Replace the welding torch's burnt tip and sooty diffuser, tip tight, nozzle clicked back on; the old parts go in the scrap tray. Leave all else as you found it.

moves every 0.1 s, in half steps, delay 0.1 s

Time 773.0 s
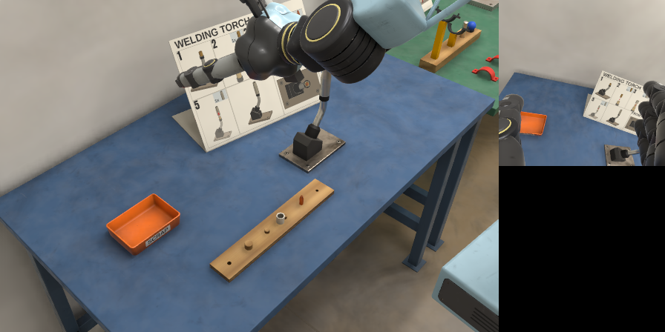C542 R492620458444544570567476570152t500408676i530590678m500590678r470590678e621517399

hold
B495500500
B484500500
B474500500
B473500500
B483500500
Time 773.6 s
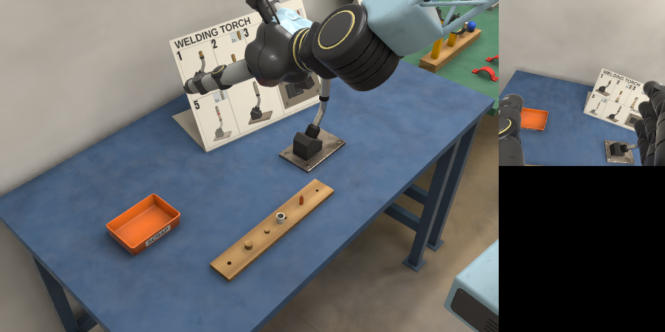C542 R497620452444544570567476570152t500408676i530590678m500590678r470590678e625517394

hold
hold
hold
hold
Ri500501499r500501499
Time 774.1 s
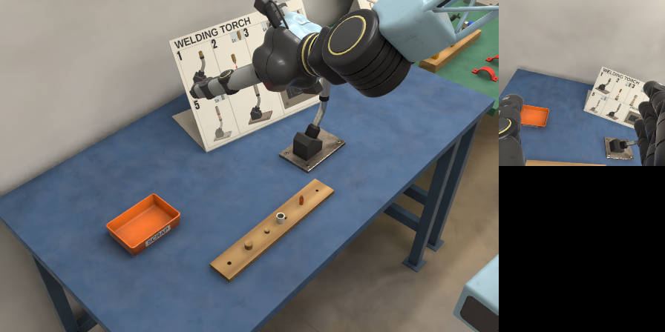C542 R498620450444544570568476570152t500408676i530590678m500590678r470590678e627517391

Ri500509496r500509496
Ri500517491r500517491
Ri500527485r500527485
Ri500521487r500521487
Ri500516489r500516489
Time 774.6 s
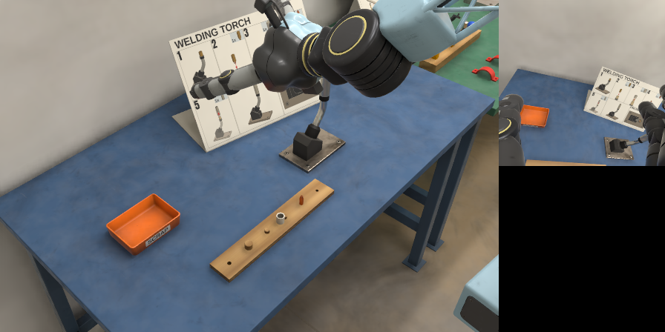C542 R498620451444544570568476570152t500407676i530612667m500590678r470612667e627517391

Ri500509492r500509492
hold
hold
R509514522501504503500t500503500m500498500
R519530547501506503500t500506500m500494500
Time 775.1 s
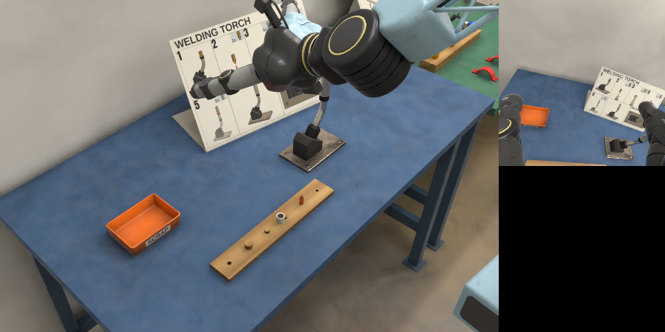C542 R498620451444544570568476569152t500407676i530624657m500590678r470624657e627517391

R529546572502508505500t500509500m500491500
R536554583502510505500t500510500m500490500
R543558588502512505500t500510499m500490499
R546558586501510504500t500509499m500490499
R552558586498510506500t500507500m500490500
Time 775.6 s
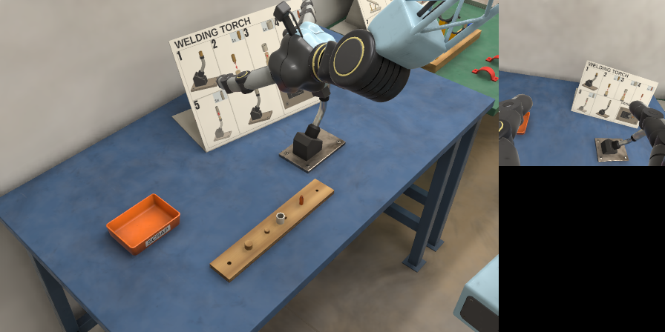C542 R507633471448541576574478563131t500421676i530624657m500575678r470624657e619519396

R555558585496510505500t500506500m500490500
R556558586497508503500t500506500m500489500
R558556582495508502500t500507500m500488500
R565556580493508502500t500508500m500488500
R565556579490508503500t500508500m500489500
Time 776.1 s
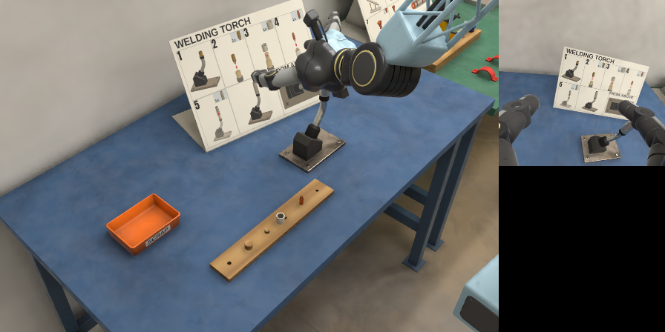C542 R522648493453542578580483558105t500431676i530624657m500559678r470624657e611522406

R568556577489508502500t500509500m500489500
R569556574487506502500t500509500m500489500
R573554570485506499500t500509499m500495500
R574554571485508499500t500509500m500495500
R574554567483508500500t500509500m500496500
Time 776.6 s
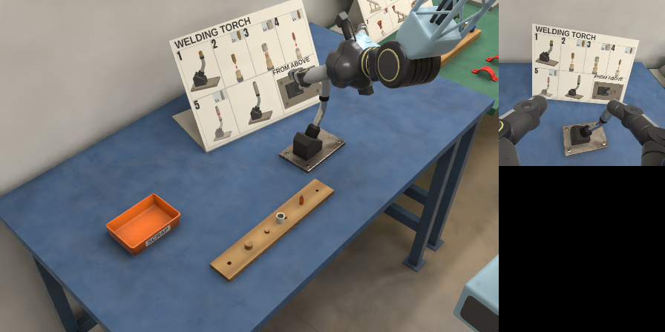C542 R541663512457550575583490554079t500442676i530624657m500545678r470624657e608525420

R571552562483508500500t500510500m500496500
R560540547485508499500t500511500
R542526532489506500500t500503499i500499501m500493499r500500501
R521512514494502500500t500513498i500496504m500477495r500496504
Rt500502500i500501500m500501500r500500501
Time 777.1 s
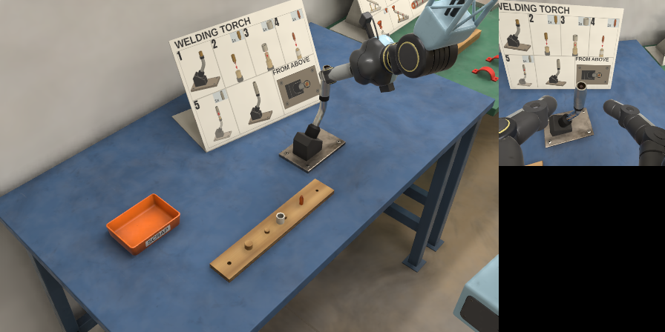C542 R556674524461559571587497550060t500454676i530624657m500538678r470625657e610529432

R502500501t500502500
Rr500502498
Rm500505501
hold
Rr500503497
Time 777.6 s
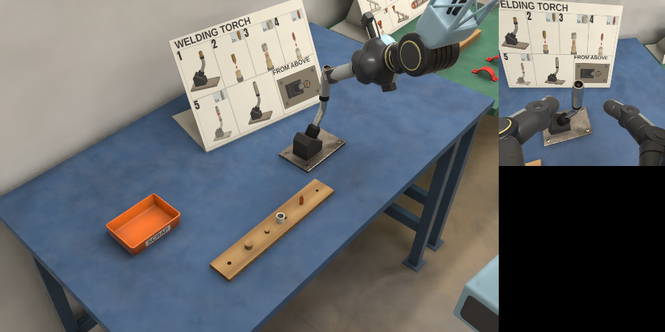C542 R556674525461559571587497550060t500457675i530625657m500541678r470622659e611529433

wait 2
R492518512t500501501m500498500r500502498
R481536525t500504501m500495500
R471554539t500508500m500492500
R470558542t500511500m500490500r500503497
R475550536t500505500m500495500
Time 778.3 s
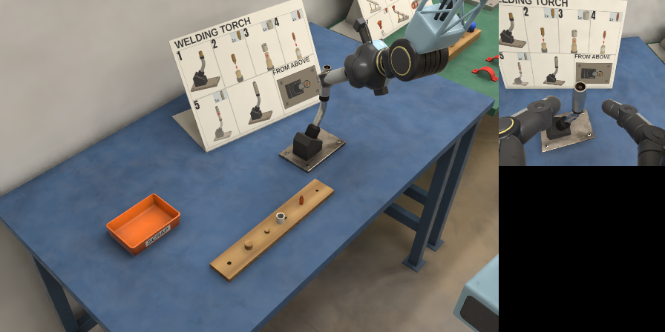C542 R553680529462559571587497550053t500460676i530625657m500537678r470621660e606533440

R482536526t500505500m500495500
R492518512t500503499i500499501m500494499
Rt500510498i500496503m500485496r500501499
Rt500501500i500499500m500499500r500504496
Rt500500501i500501499m500501501
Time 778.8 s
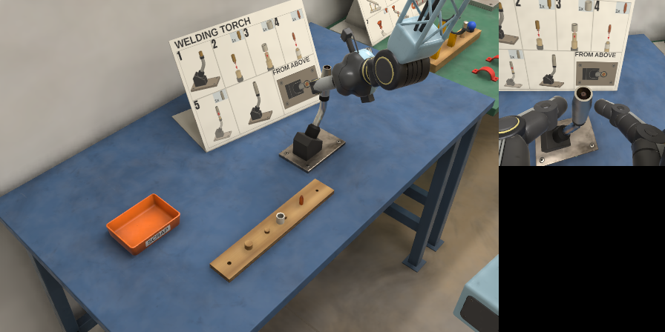C542 R549689535461559571587497550032t500469675i530624658m500525677r470620661e600540449

Rt500501501
Rt500504501
Rt500505500
Rt500505500
Rt500506500
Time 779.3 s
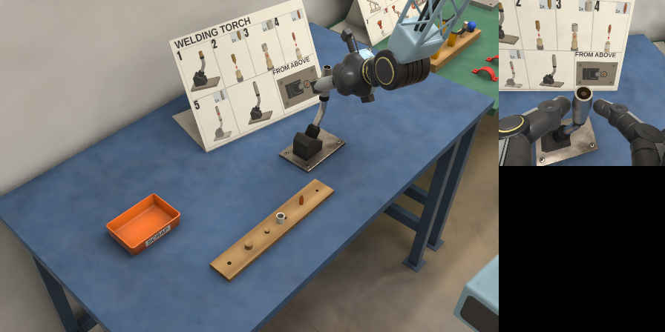C542 R549689535461559571587497550029t500473676i530625657m500526678r470620661e600540449

Rt500505500
Rt500503499m500495499r500504496
Rt500513495i500495504m500479493r500502498
Rt500524489i500493506m500464483r500499501
Rt500532483i500493506m500456474r500496503
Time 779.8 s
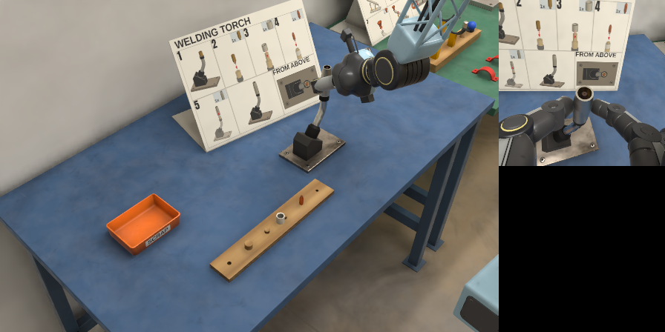C542 R549689535461559571587497550019t500478676i530622659m500520677r470619662e600540449

Ri500492506m500458475r500494505
Rt500532484i500492506m500456475r500493505
Ri500492506r500492505
Ri500492505r500494504
Ri500492505r500493504
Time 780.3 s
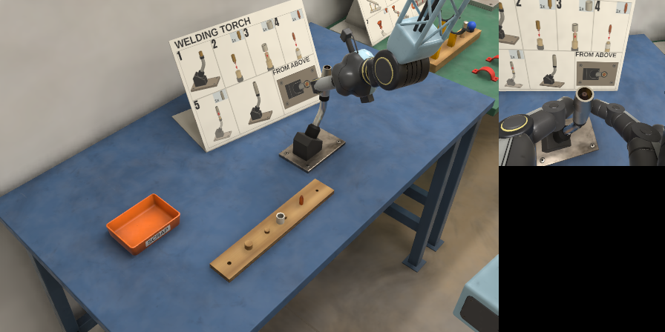C542 R548689535461559571587497550017t500479675i530611668m500520676r470609669e600540449

Ri500493504r500493504
R503496499i500492504
R503488499r500495503
R503478499i500494503r500496502
R502466501i500495502
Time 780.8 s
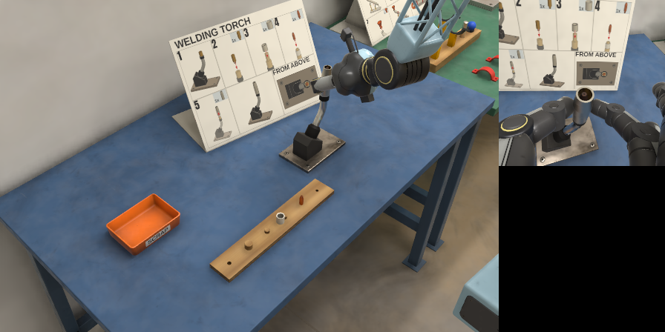C542 R549688535462560570587497550017t500479675i530599674m500520677r470601674e601540449

R501454498
R501448498m500456474r500498500
R501450498
R500446500r500497501
R499436496
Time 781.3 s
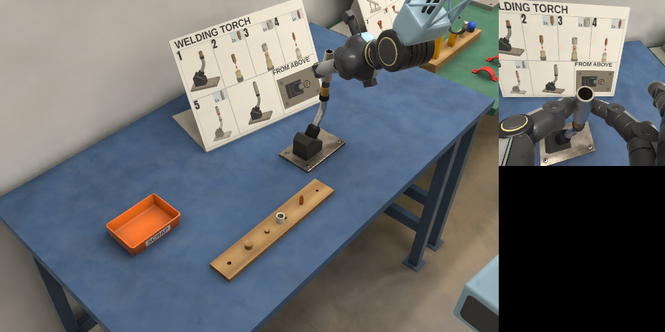C542 R548677535461559571587497550017t500479675i530595676m500520677r470596675e605534441

R488432479500494500500
R474440459500488500500
R461476437500480500500
R452514419500474500500
R451540412500472500500e487506508
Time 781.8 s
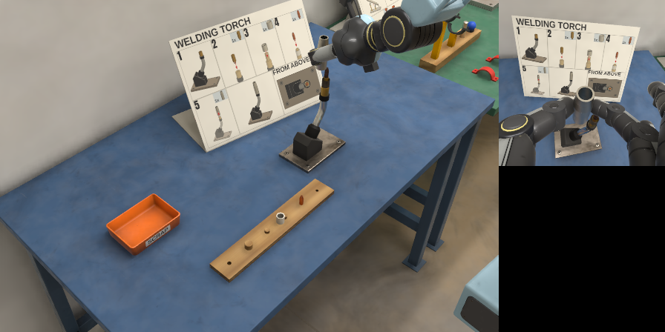C542 R542665525454559566581497559017t500479675i530595676m500520677r470595676e613527429

R451544410500472500500
R455544407500470500500
R456544408498470499500
R458546409497470501500
R456546410499470502500
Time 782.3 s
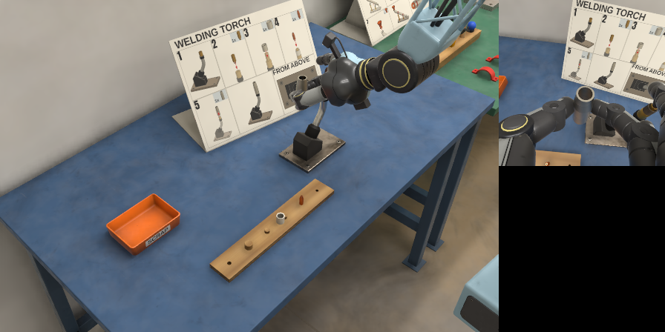C542 R530676501440560553564496577017t500479675i530595676m500520677r470595676e609529432

R453546411499468502500
R451548412498468499500
R450548414500468500500
R447548415500468500500e454534533
R449548418497468501500e453538532
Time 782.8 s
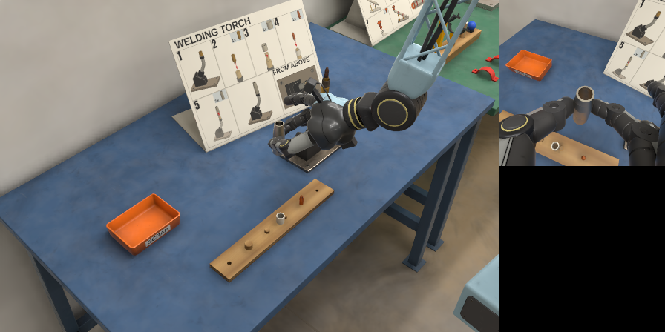C542 R517688478427559535540496591017t500479675i530595676m500520677r470595676e600535440

R447546417497466501500
R447548417500466500500
R447548417500468500500
R454552420500470500500
R462554429500474500500
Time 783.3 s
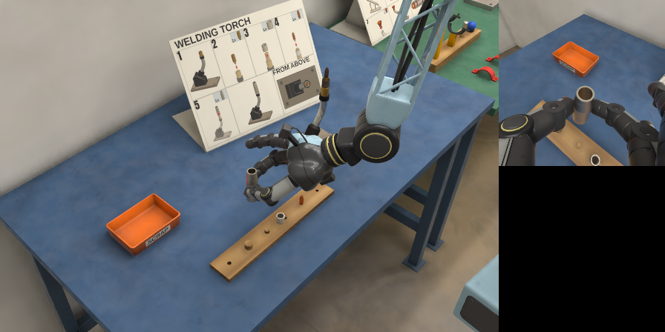C542 R503701456421559512513496599017t500479675i530595676m500520677r470595676e587546447

R476552453498482499500
R490544480
R499526497
hold
hold
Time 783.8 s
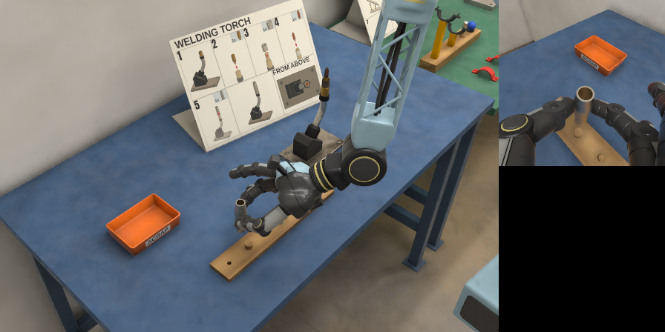C542 R498711447420560504502497600017t500479675i530595676m500520677r470595676e577557454

hold
hold
R513522498502502501500
R522544497e467540516
R520556499502502501500
R511554500502502501500
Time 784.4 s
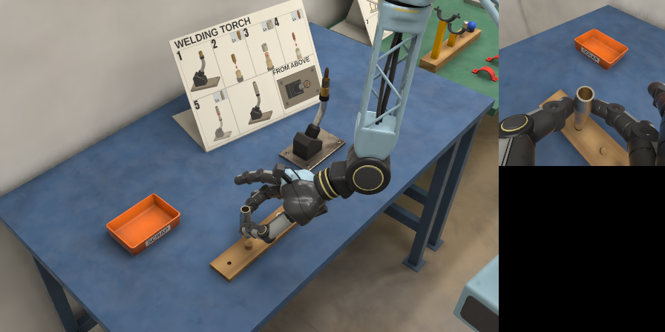C542 R501717447420559505503496600017t500479675i530595676m500520677r470595676e574560455

R506544500
R503530499
R503522499
R502520501
R499514502
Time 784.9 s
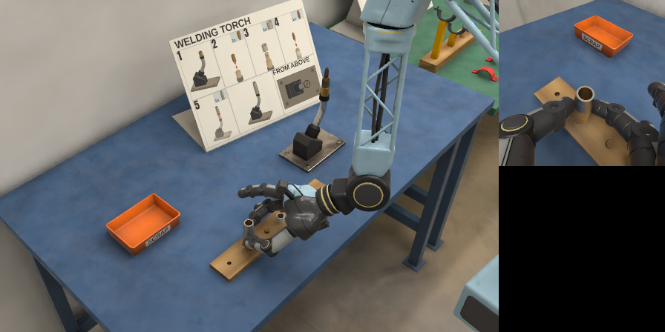C542 R502727447420559506504496600017t500479675i530595676m500520677r470595676e567571460

R500506500
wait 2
R500504500t500516494m500475490
R500502500t500501500m500499500
R500500500t500499500m500500501
R500498500m500500499
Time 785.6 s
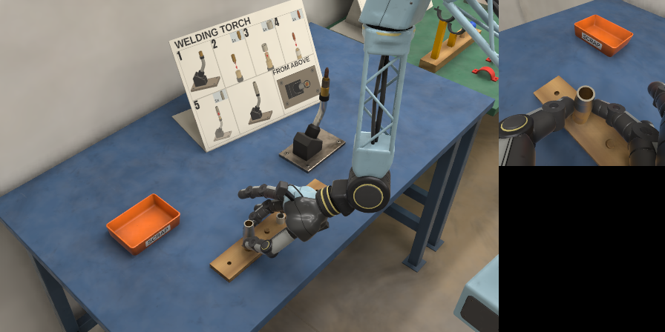C542 R502727447419559506504496600020t500478675i530595676m500522677r470595676e567572461

Rt500500499m500500499
R498492499t500499499
R498468499t500495500i500502499m500504500r500502499
R499440502t500491500i500515492m500507500r500515492
R503414510499504496500t500492501i500520489m500507501r500520489e576416478
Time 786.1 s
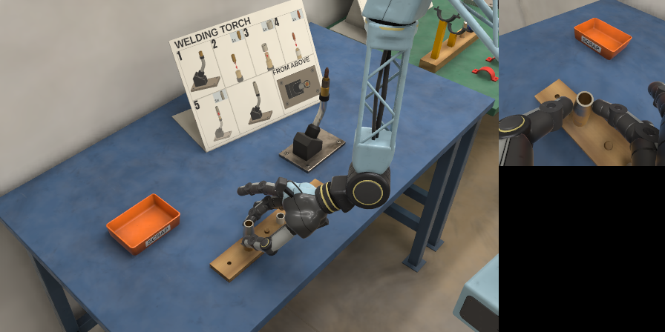C542 R502722447420559506504496600027t500475675i530596675m500525677r470596676e569569460

R505400521499508491500t500501501i500526483m500500501r500526482e611404487
R508406548496514482500m500496501e625404483
R512422572494522470500m500496500e611412468
R513440588490528462500t500505500m500495500r500504497
R518450593486532461500m500495500
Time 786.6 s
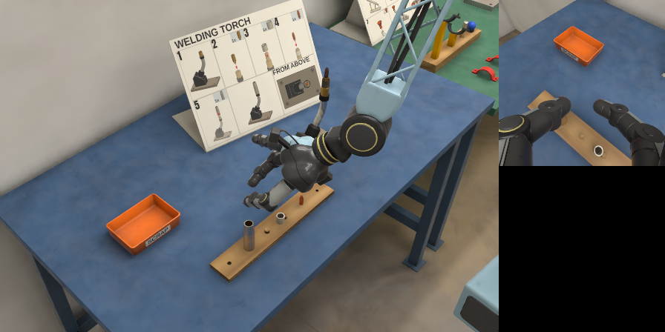C542 R504701458431571514517497599028t500474676i530624658m500526678r470624657e593546453

R521458590486534463500t500501500m500499500
R522462587484534467500t500506499i500499500m500493498r500497502
R523464585484536469500t500501500i500500499m500498500r500499500
R531464592481544470500t500505498i500499500m500493498r500499501
R535460598478556473500t500499500i500502499m500501501r500502498
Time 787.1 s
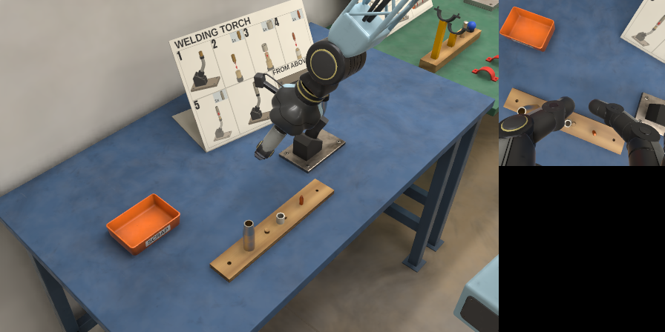C542 R511691481461590518546503589018t500478676i530623658m500519677r470623658e598535437

R542458602475566476500r500501499e460504469
R546460603475574480500
R553462602476582485500
R554464598479590488500
R558464595480596491500
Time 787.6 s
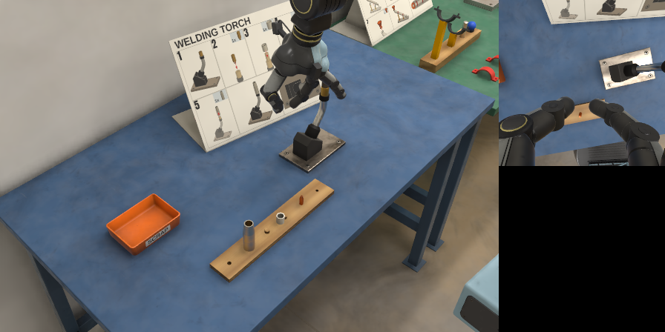C542 R524681506486598511591508541019t500478675i530625657m500520678r470624657e590536431

R562466594483600494500
R565466591484604497500
R569468586487602495500
R568476582489600496500e480528533
R562492571491586495500
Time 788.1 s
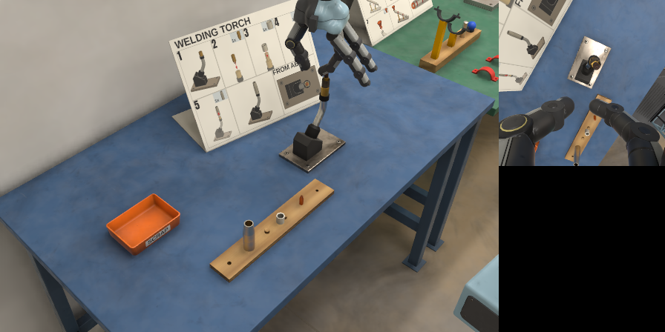C542 R541672529498600503588503452019t500478675i530625657m500520678r470624657e583541435

R540518544495552496500
R515534518499522497500
R503526503
hold
hold
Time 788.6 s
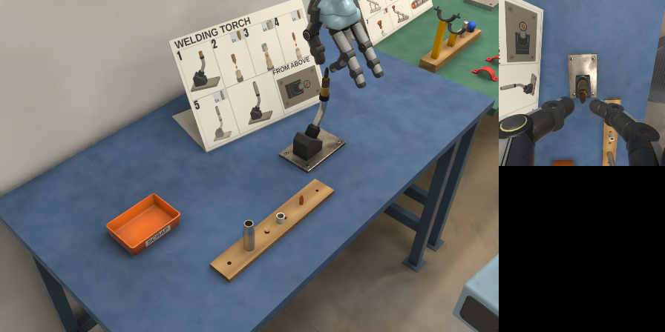C542 R548676537500600500566500425019t500478675i530625657m500520678r470624657e579547441

hold
R499502497500518500500t500501500m500499500
R501506496499536502500t500503499i500499501m500495498r500499501
R501514496499542502500t500500501i500500499m500499500r500501500
R503522499500540500500t500502500i500499500m500496499r500499501e460522486
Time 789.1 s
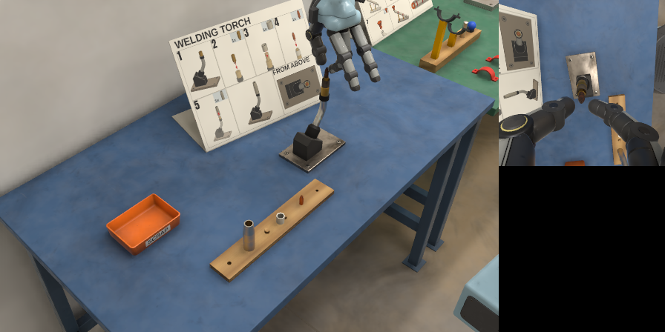C542 R548676536500600500553500415015t500479675i530625657m500518677r470624657e578548441

R500526500500526500500t500506498i500496503m500491497r500495505e450528484
R496526499t500501500i500503497m500500501r500499500e455528488
R502516501t500503501m500500502r500501499
R502508501500500500500t500503499i500507494m500497499
Rt500517493i500502498m500475488r500500499
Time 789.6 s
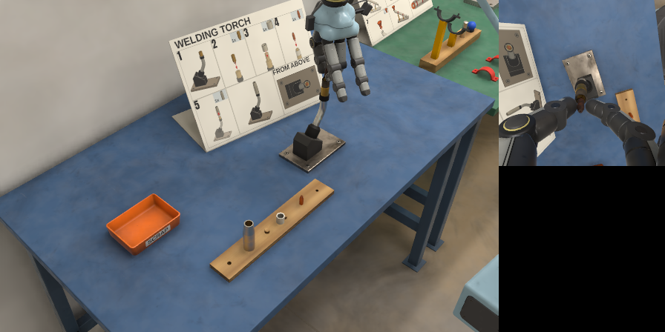C542 R548682536500600500540500408010t500481676i530620661m500515678r470621660e569553438

Rt500528485i500497502m500460475r500497503
Rt500530484i500493505m500458473r500494505
Ri500494505r500494505
Ri500497502r500493505
Ri500499501r500494504
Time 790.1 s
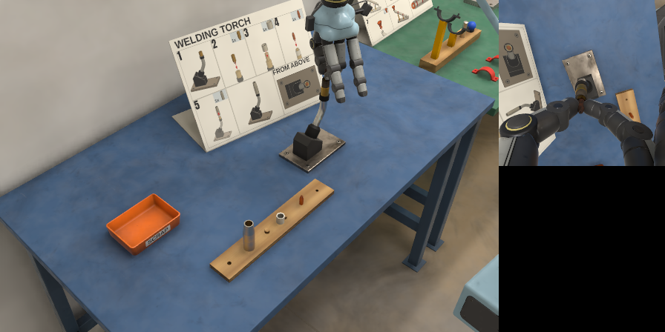C542 R548682536500600500540500408003t500485674i530610669m500511676r470614666e569553438

Ri500498501r500496503
Ri500496502r500495503
hold
Ri500495503r500498501
R503496499i500494503r500497501
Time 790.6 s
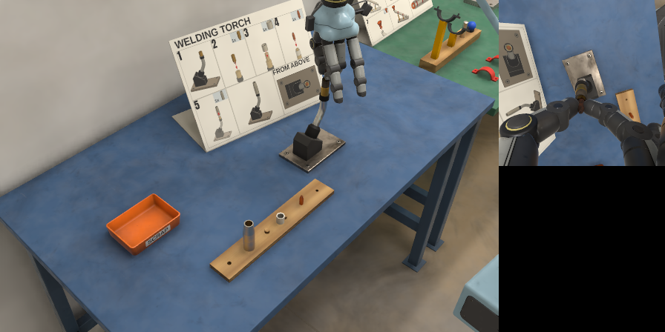C542 R548682536500600500540500408003t500485674i530606671m500511676r470605672e569553438

Ri500494503r500496502
hold
Ri500496502r500495503
hold
Ri500496502
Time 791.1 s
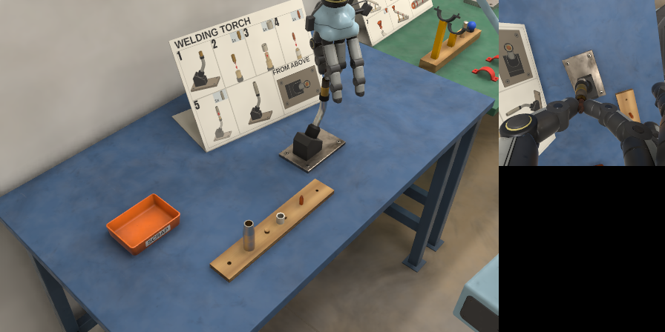C542 R548682536500600500540500408002t500485674i530599675m500510676r470600674e569553438

R502496501500480500500
R502496501501442498500
R502496501501412498500
R502496501500402500500
R500496500500402500500
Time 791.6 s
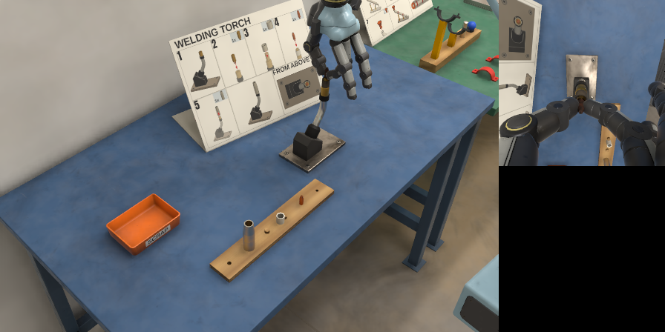C542 R548682536501600499576499435002t500485674i530596676m500511676r470598675e572552440

R500496500502404501500
R500496500502404501500
R500496500500402500500
R500496500500402500500
R500496500500404500500
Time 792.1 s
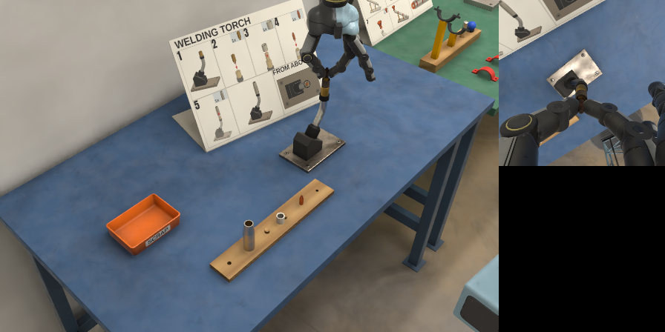C542 R548682536500600500598500518002t500485674i530596676m500511676r470598675e582548446

R501496498500404500500
R499496497500404500500
R499496497500404500500
R499496497500402500500
R499496497500402500500
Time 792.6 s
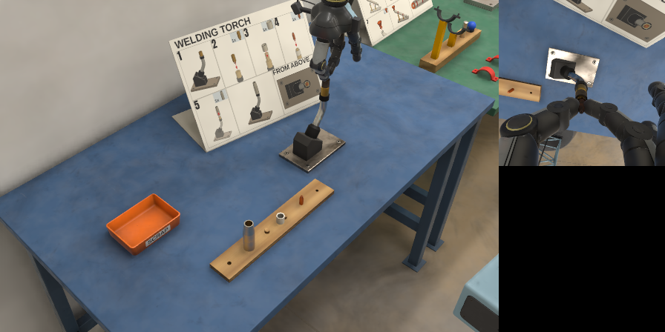C542 R548682536500600500549500587002t500485674i530596676m500511676r470598675e590546451

R499496497500404500500
R499496497500404500500
R499496497500404500500
R499496496498404499500
R499496496499402497500
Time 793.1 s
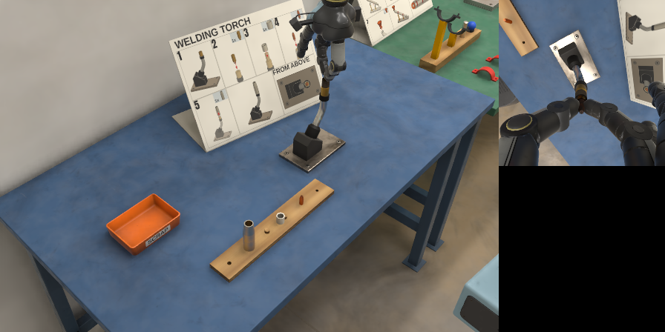C542 R548682537500600501463499593002t500485674i530596676m500511676r470598675e599545456

R499498496501402498500
R499498496500404500500
R499498496498404499500
R499498496498404499500
R499498496501402498500
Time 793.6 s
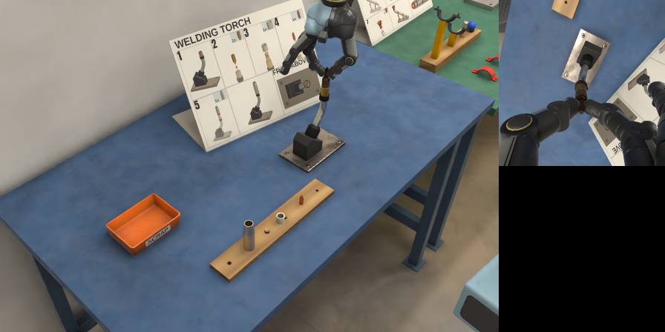C542 R548682537500600500405500530002t500485674i530596676m500511676r470598675e607546462

R500498494501402498500
R502498494499404497500
R502498494498404499500e540512529
R502498494498404499500
R502498494500404500500
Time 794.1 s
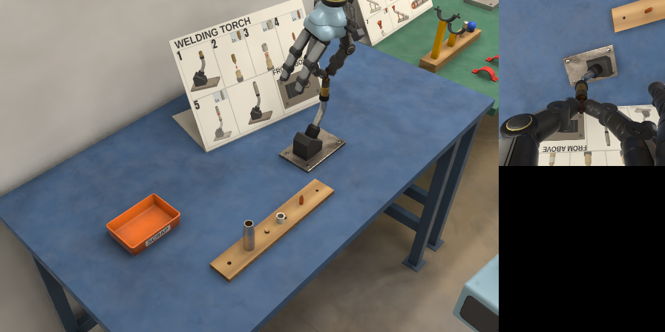C542 R548682537500600500416500445002t500485674i530596676m500511676r470598675e616548468

R502498494501402498500
R502498494501402498500
R501500496499404497500
R501500496499404497500
R501500496500404500500
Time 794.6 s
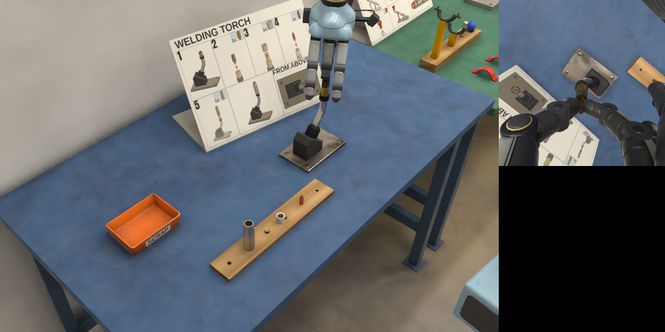C542 R548681536500600500490500401002t500485674i530596676m500511676r470598675e625552474

R501500496500404500500
R501500496500404500500t500526486i500499500m500462476r500500499
R501500496501422498500t500512495m500481492r500500499
R501500496500450500500t500499500i500501500m500499500r500501500
R501500496500476500500i500501500m500501500r500501500
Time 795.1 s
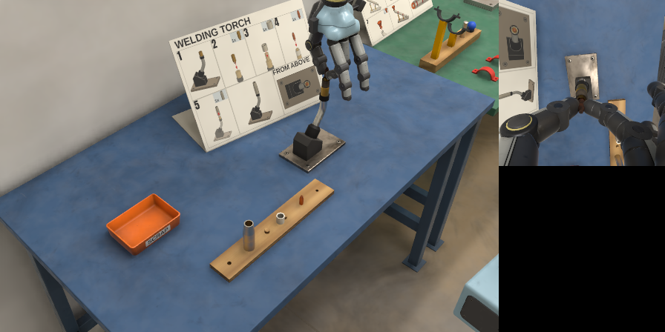C542 R548681536500600500564500423004t500484675i530595676m500511676r470598675e633557480

hold
Rt500501499
Rt500499499m500501499
Rt500495499i500505497m500507500r500505498
Rt500494500i500516491m500509501r500515491
Rt500493501i500517490r500514491
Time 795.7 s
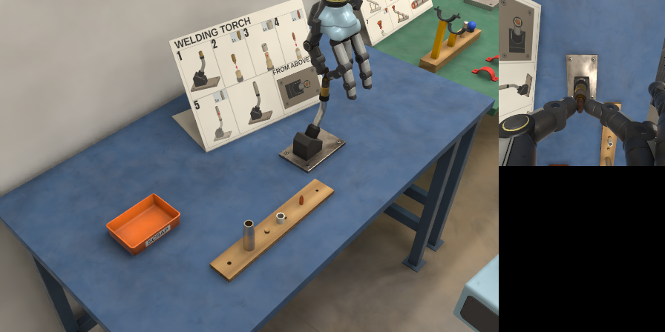C542 R548681536500600500568500427010t500480675i530597676m500514676r470600675e634558481

R500500500500528500500t500497501i500516490m500504501r500510493
R500500500500566500500t500499501i500513490m500502501r500511492
R498498499500590500500i500511491r500511491
R500498500499596502500r500509492e472482477
R501498503499598502500i500504496
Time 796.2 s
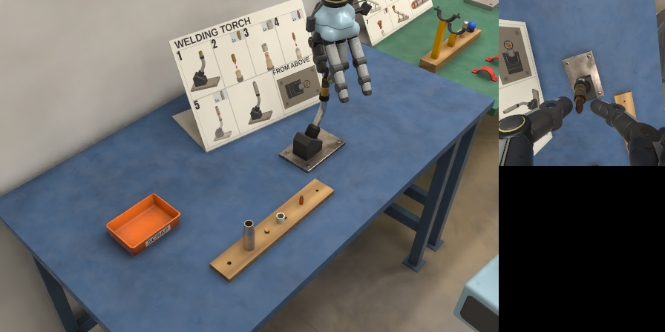C542 R548681536500600500535500406023t500475676i530620661m500522678r470619662e630555478

R502500501500598500500i500502498
R497498501500596500500
R498498499500596500500
R501498503500596500500r500501500
R500498500499596502500
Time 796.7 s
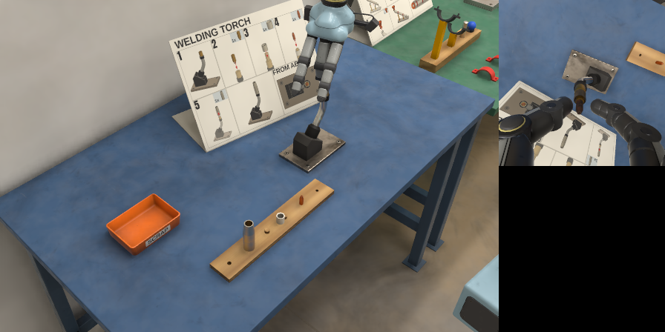C542 R548681536500600500449500414023t500476676i530624657m500522678r470624657e621550471

R500500500499596502500
R502498501500598500500
R500498500500596500500
R498500499500596500500
R500500500500596500500
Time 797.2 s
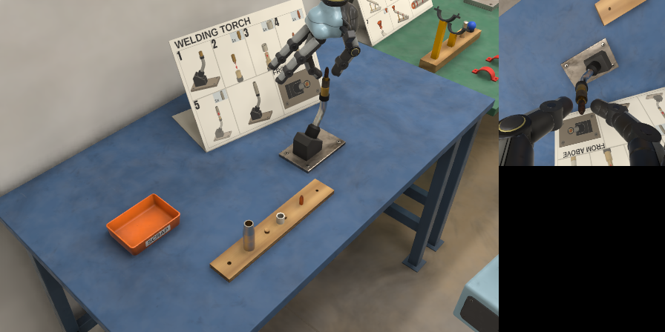C542 R548681536500600500401500485023t500476676i530624657m500522678r470625657e613547465

R500498500499596502500
R500498500499596502500
R502500501500596500500
R500500500500596500500
R500500500500596500500
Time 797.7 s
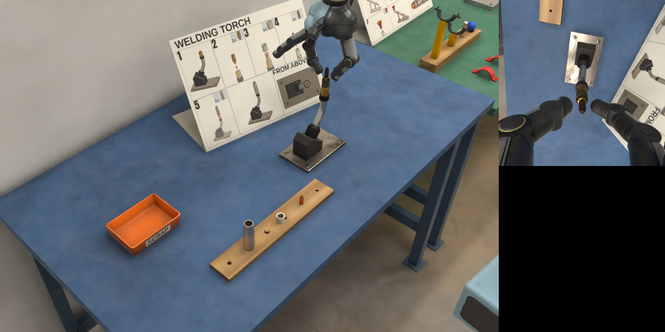C542 R548681536500600500426500567023t500476676i530624657m500522678r470625657e604546459

R502498501500596500500
R502500501500596500500e474498482
R500500500499596502500
R500500500499598502500
R500500500500598500500
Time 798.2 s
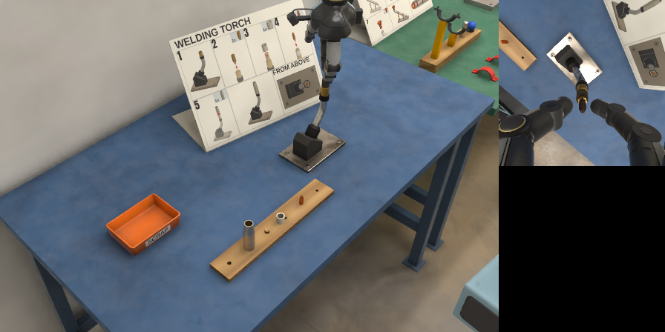C542 R548681536500600500505500600023t500476676i530624657m500522678r470625657e596545454

R499500497500596500500
R501500498500596500500
R502500501500596500500
R500500500500596500500
R500498500500596500500
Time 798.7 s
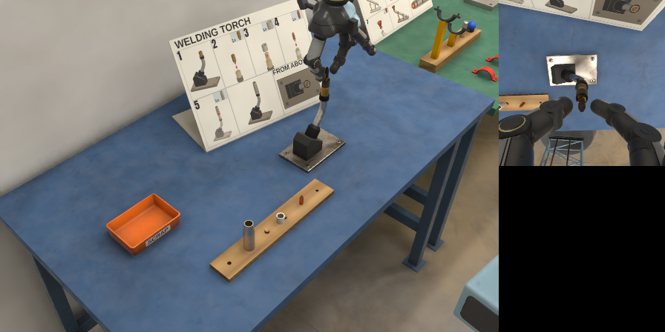C542 R548681536500600500581500559023t500476676i530624657m500522678r470625657e587546449

R501498498500596500500
R500500500500596500500
R500502500500596500500t500503500m500497500
R500500500500596500500t500505500m500496500
R500498500500596500500m500496500
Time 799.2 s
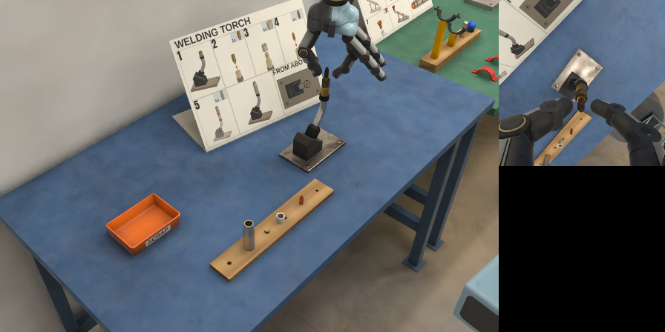C542 R548681536500600500597500475022t500476676i530624657m500522678r470625657e578549443

R498500499500596500500t500505500m500496500
R498502499500594500500t500504500m500496500
R500500500500572500500t500504500m500496500
R502500501502544501500t500504500m500495500
R502500501502520501500t500499500m500495500
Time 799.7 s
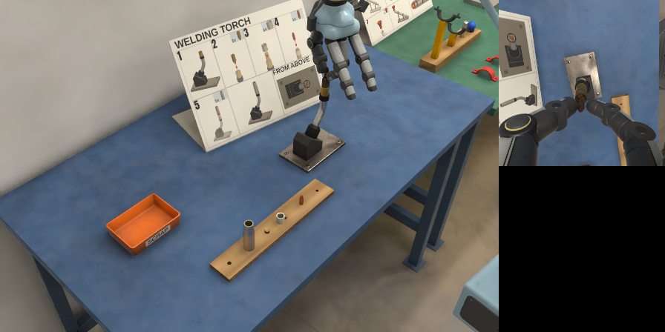C542 R548681536500600500548499412010t500482676i530624657m500515678r470625657e569553438

R503500499500506500500t500499500m500495500
Rt500511496i500498502m500485494r500498502
R500500500t500524489i500494505m500469483r500495505
Rt500534481i500493506m500457469r500492506
Ri500492506r500492507
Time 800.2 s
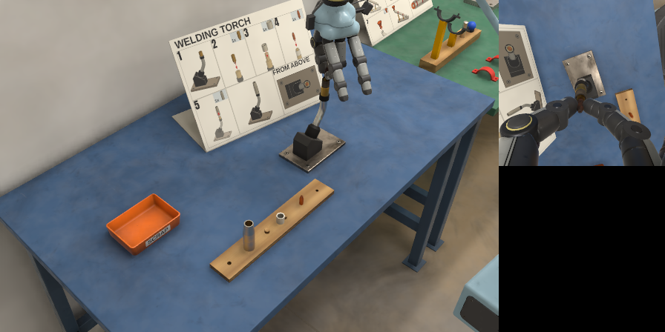C542 R548681536500600500539500408004t500483676i530622659m500511678r470623659e568553438

R500498500500482500500t500533482i500492506m500456470r500492506
R500498500500444500500i500492506r500492506
R502498501500414500500i500492505r500492505
R503498499500404500500i500492505r500492505
R501498498501404498500i500492505r500492505
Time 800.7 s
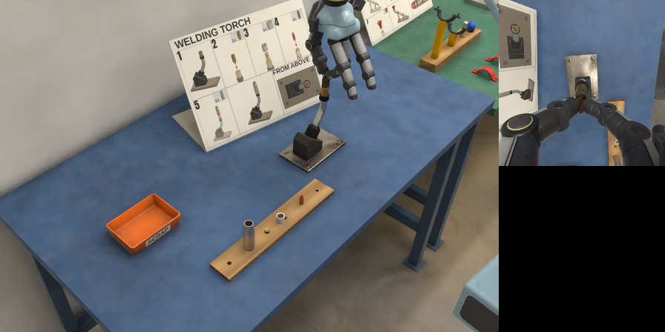C542 R548682536500600500569500427002t500485675i530610668m500511677r470610668e572551440

R500498500500404500500i500492505r500492505
R500498500500402500500i500492504
R501498498500402500500
R501498498502404501500i500495502
R501498498500404500500
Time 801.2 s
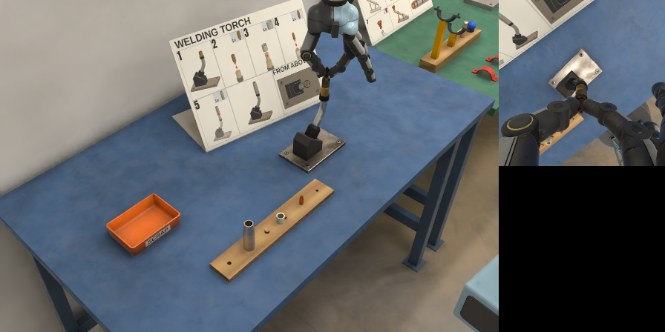C542 R548681536501600500600499507002t500485675i530598675m500511677r470600674e581548445

R501498498500404500500
R501498498500402500500
R499498497500402500500
R499498497500404500500
R499498497500404500500
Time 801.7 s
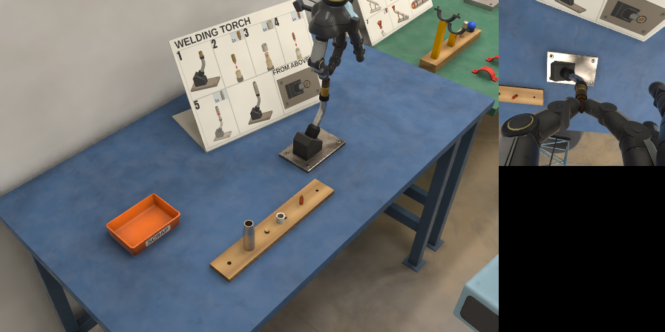C542 R548681536500600500557499582002t500485675i530596676m500511677r470600675e590546450

R501498498498404499500
R501498498498404499500e539498527
R499498497498404499500t500531483i500499501m500455469
R499498496500402500500
R499498496500402500500
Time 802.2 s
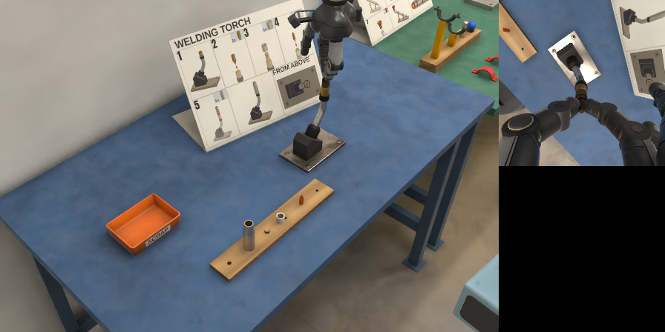C542 R548681537500600500473500596002t500486675i530596676m500511678r470600675e599545456

R499498496500404500500
R501500496499404497500
R499500496499404497500
R499500496499402497500
R501500496498402499500
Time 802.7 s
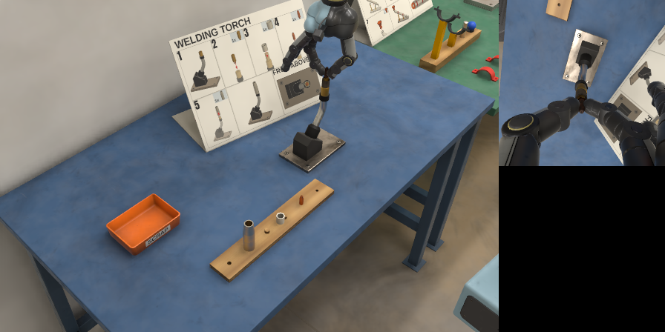C542 R548681537500600501408500540002t500485675i530595676m500511677r470600675e607546461

R501500496498404499500
R501500496500404500500
R501500496501404498500
R501500496501404498500
R501500496499402497500
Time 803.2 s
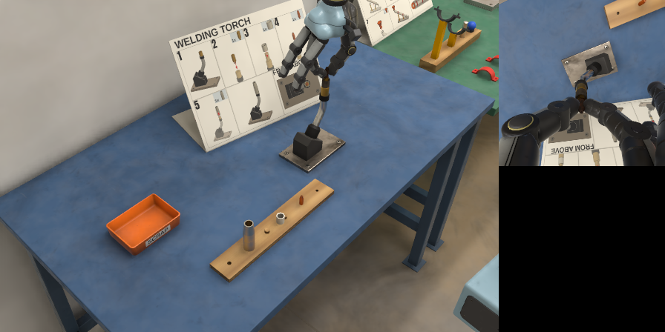C542 R548681536500600501411500454002t500485675i530595677m500511677r470600675e616548467

R501500496499402497500
R501500496501404498500e539518529
R501500496500404500500
R501500496500404500500
R501502496500402500500
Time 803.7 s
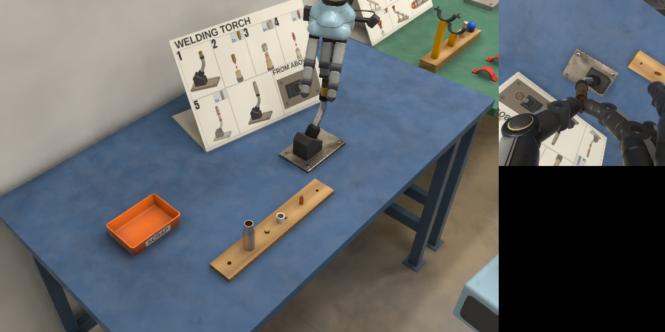C542 R548681536500600500479500402002t500485675i530595677m500511677r470600675e625552474

R501502496501402498500
R501502496501404498500t500530484m500457471
R501502496498422499500t500515494m500477489
R501502496498448499500t500499500m500499500
R499502496500472500500m500501500
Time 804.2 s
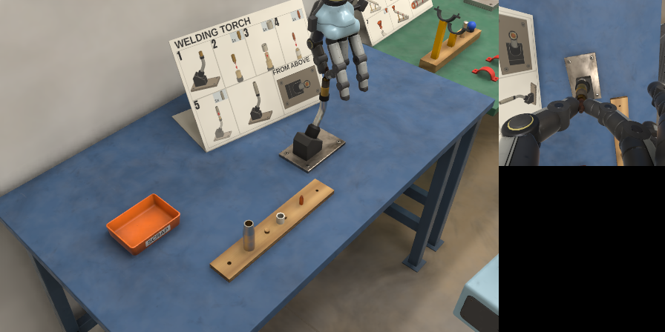C542 R548681536500600500559500420003t500485676i530595677m500511678r470600675e633557481

hold
Rt500500499m500500499
Rt500500499m500501499
Rt500496499i500504498m500506500r500503498
Rt500492500i500516491m500510501r500513492
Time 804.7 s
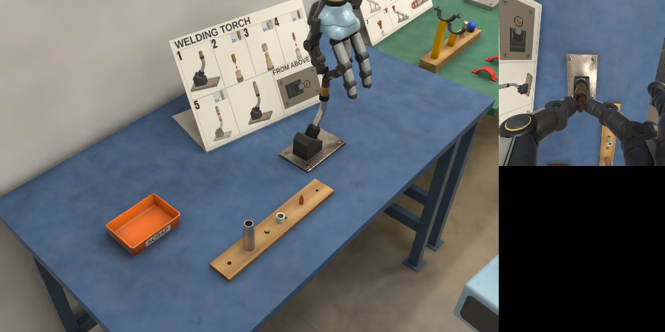C542 R548681536500600500569500428008t500482676i530595677m500513677r470600675e635558481

Rt500491500i500520488m500508501r500515491
Rt500495500i500519487r500515490
R500500500500512500500t500500501i500515489r500511492
R500500500500548500500t500502500i500510492r500508493
R500498500500580500500i500506495r500505495
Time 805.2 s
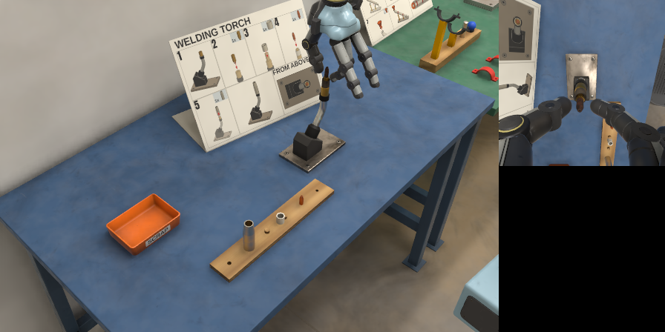C542 R548681536500600500567500425024t500474676i530618662m500522678r470618663e634558481

R500498500500594500500t500501500i500503497r500505496
R500498500499598502500
R502500501499598502500r500508493
R500500500500596500500r500505496
R500498500500596500500
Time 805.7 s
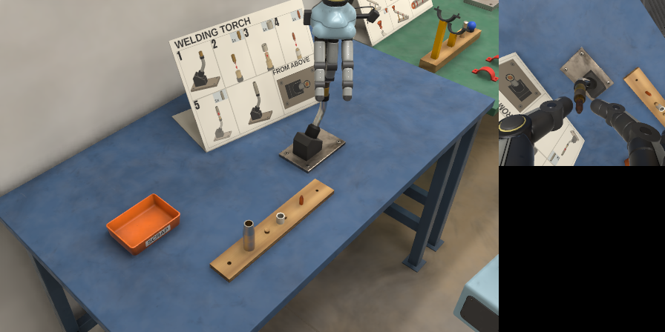C542 R548681536500600500491500400023t500476676i530624657m500522678r470622659e626552475

R499498502500596500500
R500498500500596500500
R500500500500596500500
R500500500500596500500
R502498501499598502500
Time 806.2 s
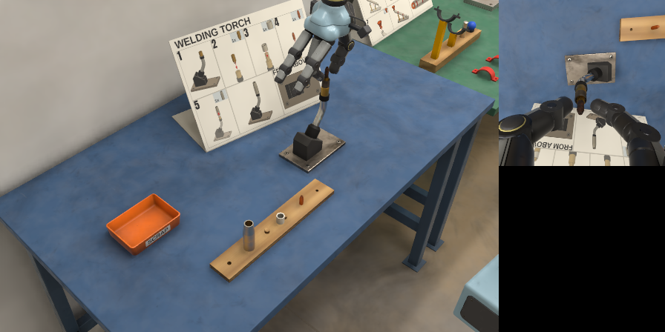C542 R548681536500600500417500444023t500476676i530624657m500522678r470625657e617548468

R500498500499598502500
R500498500500596500500
R500500500500596500500
R500500500500596500500
R502500501500596500500e474496482
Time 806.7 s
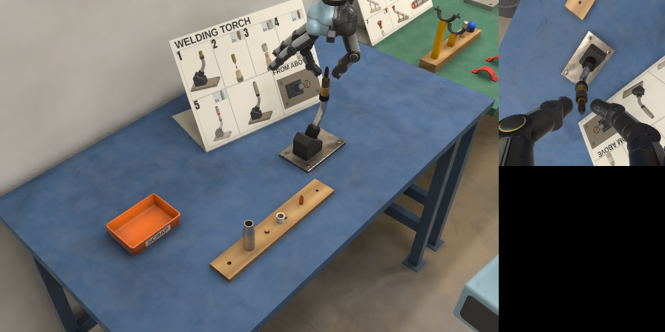C542 R548681536500600500404500529023t500476676i530624657m500522678r470625657e608546462

R500498500500596500500
R500500500499596502500
R500500500499596502500
R500500500500596500500
R500498500500596500500
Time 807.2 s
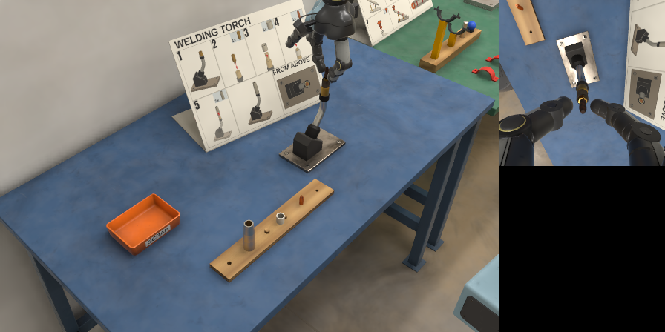C542 R548681536500600500462500592023t500476676i530624657m500522678r470625657e601545457

R500500500500596500500
R502500501500596500500
R502500501500596500500
R500500500502596501500
R501500498502598501500
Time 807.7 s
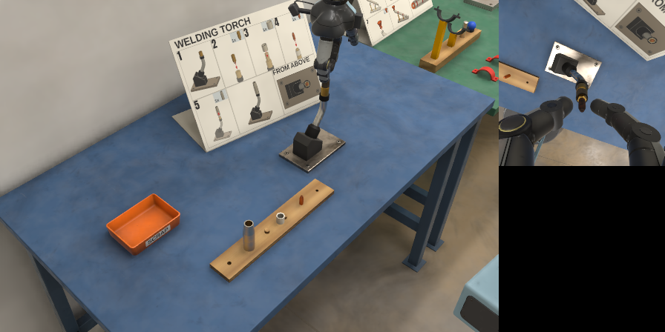C542 R548681536500600499547500588023t500476676i530624657m500522678r470625657e592546452

R501500498500598500500
R500500500499596502500
R500500500499596502500
R500498500500596500500
R500498500500596500500t500502500m500498500
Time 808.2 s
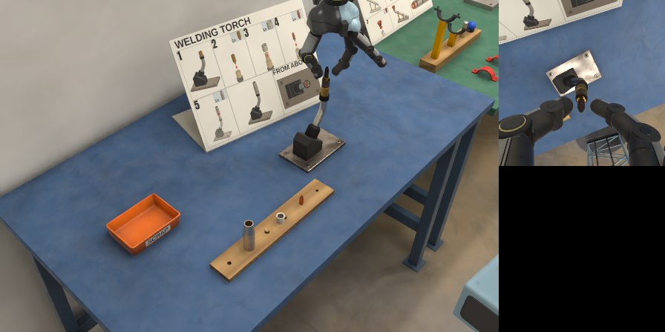C542 R548681536500600500598500519023t500476676i530624657m500522678r470625657e583547446

R498500499500596500500t500505500m500494500
R501500498500596500500t500505500
R500500500500596500500t500505500m500494500
R500500500500596500500t500505500m500494500
R500502500500584500500t500505500m500494500
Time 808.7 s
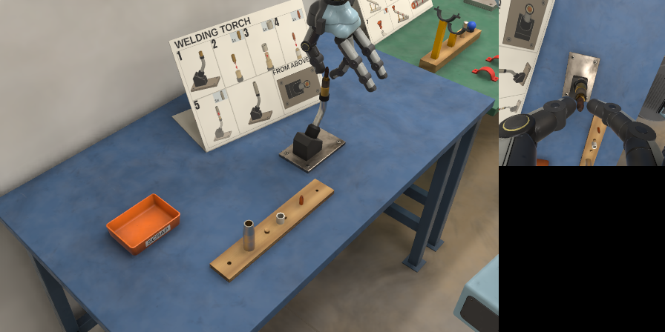C542 R548681536500600500577500436013t500480676i530624657m500516678r470625657e573550440

R500500500500558500500t500499500m500494500
R502500501500532500500t500501499m500498499
R502500501t500512495i500498502m500483492r500496503
Rt500525488i500495504m500466479r500493506
Rt500533482i500493506m500454468r500493506
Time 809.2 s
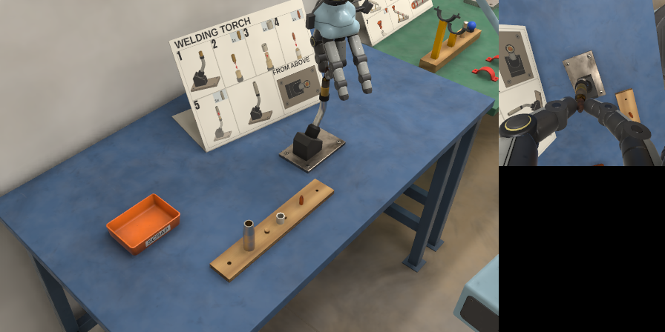C542 R548681536500600500539500408006t500482676i530624657m500511678r470624657e568553437

Ri500492506r500492506
R500498500500482500500i500492506r500492506
R500498500500446500500i500492506r500492506
R502498501500416500500i500492505r500492505
R502498501500404500500i500492505r500492505
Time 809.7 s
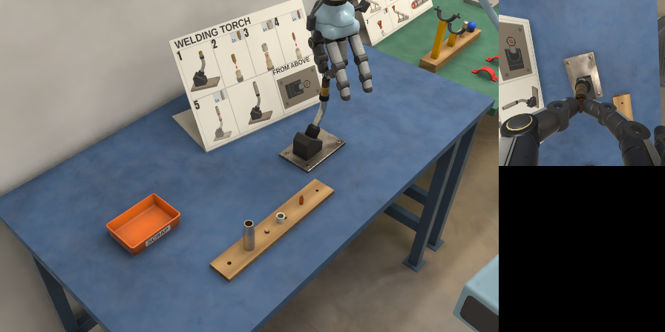C542 R548681536500600500554500416003t500484675i530613666m500510677r470612667e570552439

R500498500500402500500i500492505r500492505
R500498500502402501500i500492504r500492505
R501498498502402501500i500492504r500493504
R501498498500402500500i500493504r500496502
R500498500500404500500
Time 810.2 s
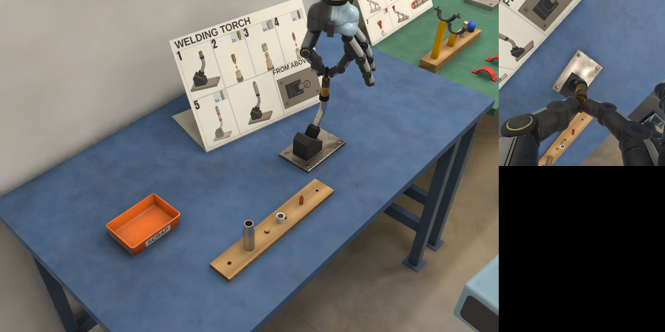C542 R548681536500600500599500489003t500485675i530601673m500511677r470600674e579548444

R499498497500404500500i500496502r500498500
R499498497500404500500e541490523
R499498497500404500500i500498501r500497501
R499498497500402500500
R499498497500402500500
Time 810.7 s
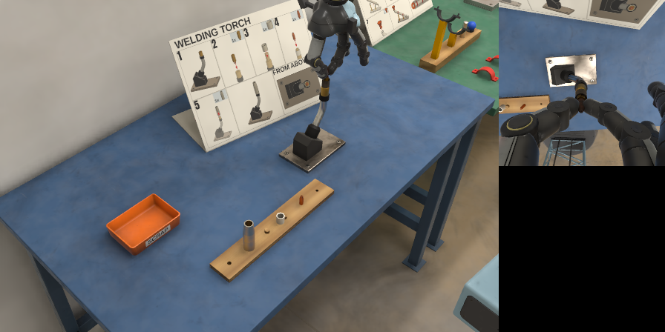C542 R548681537500600500571500570002t500485675i530595676m500511677r470597675e589546450

R499498497500404500500
R499498496500404500500
R499498496498404499500
R499498496499404497500
R499498496499402497500
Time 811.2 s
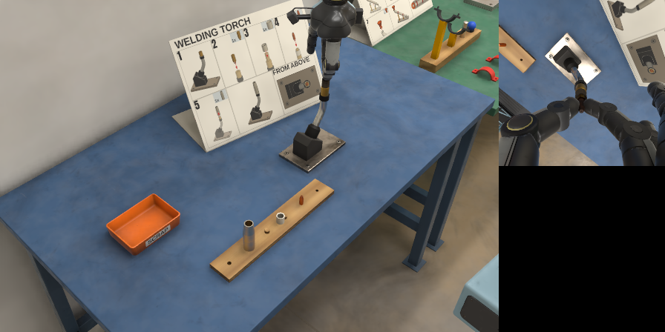C542 R548681537500600501491499600002t500485675i530595676m500511678r470595676e597545455

R499498496500402500500
R501500496498404499500
R501498496498404499500
R501500496499404497500
R501500496498404499500
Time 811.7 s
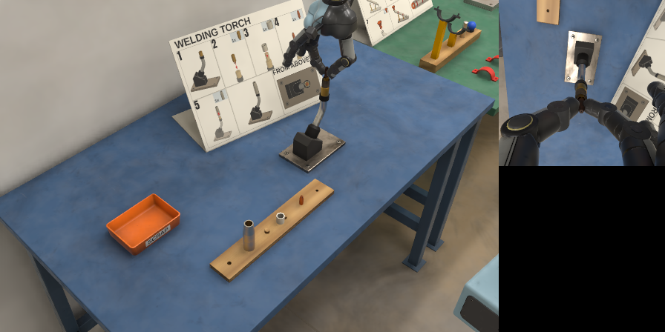C542 R548681537500600501417500556002t500485675i530595676m500511678r470595676e606545460

R501500496498402499500
R502500494499402497500
R502500494501404498500
R501500496501404498500
R501500496498404499500e539514527
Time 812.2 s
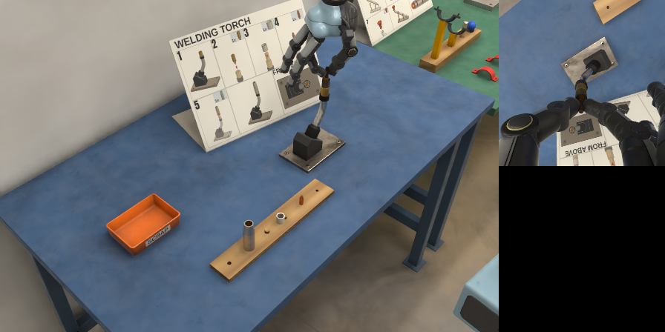C542 R548681536500600501404500470002t500485675i530595676m500511677r470595676e614547466

R501500496499404497500
R501500496501404498500
R501500496501402498500
R501500496500402500500
R501500496498404499500
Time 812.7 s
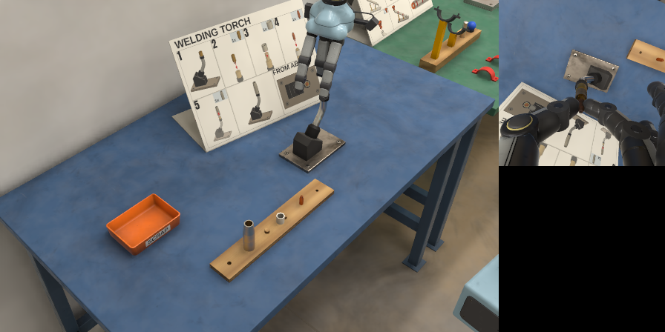C542 R548680536500600500462500407002t500485675i530595676m500511677r470595676e623551472

R501500496501404498500
R501502496501402498500
R501502496500402500500t500529484m500456470
R501502496500420500500t500515494m500477489
R501500496500448500500t500499500m500499500
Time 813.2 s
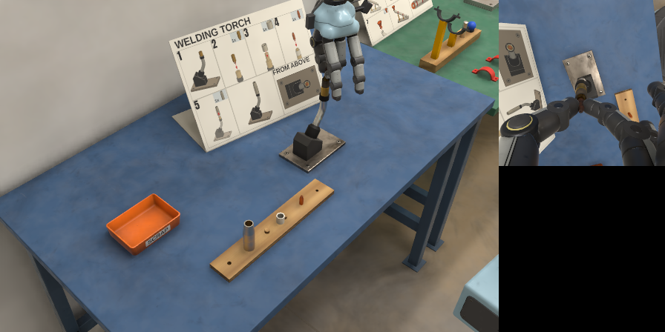C542 R548680536500600500548500413002t500485675i530595676m500511677r470595676e632556479

R499502496500474500500m500501500
hold
Rt500500499m500500499
Rm500501499
Rt500496500i500504498m500506500r500504498
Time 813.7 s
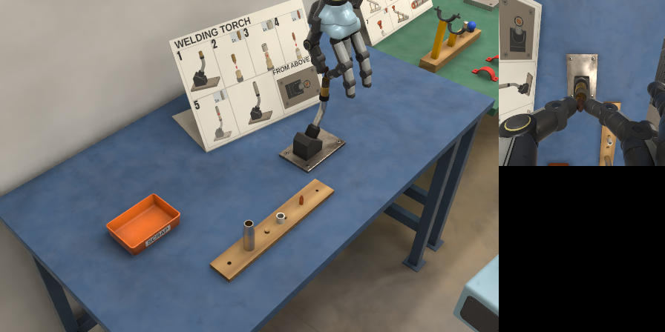C542 R548680536500600500569500427008t500482675i530595676m500513678r470595676e634557481

Rt500492500i500516491m500510500r500515492
Rt500490500i500520489r500517491
R500502500t500495500i500520488m500505500r500516490
Rt500500501i500515489r500515489
Ri500509492r500512490
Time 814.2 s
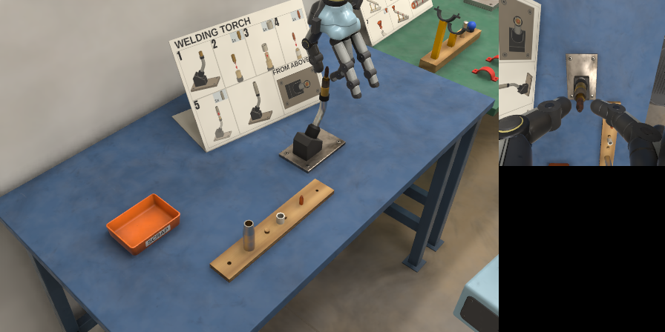C542 R548681536500600500568500427025t500473675i530616664m500522678r470613666e634558481

Ri500506495r500509493
Rt500501500
R500500500500508500500
R500500500500542500500e490492492
R500500500500578500500
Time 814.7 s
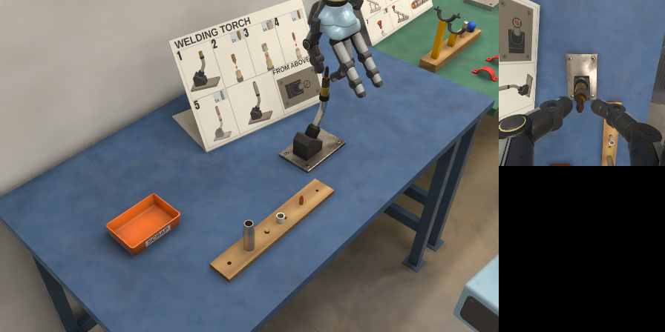C542 R548681536500600500565500424023t500475676i530624657m500522678r470625657e634558481

R501498498500596500500
R500498500500598500500i500500499
R500498500500598500500
R499498502499598502500i500501499
R500498500499596502500i500503497
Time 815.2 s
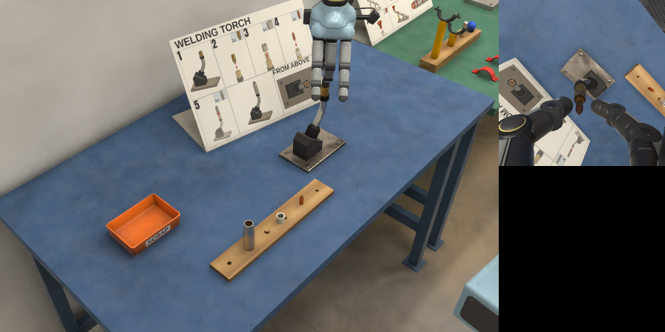C542 R548681536500600500484500401023t500475676i530621660m500522678r470625657e626552475

R502498501500596500500i500503497
R500500500500596500500i500505496
R500500500500598500500i500503497
R500498500500598500500
R500498500500596500500i500504496
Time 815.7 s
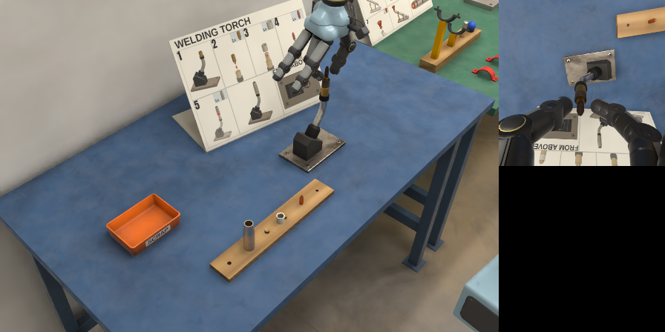C542 R548681536500600500413500451023t500475676i530621660m500522678r470625657e617548468

R500500500499596502500i500503497
R500500500499596502500
R502498501500596500500
R500498500500596500500i500503497
R500500500500598500500
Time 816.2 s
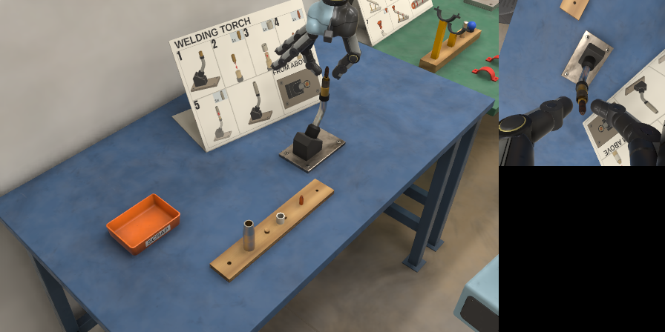C542 R548681536500600500407500536023t500475676i530619662m500522678r470624657e608546462

R502500501499598502500i500503497
R500500500499596502500i500503497
R500498500500596500500i500503497e474498484
R500498500500596500500
R500500500500598500500
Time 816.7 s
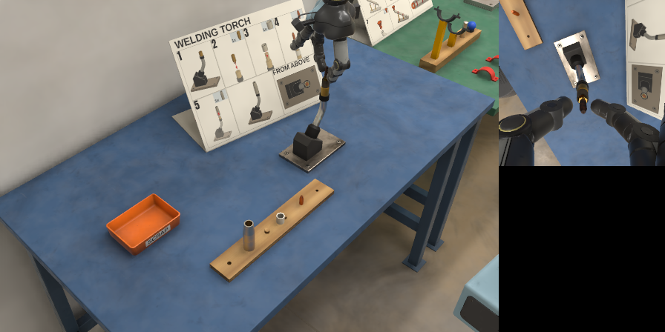C542 R548681536500600500469500595023t500475676i530616664m500522678r470625657e600545457

R500500500499598502500
R500500500499596502500i500506495
R502500501500596500500
R500500500500596500500
R498500499500596500500i500505496
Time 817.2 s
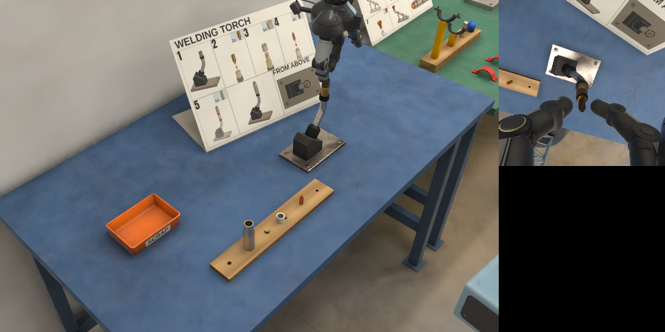C542 R548681536500600500555500584023t500475676i530618663m500522678r470625657e592545452

R503500499500598500500i500505496
R502500501500598500500i500505496
R500500500500596500500i500504496
R498500499500596500500t500503500m500498501
R500500500500596500500t500505500m500496501
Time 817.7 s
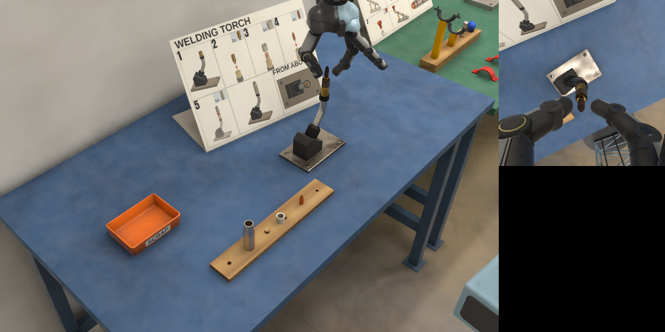C542 R548681536500600500599500510023t500475676i530622659m500522678r470624657e583547446

R500500500500596500500t500505500
R500500500500598500500t500505500m500494500
R500498500502594501500t500505500m500494500
R500500500502572501500t500505500m500494500
R501500498500544500500t500505500m500494500
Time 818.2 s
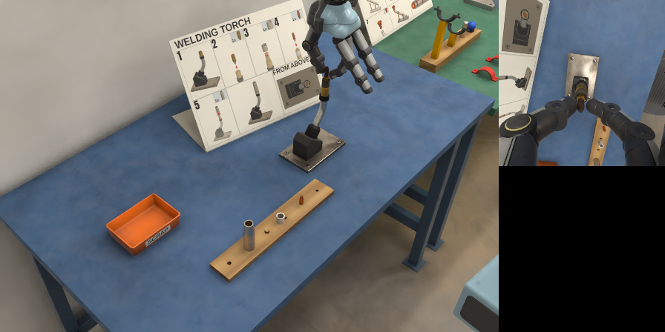C542 R548681536500600500572500431010t500482676i530621660m500515679r470624657e574550440

R501500498500520500500t500500499m500494500
R502500501500506500500t500505498i500504497m500492497
Rt500518491i500501499m500474486r500497502
Rt500530484i500497503m500460473r500493506
R502500501500494500500t500534481i500492506m500455468r500493506
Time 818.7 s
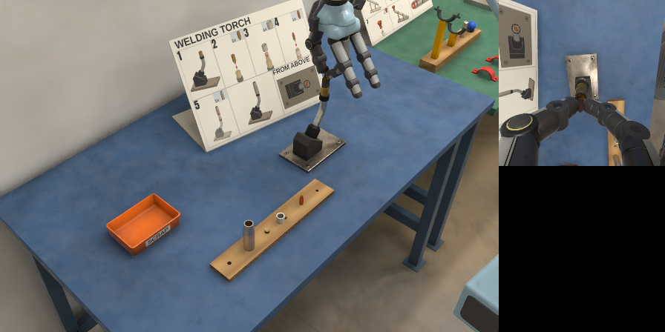C542 R548681536500600500562500421004t500484676i530622659m500511678r470622659e571551439

R502498501500464500500i500492506r500492506
R502498501500428500500t500532482i500492506r500492506
R502498501500406500500i500492505r500492506
R502498501501402498500i500492505r500492505
R502498501501402498500i500492505r500492505
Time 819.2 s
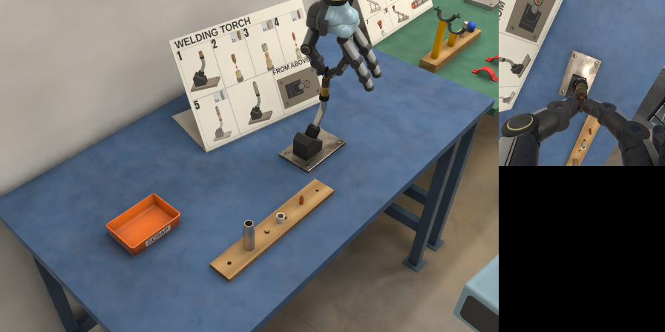C542 R548681536500600500593500463002t500485675i530610668m500510678r470611668e576549442

R500498500500402500500i500492505r500495503
R500498500500402500500i500492505r500494503
R500498500500402500500
R500498500500402500500
R500498500500404500500t500531483r500496502
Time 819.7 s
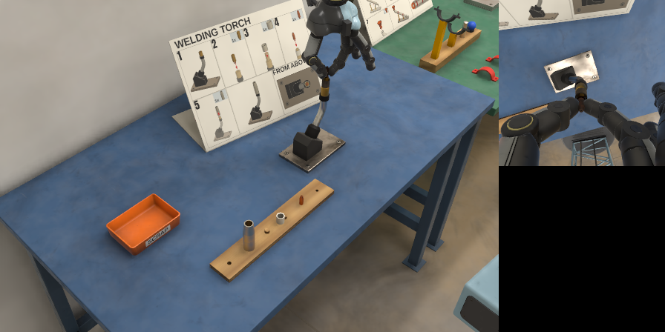C542 R548681536501600500587499550002t500485675i530599675m500511678r470601674e585547447

R498498499500404500500r500495502
R498498499500402500500
R498498499500402500500
R499498497498402499500
R497498497498404499500
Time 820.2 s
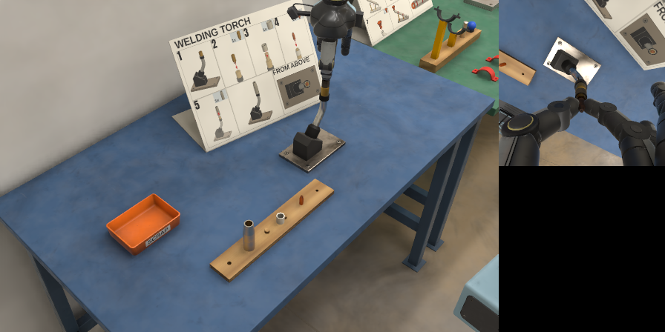C542 R548681537501600501516499599002t500485675i530599675m500511678r470595676e593545452

R497498497498404499500
R498498495500402500500
R498498495500402500500e542502526
R498498495498402499500
R498498495498402499500
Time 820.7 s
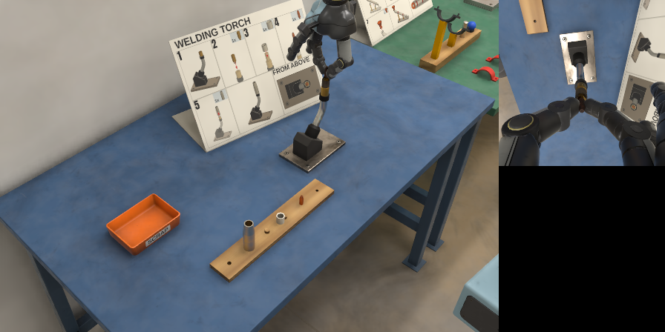C542 R548681537500600501433499574002t500486675i530599675m500511678r470595676e603545458

R498498493498402499500
R498500493498404499500m500454467r500499500
R498500493499404497500
R501500492499402497500
R501498492499402497500
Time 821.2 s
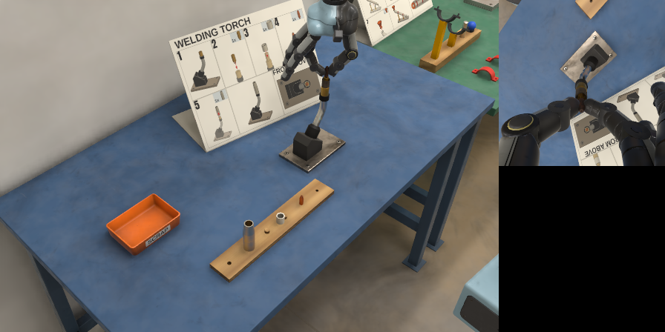C542 R548681537500600501400500495002t500486675i530599675m500511678r470594676e611547464

R501498492498402499500
R503498492500402500500
R503498492501402498500
R503496492499404497500
R503496492499404497500
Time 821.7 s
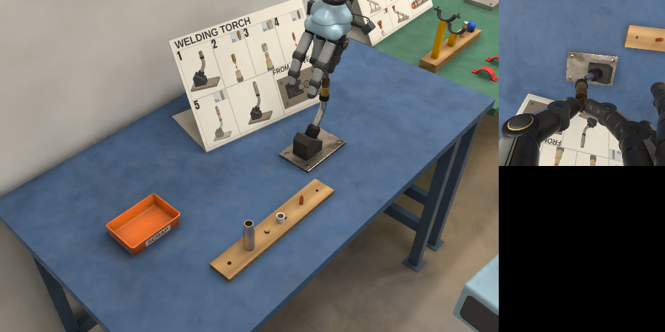C542 R547680537500600501442500419002t500485675i530599675m500511678r470594676e620549470

R505496493501402498500
R505496493501402498500
R504496495499402497500
R503500497498404499500
R500500500500404500500
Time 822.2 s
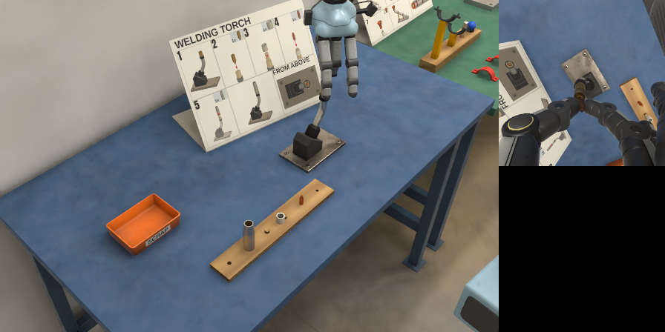C542 R548679536500600500527500404002t500486675i530599675m500511678r470594676e628553476

R500498500500432500500
R500500500500470500500
R500500500500494500500
hold
hold
hold
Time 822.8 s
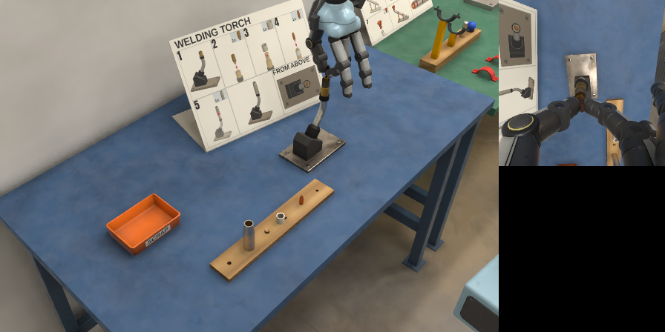C542 R548679536500600500562500422002t500486675i530599675m500511678r470594676e633556480

R496478499
R487458495500504500500
R458472487503516503500
R425506478505526504500e454504498
R405532468504532506500
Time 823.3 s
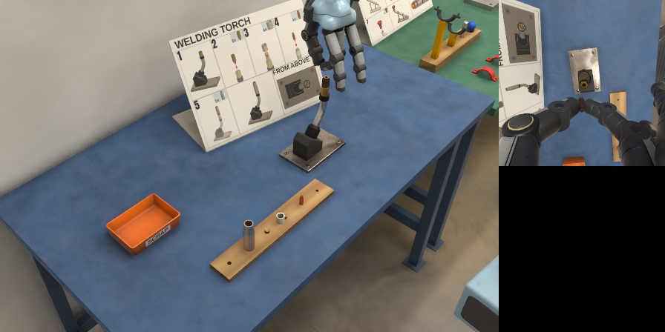C542 R543674534499600501556502417002t500486675i530599675m500511678r470594676e632554477

R398536464506534506500
R400536458508536507500
R400536454506534508500
R400538452505534510500
R403536451505534510500
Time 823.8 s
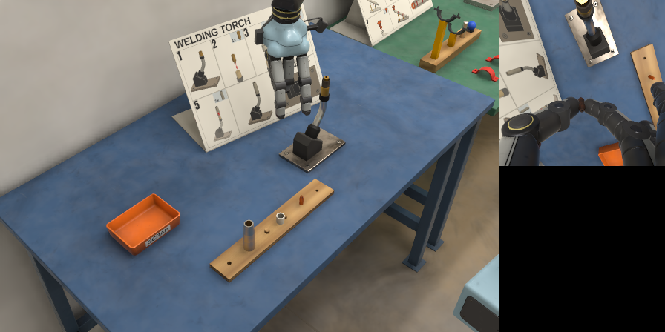C542 R516684524495600507528508404002t500486675i530599675m500511678r470594676e613557476

R402536446505534510500
R404534442503534510500
R409536440502532511500
R410536436500532511500
R413536435500532511500
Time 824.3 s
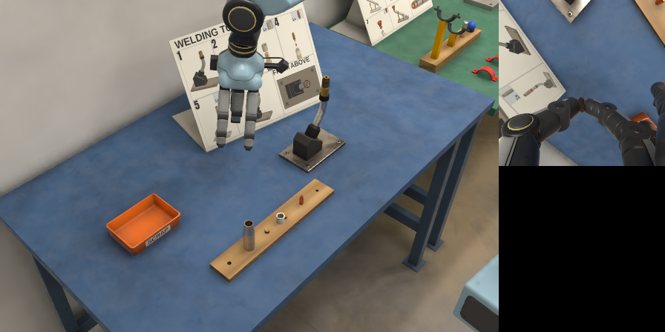C542 R491694510489599512496512401002t500486675i530599675m500511678r470594676e591561470

R413534433500532511500
R417534430500532511500
R416534425498532512500
R419534424496530511500
R422532421496530511500
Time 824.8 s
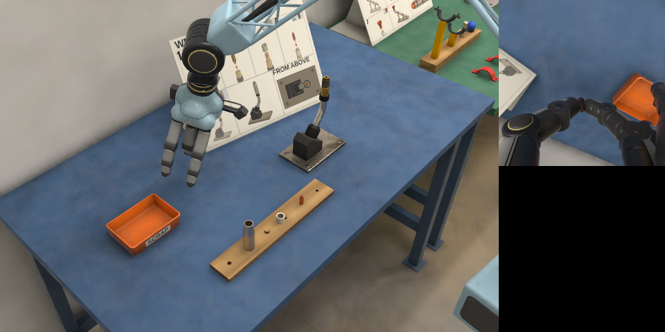C542 R468703492485598515466509406002t500486675i530599675m500511678r470594676e571567460

R425532420496530511500
R427534419496530511500
R431532418494530511500
R437530420495528509500e448528454
R451524436495520507500e460522462
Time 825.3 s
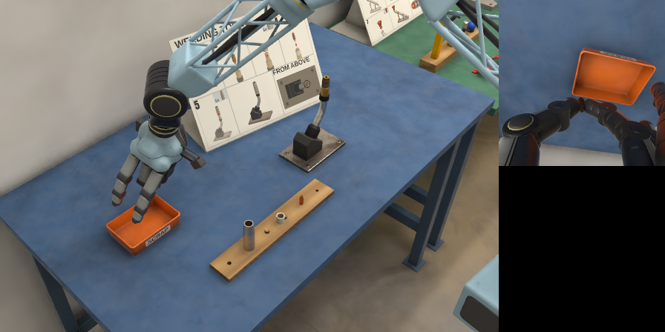C542 R449712471481597515441501419002t500486675i530599675m500511678r470594676e554573446

R466518454496514505500e473514469
R485506478e486506485
R496500494499502502500
hold
hold
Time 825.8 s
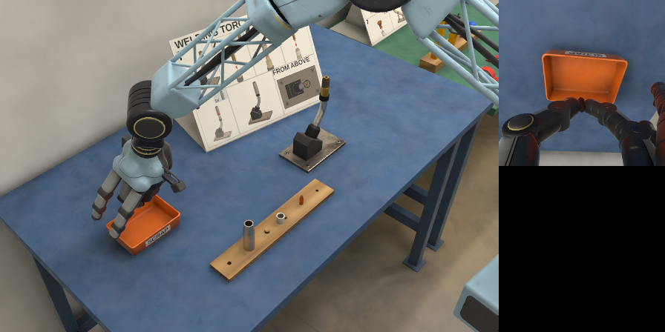C542 R443715464479597515434498425002t500486675i530599675m500511678r470594676e548577440

R496522499
R494544500
R492564499
R492566499t500523488m500463477
R496558501t500508497m500486494
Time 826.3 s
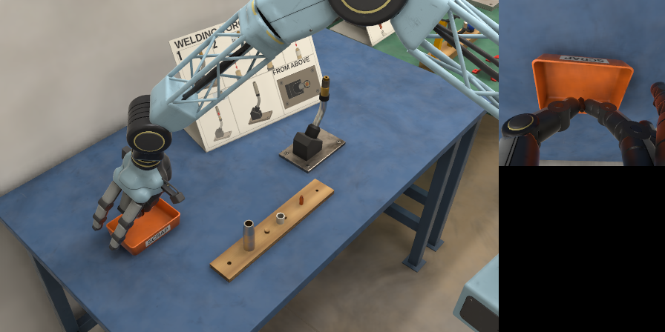C542 R441725463479597515434497425002t500486675i530599675m500511678r470594676e545582441

R497544501t500499500m500499500
R500522500m500500499
Rt500499500m500500499
Rm500500499
Rt500497500i500502499m500502500r500502499
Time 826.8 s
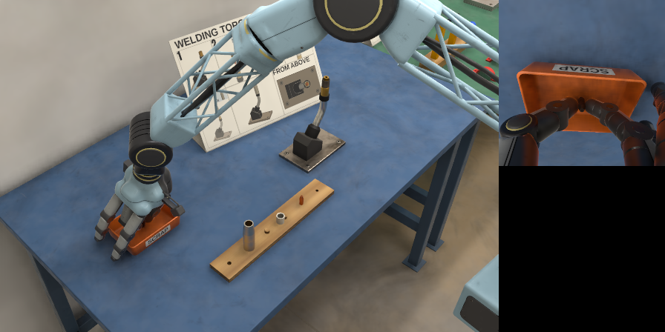C542 R441732463479597515434497425007t500483675i530599675m500514678r470594676e541589441

Rt500493500i500510494m500507500r500511495
Rt500490500i500515491m500510500r500516491
Rt500493500i500515490m500507500r500521488
Rt500497500i500513491r500518488
Ri500510492r500513491
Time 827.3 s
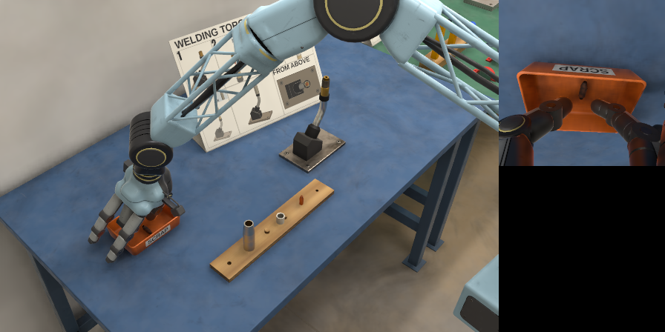C542 R441732463479597515434497425024t500475676i530614666m500523678r470615665e541588441

Rt500501500i500509493r500506495
R500496500r500505496
R502474501i500503497
R505446504499502502500t500498500i500502498m500502500
R524424517498516506500t500497500m500503500r500502498
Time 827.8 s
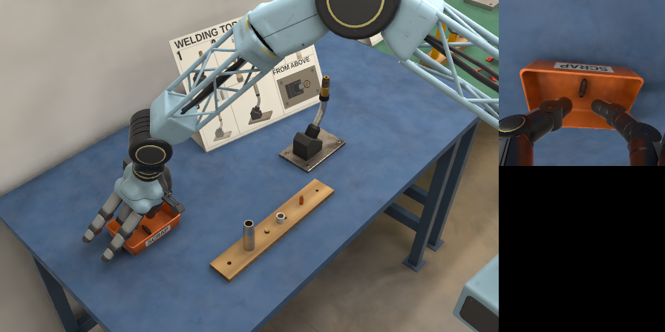C542 R441729464479597515434497425024t500475676i530622659m500523678r470623659e542587441

R548418532494532511500t500497500i500504496m500503500
R567422545489544513500
R579430552488550515500
R584436551488552517500
R585438547487554519500i500504496
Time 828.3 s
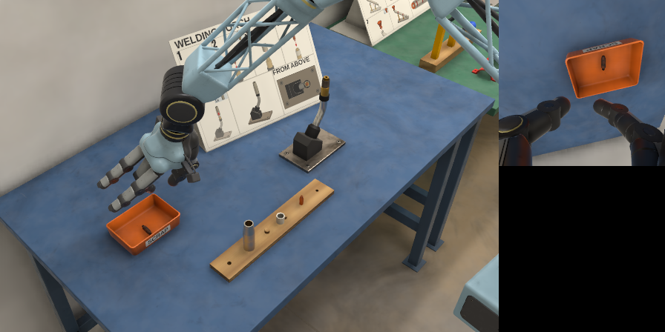C542 R456710473473595517414484452030t500472676i530622660m500526678r470623659e555567440

R586436544485554518500
R588436544485554518500
R588436540484554520500
R588436538484554520500
R589434536484554520500
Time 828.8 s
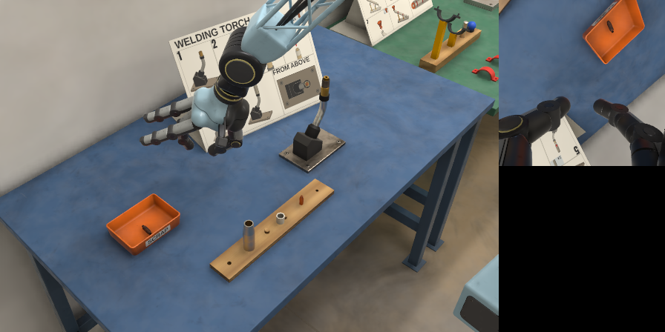C542 R478693484465591520407464501030t500472676i530622660m500526678r470623659e574548436

R590436534486554522500
R590440534484558526500
R592446539481562529500
R593454548480568533500
R595464555478574537500
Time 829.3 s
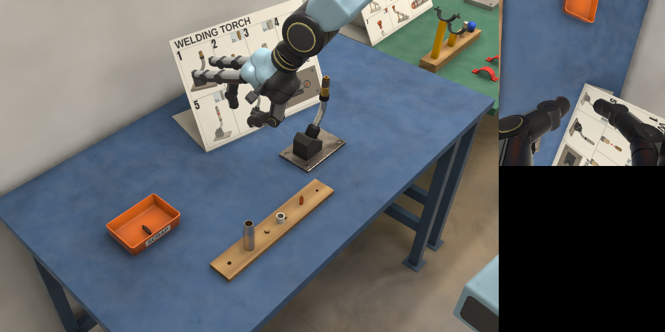C542 R502677494456585529433448553030t500472676i530622660m500526678r470623659e594533430

R594476559477580541500
R592488565478582543500
R583500566480576544500
R573508562483570543500
R569514563483568543500
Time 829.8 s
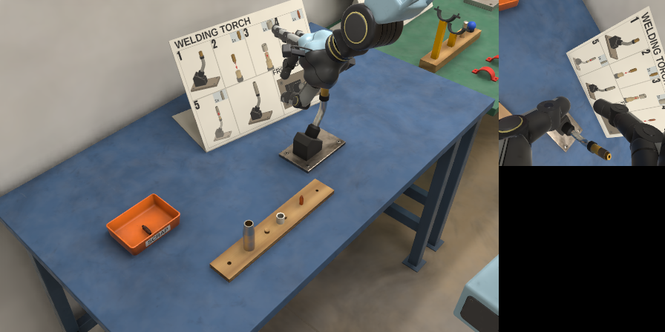C542 R524673509452575546505450586030t500472676i530622660m500526678r470623659e610528432

R568518560484566545500
R570522561486566546500
R573524562484568550500
R572522560484564550500
R562518547489552543500
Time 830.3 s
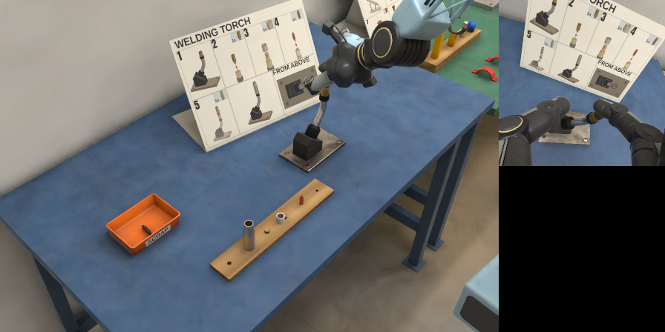C542 R543678526458564564571480567030t500472676i530622660m500526678r470623659e619533446

R544512533494536530500
R521506514497518514500
R505502504
hold
R500500500
R500504500i500503497m500499500r500502498
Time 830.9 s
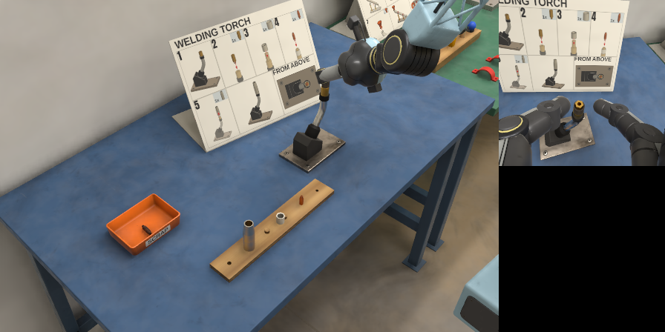C542 R551680532461560570587497550030t500472676i530622660m500526678r470623659e624536454

R494524506t500503499i500502498m500494498r500501499
R489542513t500501500i500503497m500499500r500502498
R488548517t500503499i500503498m500495498r500502498
R492538512t500500501m500502501r500504496
R496520505i500504497
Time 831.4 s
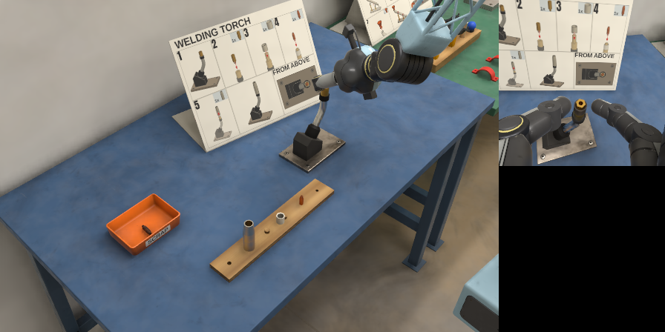C542 R549687534462560570587497550026t500474675i530621660m500523677r470622660e621542461

hold
R500500500
Rt500502500m500498500r500503497
Rt500506500m500495500
Rm500495500
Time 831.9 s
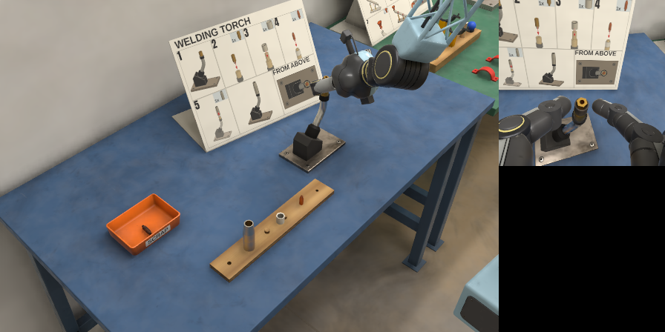C542 R548690535462560570587497550027t500474676i530624658m500524678r470622660e620544464

Rt500506500m500495500
Rt500506500m500495500
Rt500506500m500495500
Rt500503499m500496499
Rt500506497i500498502m500490496r500501499
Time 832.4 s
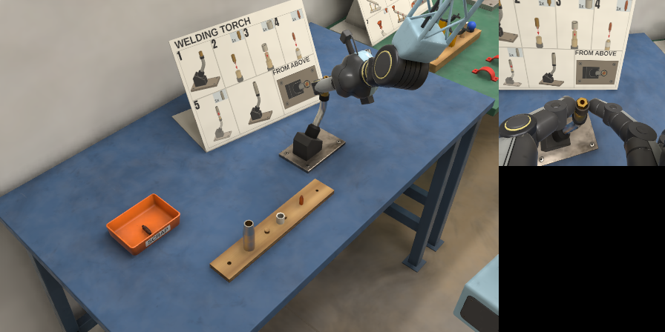C542 R548689535461560570587497550015t500480677i530624658m500519679r470621660e620544464

Rt500510495i500494505m500483492r500497503
Rt500512495i500490508m500482492r500493505
Rt500513495i500491507m500482493r500492506
Ri500492506r500492506
Ri500492505r500492505
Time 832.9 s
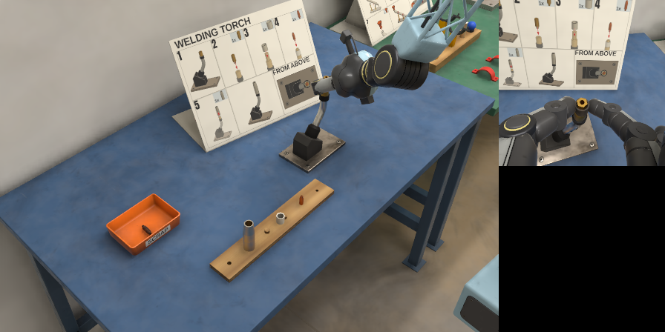C542 R548690535461560570587497550013t500481676i530614666m500517678r470613666e620544464

Ri500492505r500493504
Ri500492505r500496502
R500494500i500492504r500494503
R500474500i500494503r500493504
R501452498i500495502
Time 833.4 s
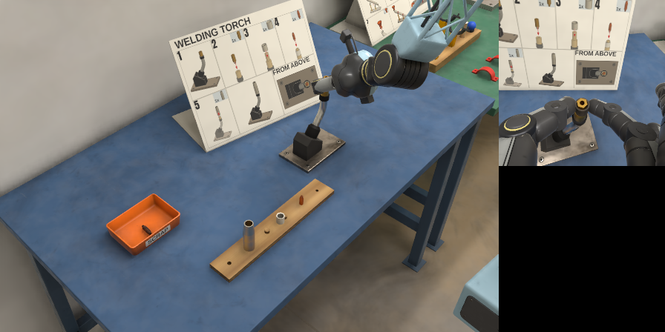C542 R548689535461560570587497550013t500481676i530602673m500517678r470603672e620544464

R498438493i500495502r500495502
R493442485500498500500
R477462462500492500500
R465488439501488503500i500498501r500497501
R456514421501484503500
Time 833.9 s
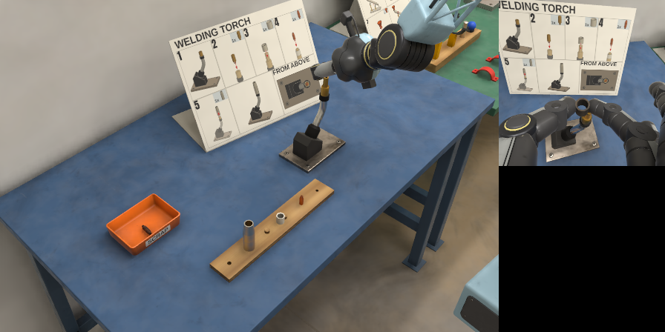C542 R545676529459559569585497553013t500481676i530596675m500517678r470597675e623535452

R452530415500482500500
R442536418500480500500
R431538425499480502500
R422538438499480502500
R415538446499480502500
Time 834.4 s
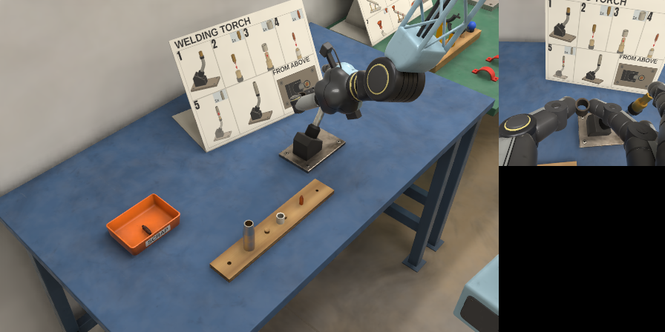C542 R530684509448559562575498566013t500481676i530595676m500517678r470594676e616538454

R409536453499480502500
R407532456501482503500
R407532458499482502500
R404530459499482502500
R403530461499484502500
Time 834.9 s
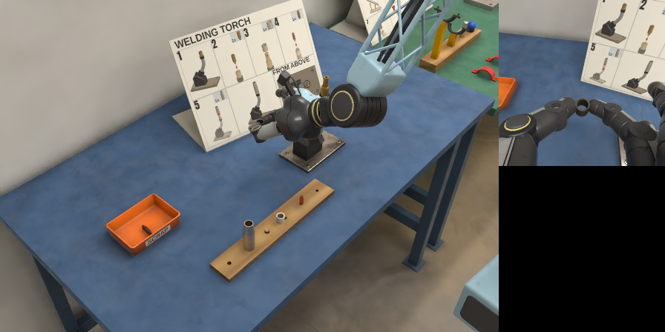C542 R506693497437558552563498578013t500481676i530595676m500517678r470594676e603549463

R406530460499484502500
R407530456499484502500
R409530453499484502500
R410530449499484502500
R411528447499484502500e441542498
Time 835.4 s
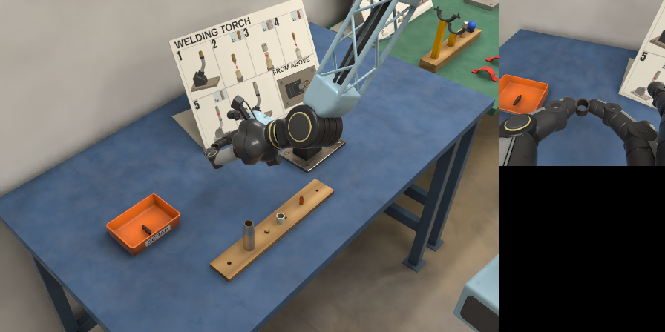C542 R481701485430557543552499586012t500481676i530595676m500517678r470594676e588560467

R413526446499484502500
R415526442501484503500
R419526441501484503500
R427524444500486500500
R445518457500490500500
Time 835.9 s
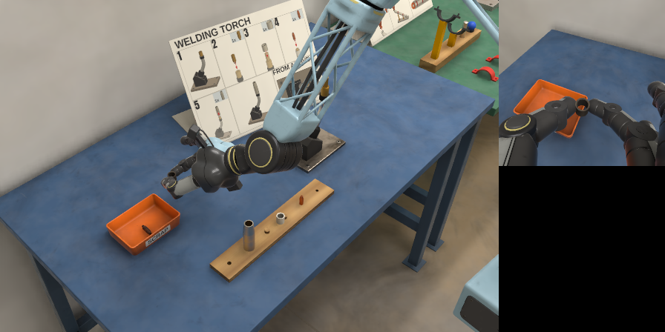C542 R458708471424556533539500592012t500481676i530595676m500517678r470594676e572571465

R465512468499494502500
R485506484
R495500496500498500500
R500498500500498500500
hold
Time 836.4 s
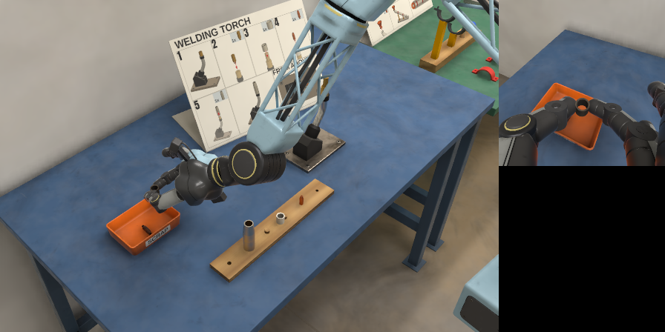C542 R451711465423556529535500594012t500481676i530595676m500517678r470594676e566576464

hold
hold
R497502501
R489520502
R479542505
R475562504
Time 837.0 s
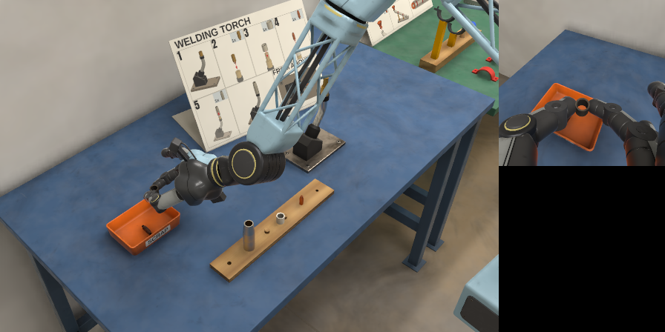C542 R450712465422556529535500594012t500481676i530595676m500517678r470594676e566577464

R476568506t500509497m500486495
R484560503t500503499m500495498
R491546501t500499500m500501500
R496524499
Rt500499500
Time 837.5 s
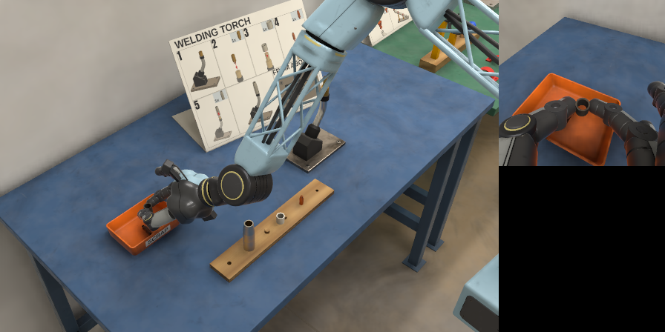C542 R445727466422556529535500594015t500481676i530595676m500519678r470594676e559592468

Rt500499500m500500499
R502498501t500497500m500502500
Rt500493500i500510495m500507500r500510495
Rt500492500i500519489m500508500r500517491
R500498500i500520488m500505500r500517491
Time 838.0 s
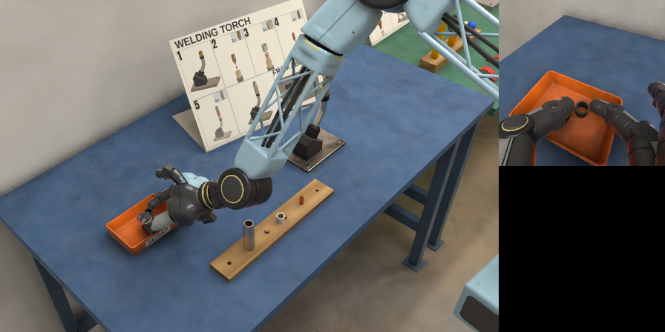C542 R445728466422556529535500594021t500477676i530597675m500522678r470596675e558593468

R499498502t500497500i500518488r500516489
Ri500511492r500514490
Ri500508494r500511491
Ri500505496
Rr500502498
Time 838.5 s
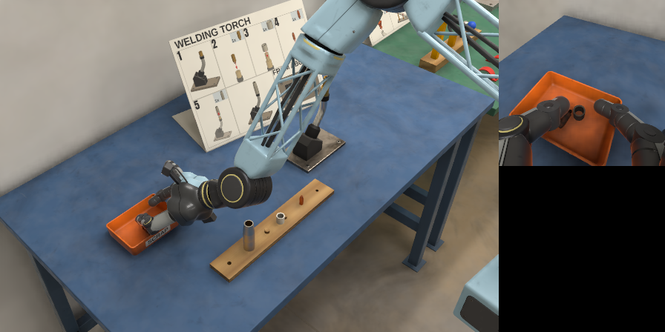C542 R445728466422556529535500594032t500471676i530622660m500526678r470623659e558593468

R500486500r500505496
R500462500r500505496
R516446503501488492500t500501500m500499500
R543446509502468475500
R568456518506452464500
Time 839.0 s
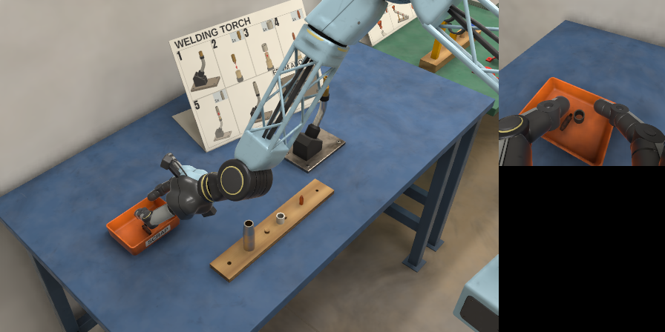C542 R446722466423557527532499595032t500471676i530625657m500526678r470624658e561586467

R581474518508442458500
R586490516510438453500
R595496515516436450500r500502498
R600494510519438452500
R604494505521446452500
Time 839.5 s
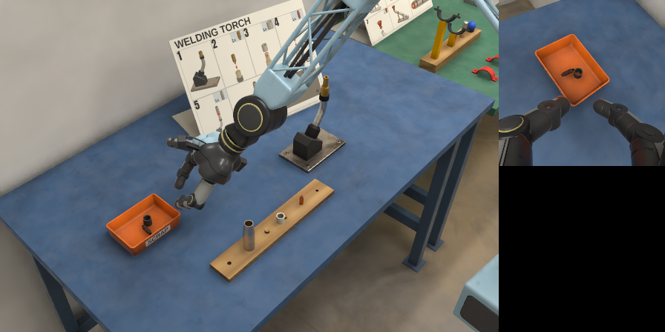C542 R467716469442581500481487597030t500472676i530625657m500526678r470623658e577568466

R606496502522460455500
R604496495521476459500
R605496493520488462500
R605498491515502465500e479456410
R604502488508512467500e484468426
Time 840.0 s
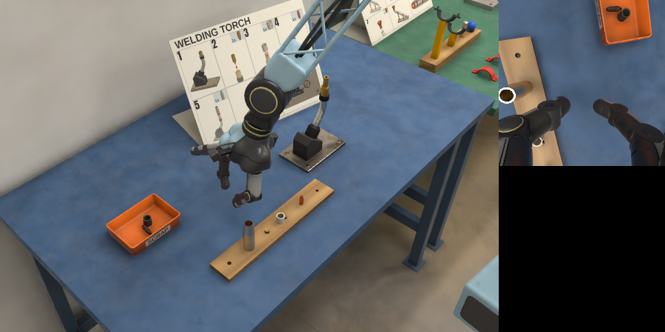C542 R495715469474597502447484583030t500472676i530625657m500526678r470623659e576553448

R600512489502516471500
R584524490499514474500
R553534494498508482500
R522538497
R504526499
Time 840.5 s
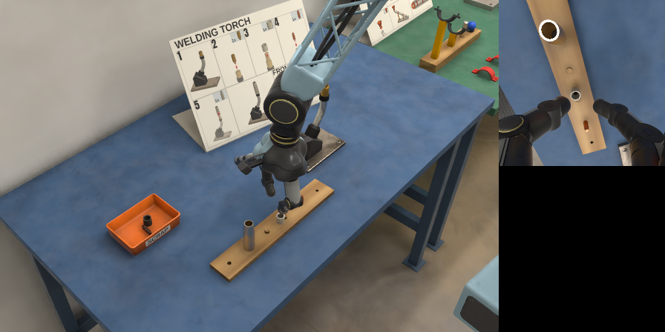C542 R517719466496600505453494588030t500472676i530625657m500526678r470623659e572550438

hold
hold
hold
R504522499t500501500m500499500
R509542499
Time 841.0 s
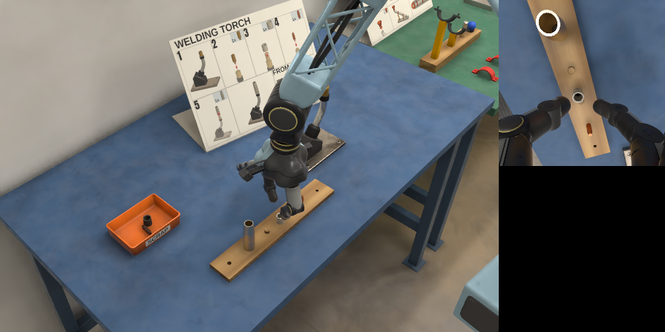C542 R518723466497600505453494588030t500472676i530625657m500526678r470623659e570552438

R507550498
R504540499
R501522498
hold
hold
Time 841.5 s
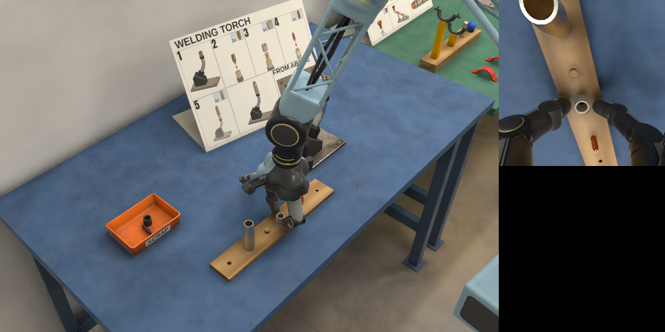C542 R519732466498600505453495588027t500474676i530625657m500525678r470623659e565558441

Rt500503500m500496500r500502498
Rt500505500m500495500
Rm500495500
R499504502t500505500m500495500
Rt500505500m500495500
Rm500495500
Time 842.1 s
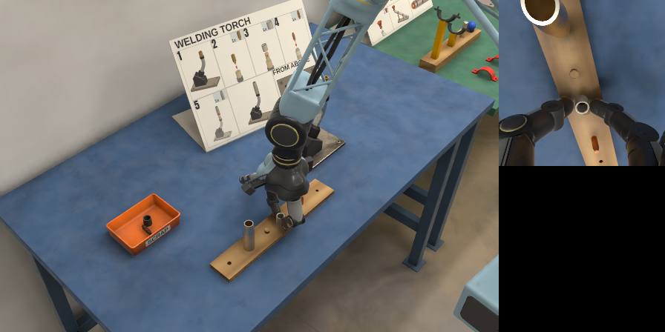C542 R519732466498600504453495588018t500477676i530625657m500519678r470622659e565558441

Rt500501500m500499499
Rt500504499i500499501m500492497r500501499
Rt500508497i500495504m500486494r500497502
Rt500511496i500491508m500482493r500494505
Rm500484493r500492506
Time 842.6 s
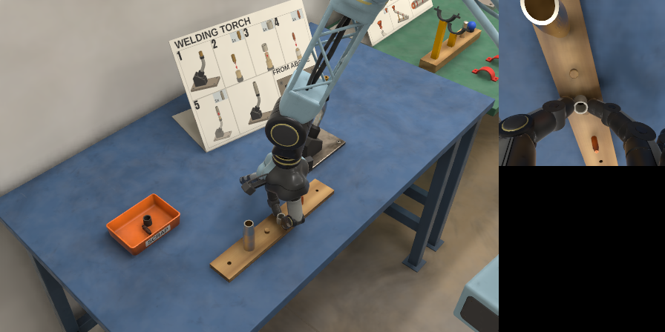C542 R519732466498600504453495588013t500479676i530621660m500516678r470618663e565558441

Rt500512496i500492506r500494504
Ri500492506r500496503
Ri500492506r500499500
Ri500492505r500501499
R499492502i500497502
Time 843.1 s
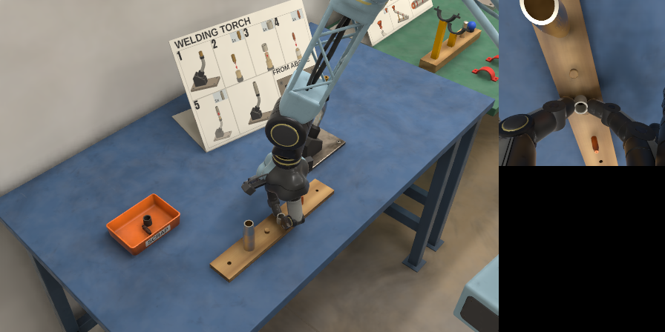C542 R519732466498600504453495588013t500479676i530610669m500515677r470607671e565558441

R499470502m500484494r500495503
R502448507500502500500i500498501
R505438517500504500500
R507436541500508500500
R509436563500512500500i500497501m500483493r500498501
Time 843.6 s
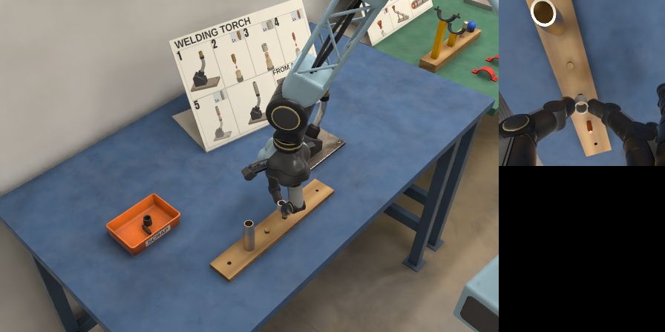C542 R519722468497600505455494589013t500480675i530604672m500516678r470603673e570552439

R514436579500514500500
R518436585500514500500i500497502
R523436585498514499500i500495502r500498501
R524436583500514500500
R526438582500514500500i500498501e545484518
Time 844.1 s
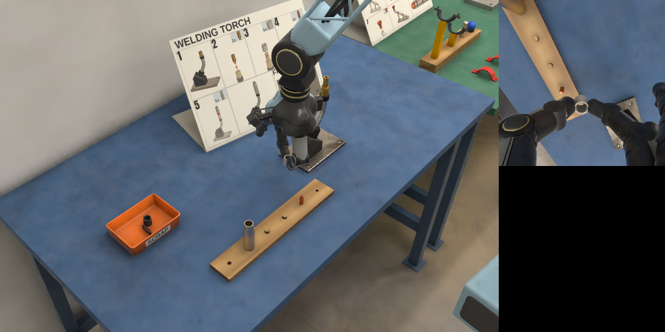C542 R524705489498600505466495594013t500480675i530599675m500516678r470601674e583545443

R528438582501516498500i500497501r500499500e543486517
R534438584501516498500e540488514
R535438580500514500500r500498500e535488510
R538438579500514500500r500497501
R539438580500514500500r500496502
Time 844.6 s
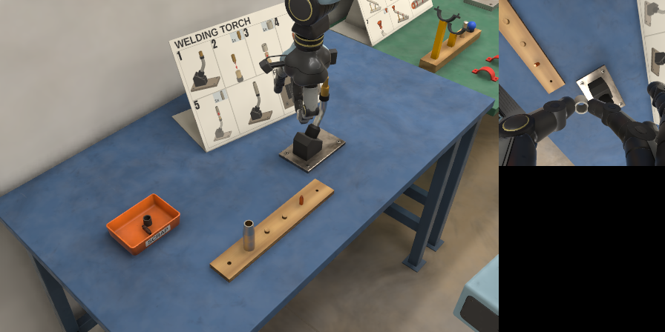C542 R532688510499600505479495598013t500480675i530594676m500516678r470598675e594541447

R542440579500514500500
R543440577500514500500
R545444576500514500500
R546452574500514500500
R541474559501510498500
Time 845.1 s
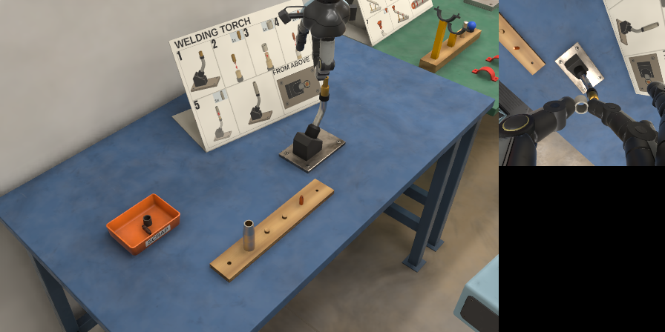C542 R544673530499600505492495600013t500480675i530594676m500516678r470595677e602540449

R524506534501506498500
R509522512
R501518503
R500504500
hold
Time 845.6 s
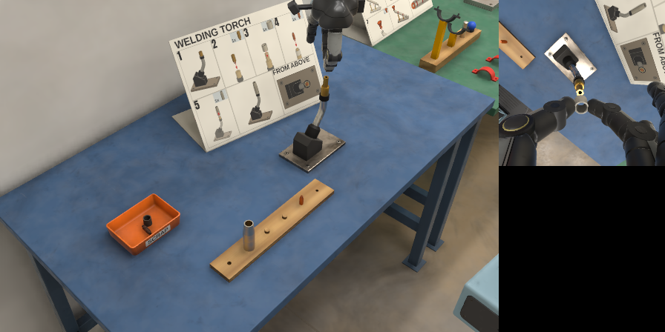C542 R548674537500600505496495600013t500480675i530594676m500516678r470595677e603541453

hold
hold
hold
R500504500
R500510500
R502512501
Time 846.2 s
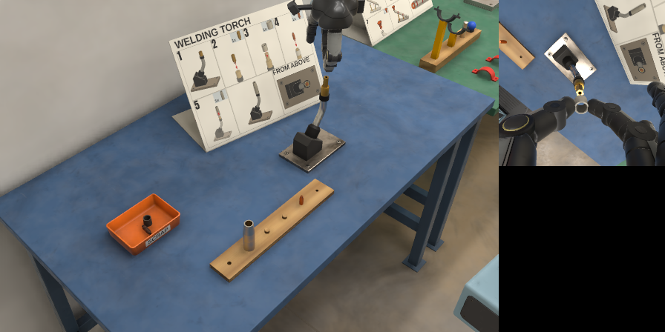C542 R548674537500600505496495600013t500480675i530594676m500516678r470595677e603541453

R503512499
R503510499
R500512500
R500512500
R500512500
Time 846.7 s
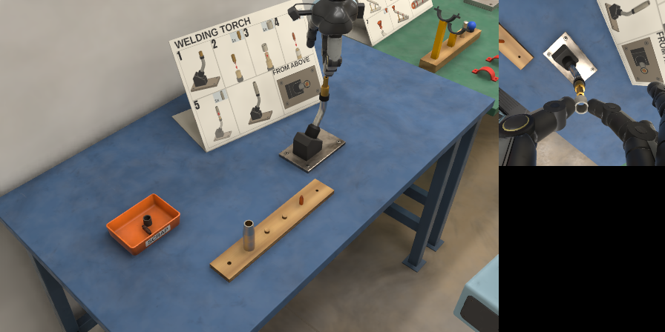C542 R548678536500600505496495600013t500480675i530594676m500516678r470595677e602542454

R500510500
R500510500
R500512500
R500512500
R500512500
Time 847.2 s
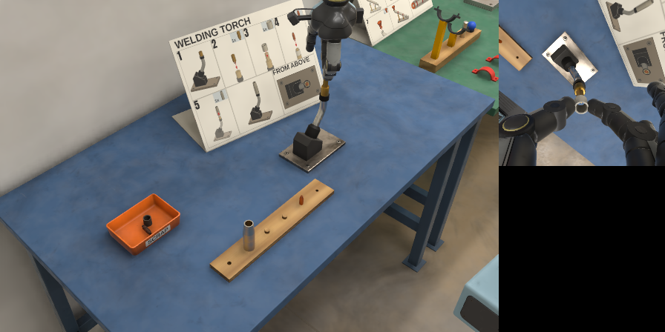C542 R548680537500600505496495600013t500480675i530594676m500516678r470595677e601543455

R500512500
R501510498
R500510500
R500510500
R500512500
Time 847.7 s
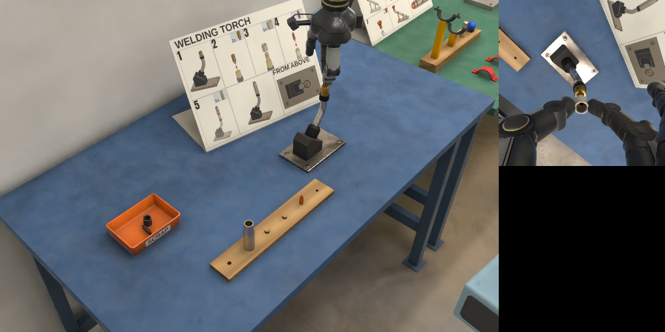C542 R548683536500600505496495600013t500480675i530594676m500516678r470595677e601544456

R502512501
R502510501
R500510500
R500512500
R500512500
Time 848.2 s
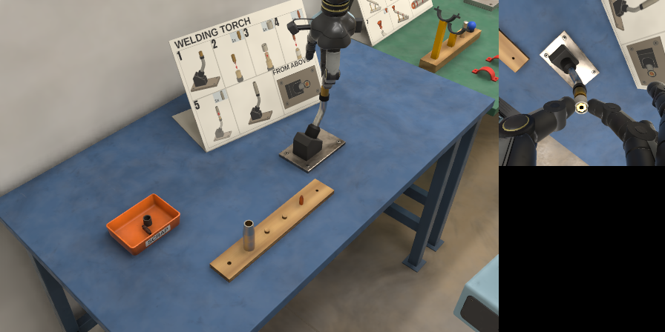C542 R548686537500600505496495600013t500480675i530594676m500516678r470595677e600546457

R500512500
R500510500
R500500500
hold
hold
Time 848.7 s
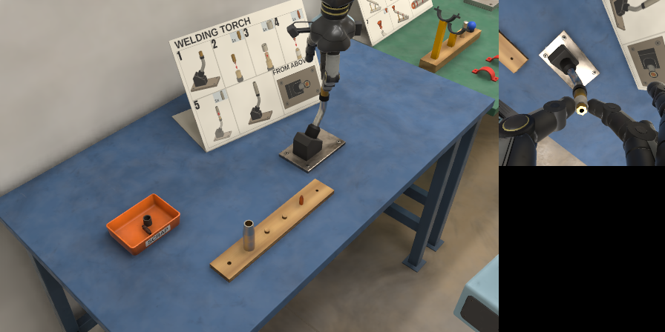C542 R548688537500600505496495600013t500480675i530594676m500516678r470595677e599546458

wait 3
R500498500t500510496m500485494
R500496500t500504499m500493498
R500494500t500499500m500499500
R500494500m500501500
R500494500t500499500
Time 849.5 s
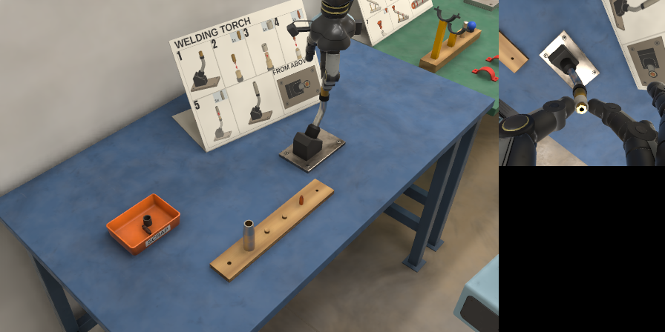C542 R548687537500600505496495600015t500479676i530594676m500517678r470595677e600546458

R500492500m500501499
R501472498t500498499m500501499
R498454493500494500500t500499499
R487464470500464500500
R473494444500432500500t500501500i500507497m500501500r500507497
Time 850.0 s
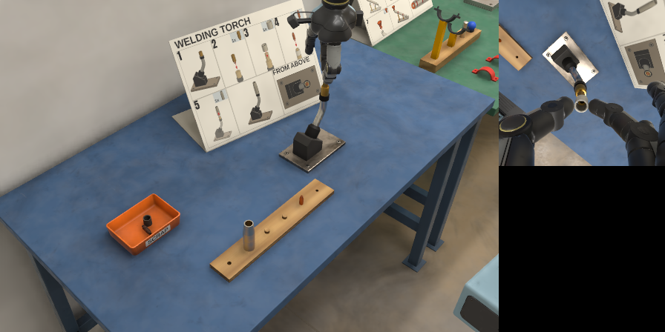C542 R548680536500600505492495600018t500477675i530594676m500519678r470595677e601544455

R465528426500412500500i500518490r500517491
R467548420501404498500t500501501i500520489r500521487
R469558419501402498500t500500501i500518488r500518487
R470560417498402499500i500513490r500512491
R474558418498402499500i500509493r500509493
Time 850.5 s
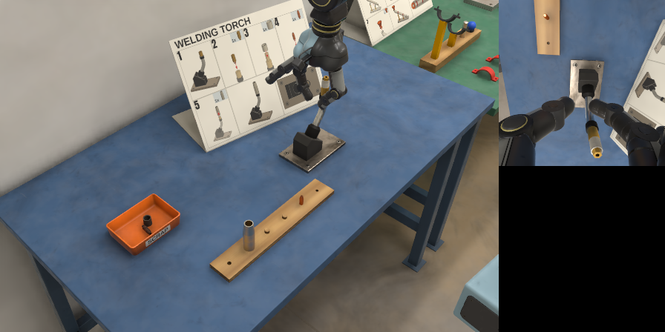C542 R539690516496600504421495561018t500478676i530616664m500520678r470617663e605542455

R478558418500402500500i500506495r500506495
R480560419500402500500e507524534
R481558417498402499500e503528539
R484558420498402499500i500501499r500503497e499532540
R486560421500404500500
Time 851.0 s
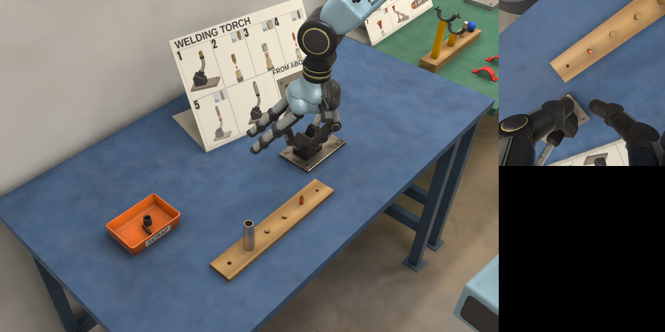C542 R533705495495600499403495476019t500478676i530624658m500520678r470622660e605547462

R492566427500412500500
R494568439500426500500
R496560463498454499500
R499548485499482502500
R501526496499496502500
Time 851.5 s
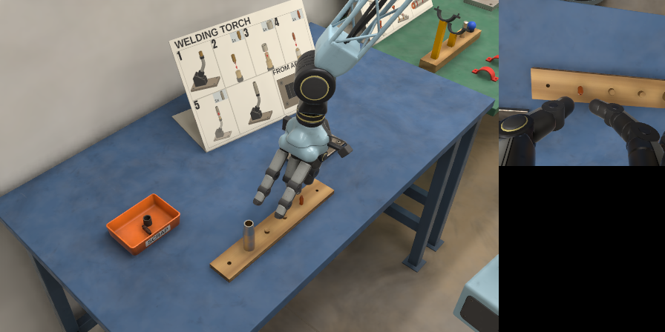C542 R531721480497600496436495423019t500478676i530625657m500520678r470622659e600557471

R501508498
hold
R500500500
R502504501t500501500m500499501r500502498
R502518501t500503499i500499501m500497499
R501534503t500501500i500500499m500499500
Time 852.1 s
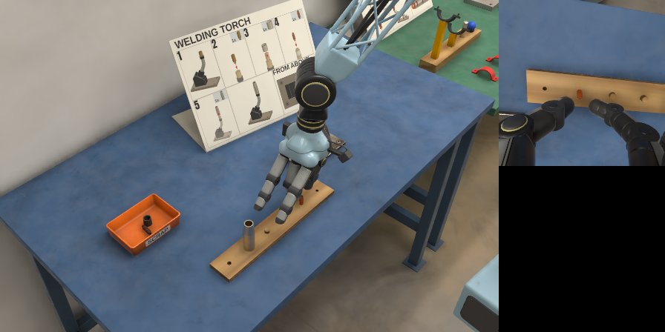C542 R531724480496600496437494423019t500478676i530625657m500520678r470622659e599559472

R499540502i500500499r500504496
R500534500i500501499
R501518498
R500506500r500503497
hold
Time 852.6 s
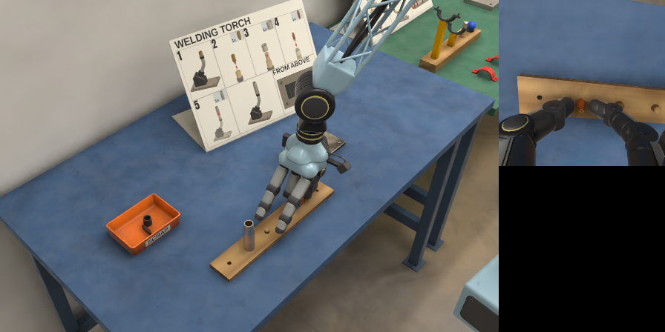C542 R532732480496600496436494423016t500479676i530625656m500519678r470621660e594564474

Rt500502500m500499500
Rt500505500m500496500
hold
Rt500505500m500496500
Rt500505500m500496500
Rt500502500m500496500
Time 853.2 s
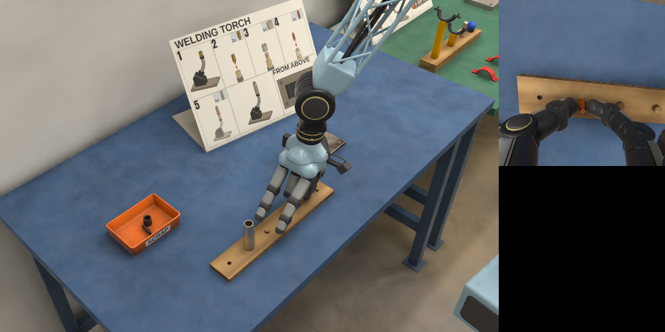C542 R532732480496600496436495423009t500483676i530625656m500515678r470620661e594564474

Rt500511495i500497503m500483492r500502498
Rt500522488i500493506m500466480r500499501
Rt500532481i500493506m500455469r500495504
Rt500530482i500492506r500493505
Rt500530483i500492506r500493505
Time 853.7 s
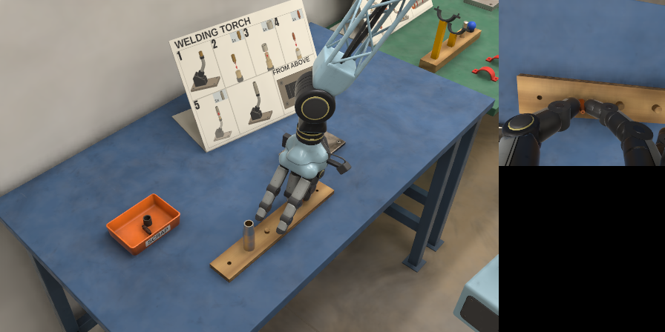C542 R532732480496600496436494423003t500486675i530620661m500512677r470618663e594564474

Ri500492506r500492505
Ri500492505r500492505
R500496500i500492505r500492505
R499476502i500492505r500492505
R501452504500498500500i500492505
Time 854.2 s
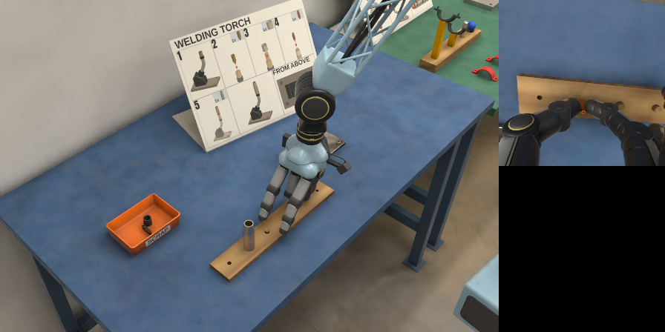C542 R532731480496600496436494423002t500487675i530608670m500512677r470606671e594564474

R503434516500490500500i500492504r500496502
R504428529500478500500
R506426555501460498500
R510424574499448497500i500496501r500498501
R512422585498442499500
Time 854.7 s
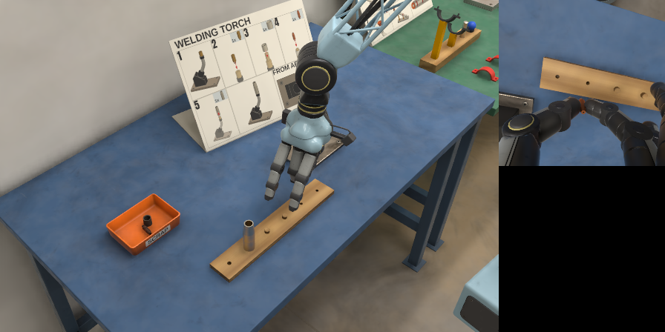C542 R532715486497600496450495414002t500487675i530597675m500512677r470599675e606557474

R516422586500442500500
R519422583500442500500
R519422583501442498500
R523424585501442498500e560514523
R525424583501442498500
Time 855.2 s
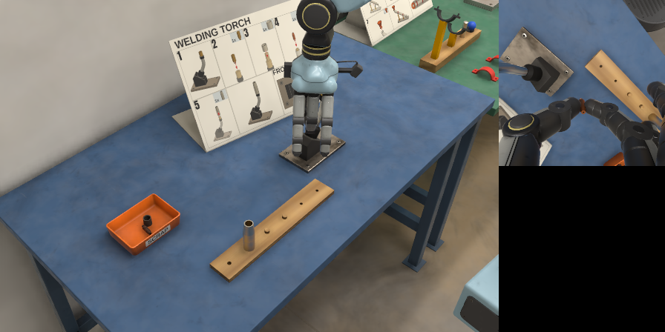C542 R537695508500600495500495400002t500487675i530594676m500512677r470598675e625558480

R530424583500442500500
R530424583500444500500
R532428582501444498500
R532440577501448498500
R524478553500462500500
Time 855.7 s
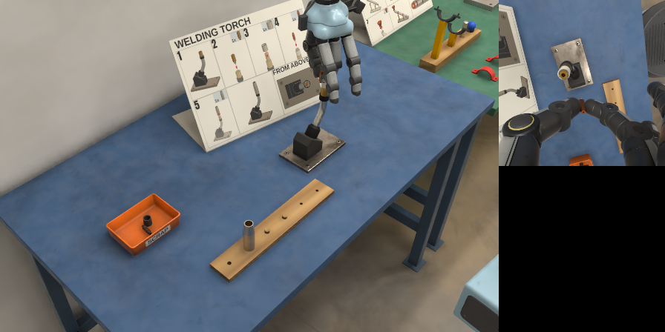C542 R544674529502600495549495413002t500487675i530594676m500512677r470598675e638561484

R513514530500480500500
R504522512501492498500
hold
hold
hold
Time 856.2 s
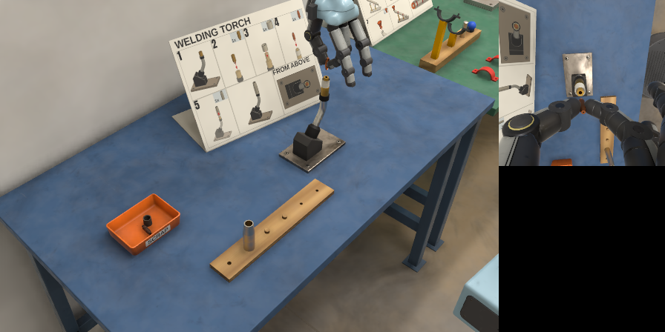C542 R548674537504600496565494424002t500487675i530594676m500512677r470598675e640565488

hold
R500504500
R502510501
R502512501
R502512501
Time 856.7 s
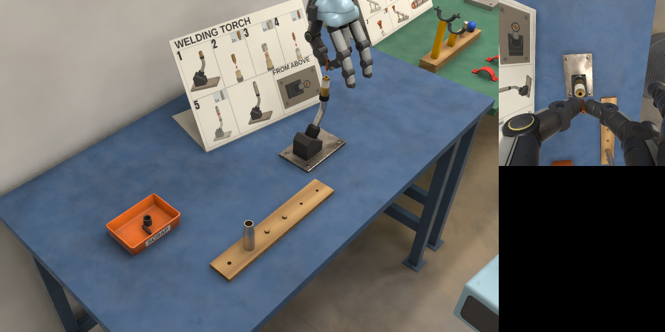C542 R548675537504600496564494424002t500487675i530594676m500512677r470598675e640565488

R500510500
R500510500
R500510500
R501510498
R501512498
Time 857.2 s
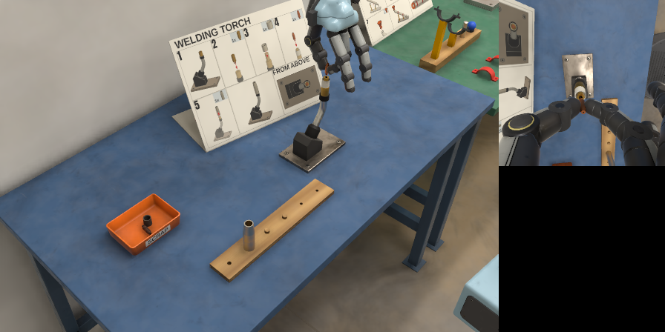C542 R548678537504600496564494424002t500487675i530594676m500512677r470598675e640567489

R500512500
R500510500
R500510500
R501496498
hold
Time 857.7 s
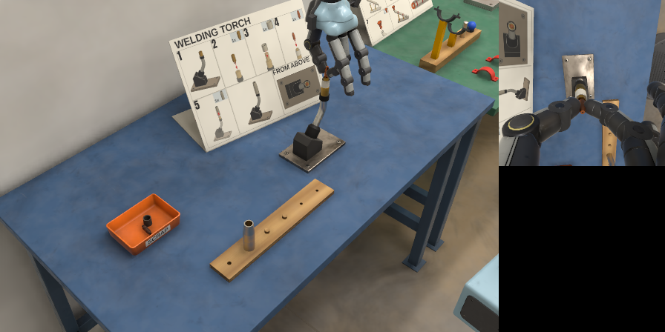C542 R548680537504600496564495424002t500486675i530594676m500512677r470598675e640567489

hold
hold
hold
hold
R501498498
R501502498
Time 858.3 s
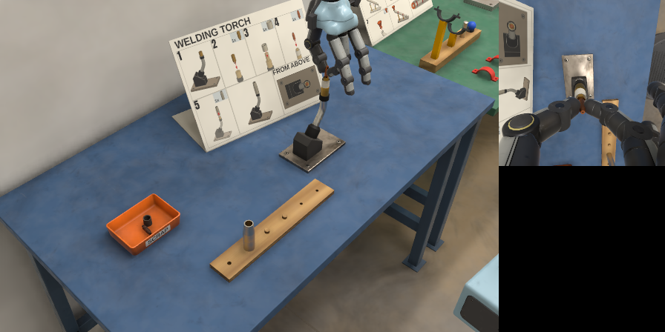C542 R548679537504600496564495424002t500486675i530594676m500512677r470598675e640567489

R500504500
R501504498
R501504498
hold
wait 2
R500504500
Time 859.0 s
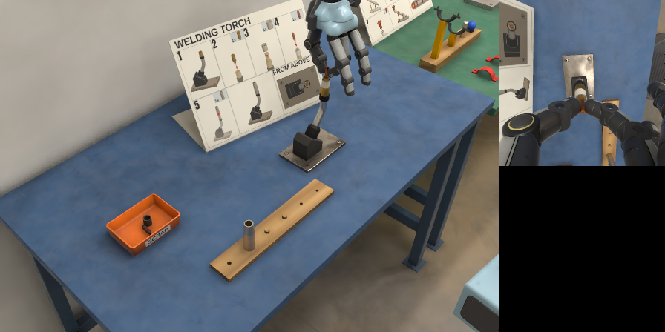C542 R548680537504600496564495424002t500486675i530594676m500512677r470598675e640567489

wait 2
R500502500
hold
R501500498
R500498500
hold
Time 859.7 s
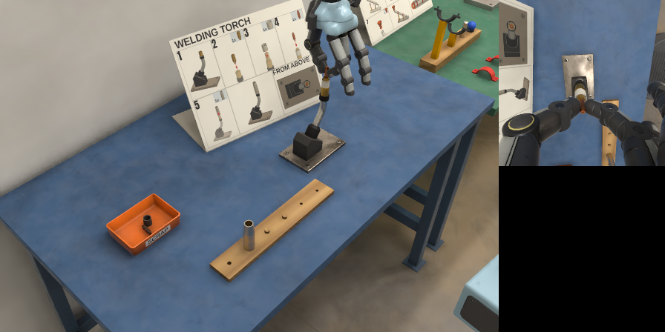C542 R548680537504600496564495424002t500487675i530594676m500512677r470598675e640567489

R503496499
hold
R503500499
R501502498
R500504500
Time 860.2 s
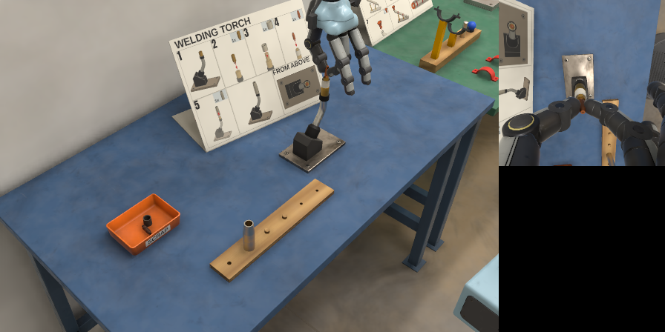C542 R548680537504600496564495424002t500486675i530594676m500512677r470598675e640567489

R500504500
hold
R500504500
R501504498
R499500496
hold
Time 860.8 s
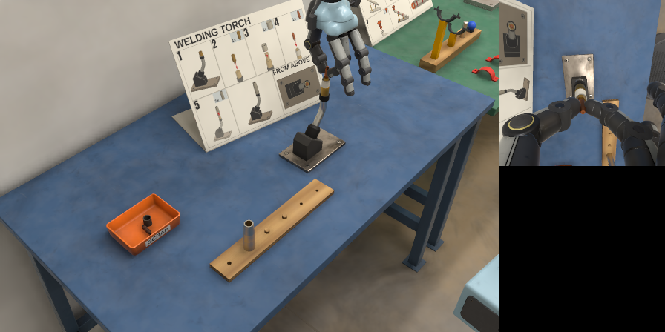C542 R548680537504600496564495424002t500487675i530594676m500512677r470598675e640567489

R499500497
R498498499
R499498497
R499500497
R500502500
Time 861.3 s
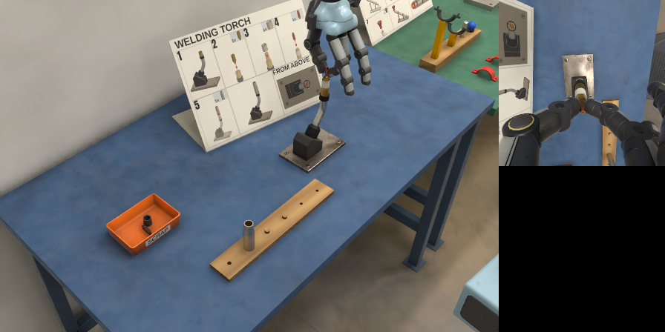C542 R548680537504600496564495424002t500487675i530594676m500512677r470598675e640567489

R500504500
hold
R498504499
R498502499
R497500501
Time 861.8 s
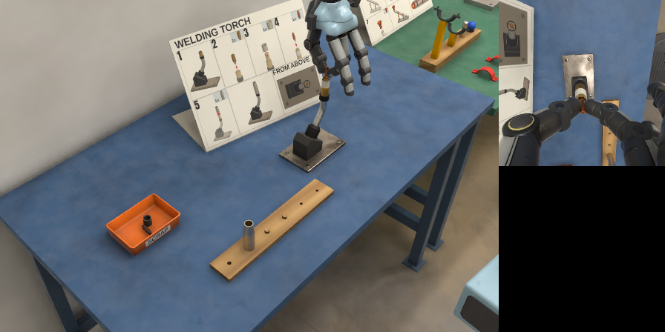C542 R548680537504600496564494424002t500487675i530594676m500512677r470598675e639567489

R500500500
hold
R500502500
R500504500
hold
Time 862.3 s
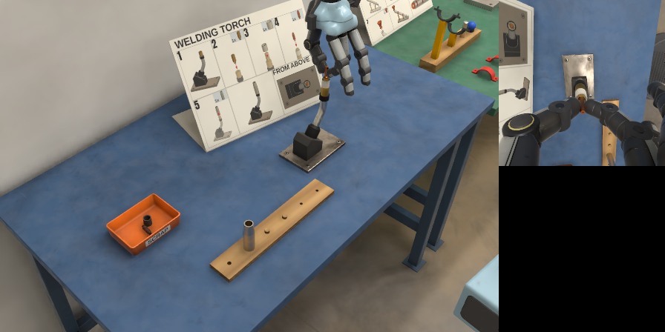C542 R548680537504600496564494424002t500487675i530594676m500512677r470598675e639567489

R500504500
R501502503
R503500503
hold
R504498501
R502498501
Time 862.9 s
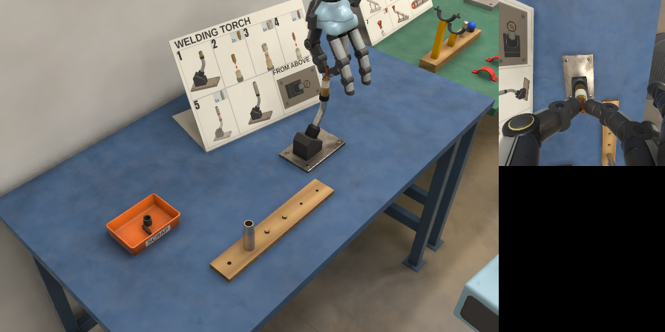C542 R548680537504600496564494424002t500487675i530594676m500512677r470598675e640567489

R500500500
R500502500
hold
R500504500
R502504501
hold
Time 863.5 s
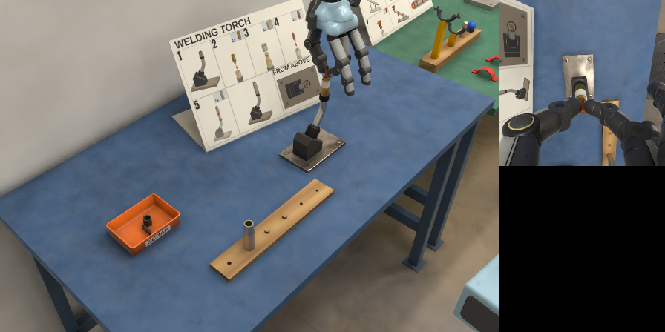C542 R548680537504600496564495424002t500487675i530594676m500512677r470598675e640567489

R504502499
R505500498
R503500499
R501502498
hold
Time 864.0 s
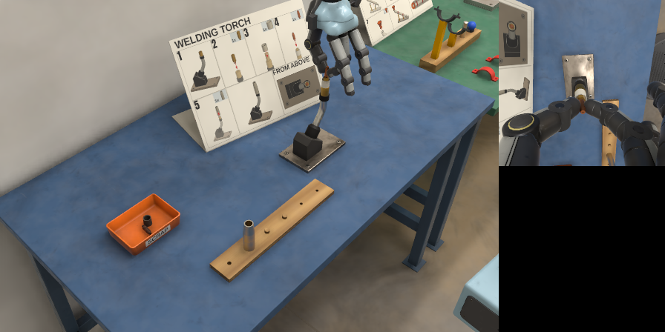C542 R548680537503600496564495424002t500487675i530594676m500512677r470598675e640567489

R500504500
hold
R503502497
R502500494
R504500495
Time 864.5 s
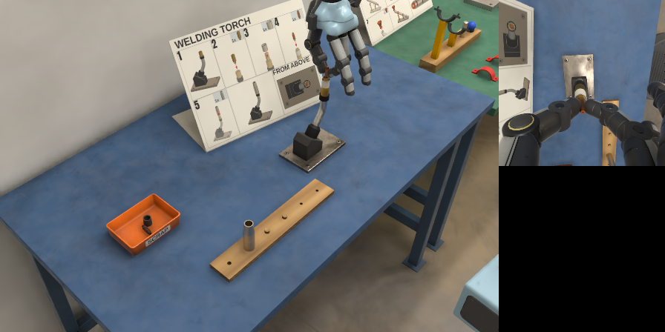C542 R548680537503600496564495424002t500486675i530594676m500512677r470598675e640567489

R504500495
R501498496
R499498497
R499500497
R499502497
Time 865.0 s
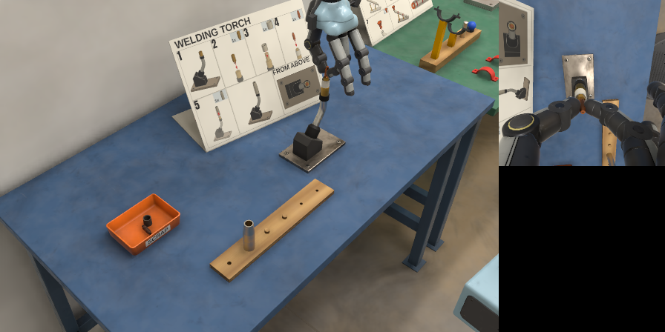C542 R548680537504600496564495424002t500487675i530594676m500512677r470598675e640567489

R499504497
R501504498
R500504500
hold
hold
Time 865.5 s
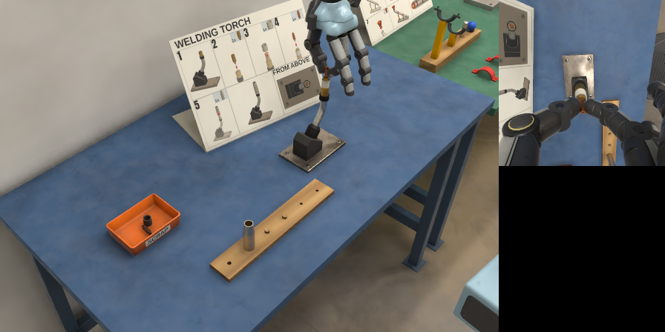C542 R548680537504600496564495424002t500487675i530594676m500512677r470598675e639567489

R500502500
hold
R498500499
R496498499
hold
R496498501
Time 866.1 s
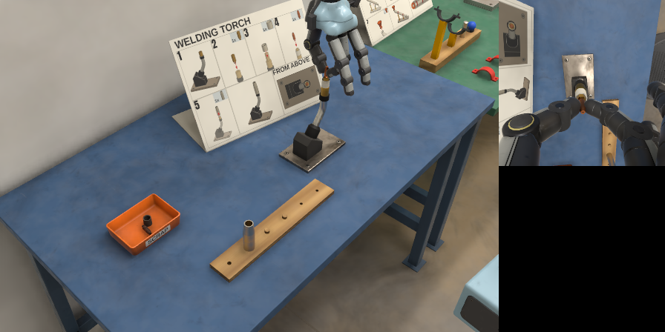C542 R548680537504600496564494424002t500487675i530594676m500512677r470598675e639567489

R496496501
R498498499
R500500500
R500502500
R498504499
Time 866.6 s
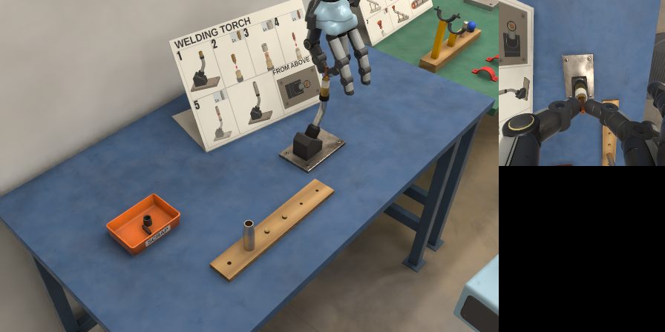C542 R548680537504600496564494424002t500487675i530594676m500512677r470598675e639567489

R498504499
hold
R496504501
R495500502
R497500501
R500502500
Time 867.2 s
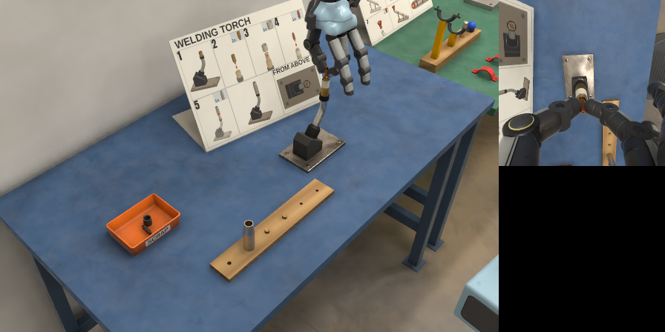C542 R548680537504600496564494424002t500487674i530594676m500513677r470598675e639567489

hold
R500504500
hold
R497504501
R499502504
R499500502
R501502503
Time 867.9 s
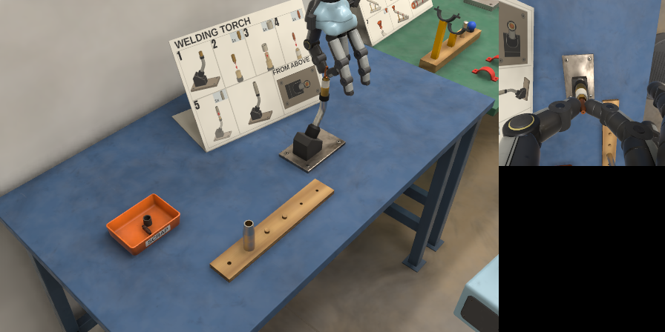C542 R548680537504600496564494424002t500487674i530594676m500513677r470598675e639567489

hold
R502504501
hold
R499502502
R500500506
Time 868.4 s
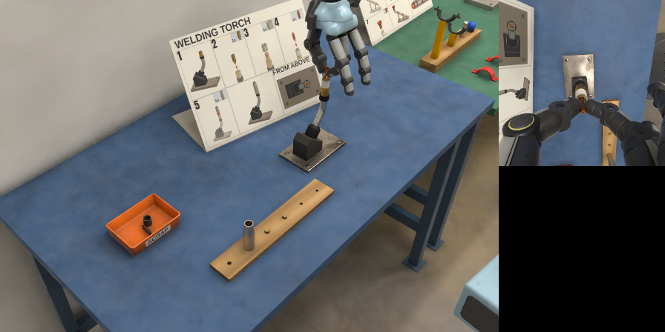C542 R548680537504600496564494424002t500487675i530594676m500512677r470598675e639567489

R497500508
R499498508
R502498505
R504500501t500528484m500455470r500499500
hold
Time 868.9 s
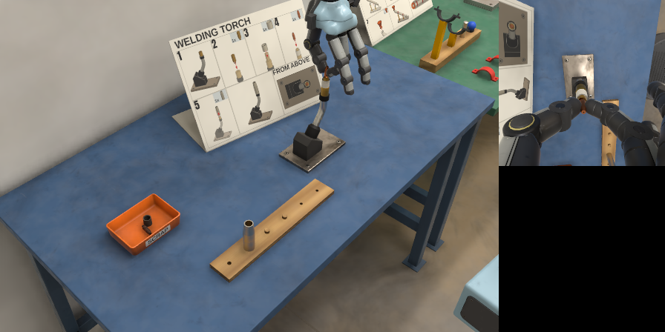C542 R548680538504600495565494424002t500487674i530594676m500513677r470598675e639568489

R501502503
R502504501m500454469r500498501
hold
R501504503
R502502505
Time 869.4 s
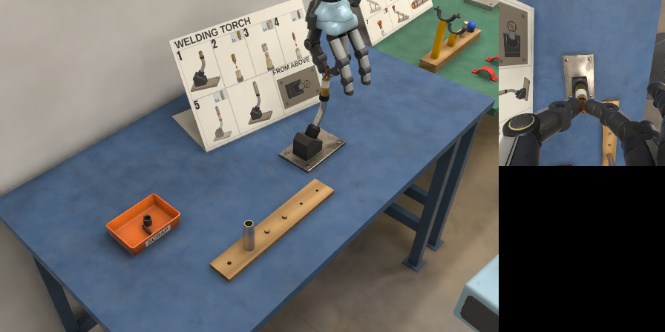C542 R548680537503600496564495424002t500487674i530594676m500513677r470595676e639567489

R502500505
R504500501
R502502501
R502504501
hold
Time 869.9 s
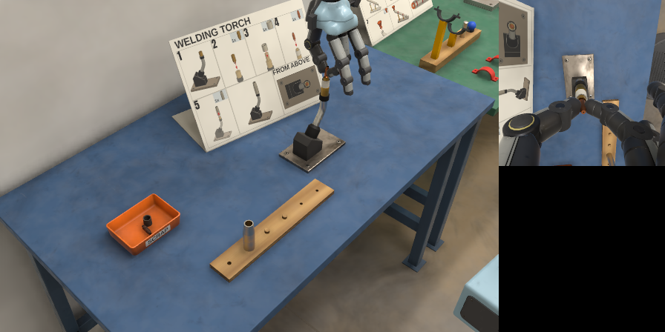C542 R548680537503600496564494424002t500487674i530594676m500513677r470595677e639567489

hold
R504504501
R504502501
hold
R502502501
hold
R502504501
hold
R504502501
R504500499
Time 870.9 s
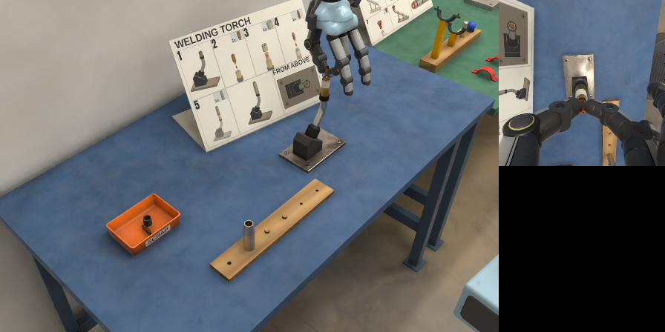C542 R548680537503600496564495424002t500487674i530594676m500513677r470595677e639567489

R503502499
hold
hold
R502504501
hold
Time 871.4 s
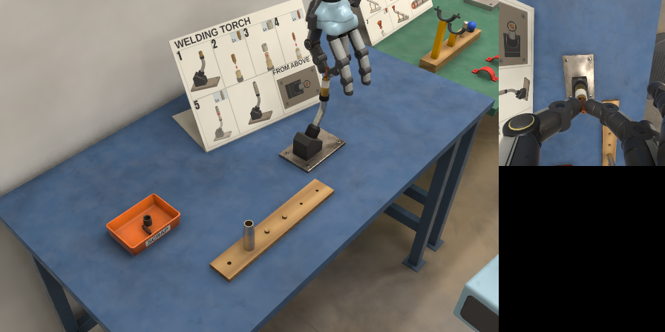C542 R548680537503600496564495424002t500487674i530594676m500513677r470595677e639567489

R503502497
hold
R503502499
hold
hold
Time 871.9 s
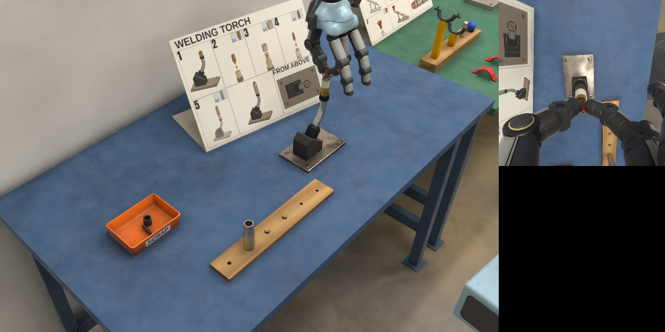C542 R548680537503600496564495424002t500487675i530594676m500513677r470595677e639567489

R502504501
R503502499
R501500496
hold
R501502498
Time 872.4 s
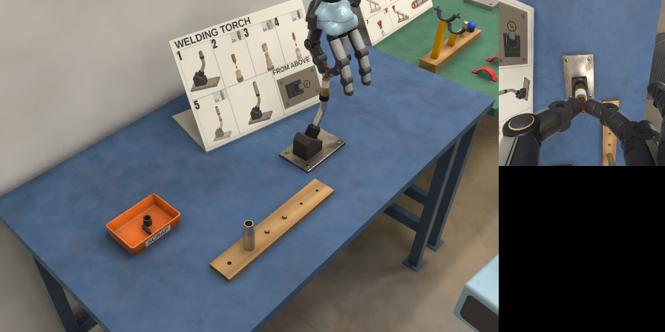C542 R548680537503600496564495424002t500487675i530594676m500513677r470595677e639567489

hold
R501504498
hold
R501502498
R499500497
R498502499
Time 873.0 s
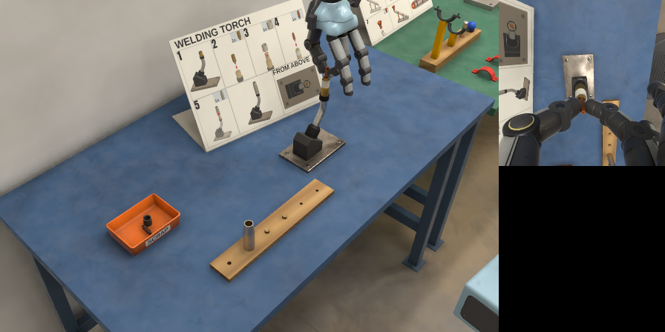C542 R548680537504600496564495424002t500487675i530594676m500513677r470595677e639567489

hold
hold
R500504500
R501504498
R496502499
R496500501
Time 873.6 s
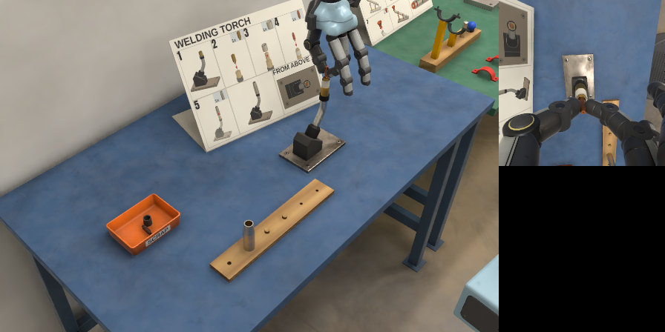C542 R548680537504600496564495424002t500487674i530594676m500513677r470595677e639567489

hold
R496498501
R498498499
R498500499
R500502500
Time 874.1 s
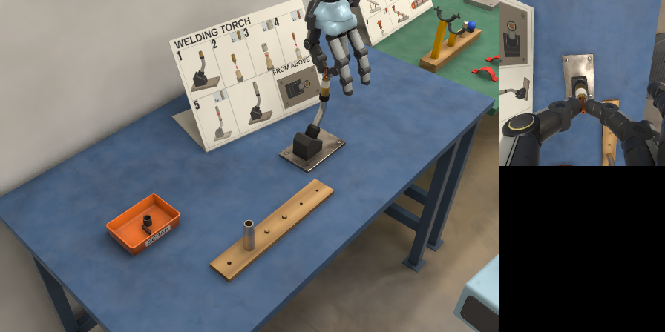C542 R548680537504600496564494424002t500487674i530594676m500513677r470595677e639567489

hold
R500504500
R498504499
R495500502
R499500504
R501500503
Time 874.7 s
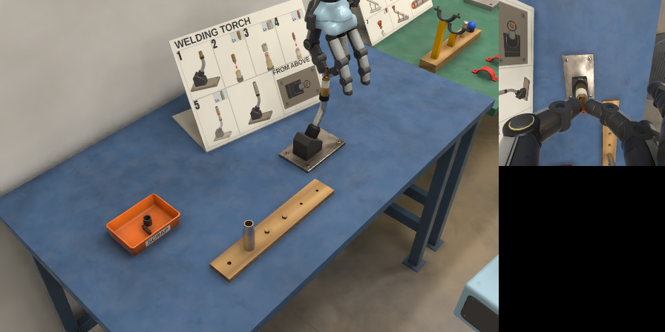C542 R548680537504600496564494424002t500487674i530594676m500513677r470595677e638567489

R501502503
hold
R502504501
hold
hold
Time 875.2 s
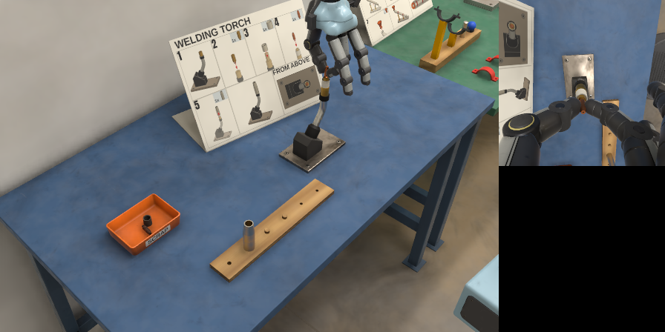C542 R548680537504600496564494424002t500487674i530594676m500513677r470595677e639567489

R499504502500540500500
R501502503500578500500
R502502501500596500500
R501502503501598503500
R499502502502600501500
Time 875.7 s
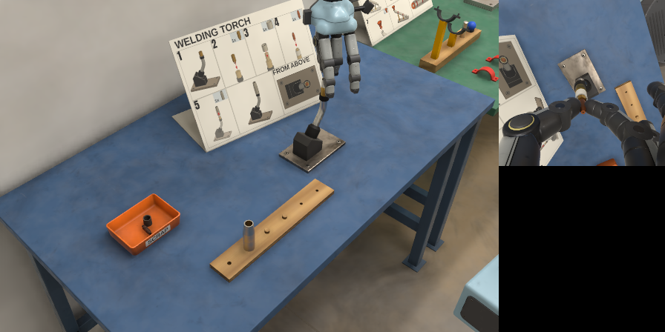C542 R548680537501600494517494402002t500487674i530594676m500513677r470595677e636563486

R499502502500600500500e481474476
R499502502500598500500
R499502502501598503500
R499502504502598501500
R499502504500598500500
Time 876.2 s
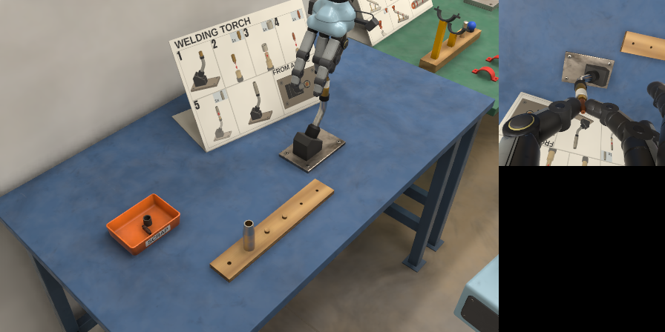C542 R548680537496600496434495425002t500487675i530594676m500513677r470595677e631555479

R499502504500598500500
R499502504502598501500
R498502506502596501500
R498502506500596500500
R498500506499594502500
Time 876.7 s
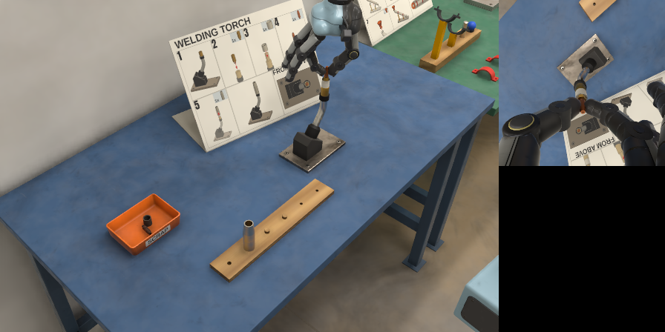C542 R548680537495600500400495502002t500487675i530594676m500512677r470595677e622549470

R498500506502594501500e467486473
R500500506502594501500
R499500508500594500500
R499500508500594500500
R500500506502594501500
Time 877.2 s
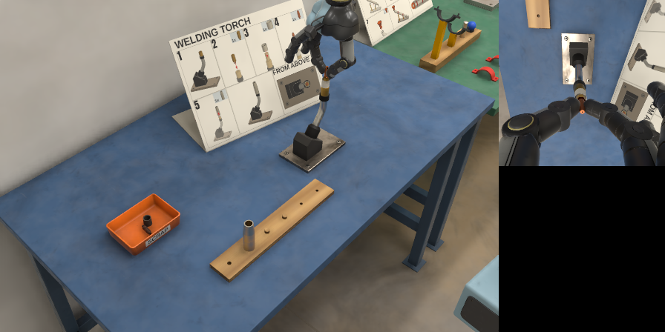C542 R548681537497600503436495576002t500486675i530594676m500511676r470595677e613545463

R500500506502594501500
R500500506502594501500
R500500506500596500500
R502500507500596500500
R502500507502594501500
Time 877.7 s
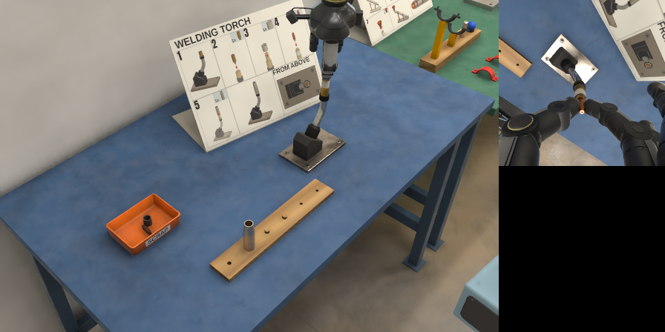C542 R548681537501600504515495599002t500486675i530594676m500511676r470595677e601544456

R502500507502594501500m500457470
R502500507502596501500
R500500506500598500500e466510488
R502500507500598500500
R502500507500598500500
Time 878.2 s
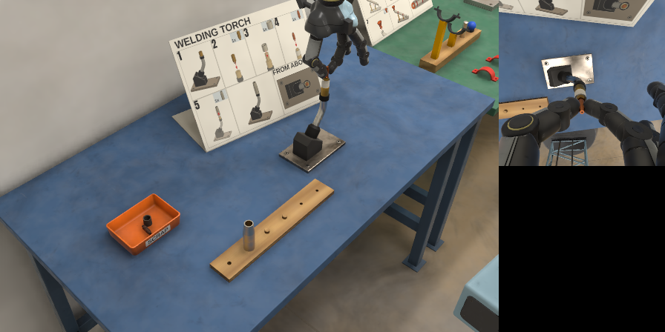C542 R548681537505600502585495552002t500486675i530594676m500511676r470595677e591546451

R502500507502600501500
R502500507502600501500
R502500507502602501500
R500500506499602502500
R500500506499604502500
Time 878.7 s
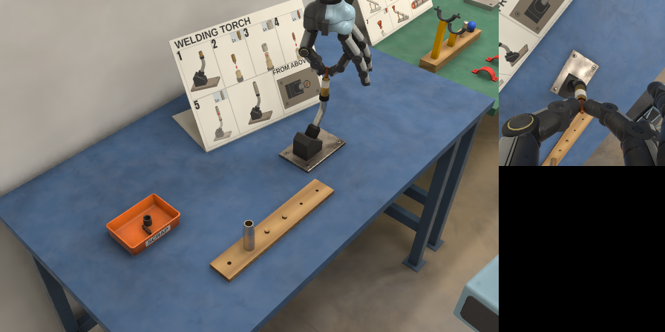C542 R548681537505600498594495465002t500486675i530594676m500512676r470595677e582549448

R502500507500604500500
R502500505500600500500t500524488m500463478
R501500504502576501500t500509496m500484493
R501500504502546501500t500499500m500499500e473512486
R501500504500522500500m500499500
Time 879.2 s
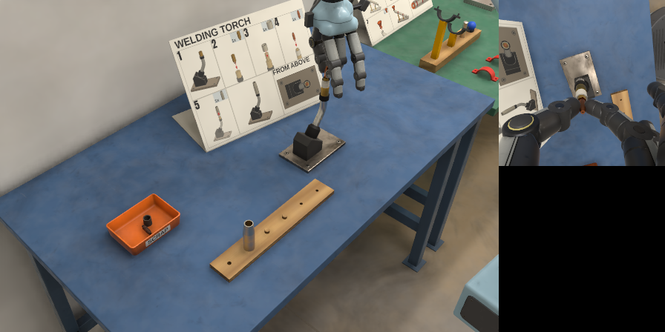C542 R548681537502600495540495408004t500486675i530594676m500513677r470595677e575552445

R501500504t500499500m500499500
Rt500499500m500499499
Rt500496500i500504498m500500499r500504498
Rt500493500i500511495m500504499r500511494
Rt500493501i500519490m500506500r500517491
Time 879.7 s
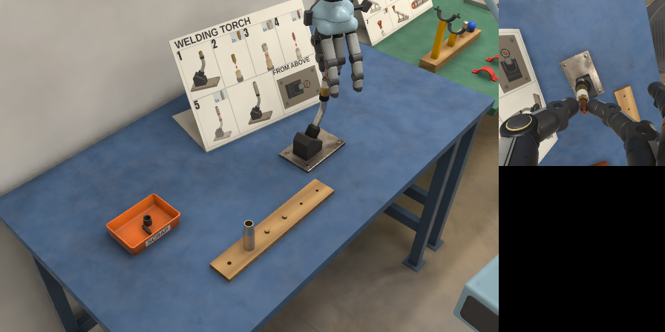C542 R548681537502600495534494406010t500483675i530596675m500517678r470597676e572553444

Rt500494501i500517490m500506500r500518489
Ri500515490m500503501r500515490
R500500500500470500500i500512491r500511491
R500500500501430498500i500509493r500510491
R500500500501406498500i500506495r500508493
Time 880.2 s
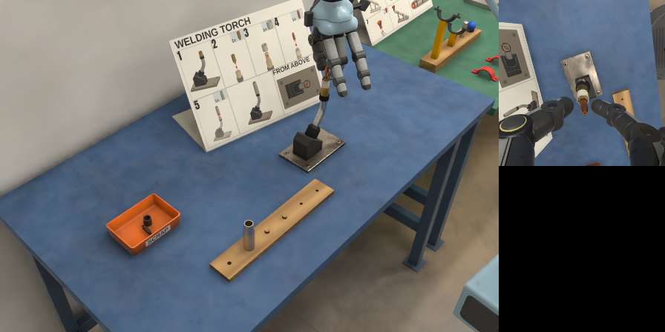C542 R548681538503600495548494412023t500477676i530620661m500523678r470619662e573553444

R501500498500400500500r500505496
R500500500500398500500r500503497
R500498500500398500500r500502498
R501500498500400500500
R499500497502402501500
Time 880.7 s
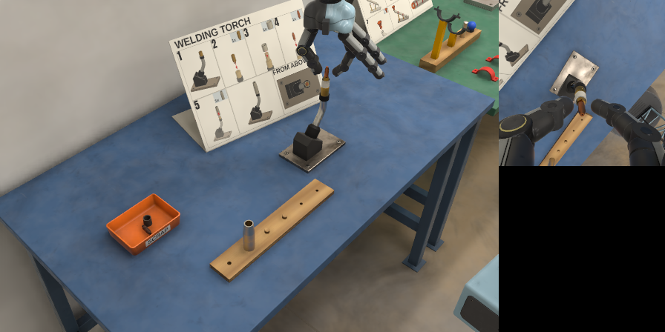C542 R548681538505600499599495485023t500476676i530624657m500522678r470623658e580550447

R500500500502402501500r500501499
R500500500501402498500
R500500500501404498500
R501498498500404500500
R503498499500404500500
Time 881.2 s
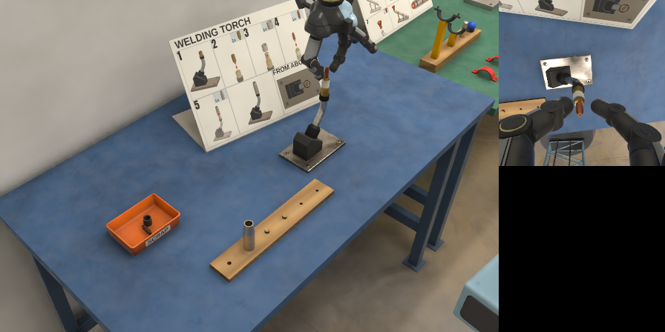C542 R548681537504600504573494568023t500476676i530624657m500522678r470624657e589546450

R502500501500404500500
R500502500500406500500
R500500500500408500500
R501500498500408500500
R500500500500408500500
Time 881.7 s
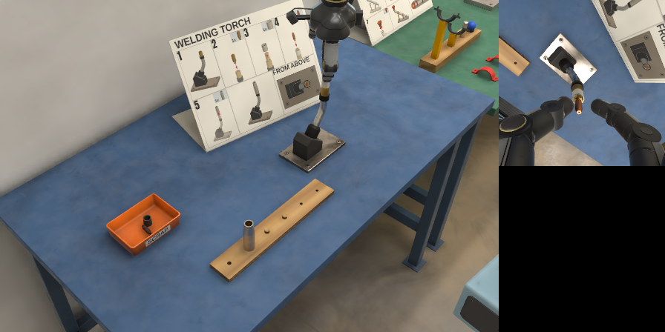C542 R548681538500600505496495600023t500476676i530624657m500522678r470625657e599544455

R502500501500408500500
R502500501501408498500e547504529
R502500501501408498500
R500500500500408500500
R500502500498408499500
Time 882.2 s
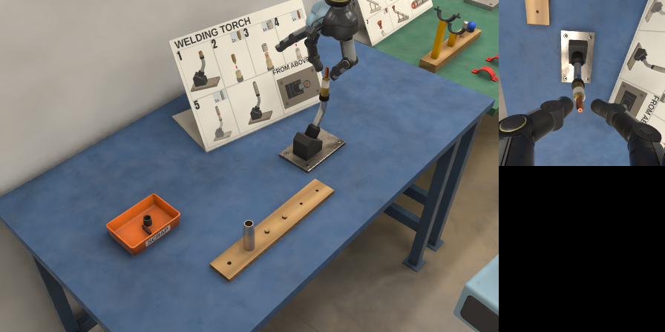C542 R548681538496600504422495563023t500476676i530624657m500522678r470625657e610545461

R500502500498408499500
R502502501500408500500
R502500501500406500500
R500500500500406500500
R497502501500404500500
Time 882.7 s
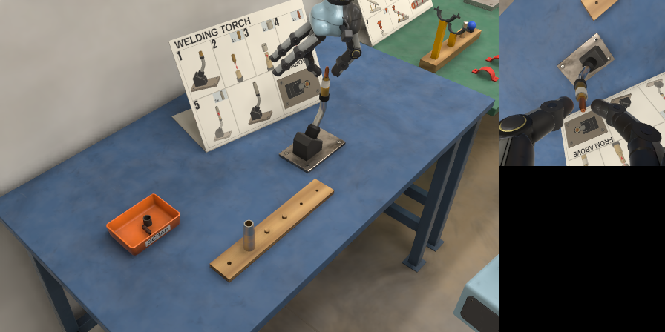C542 R548681537495600499402495482023t500476676i530624657m500522678r470625657e620548469

R500502500500404500500
R500502500501404498500
R500500500501404498500
R498500499498404499500
R498500499498404499500t500503500m500497500
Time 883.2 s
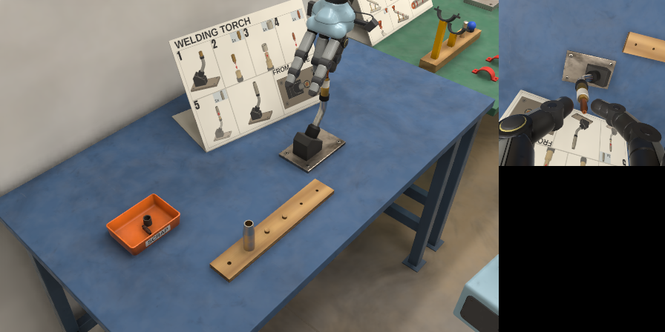C542 R548681537497600496451495413023t500476676i530624657m500522678r470625657e628554477

R500502500500404500500t500505500m500495500e527532533
R498502499500404500500m500495500
R500502500501404498500t500505500m500495500
R500502500501404498500t500505500m500495500
R499500497500422500500t500505500m500495500
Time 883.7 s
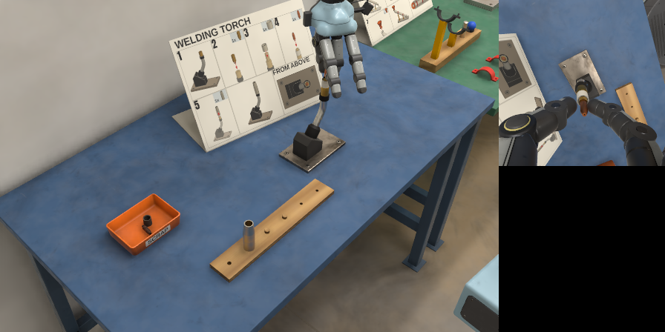C542 R548681538502600495537495407012t500482676i530624657m500517678r470625657e634562485

R501500498500450500500t500505500m500500499
R500500500500476500500t500505500
Rt500507497i500499501m500486495r500498501
Rt500518490i500493506m500467484r500493506
Rt500528483m500453471r500493506
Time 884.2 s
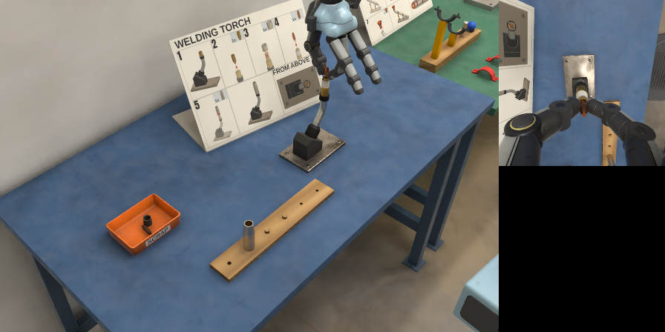C542 R548681538504600496565494424005t500487676i530624658m500515678r470623658e636565487

Rt500530482i500492506m500453469r500492506
Ri500492506r500492506
R498498499500512500500i500492506r500492506
R498498499500546500500i500492505r500492505
R498498499502580501500i500492505m500454470r500492505
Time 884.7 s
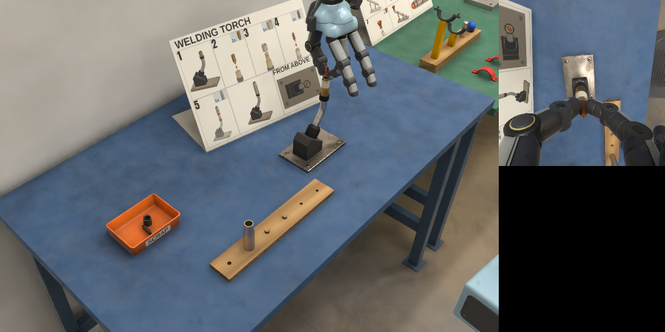C542 R548682538504600495559494420002t500488675i530612667m500513677r470611667e636565487

R498498499501596503500i500492505r500492505e485474478
R498496499499600502500i500492505r500492505
R497496501499598502500i500492504r500492504
R496498501502598501500
R495496502502598501500i500496502r500496502
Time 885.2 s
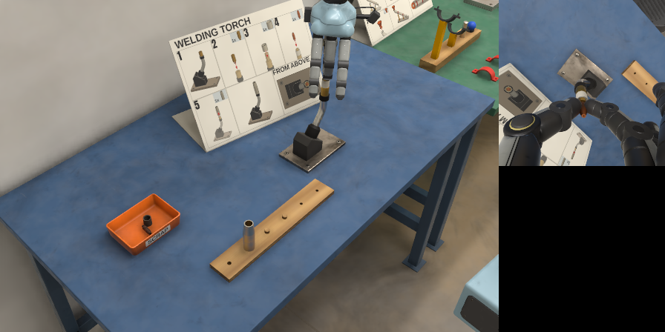C542 R549682537499600494478494403002t500488675i530599675m500513677r470599675e632558482

R495496502502600501500i500496501r500497501
R494496504501600503500
R496496505501598503500
R495496507501598503500e471480473
R495496507502598501500e470480472
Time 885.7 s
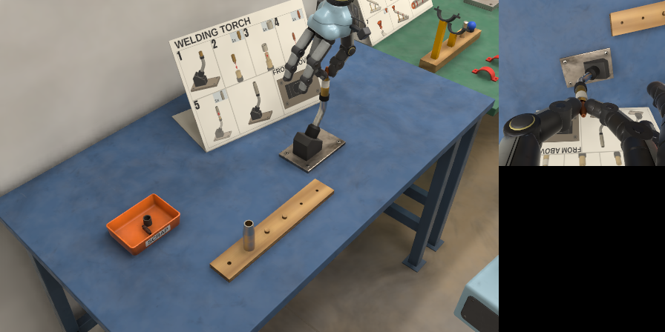C542 R549682536495600497411494455002t500488675i530594676m500513677r470595676e624551473

R495496509502598501500
R497496509502598501500
R497496509502596501500
R499496510501596503500
R499494510501596503500
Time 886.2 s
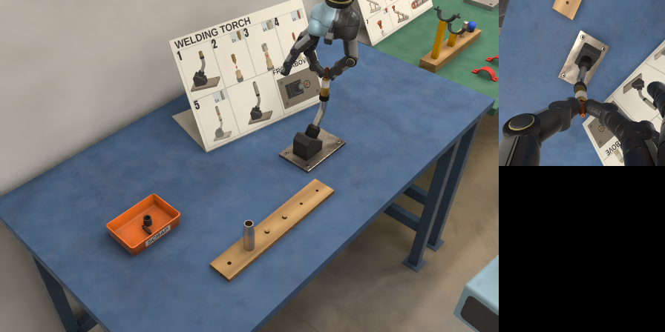C542 R548682536496600501408495540002t500487675i530594676m500512677r470595676e615546465

R500496511502594501500m500456471
R500496511502594501500
R503494510502594501500
R503494510502594501500
R503494510500594500500
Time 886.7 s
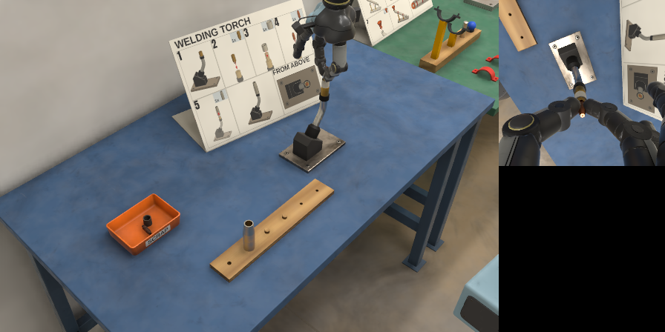C542 R547682536498600504470495595002t500486675i530594676m500511677r470595676e605544458

R504494508500596500500
R504494508502596501500
R504494508502598501500
R504494506500598500500e466508483
R504494506500598500500
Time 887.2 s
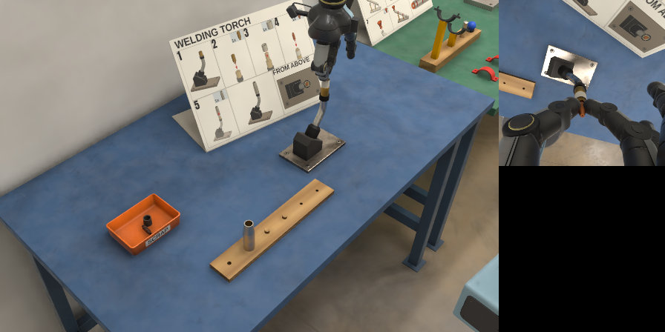C542 R547682537502600504553495585002t500486675i530594676m500511677r470595676e594545452

R504494506500598500500
R504494506500600500500
R505494504502600501500
R503494503502600501500
R503494503500602500500
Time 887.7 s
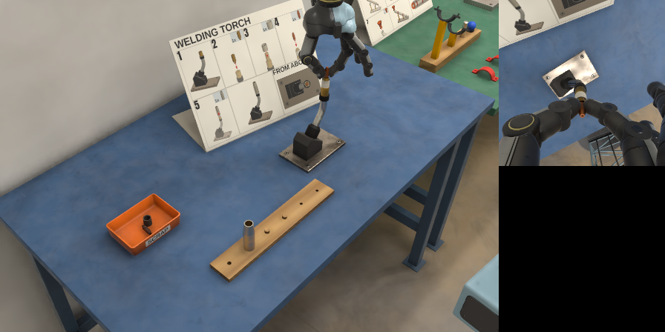C542 R548682537505600501599495512002t500486675i530594676m500511677r470595676e584548448

R503494503500602500500
R501494503500602500500
R501494503500602500500e474512491
R499494502499602502500
R499494502501590503500t500519490m500471485
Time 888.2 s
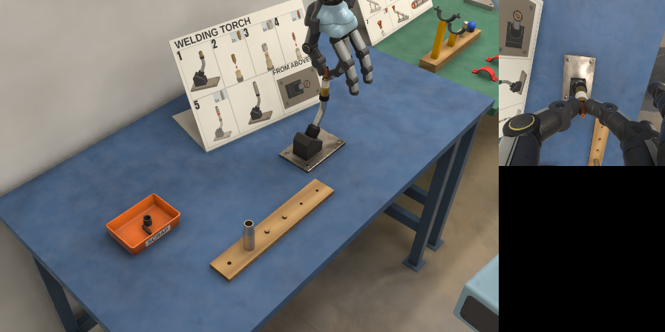C542 R548682537504600496569494428002t500487675i530594676m500512677r470595676e575552445

R499494504502562501500t500503499m500494498e466516482
R499494504500534500500t500499500m500499500e466516482
R497496503500514500500m500499499
Rt500498500m500498499
Rt500498500m500498498
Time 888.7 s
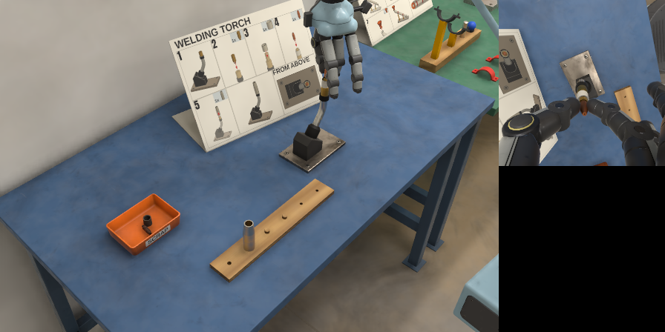C542 R548682537502600495534494406007t500486675i530594676m500517679r470595676e568555442

Rt500495500i500504498m500501498r500504498
Rt500492500i500516492m500505498r500514492
Rt500492501i500520489m500505499r500520489
Ri500516490m500505500r500518489
Ri500515489m500502501r500513491
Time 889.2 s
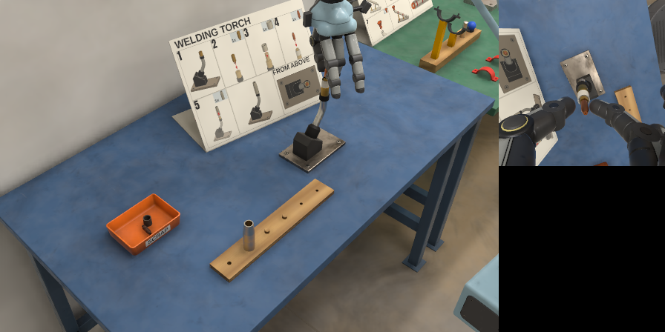C542 R548682538502600495535495406020t500478675i530610668m500521677r470611668e568555442

R503500499500474500500i500511492r500510492
R501500498500434500500i500509494r500508494
R500498500501408498500t500499500m500499500
R500500500501400498500i500501499r500502498
R500500500500398500500
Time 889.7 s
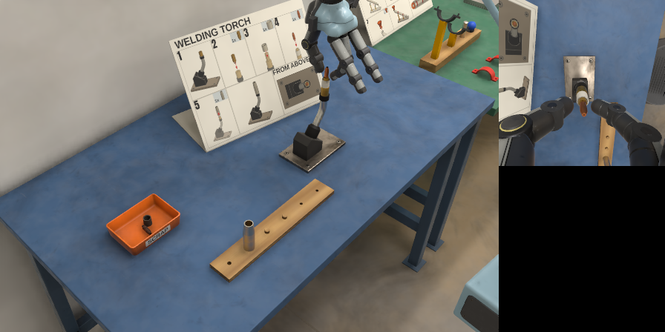C542 R548682538504600496574494434023t500476676i530624658m500523678r470625657e571553443

R500500500500398500500i500502498r500501499
R501498498500400500500i500504496r500505496
R499498497501402498500i500504496r500505496
R501498498501402498500r500502498
R500500500500402500500i500504496
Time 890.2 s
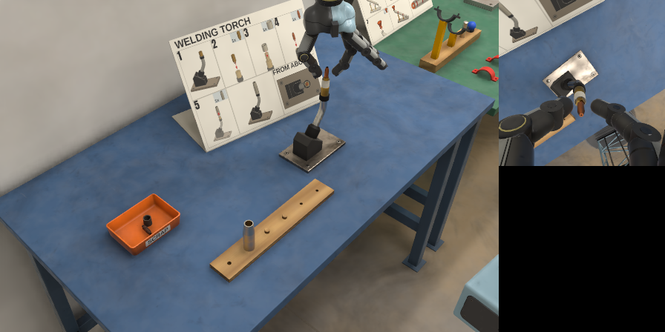C542 R548682537506600501598494519023t500476676i530622659m500522678r470626656e580549446

R502500501500404500500
R502500501500404500500r500502498
R500498500500404500500
R500498500500404500500
R501500498500406500500
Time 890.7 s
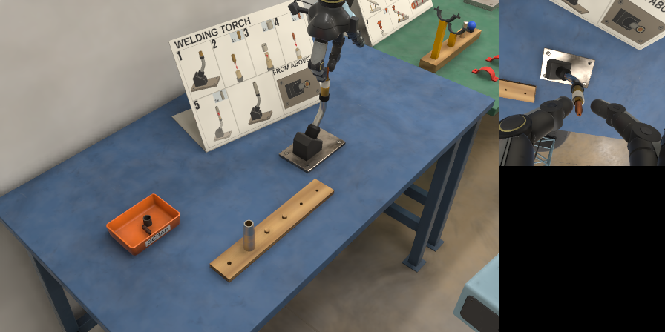C542 R548681538503600505547495588023t500476676i530622660m500522678r470623659e590546450

R501502498500408500500
R502500501500408500500
R502498501500408500500
R502498501500408500500
R500500500500408500500
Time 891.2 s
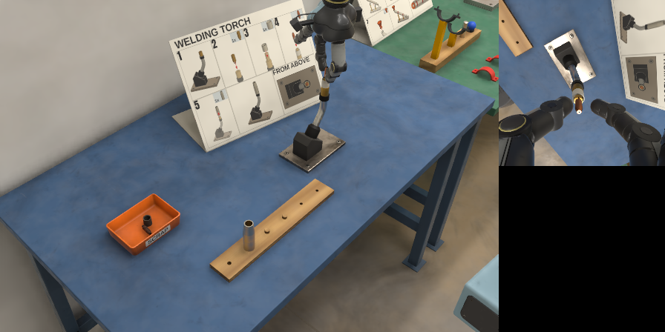C542 R548682537498600505464495593023t500476676i530622660m500522678r470623659e600544455

R500500500500408500500e546506531
R502502501500408500500
R502500501500408500500
R500500500500408500500
R500500500501406498500
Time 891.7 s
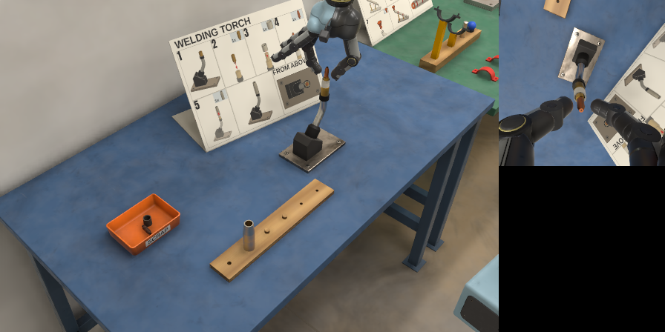C542 R548681537495600502406494535023t500476676i530622660m500522678r470623659e611545463

R502502501501406498500
R500500500500406500500
R500502500498406499500
R500502500498404499500
R500502500501404498500
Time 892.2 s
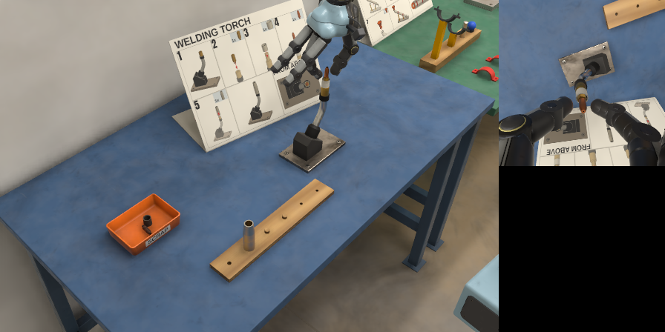C542 R548682537495600497413495451023t500476676i530622660m500522678r470623659e620549470

R500500500500404500500
R498500499500402500500
R500502500500402500500t500503500i500503497m500498500r500502498
R500500500501402498500t500505500m500495500e527528531
R498500499501400498500t500505500m500495500
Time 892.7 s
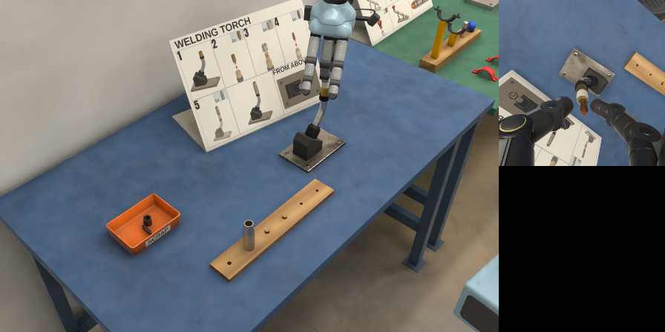C542 R548682537499600495483495402021t500477676i530621660m500521678r470622659e628555478

R497500501500402500500t500505500m500495500
R500502500500404500500t500505500m500495500
R501500498500424500500t500505500m500498500
R500500500501450498500t500505500m500500499
R498500499500476500500t500505500m500501500
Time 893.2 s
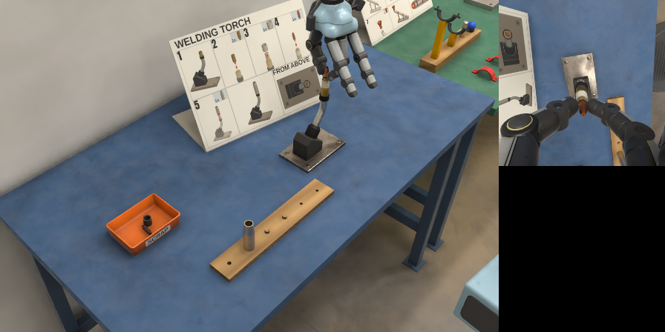C542 R548681538503600496559495420008t500484676i530621660m500516678r470622660e634562485

R498502499500492500500t500505500
Rt500507497i500503498m500486495r500502498
R501500498t500519490i500499500m500468484r500499501
Rt500529482i500495504m500455471r500495504
R501498498500528500500t500530481i500492506m500455470r500492506
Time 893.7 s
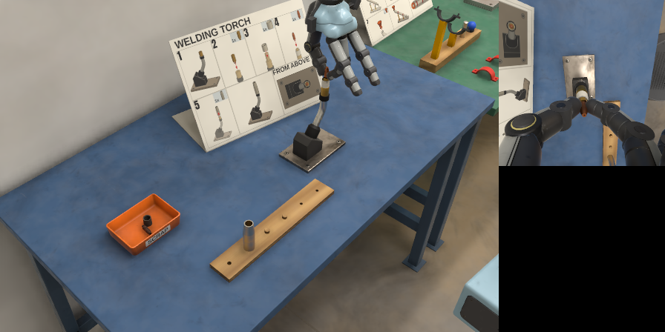C542 R548682538503600496564495424003t500488675i530620660m500514678r470620661e634563486

R500498500500566500500t500530481i500492506m500454470r500491507
R501498498500592500500t500530482i500492506r500492506
R500496500499600502500i500492505r500492505
R498496499499602502500i500492505r500496502
R498496499500600500500i500492505r500497502
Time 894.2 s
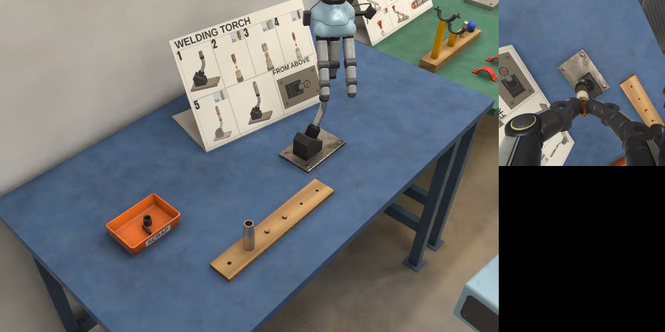C542 R548682538500600494503494400002t500489675i530609669m500514677r470607670e630559482

R498496499502598501500i500492505r500494503
R497496501502596501500i500493504e480476474
R496496501501596503500r500496502
R495496502499598502500r500496502
R495496502500598500500
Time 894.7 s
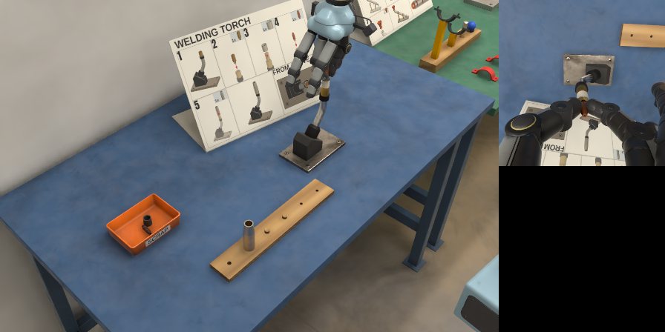C542 R549682537496600496424494435002t500489675i530599675m500514677r470601673e624552474

R494496504502596501500i500498501r500496502
R494496504502596501500
R495494507501598503500
R495496509501596503500
R495494509502594501500m500455471r500498500
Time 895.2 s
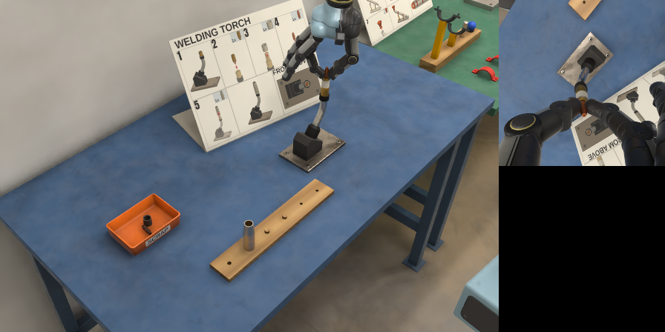C542 R548682536495600500402495518002t500488675i530597676m500513677r470597675e615547466

R497494509502592501500
R497496509502592501500r500498501
R499494510502594501500
R499494510502594501500
R500494511502594501500
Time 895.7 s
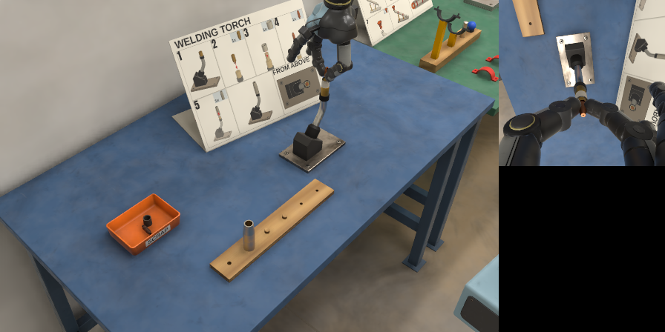C542 R548682536497600504449496586002t500487675i530597676m500512677r470595676e605544458

R501494509502592501500
R501494509502592501500
R501494509502594501500
R503494510502596501500
R503494510500596500500e465510485
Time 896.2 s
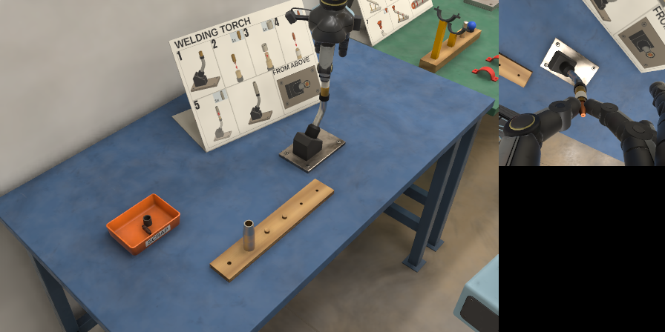C542 R547683536501600504531495595002t500487675i530597676m500512677r470595677e594545452

R504494508500596500500
R504494508500598500500
R504494508502598501500
R504494506502596501500
R504494506500598500500
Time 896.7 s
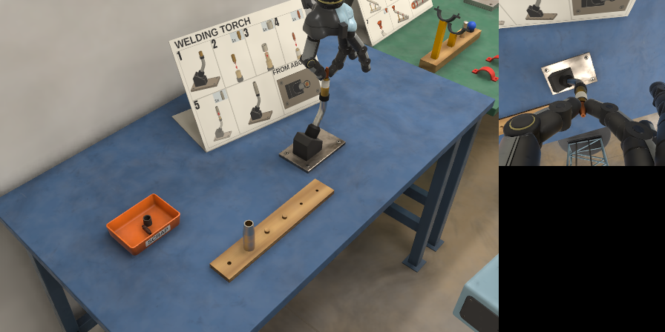C542 R547683537504600502593495536002t500487675i530597676m500513677r470595677e584548448

R504494506500600500500
R502494505500602500500
R503494503500602500500
R503494503500600500500
R503494503500600500500
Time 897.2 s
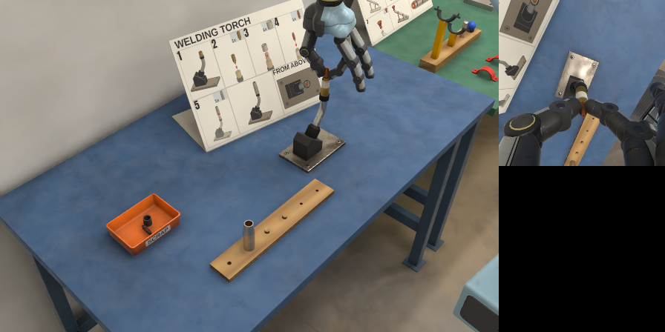C542 R548683537504600497585495448002t500487675i530597676m500513677r470595677e574552444

R501494503500598500500t500526486m500463478
R501494503500576500500t500510496m500485494
R501494503502546501500t500499500m500499500
R501494503502520501500m500500499
R499496502500506500500t500499500m500499499e493504495
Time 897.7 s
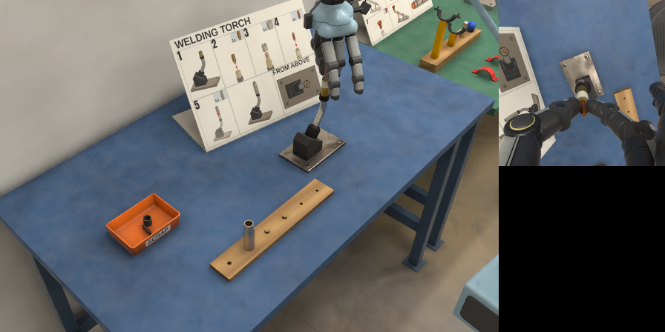C542 R548682537502600495535495407006t500486675i530597676m500516679r470595677e568556442

Rt500499500m500499499e492504497
Rt500497500m500500499
Rt500493500i500508496m500504499r500509496
Rt500491500i500516491m500506499r500517491
Ri500520487m500506499r500521487
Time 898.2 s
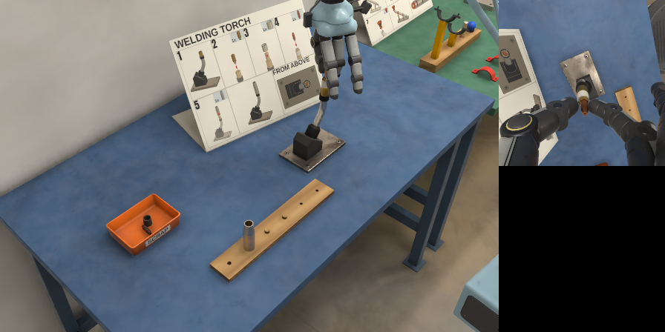C542 R548682538502600495534495406014t500482676i530601674m500519678r470600675e567556441

Ri500516488m500502500r500517488
R500500500500478500500i500509492m500500501r500513490
R500500500500438500500i500508493r500509493
R500500500500408500500
R502500501501400498500i500508494r500502498
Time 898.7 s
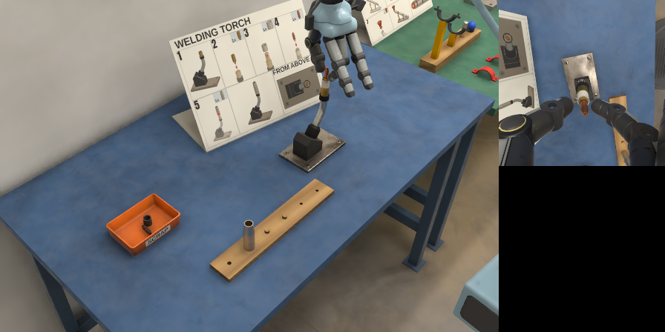C542 R548682537503600496560495420023t500476676i530616664m500522678r470623659e568555442

R501500498501398498500i500507494r500502498
R501498498500398500500i500505496
R501498498500400500500i500504497r500503497
R500500500500402500500
R498500499501402498500
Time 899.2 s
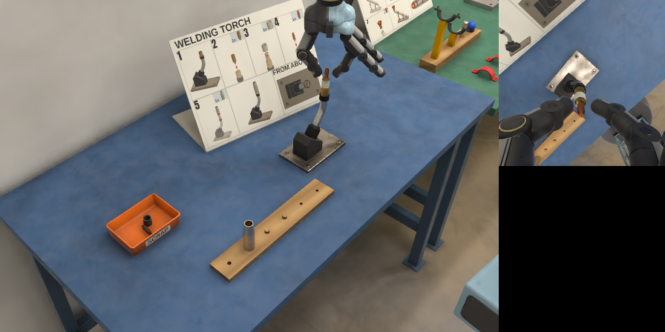C542 R548682537505600500600495499023t500476676i530624658m500522678r470622659e577551445

R500500500501404498500r500504496
R501498498500404500500r500504496
R502498501500404500500
R502500501500404500500
R500500500500406500500
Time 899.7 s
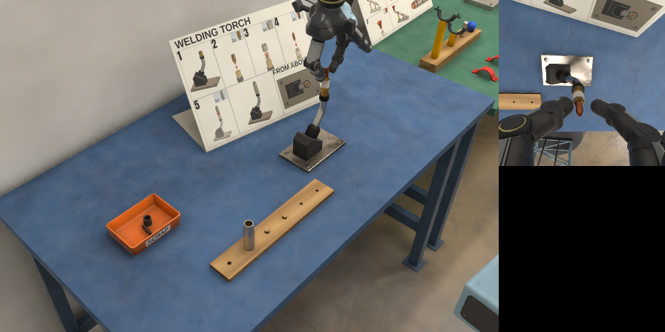C542 R548682538504600504563494577023t500476676i530625657m500522678r470622659e586547449

R501500498500406500500
R503500499500408500500
R502500501500408500500
R501500503500408500500
R500498500500408500500
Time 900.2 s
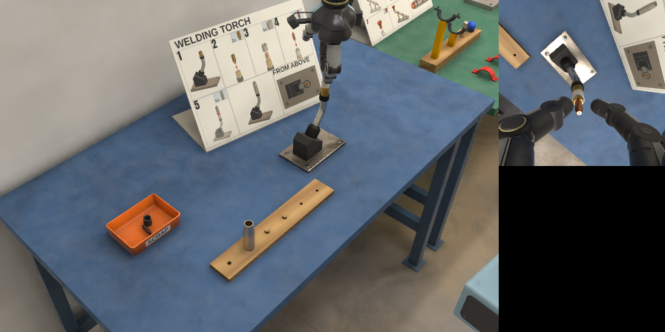C542 R548682538499600505483495598023t500476676i530625657m500522678r470622660e597544453

R501500498500408500500
R502500501500408500500
R502500501500408500500
R502500501500408500500
R500500500501408498500
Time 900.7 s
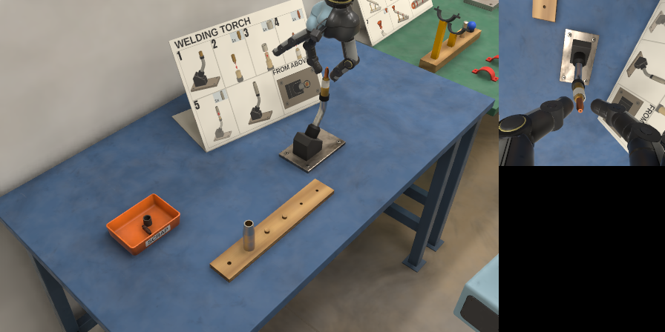C542 R548682537495600503415494552023t500476676i530625657m500522678r470622660e607545460

R500502500501408498500
R500502500498406499500e542518536
R500500500498404499500
R501500503500404500500
R498502499500404500500m500499500r500503497
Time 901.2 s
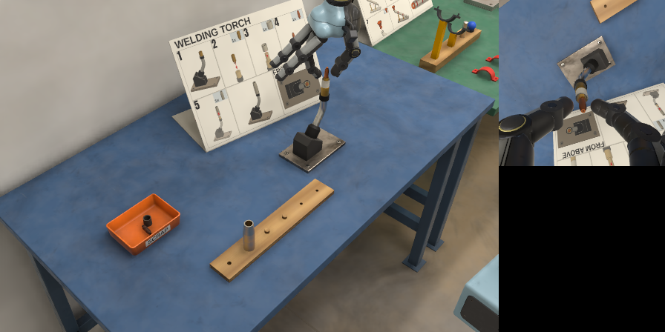C542 R548682538495600498405495469023t500476676i530625657m500522678r470622660e617548468

R500500500500404500500t500503500m500495500
R499500502501404498500t500504500m500495500
R500500500501402498500t500504500m500495500
R499502497500400500500t500504500m500494500
R500502500500414500500t500504500m500495500
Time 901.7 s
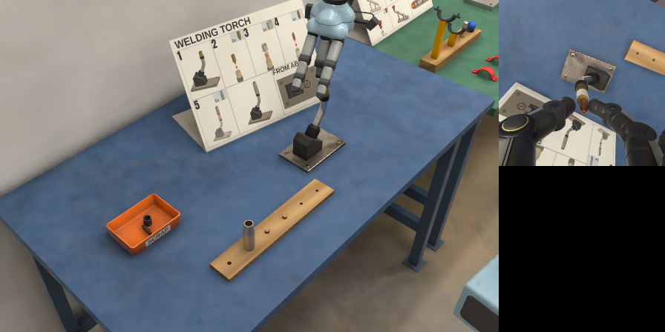C542 R548682537498600495464495407014t500480676i530625657m500517678r470621660e625553476

R502500501500442500500t500504501m500498500
R497500501500468500500t500504500m500499499
Rt500505500
Rt500505500
Rt500505500
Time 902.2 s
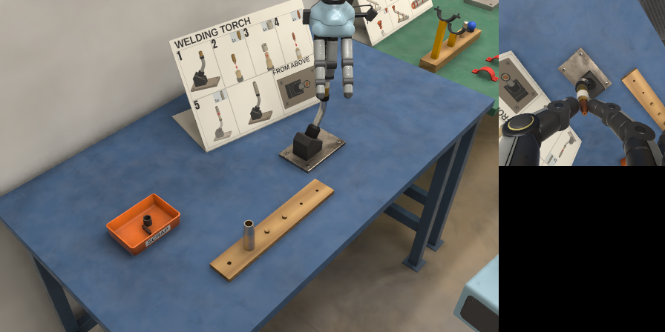C542 R548682538500600495502495400007t500486676i530625657m500517679r470621660e628557480

Rt500503498m500492497
R501500498500518500500t500515492i500495504m500473487r500501499
R501500498500556500500t500526485i500493506m500458475r500497502
R502498501500588500500t500530482i500493506m500453469r500493505
R500496500500600500500i500492506m500454470r500493505
R500496500499600502500i500492506r500496503
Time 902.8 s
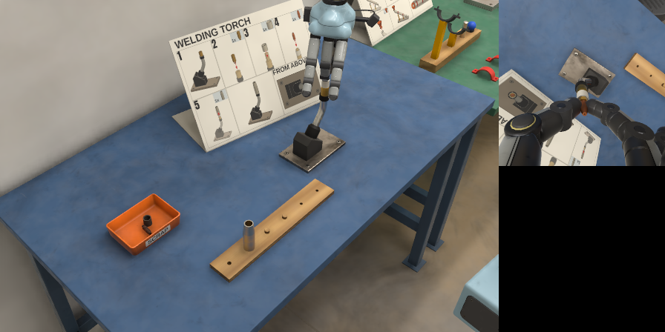C542 R548682537498600495467495406002t500488675i530619662m500514677r470614666e626554477

R500496500499598502500i500492506r500499500e478478473
R497496501500598500500i500492505r500501499
R497496501500596500500i500492505r500501499
R497496501502596501500i500492505
R497496503502596501500i500492505
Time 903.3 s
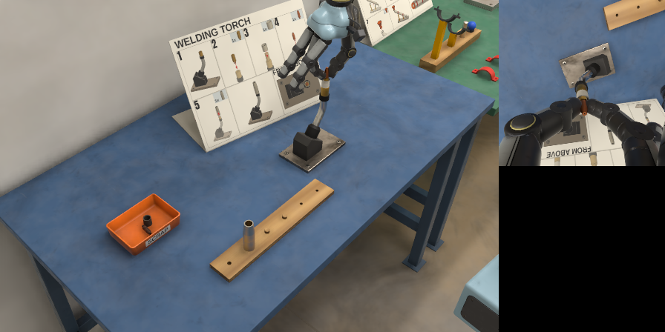C542 R548683537495600498406495467002t500488675i530607670m500514677r470604673e618549469

R495496502502596501500
R494496504499594502500
R496494505499592502500
R496496505502592501500
R495496507502592501500
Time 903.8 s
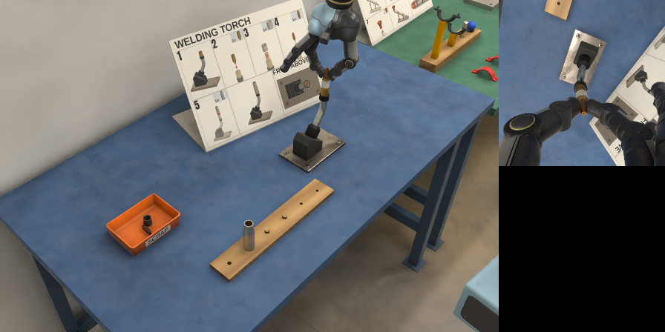C542 R548683537495600502414495551002t500487675i530599675m500513677r470603673e609545461

R495494507502592501500
R495494507502592501500i500501499m500457471
R497496508502592501500
R497496508502592501500
R497494508500594500500i500498501m500458472
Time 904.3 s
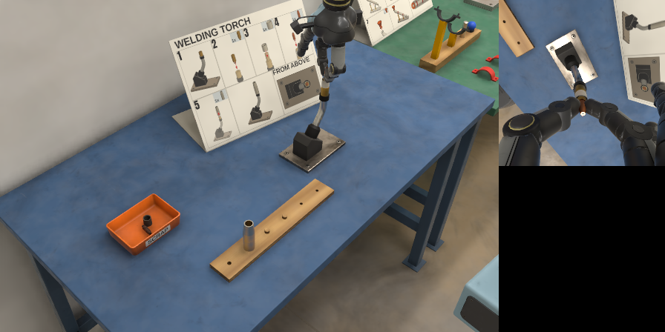C542 R548683536499600505481495598002t500487675i530599675m500512677r470603673e598544454

R497494508502596501500e464508483
R499496510502596501500e466508483
R499494510502596501500
R499494510502596501500
R501494509502596501500
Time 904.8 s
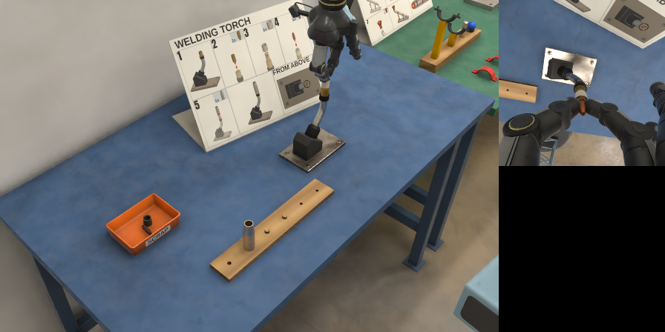C542 R548683536503600503563495578002t500487675i530597676m500512677r470603673e588546449

R501494509502598501500
R501496509500600500500
R501494509500600500500t500532481i500499500m500457472
R501494509502600501500
R503494510502596501500
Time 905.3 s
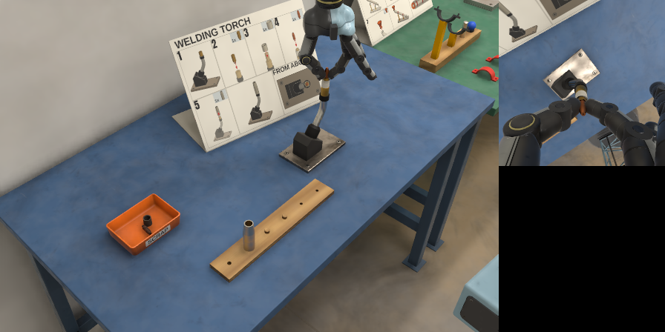C542 R548683536505600499600495499002t500487675i530597676m500513677r470603673e577550445

R504494508500588500500t500531482i500498500m500456471
R504494508500578500500
R504494506500570500500
R504494506502560501500
R504494506502552501500
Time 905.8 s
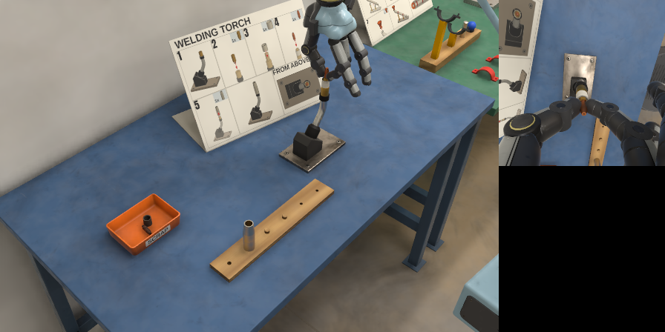C542 R547683537504600496571494430002t500488675i530594676m500513678r470603673e570555443

R504494506500542500500
R504494506500532500500
R502494505500518500500
R503494503
hold
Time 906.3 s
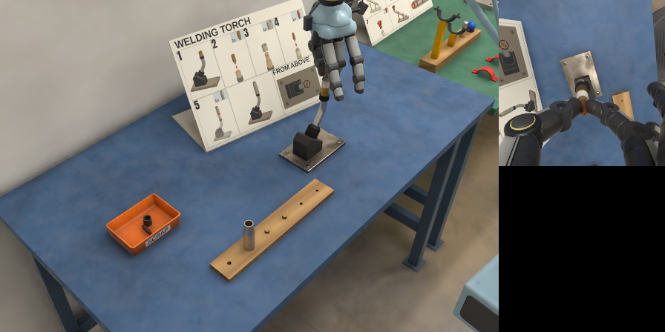C542 R547683537502600495543494410002t500488675i530594676m500514678r470603673e567556441

hold
R503492503t500517491m500473486r500503498
R503490503t500502499m500497499r500501500
R503488503t500499500m500500501
R504484501m500499500
R503466499t500499500m500499499r500501500
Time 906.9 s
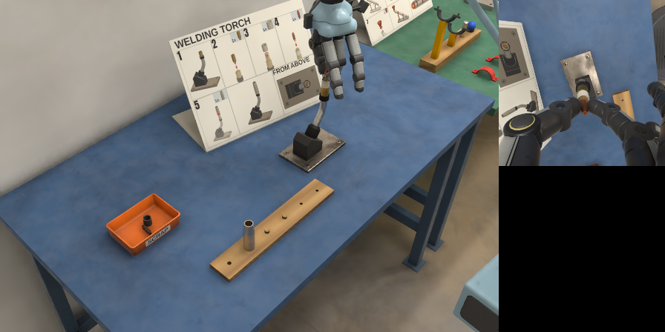C542 R548682538502600495542494410007t500487675i530594676m500517679r470603673e567556441

R494450492502494501500t500501500m500497499
R474458465513474505500t500497500i500504498m500500499r500502499
R451484434523450508500t500492500i500513494m500505499r500509494
R438512412529436508500t500488501i500520489m500509500r500512492
R438530406532430505500t500487501m500511500r500516488
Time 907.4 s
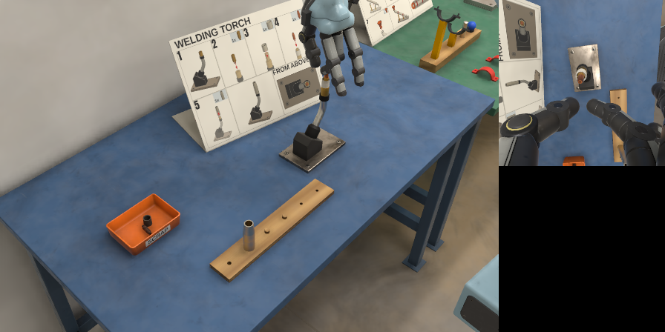C542 R541674529498600506563506423012t500483675i530602672m500518678r470608670e571547431

R441540403536430500500t500488501i500515490m500510500r500510492
R443538399539432497500i500511491r500509492
R445538398541432493500t500495500i500508493r500506495
R450540397541432491500i500504497
R454544397541432493500i500503497
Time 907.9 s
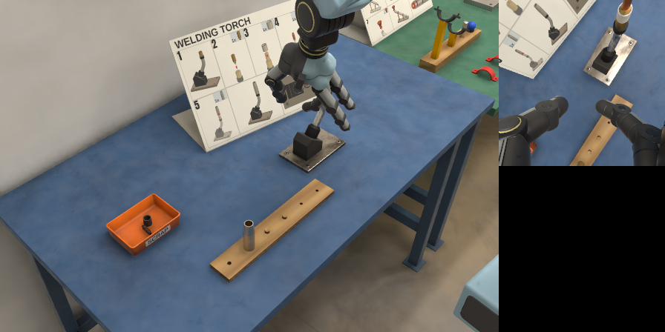C542 R526684504487593534596521480037t500469676i530619662m500529678r470623658e576537412

R459544394541432493500i500505496
R466544394538432494500
R468544393537432496500e465518439
R472546394535432502500e460526452
R476546394532430505500e456532469
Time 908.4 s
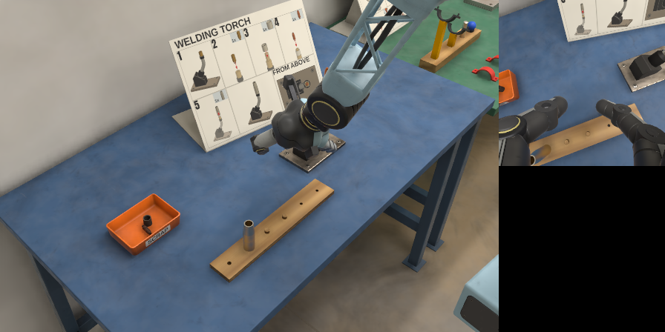C542 R515695478464579549588511546038t500468676i530625657m500530678r470624657e571539395

R483546398529430508500e449538488
R487544404526432511500e441548500
R492548408522434514500e434560530
R494554415521438514500e428570553
R498554440513454511500e436570566
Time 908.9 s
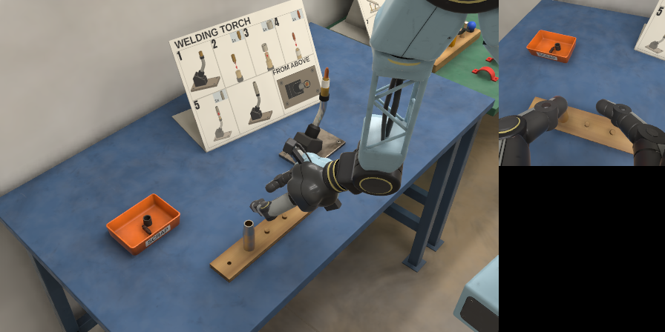C542 R510706452431564535545499589038t500468676i530625657m500530678r470624657e557549391

R500552470506476508500e446564555
R501536492501490504500
R500518500
hold
hold
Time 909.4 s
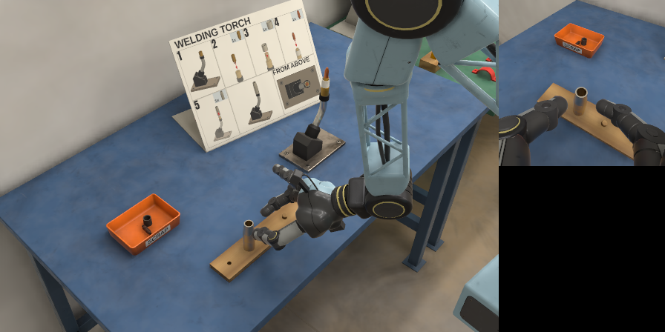C542 R510715445424559526529497596038t500468676i530625657m500530678r470624657e546562400

hold
hold
R492514504t500501500m500499500
R483530507
R474544508
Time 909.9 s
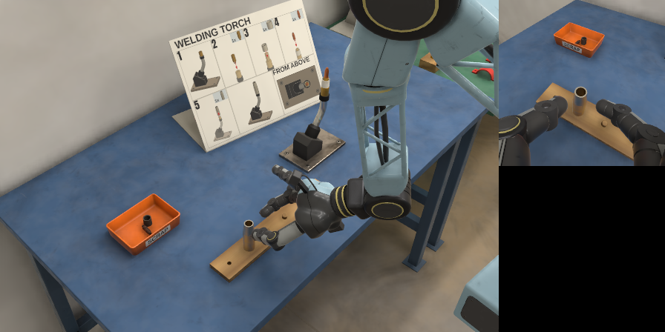C542 R509717446424559525529497596037t500469676i530625657m500529678r470624657e545563401

R472546507e463550504
R476540506e470544502
R483530505e478532501
R492514504
hold
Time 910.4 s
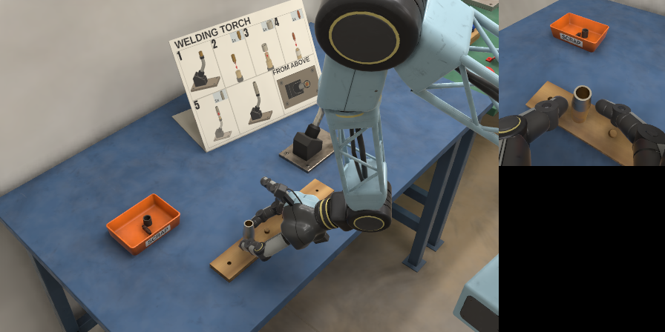C542 R503727447424559525529497596036t500469676i530625657m500529678r470624657e537574403

hold
Rt500504500m500497500
Rt500505500m500495500
Rt500505500
Rt500505500m500495500
Rt500505500m500495500
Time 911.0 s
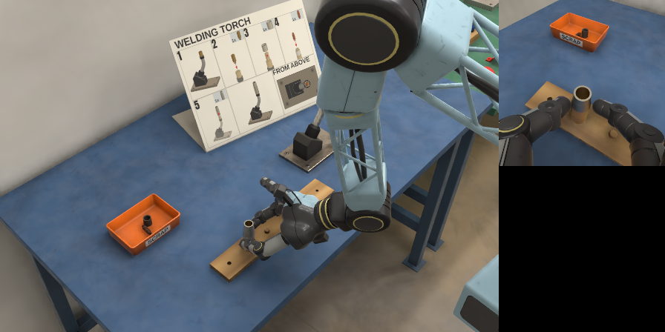C542 R503727447424559525529497596027t500474676i530625657m500524678r470624657e537574403

Rt500500499m500495500
Rt500499500m500499500
Rt500513495i500497502m500483493r500498501
Rt500526490i500494505m500466483r500495504
Rt500534483i500493506m500455472r500493506
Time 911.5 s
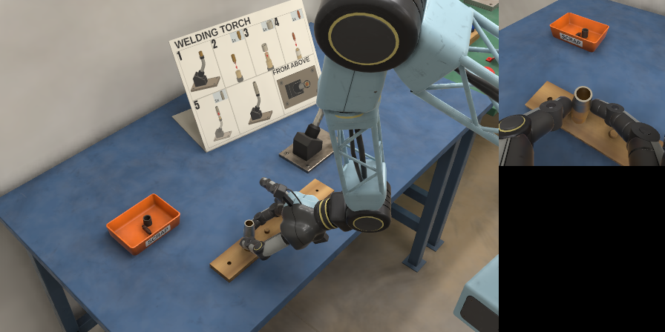C542 R503727447424559525529497596020t500476675i530623659m500520677r470623659e537574403

Rt500532484i500492506m500455473r500492506
Rt500532484i500492506r500492506
Rt500531485i500492506m500454473r500492506
Ri500492505r500492505
Ri500492505r500492505
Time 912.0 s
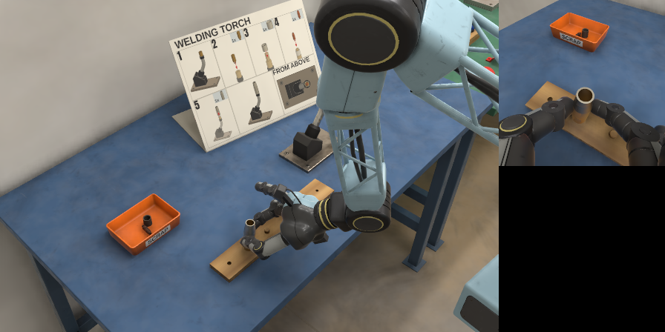C542 R503727447424559525529497596018t500478675i530611668m500520677r470612667e537574403

R502486501i500492505r500492505
R502464501i500492505r500492505
R504442508500502500500i500493504r500492504
R510432520500506500500e551432495
R519432543500510500500e555434501
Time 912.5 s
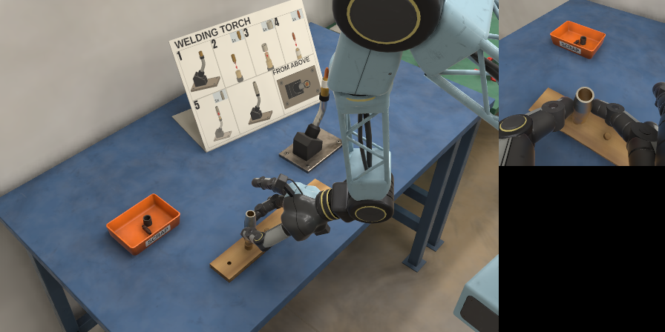C542 R503719448424559526530497595018t500478675i530599675m500520677r470599675e542567403

R530436564500516500500i500498500r500497501e555440513
R541438582500522500500e556444522
R545440588500524500500i500498501e556446522
R546442586500524500500e559450519
R546442586500524500500e560452515
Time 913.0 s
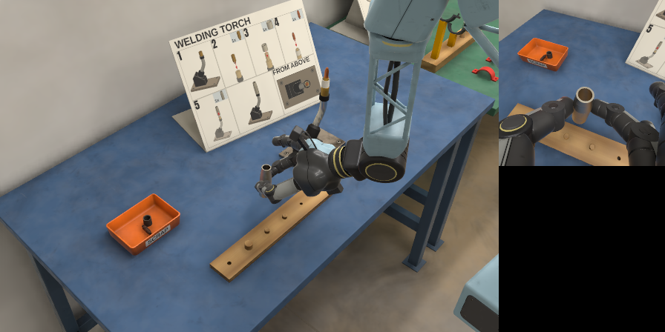C542 R513702467429559538546497589018t500478675i530597675m500520677r470595676e556551406

R548440587500524500500e560454511
R545440588500524500500
R542442589500524500500
R540444591501524498500
R538444590501522498500
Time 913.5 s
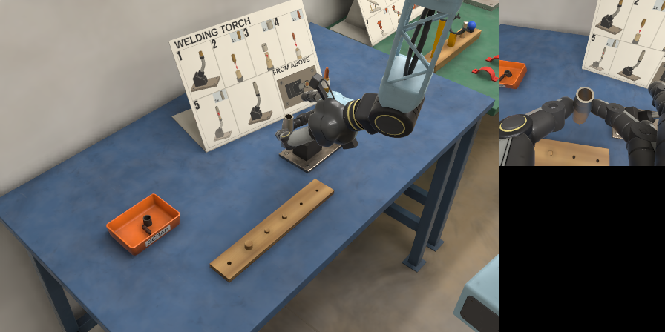C542 R525687490439559552563498577018t500478675i530596676m500520677r470595676e572540410

R537444592500522500500e542476507
R539446594502522501500e536482506
R536448596502520501500e533484510
R539448594500520500500e532486511
R542448596500520500500
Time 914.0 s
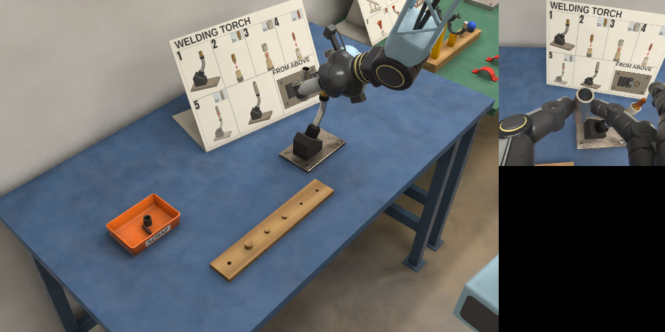C542 R535673515449559563577497564018t500478675i530596676m500520677r470595676e584533413

R544450592500520500500
R545456588501520498500
R538476571501516498500
R524506545502510501500
R512520521502506501500
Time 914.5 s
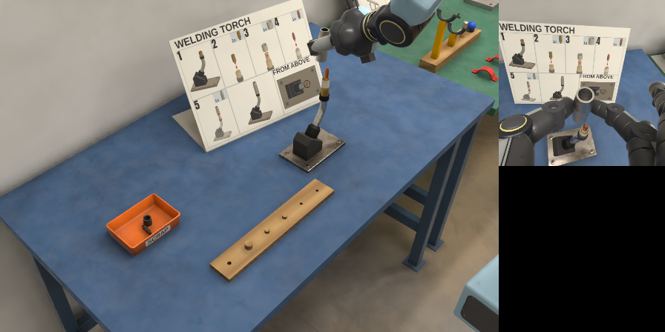C542 R546664537460560570586497551018t500479675i530596676m500520677r470595676e591531418

R502514505
R501502498
hold
hold
R508508490501504498500
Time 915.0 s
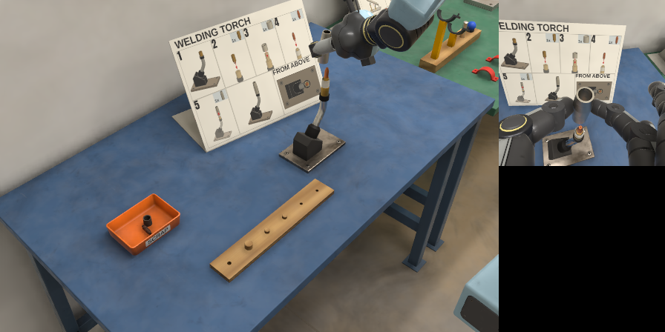C542 R547667538461559571587497550018t500479675i530596676m500520677r470595676e588533420

R516518480501506496500e473508480
R513528481499504496500e466516488
R505534491e467520503
R502536501e469522515
R500534500e471522515
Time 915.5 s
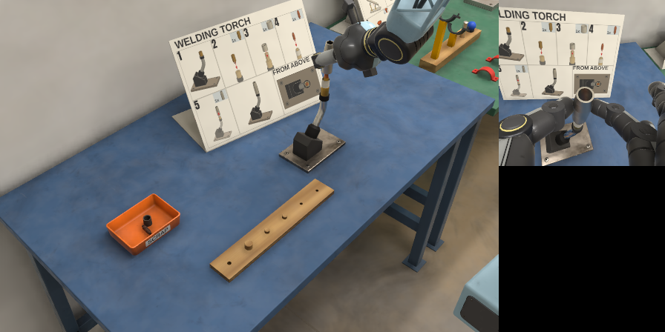C542 R549673535465560572588495548018t500479675i530596676m500520677r470595676e582536418

R498520499e484514509
Re495506502
hold
hold
hold
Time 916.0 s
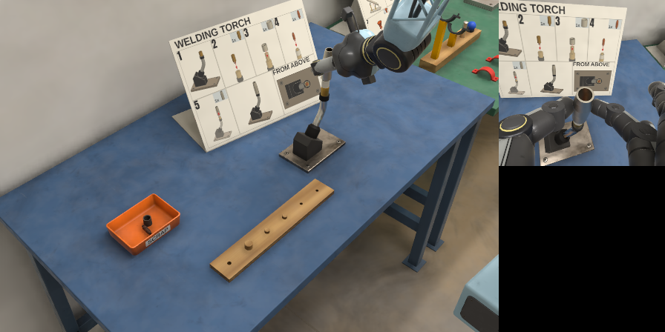C542 R549677535465560572588495547018t500479675i530596676m500520677r470595676e578539420

hold
R503502499
R502506501
R500510500
R500512500
R501512498
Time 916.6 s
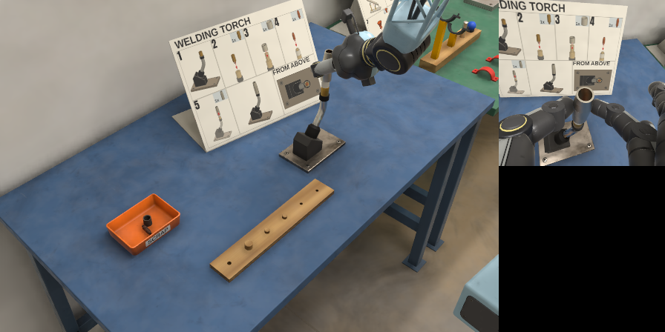C542 R549678535465560572588495547018t500479675i530596676m500520677r470595676e577539421

R500510500
R500510500
R500510500
R500510500
R500508500
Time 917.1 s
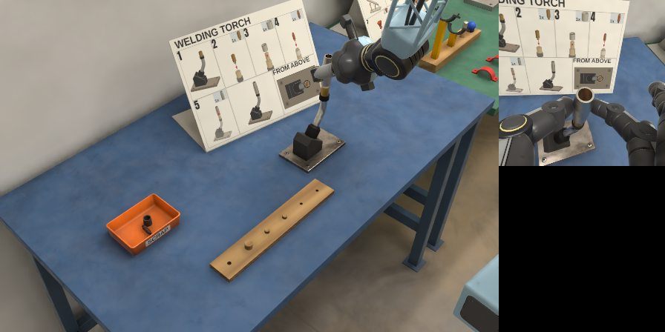C542 R549681535465560572588495547018t500479675i530596676m500520677r470595676e575541423

R501510498
R501510498
R500510500
R500510500
R502508501
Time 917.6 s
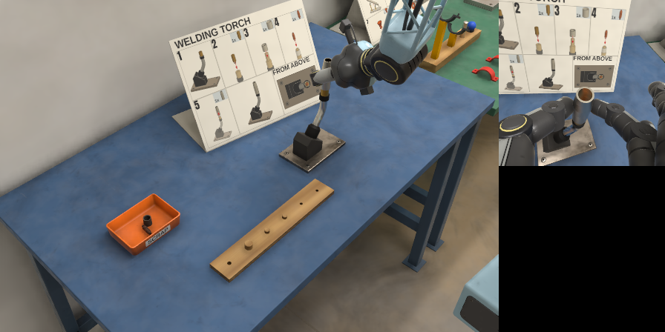C542 R549684535465560572588495547018t500479675i530596676m500520677r470595676e573543424

hold
Ri500499500m500453472
R500500500
hold
R500504500
R500512500
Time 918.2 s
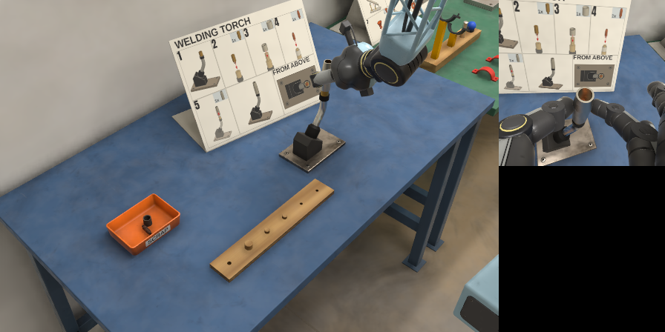C542 R549685535465560572588495547018t500479675i530595676m500520677r470595676e572544425

R500518500
R502522501
R502522501
R503524499
R500526500
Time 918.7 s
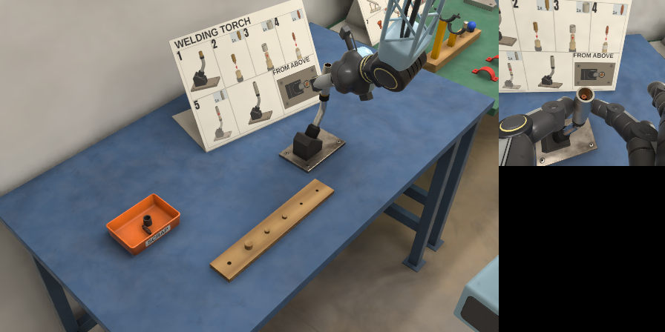C542 R549688535464560572588495547018t500479675i530595676m500520677r470595676e570546426

R500522500501500498500
R503518499m500454473
hold
hold
R502510501t500516494m500474490
R502504501t500501500m500499500
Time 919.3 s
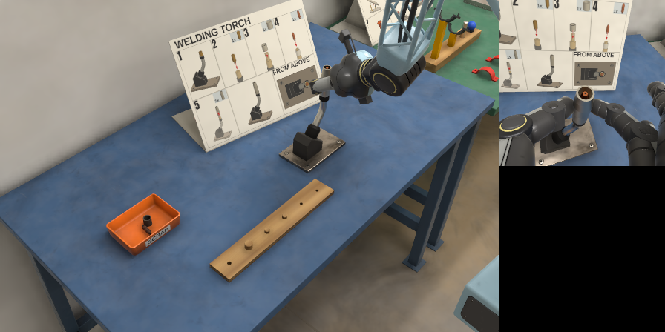C542 R549689535464559573588495547018t500479674i530595676m500520677r470595676e568548427

R503502499t500499500m500500501
R505502498m500500499
R505500498t500500499m500500499
R503498497t500500499m500500499
R503496497t500496500i500502499m500505500r500502499
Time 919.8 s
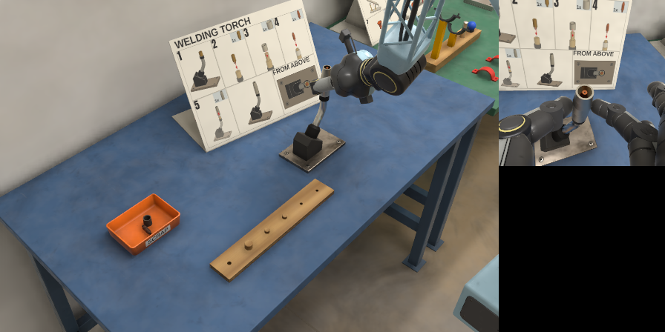C542 R549689535465560572588495547023t500476675i530595676m500522677r470595676e569547426

R505494493t500497500i500510495m500503500r500510495
R511480487t500494500i500515492m500506500r500515492e513482481
R517462476t500497501i500517490m500502501r500517490e530466468
R520438467496500499500t500494501i500516489m500505501r500516490e560442456
R524424464492500497500t500492501i500514490m500508501r500513490e587428446
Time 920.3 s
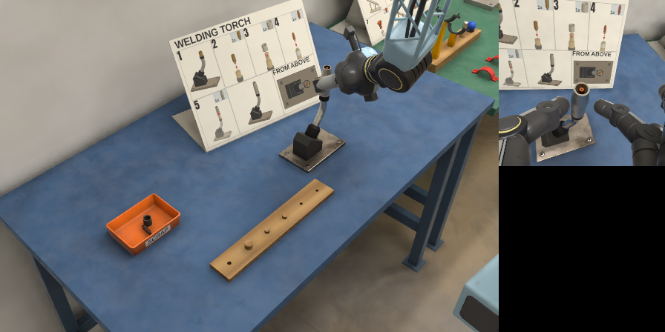C542 R551685532465560572588494547033t500471675i530608669m500527677r470609669e573543423

R522416469491500495500t500489500i500510492m500510500r500509492e603428443
R517420476490500492500t500490500i500506495m500510500r500505496e606438447
R510434484490500492500i500502498r500505496e587454459
R506452489491500495500t500496500i500505496
R502474494r500504496
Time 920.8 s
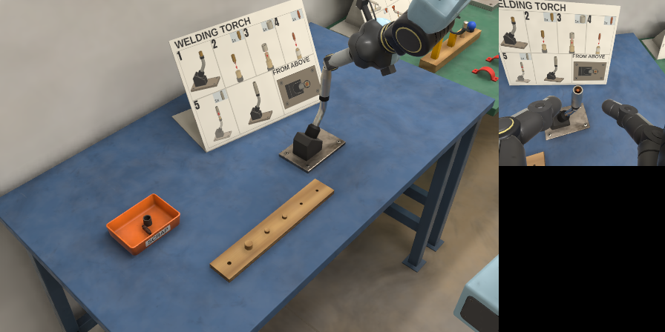C542 R556665524468566568588494548056t500459676i530621661m500539678r470621661e596527410

Ri500503497m500501500
hold
hold
hold
hold
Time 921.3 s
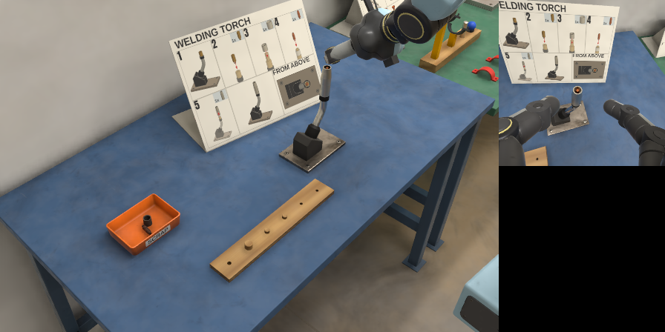C542 R556662524468568566588494548059t500458676i530625657m500540678r470624657e601525408

hold
hold
hold
hold
hold
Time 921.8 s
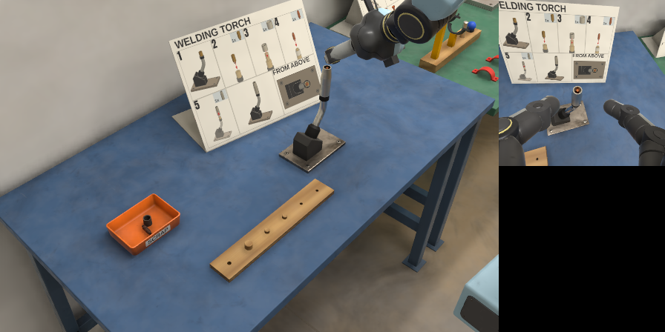C542 R556662523468568566588494548059t500458676i530625657m500540678r470625657e601525408

hold
hold
hold
hold
hold
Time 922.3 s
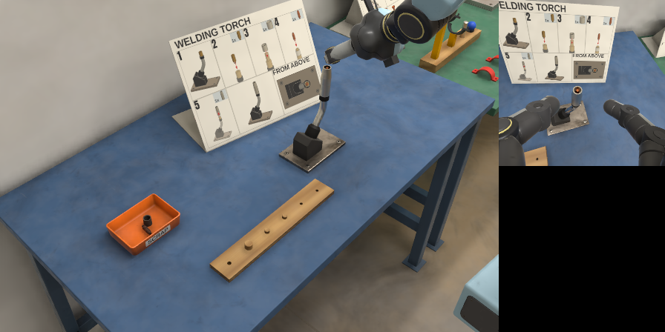C542 R556662523468568566588494548059t500458676i530625657m500540678r470625657e601525408

done
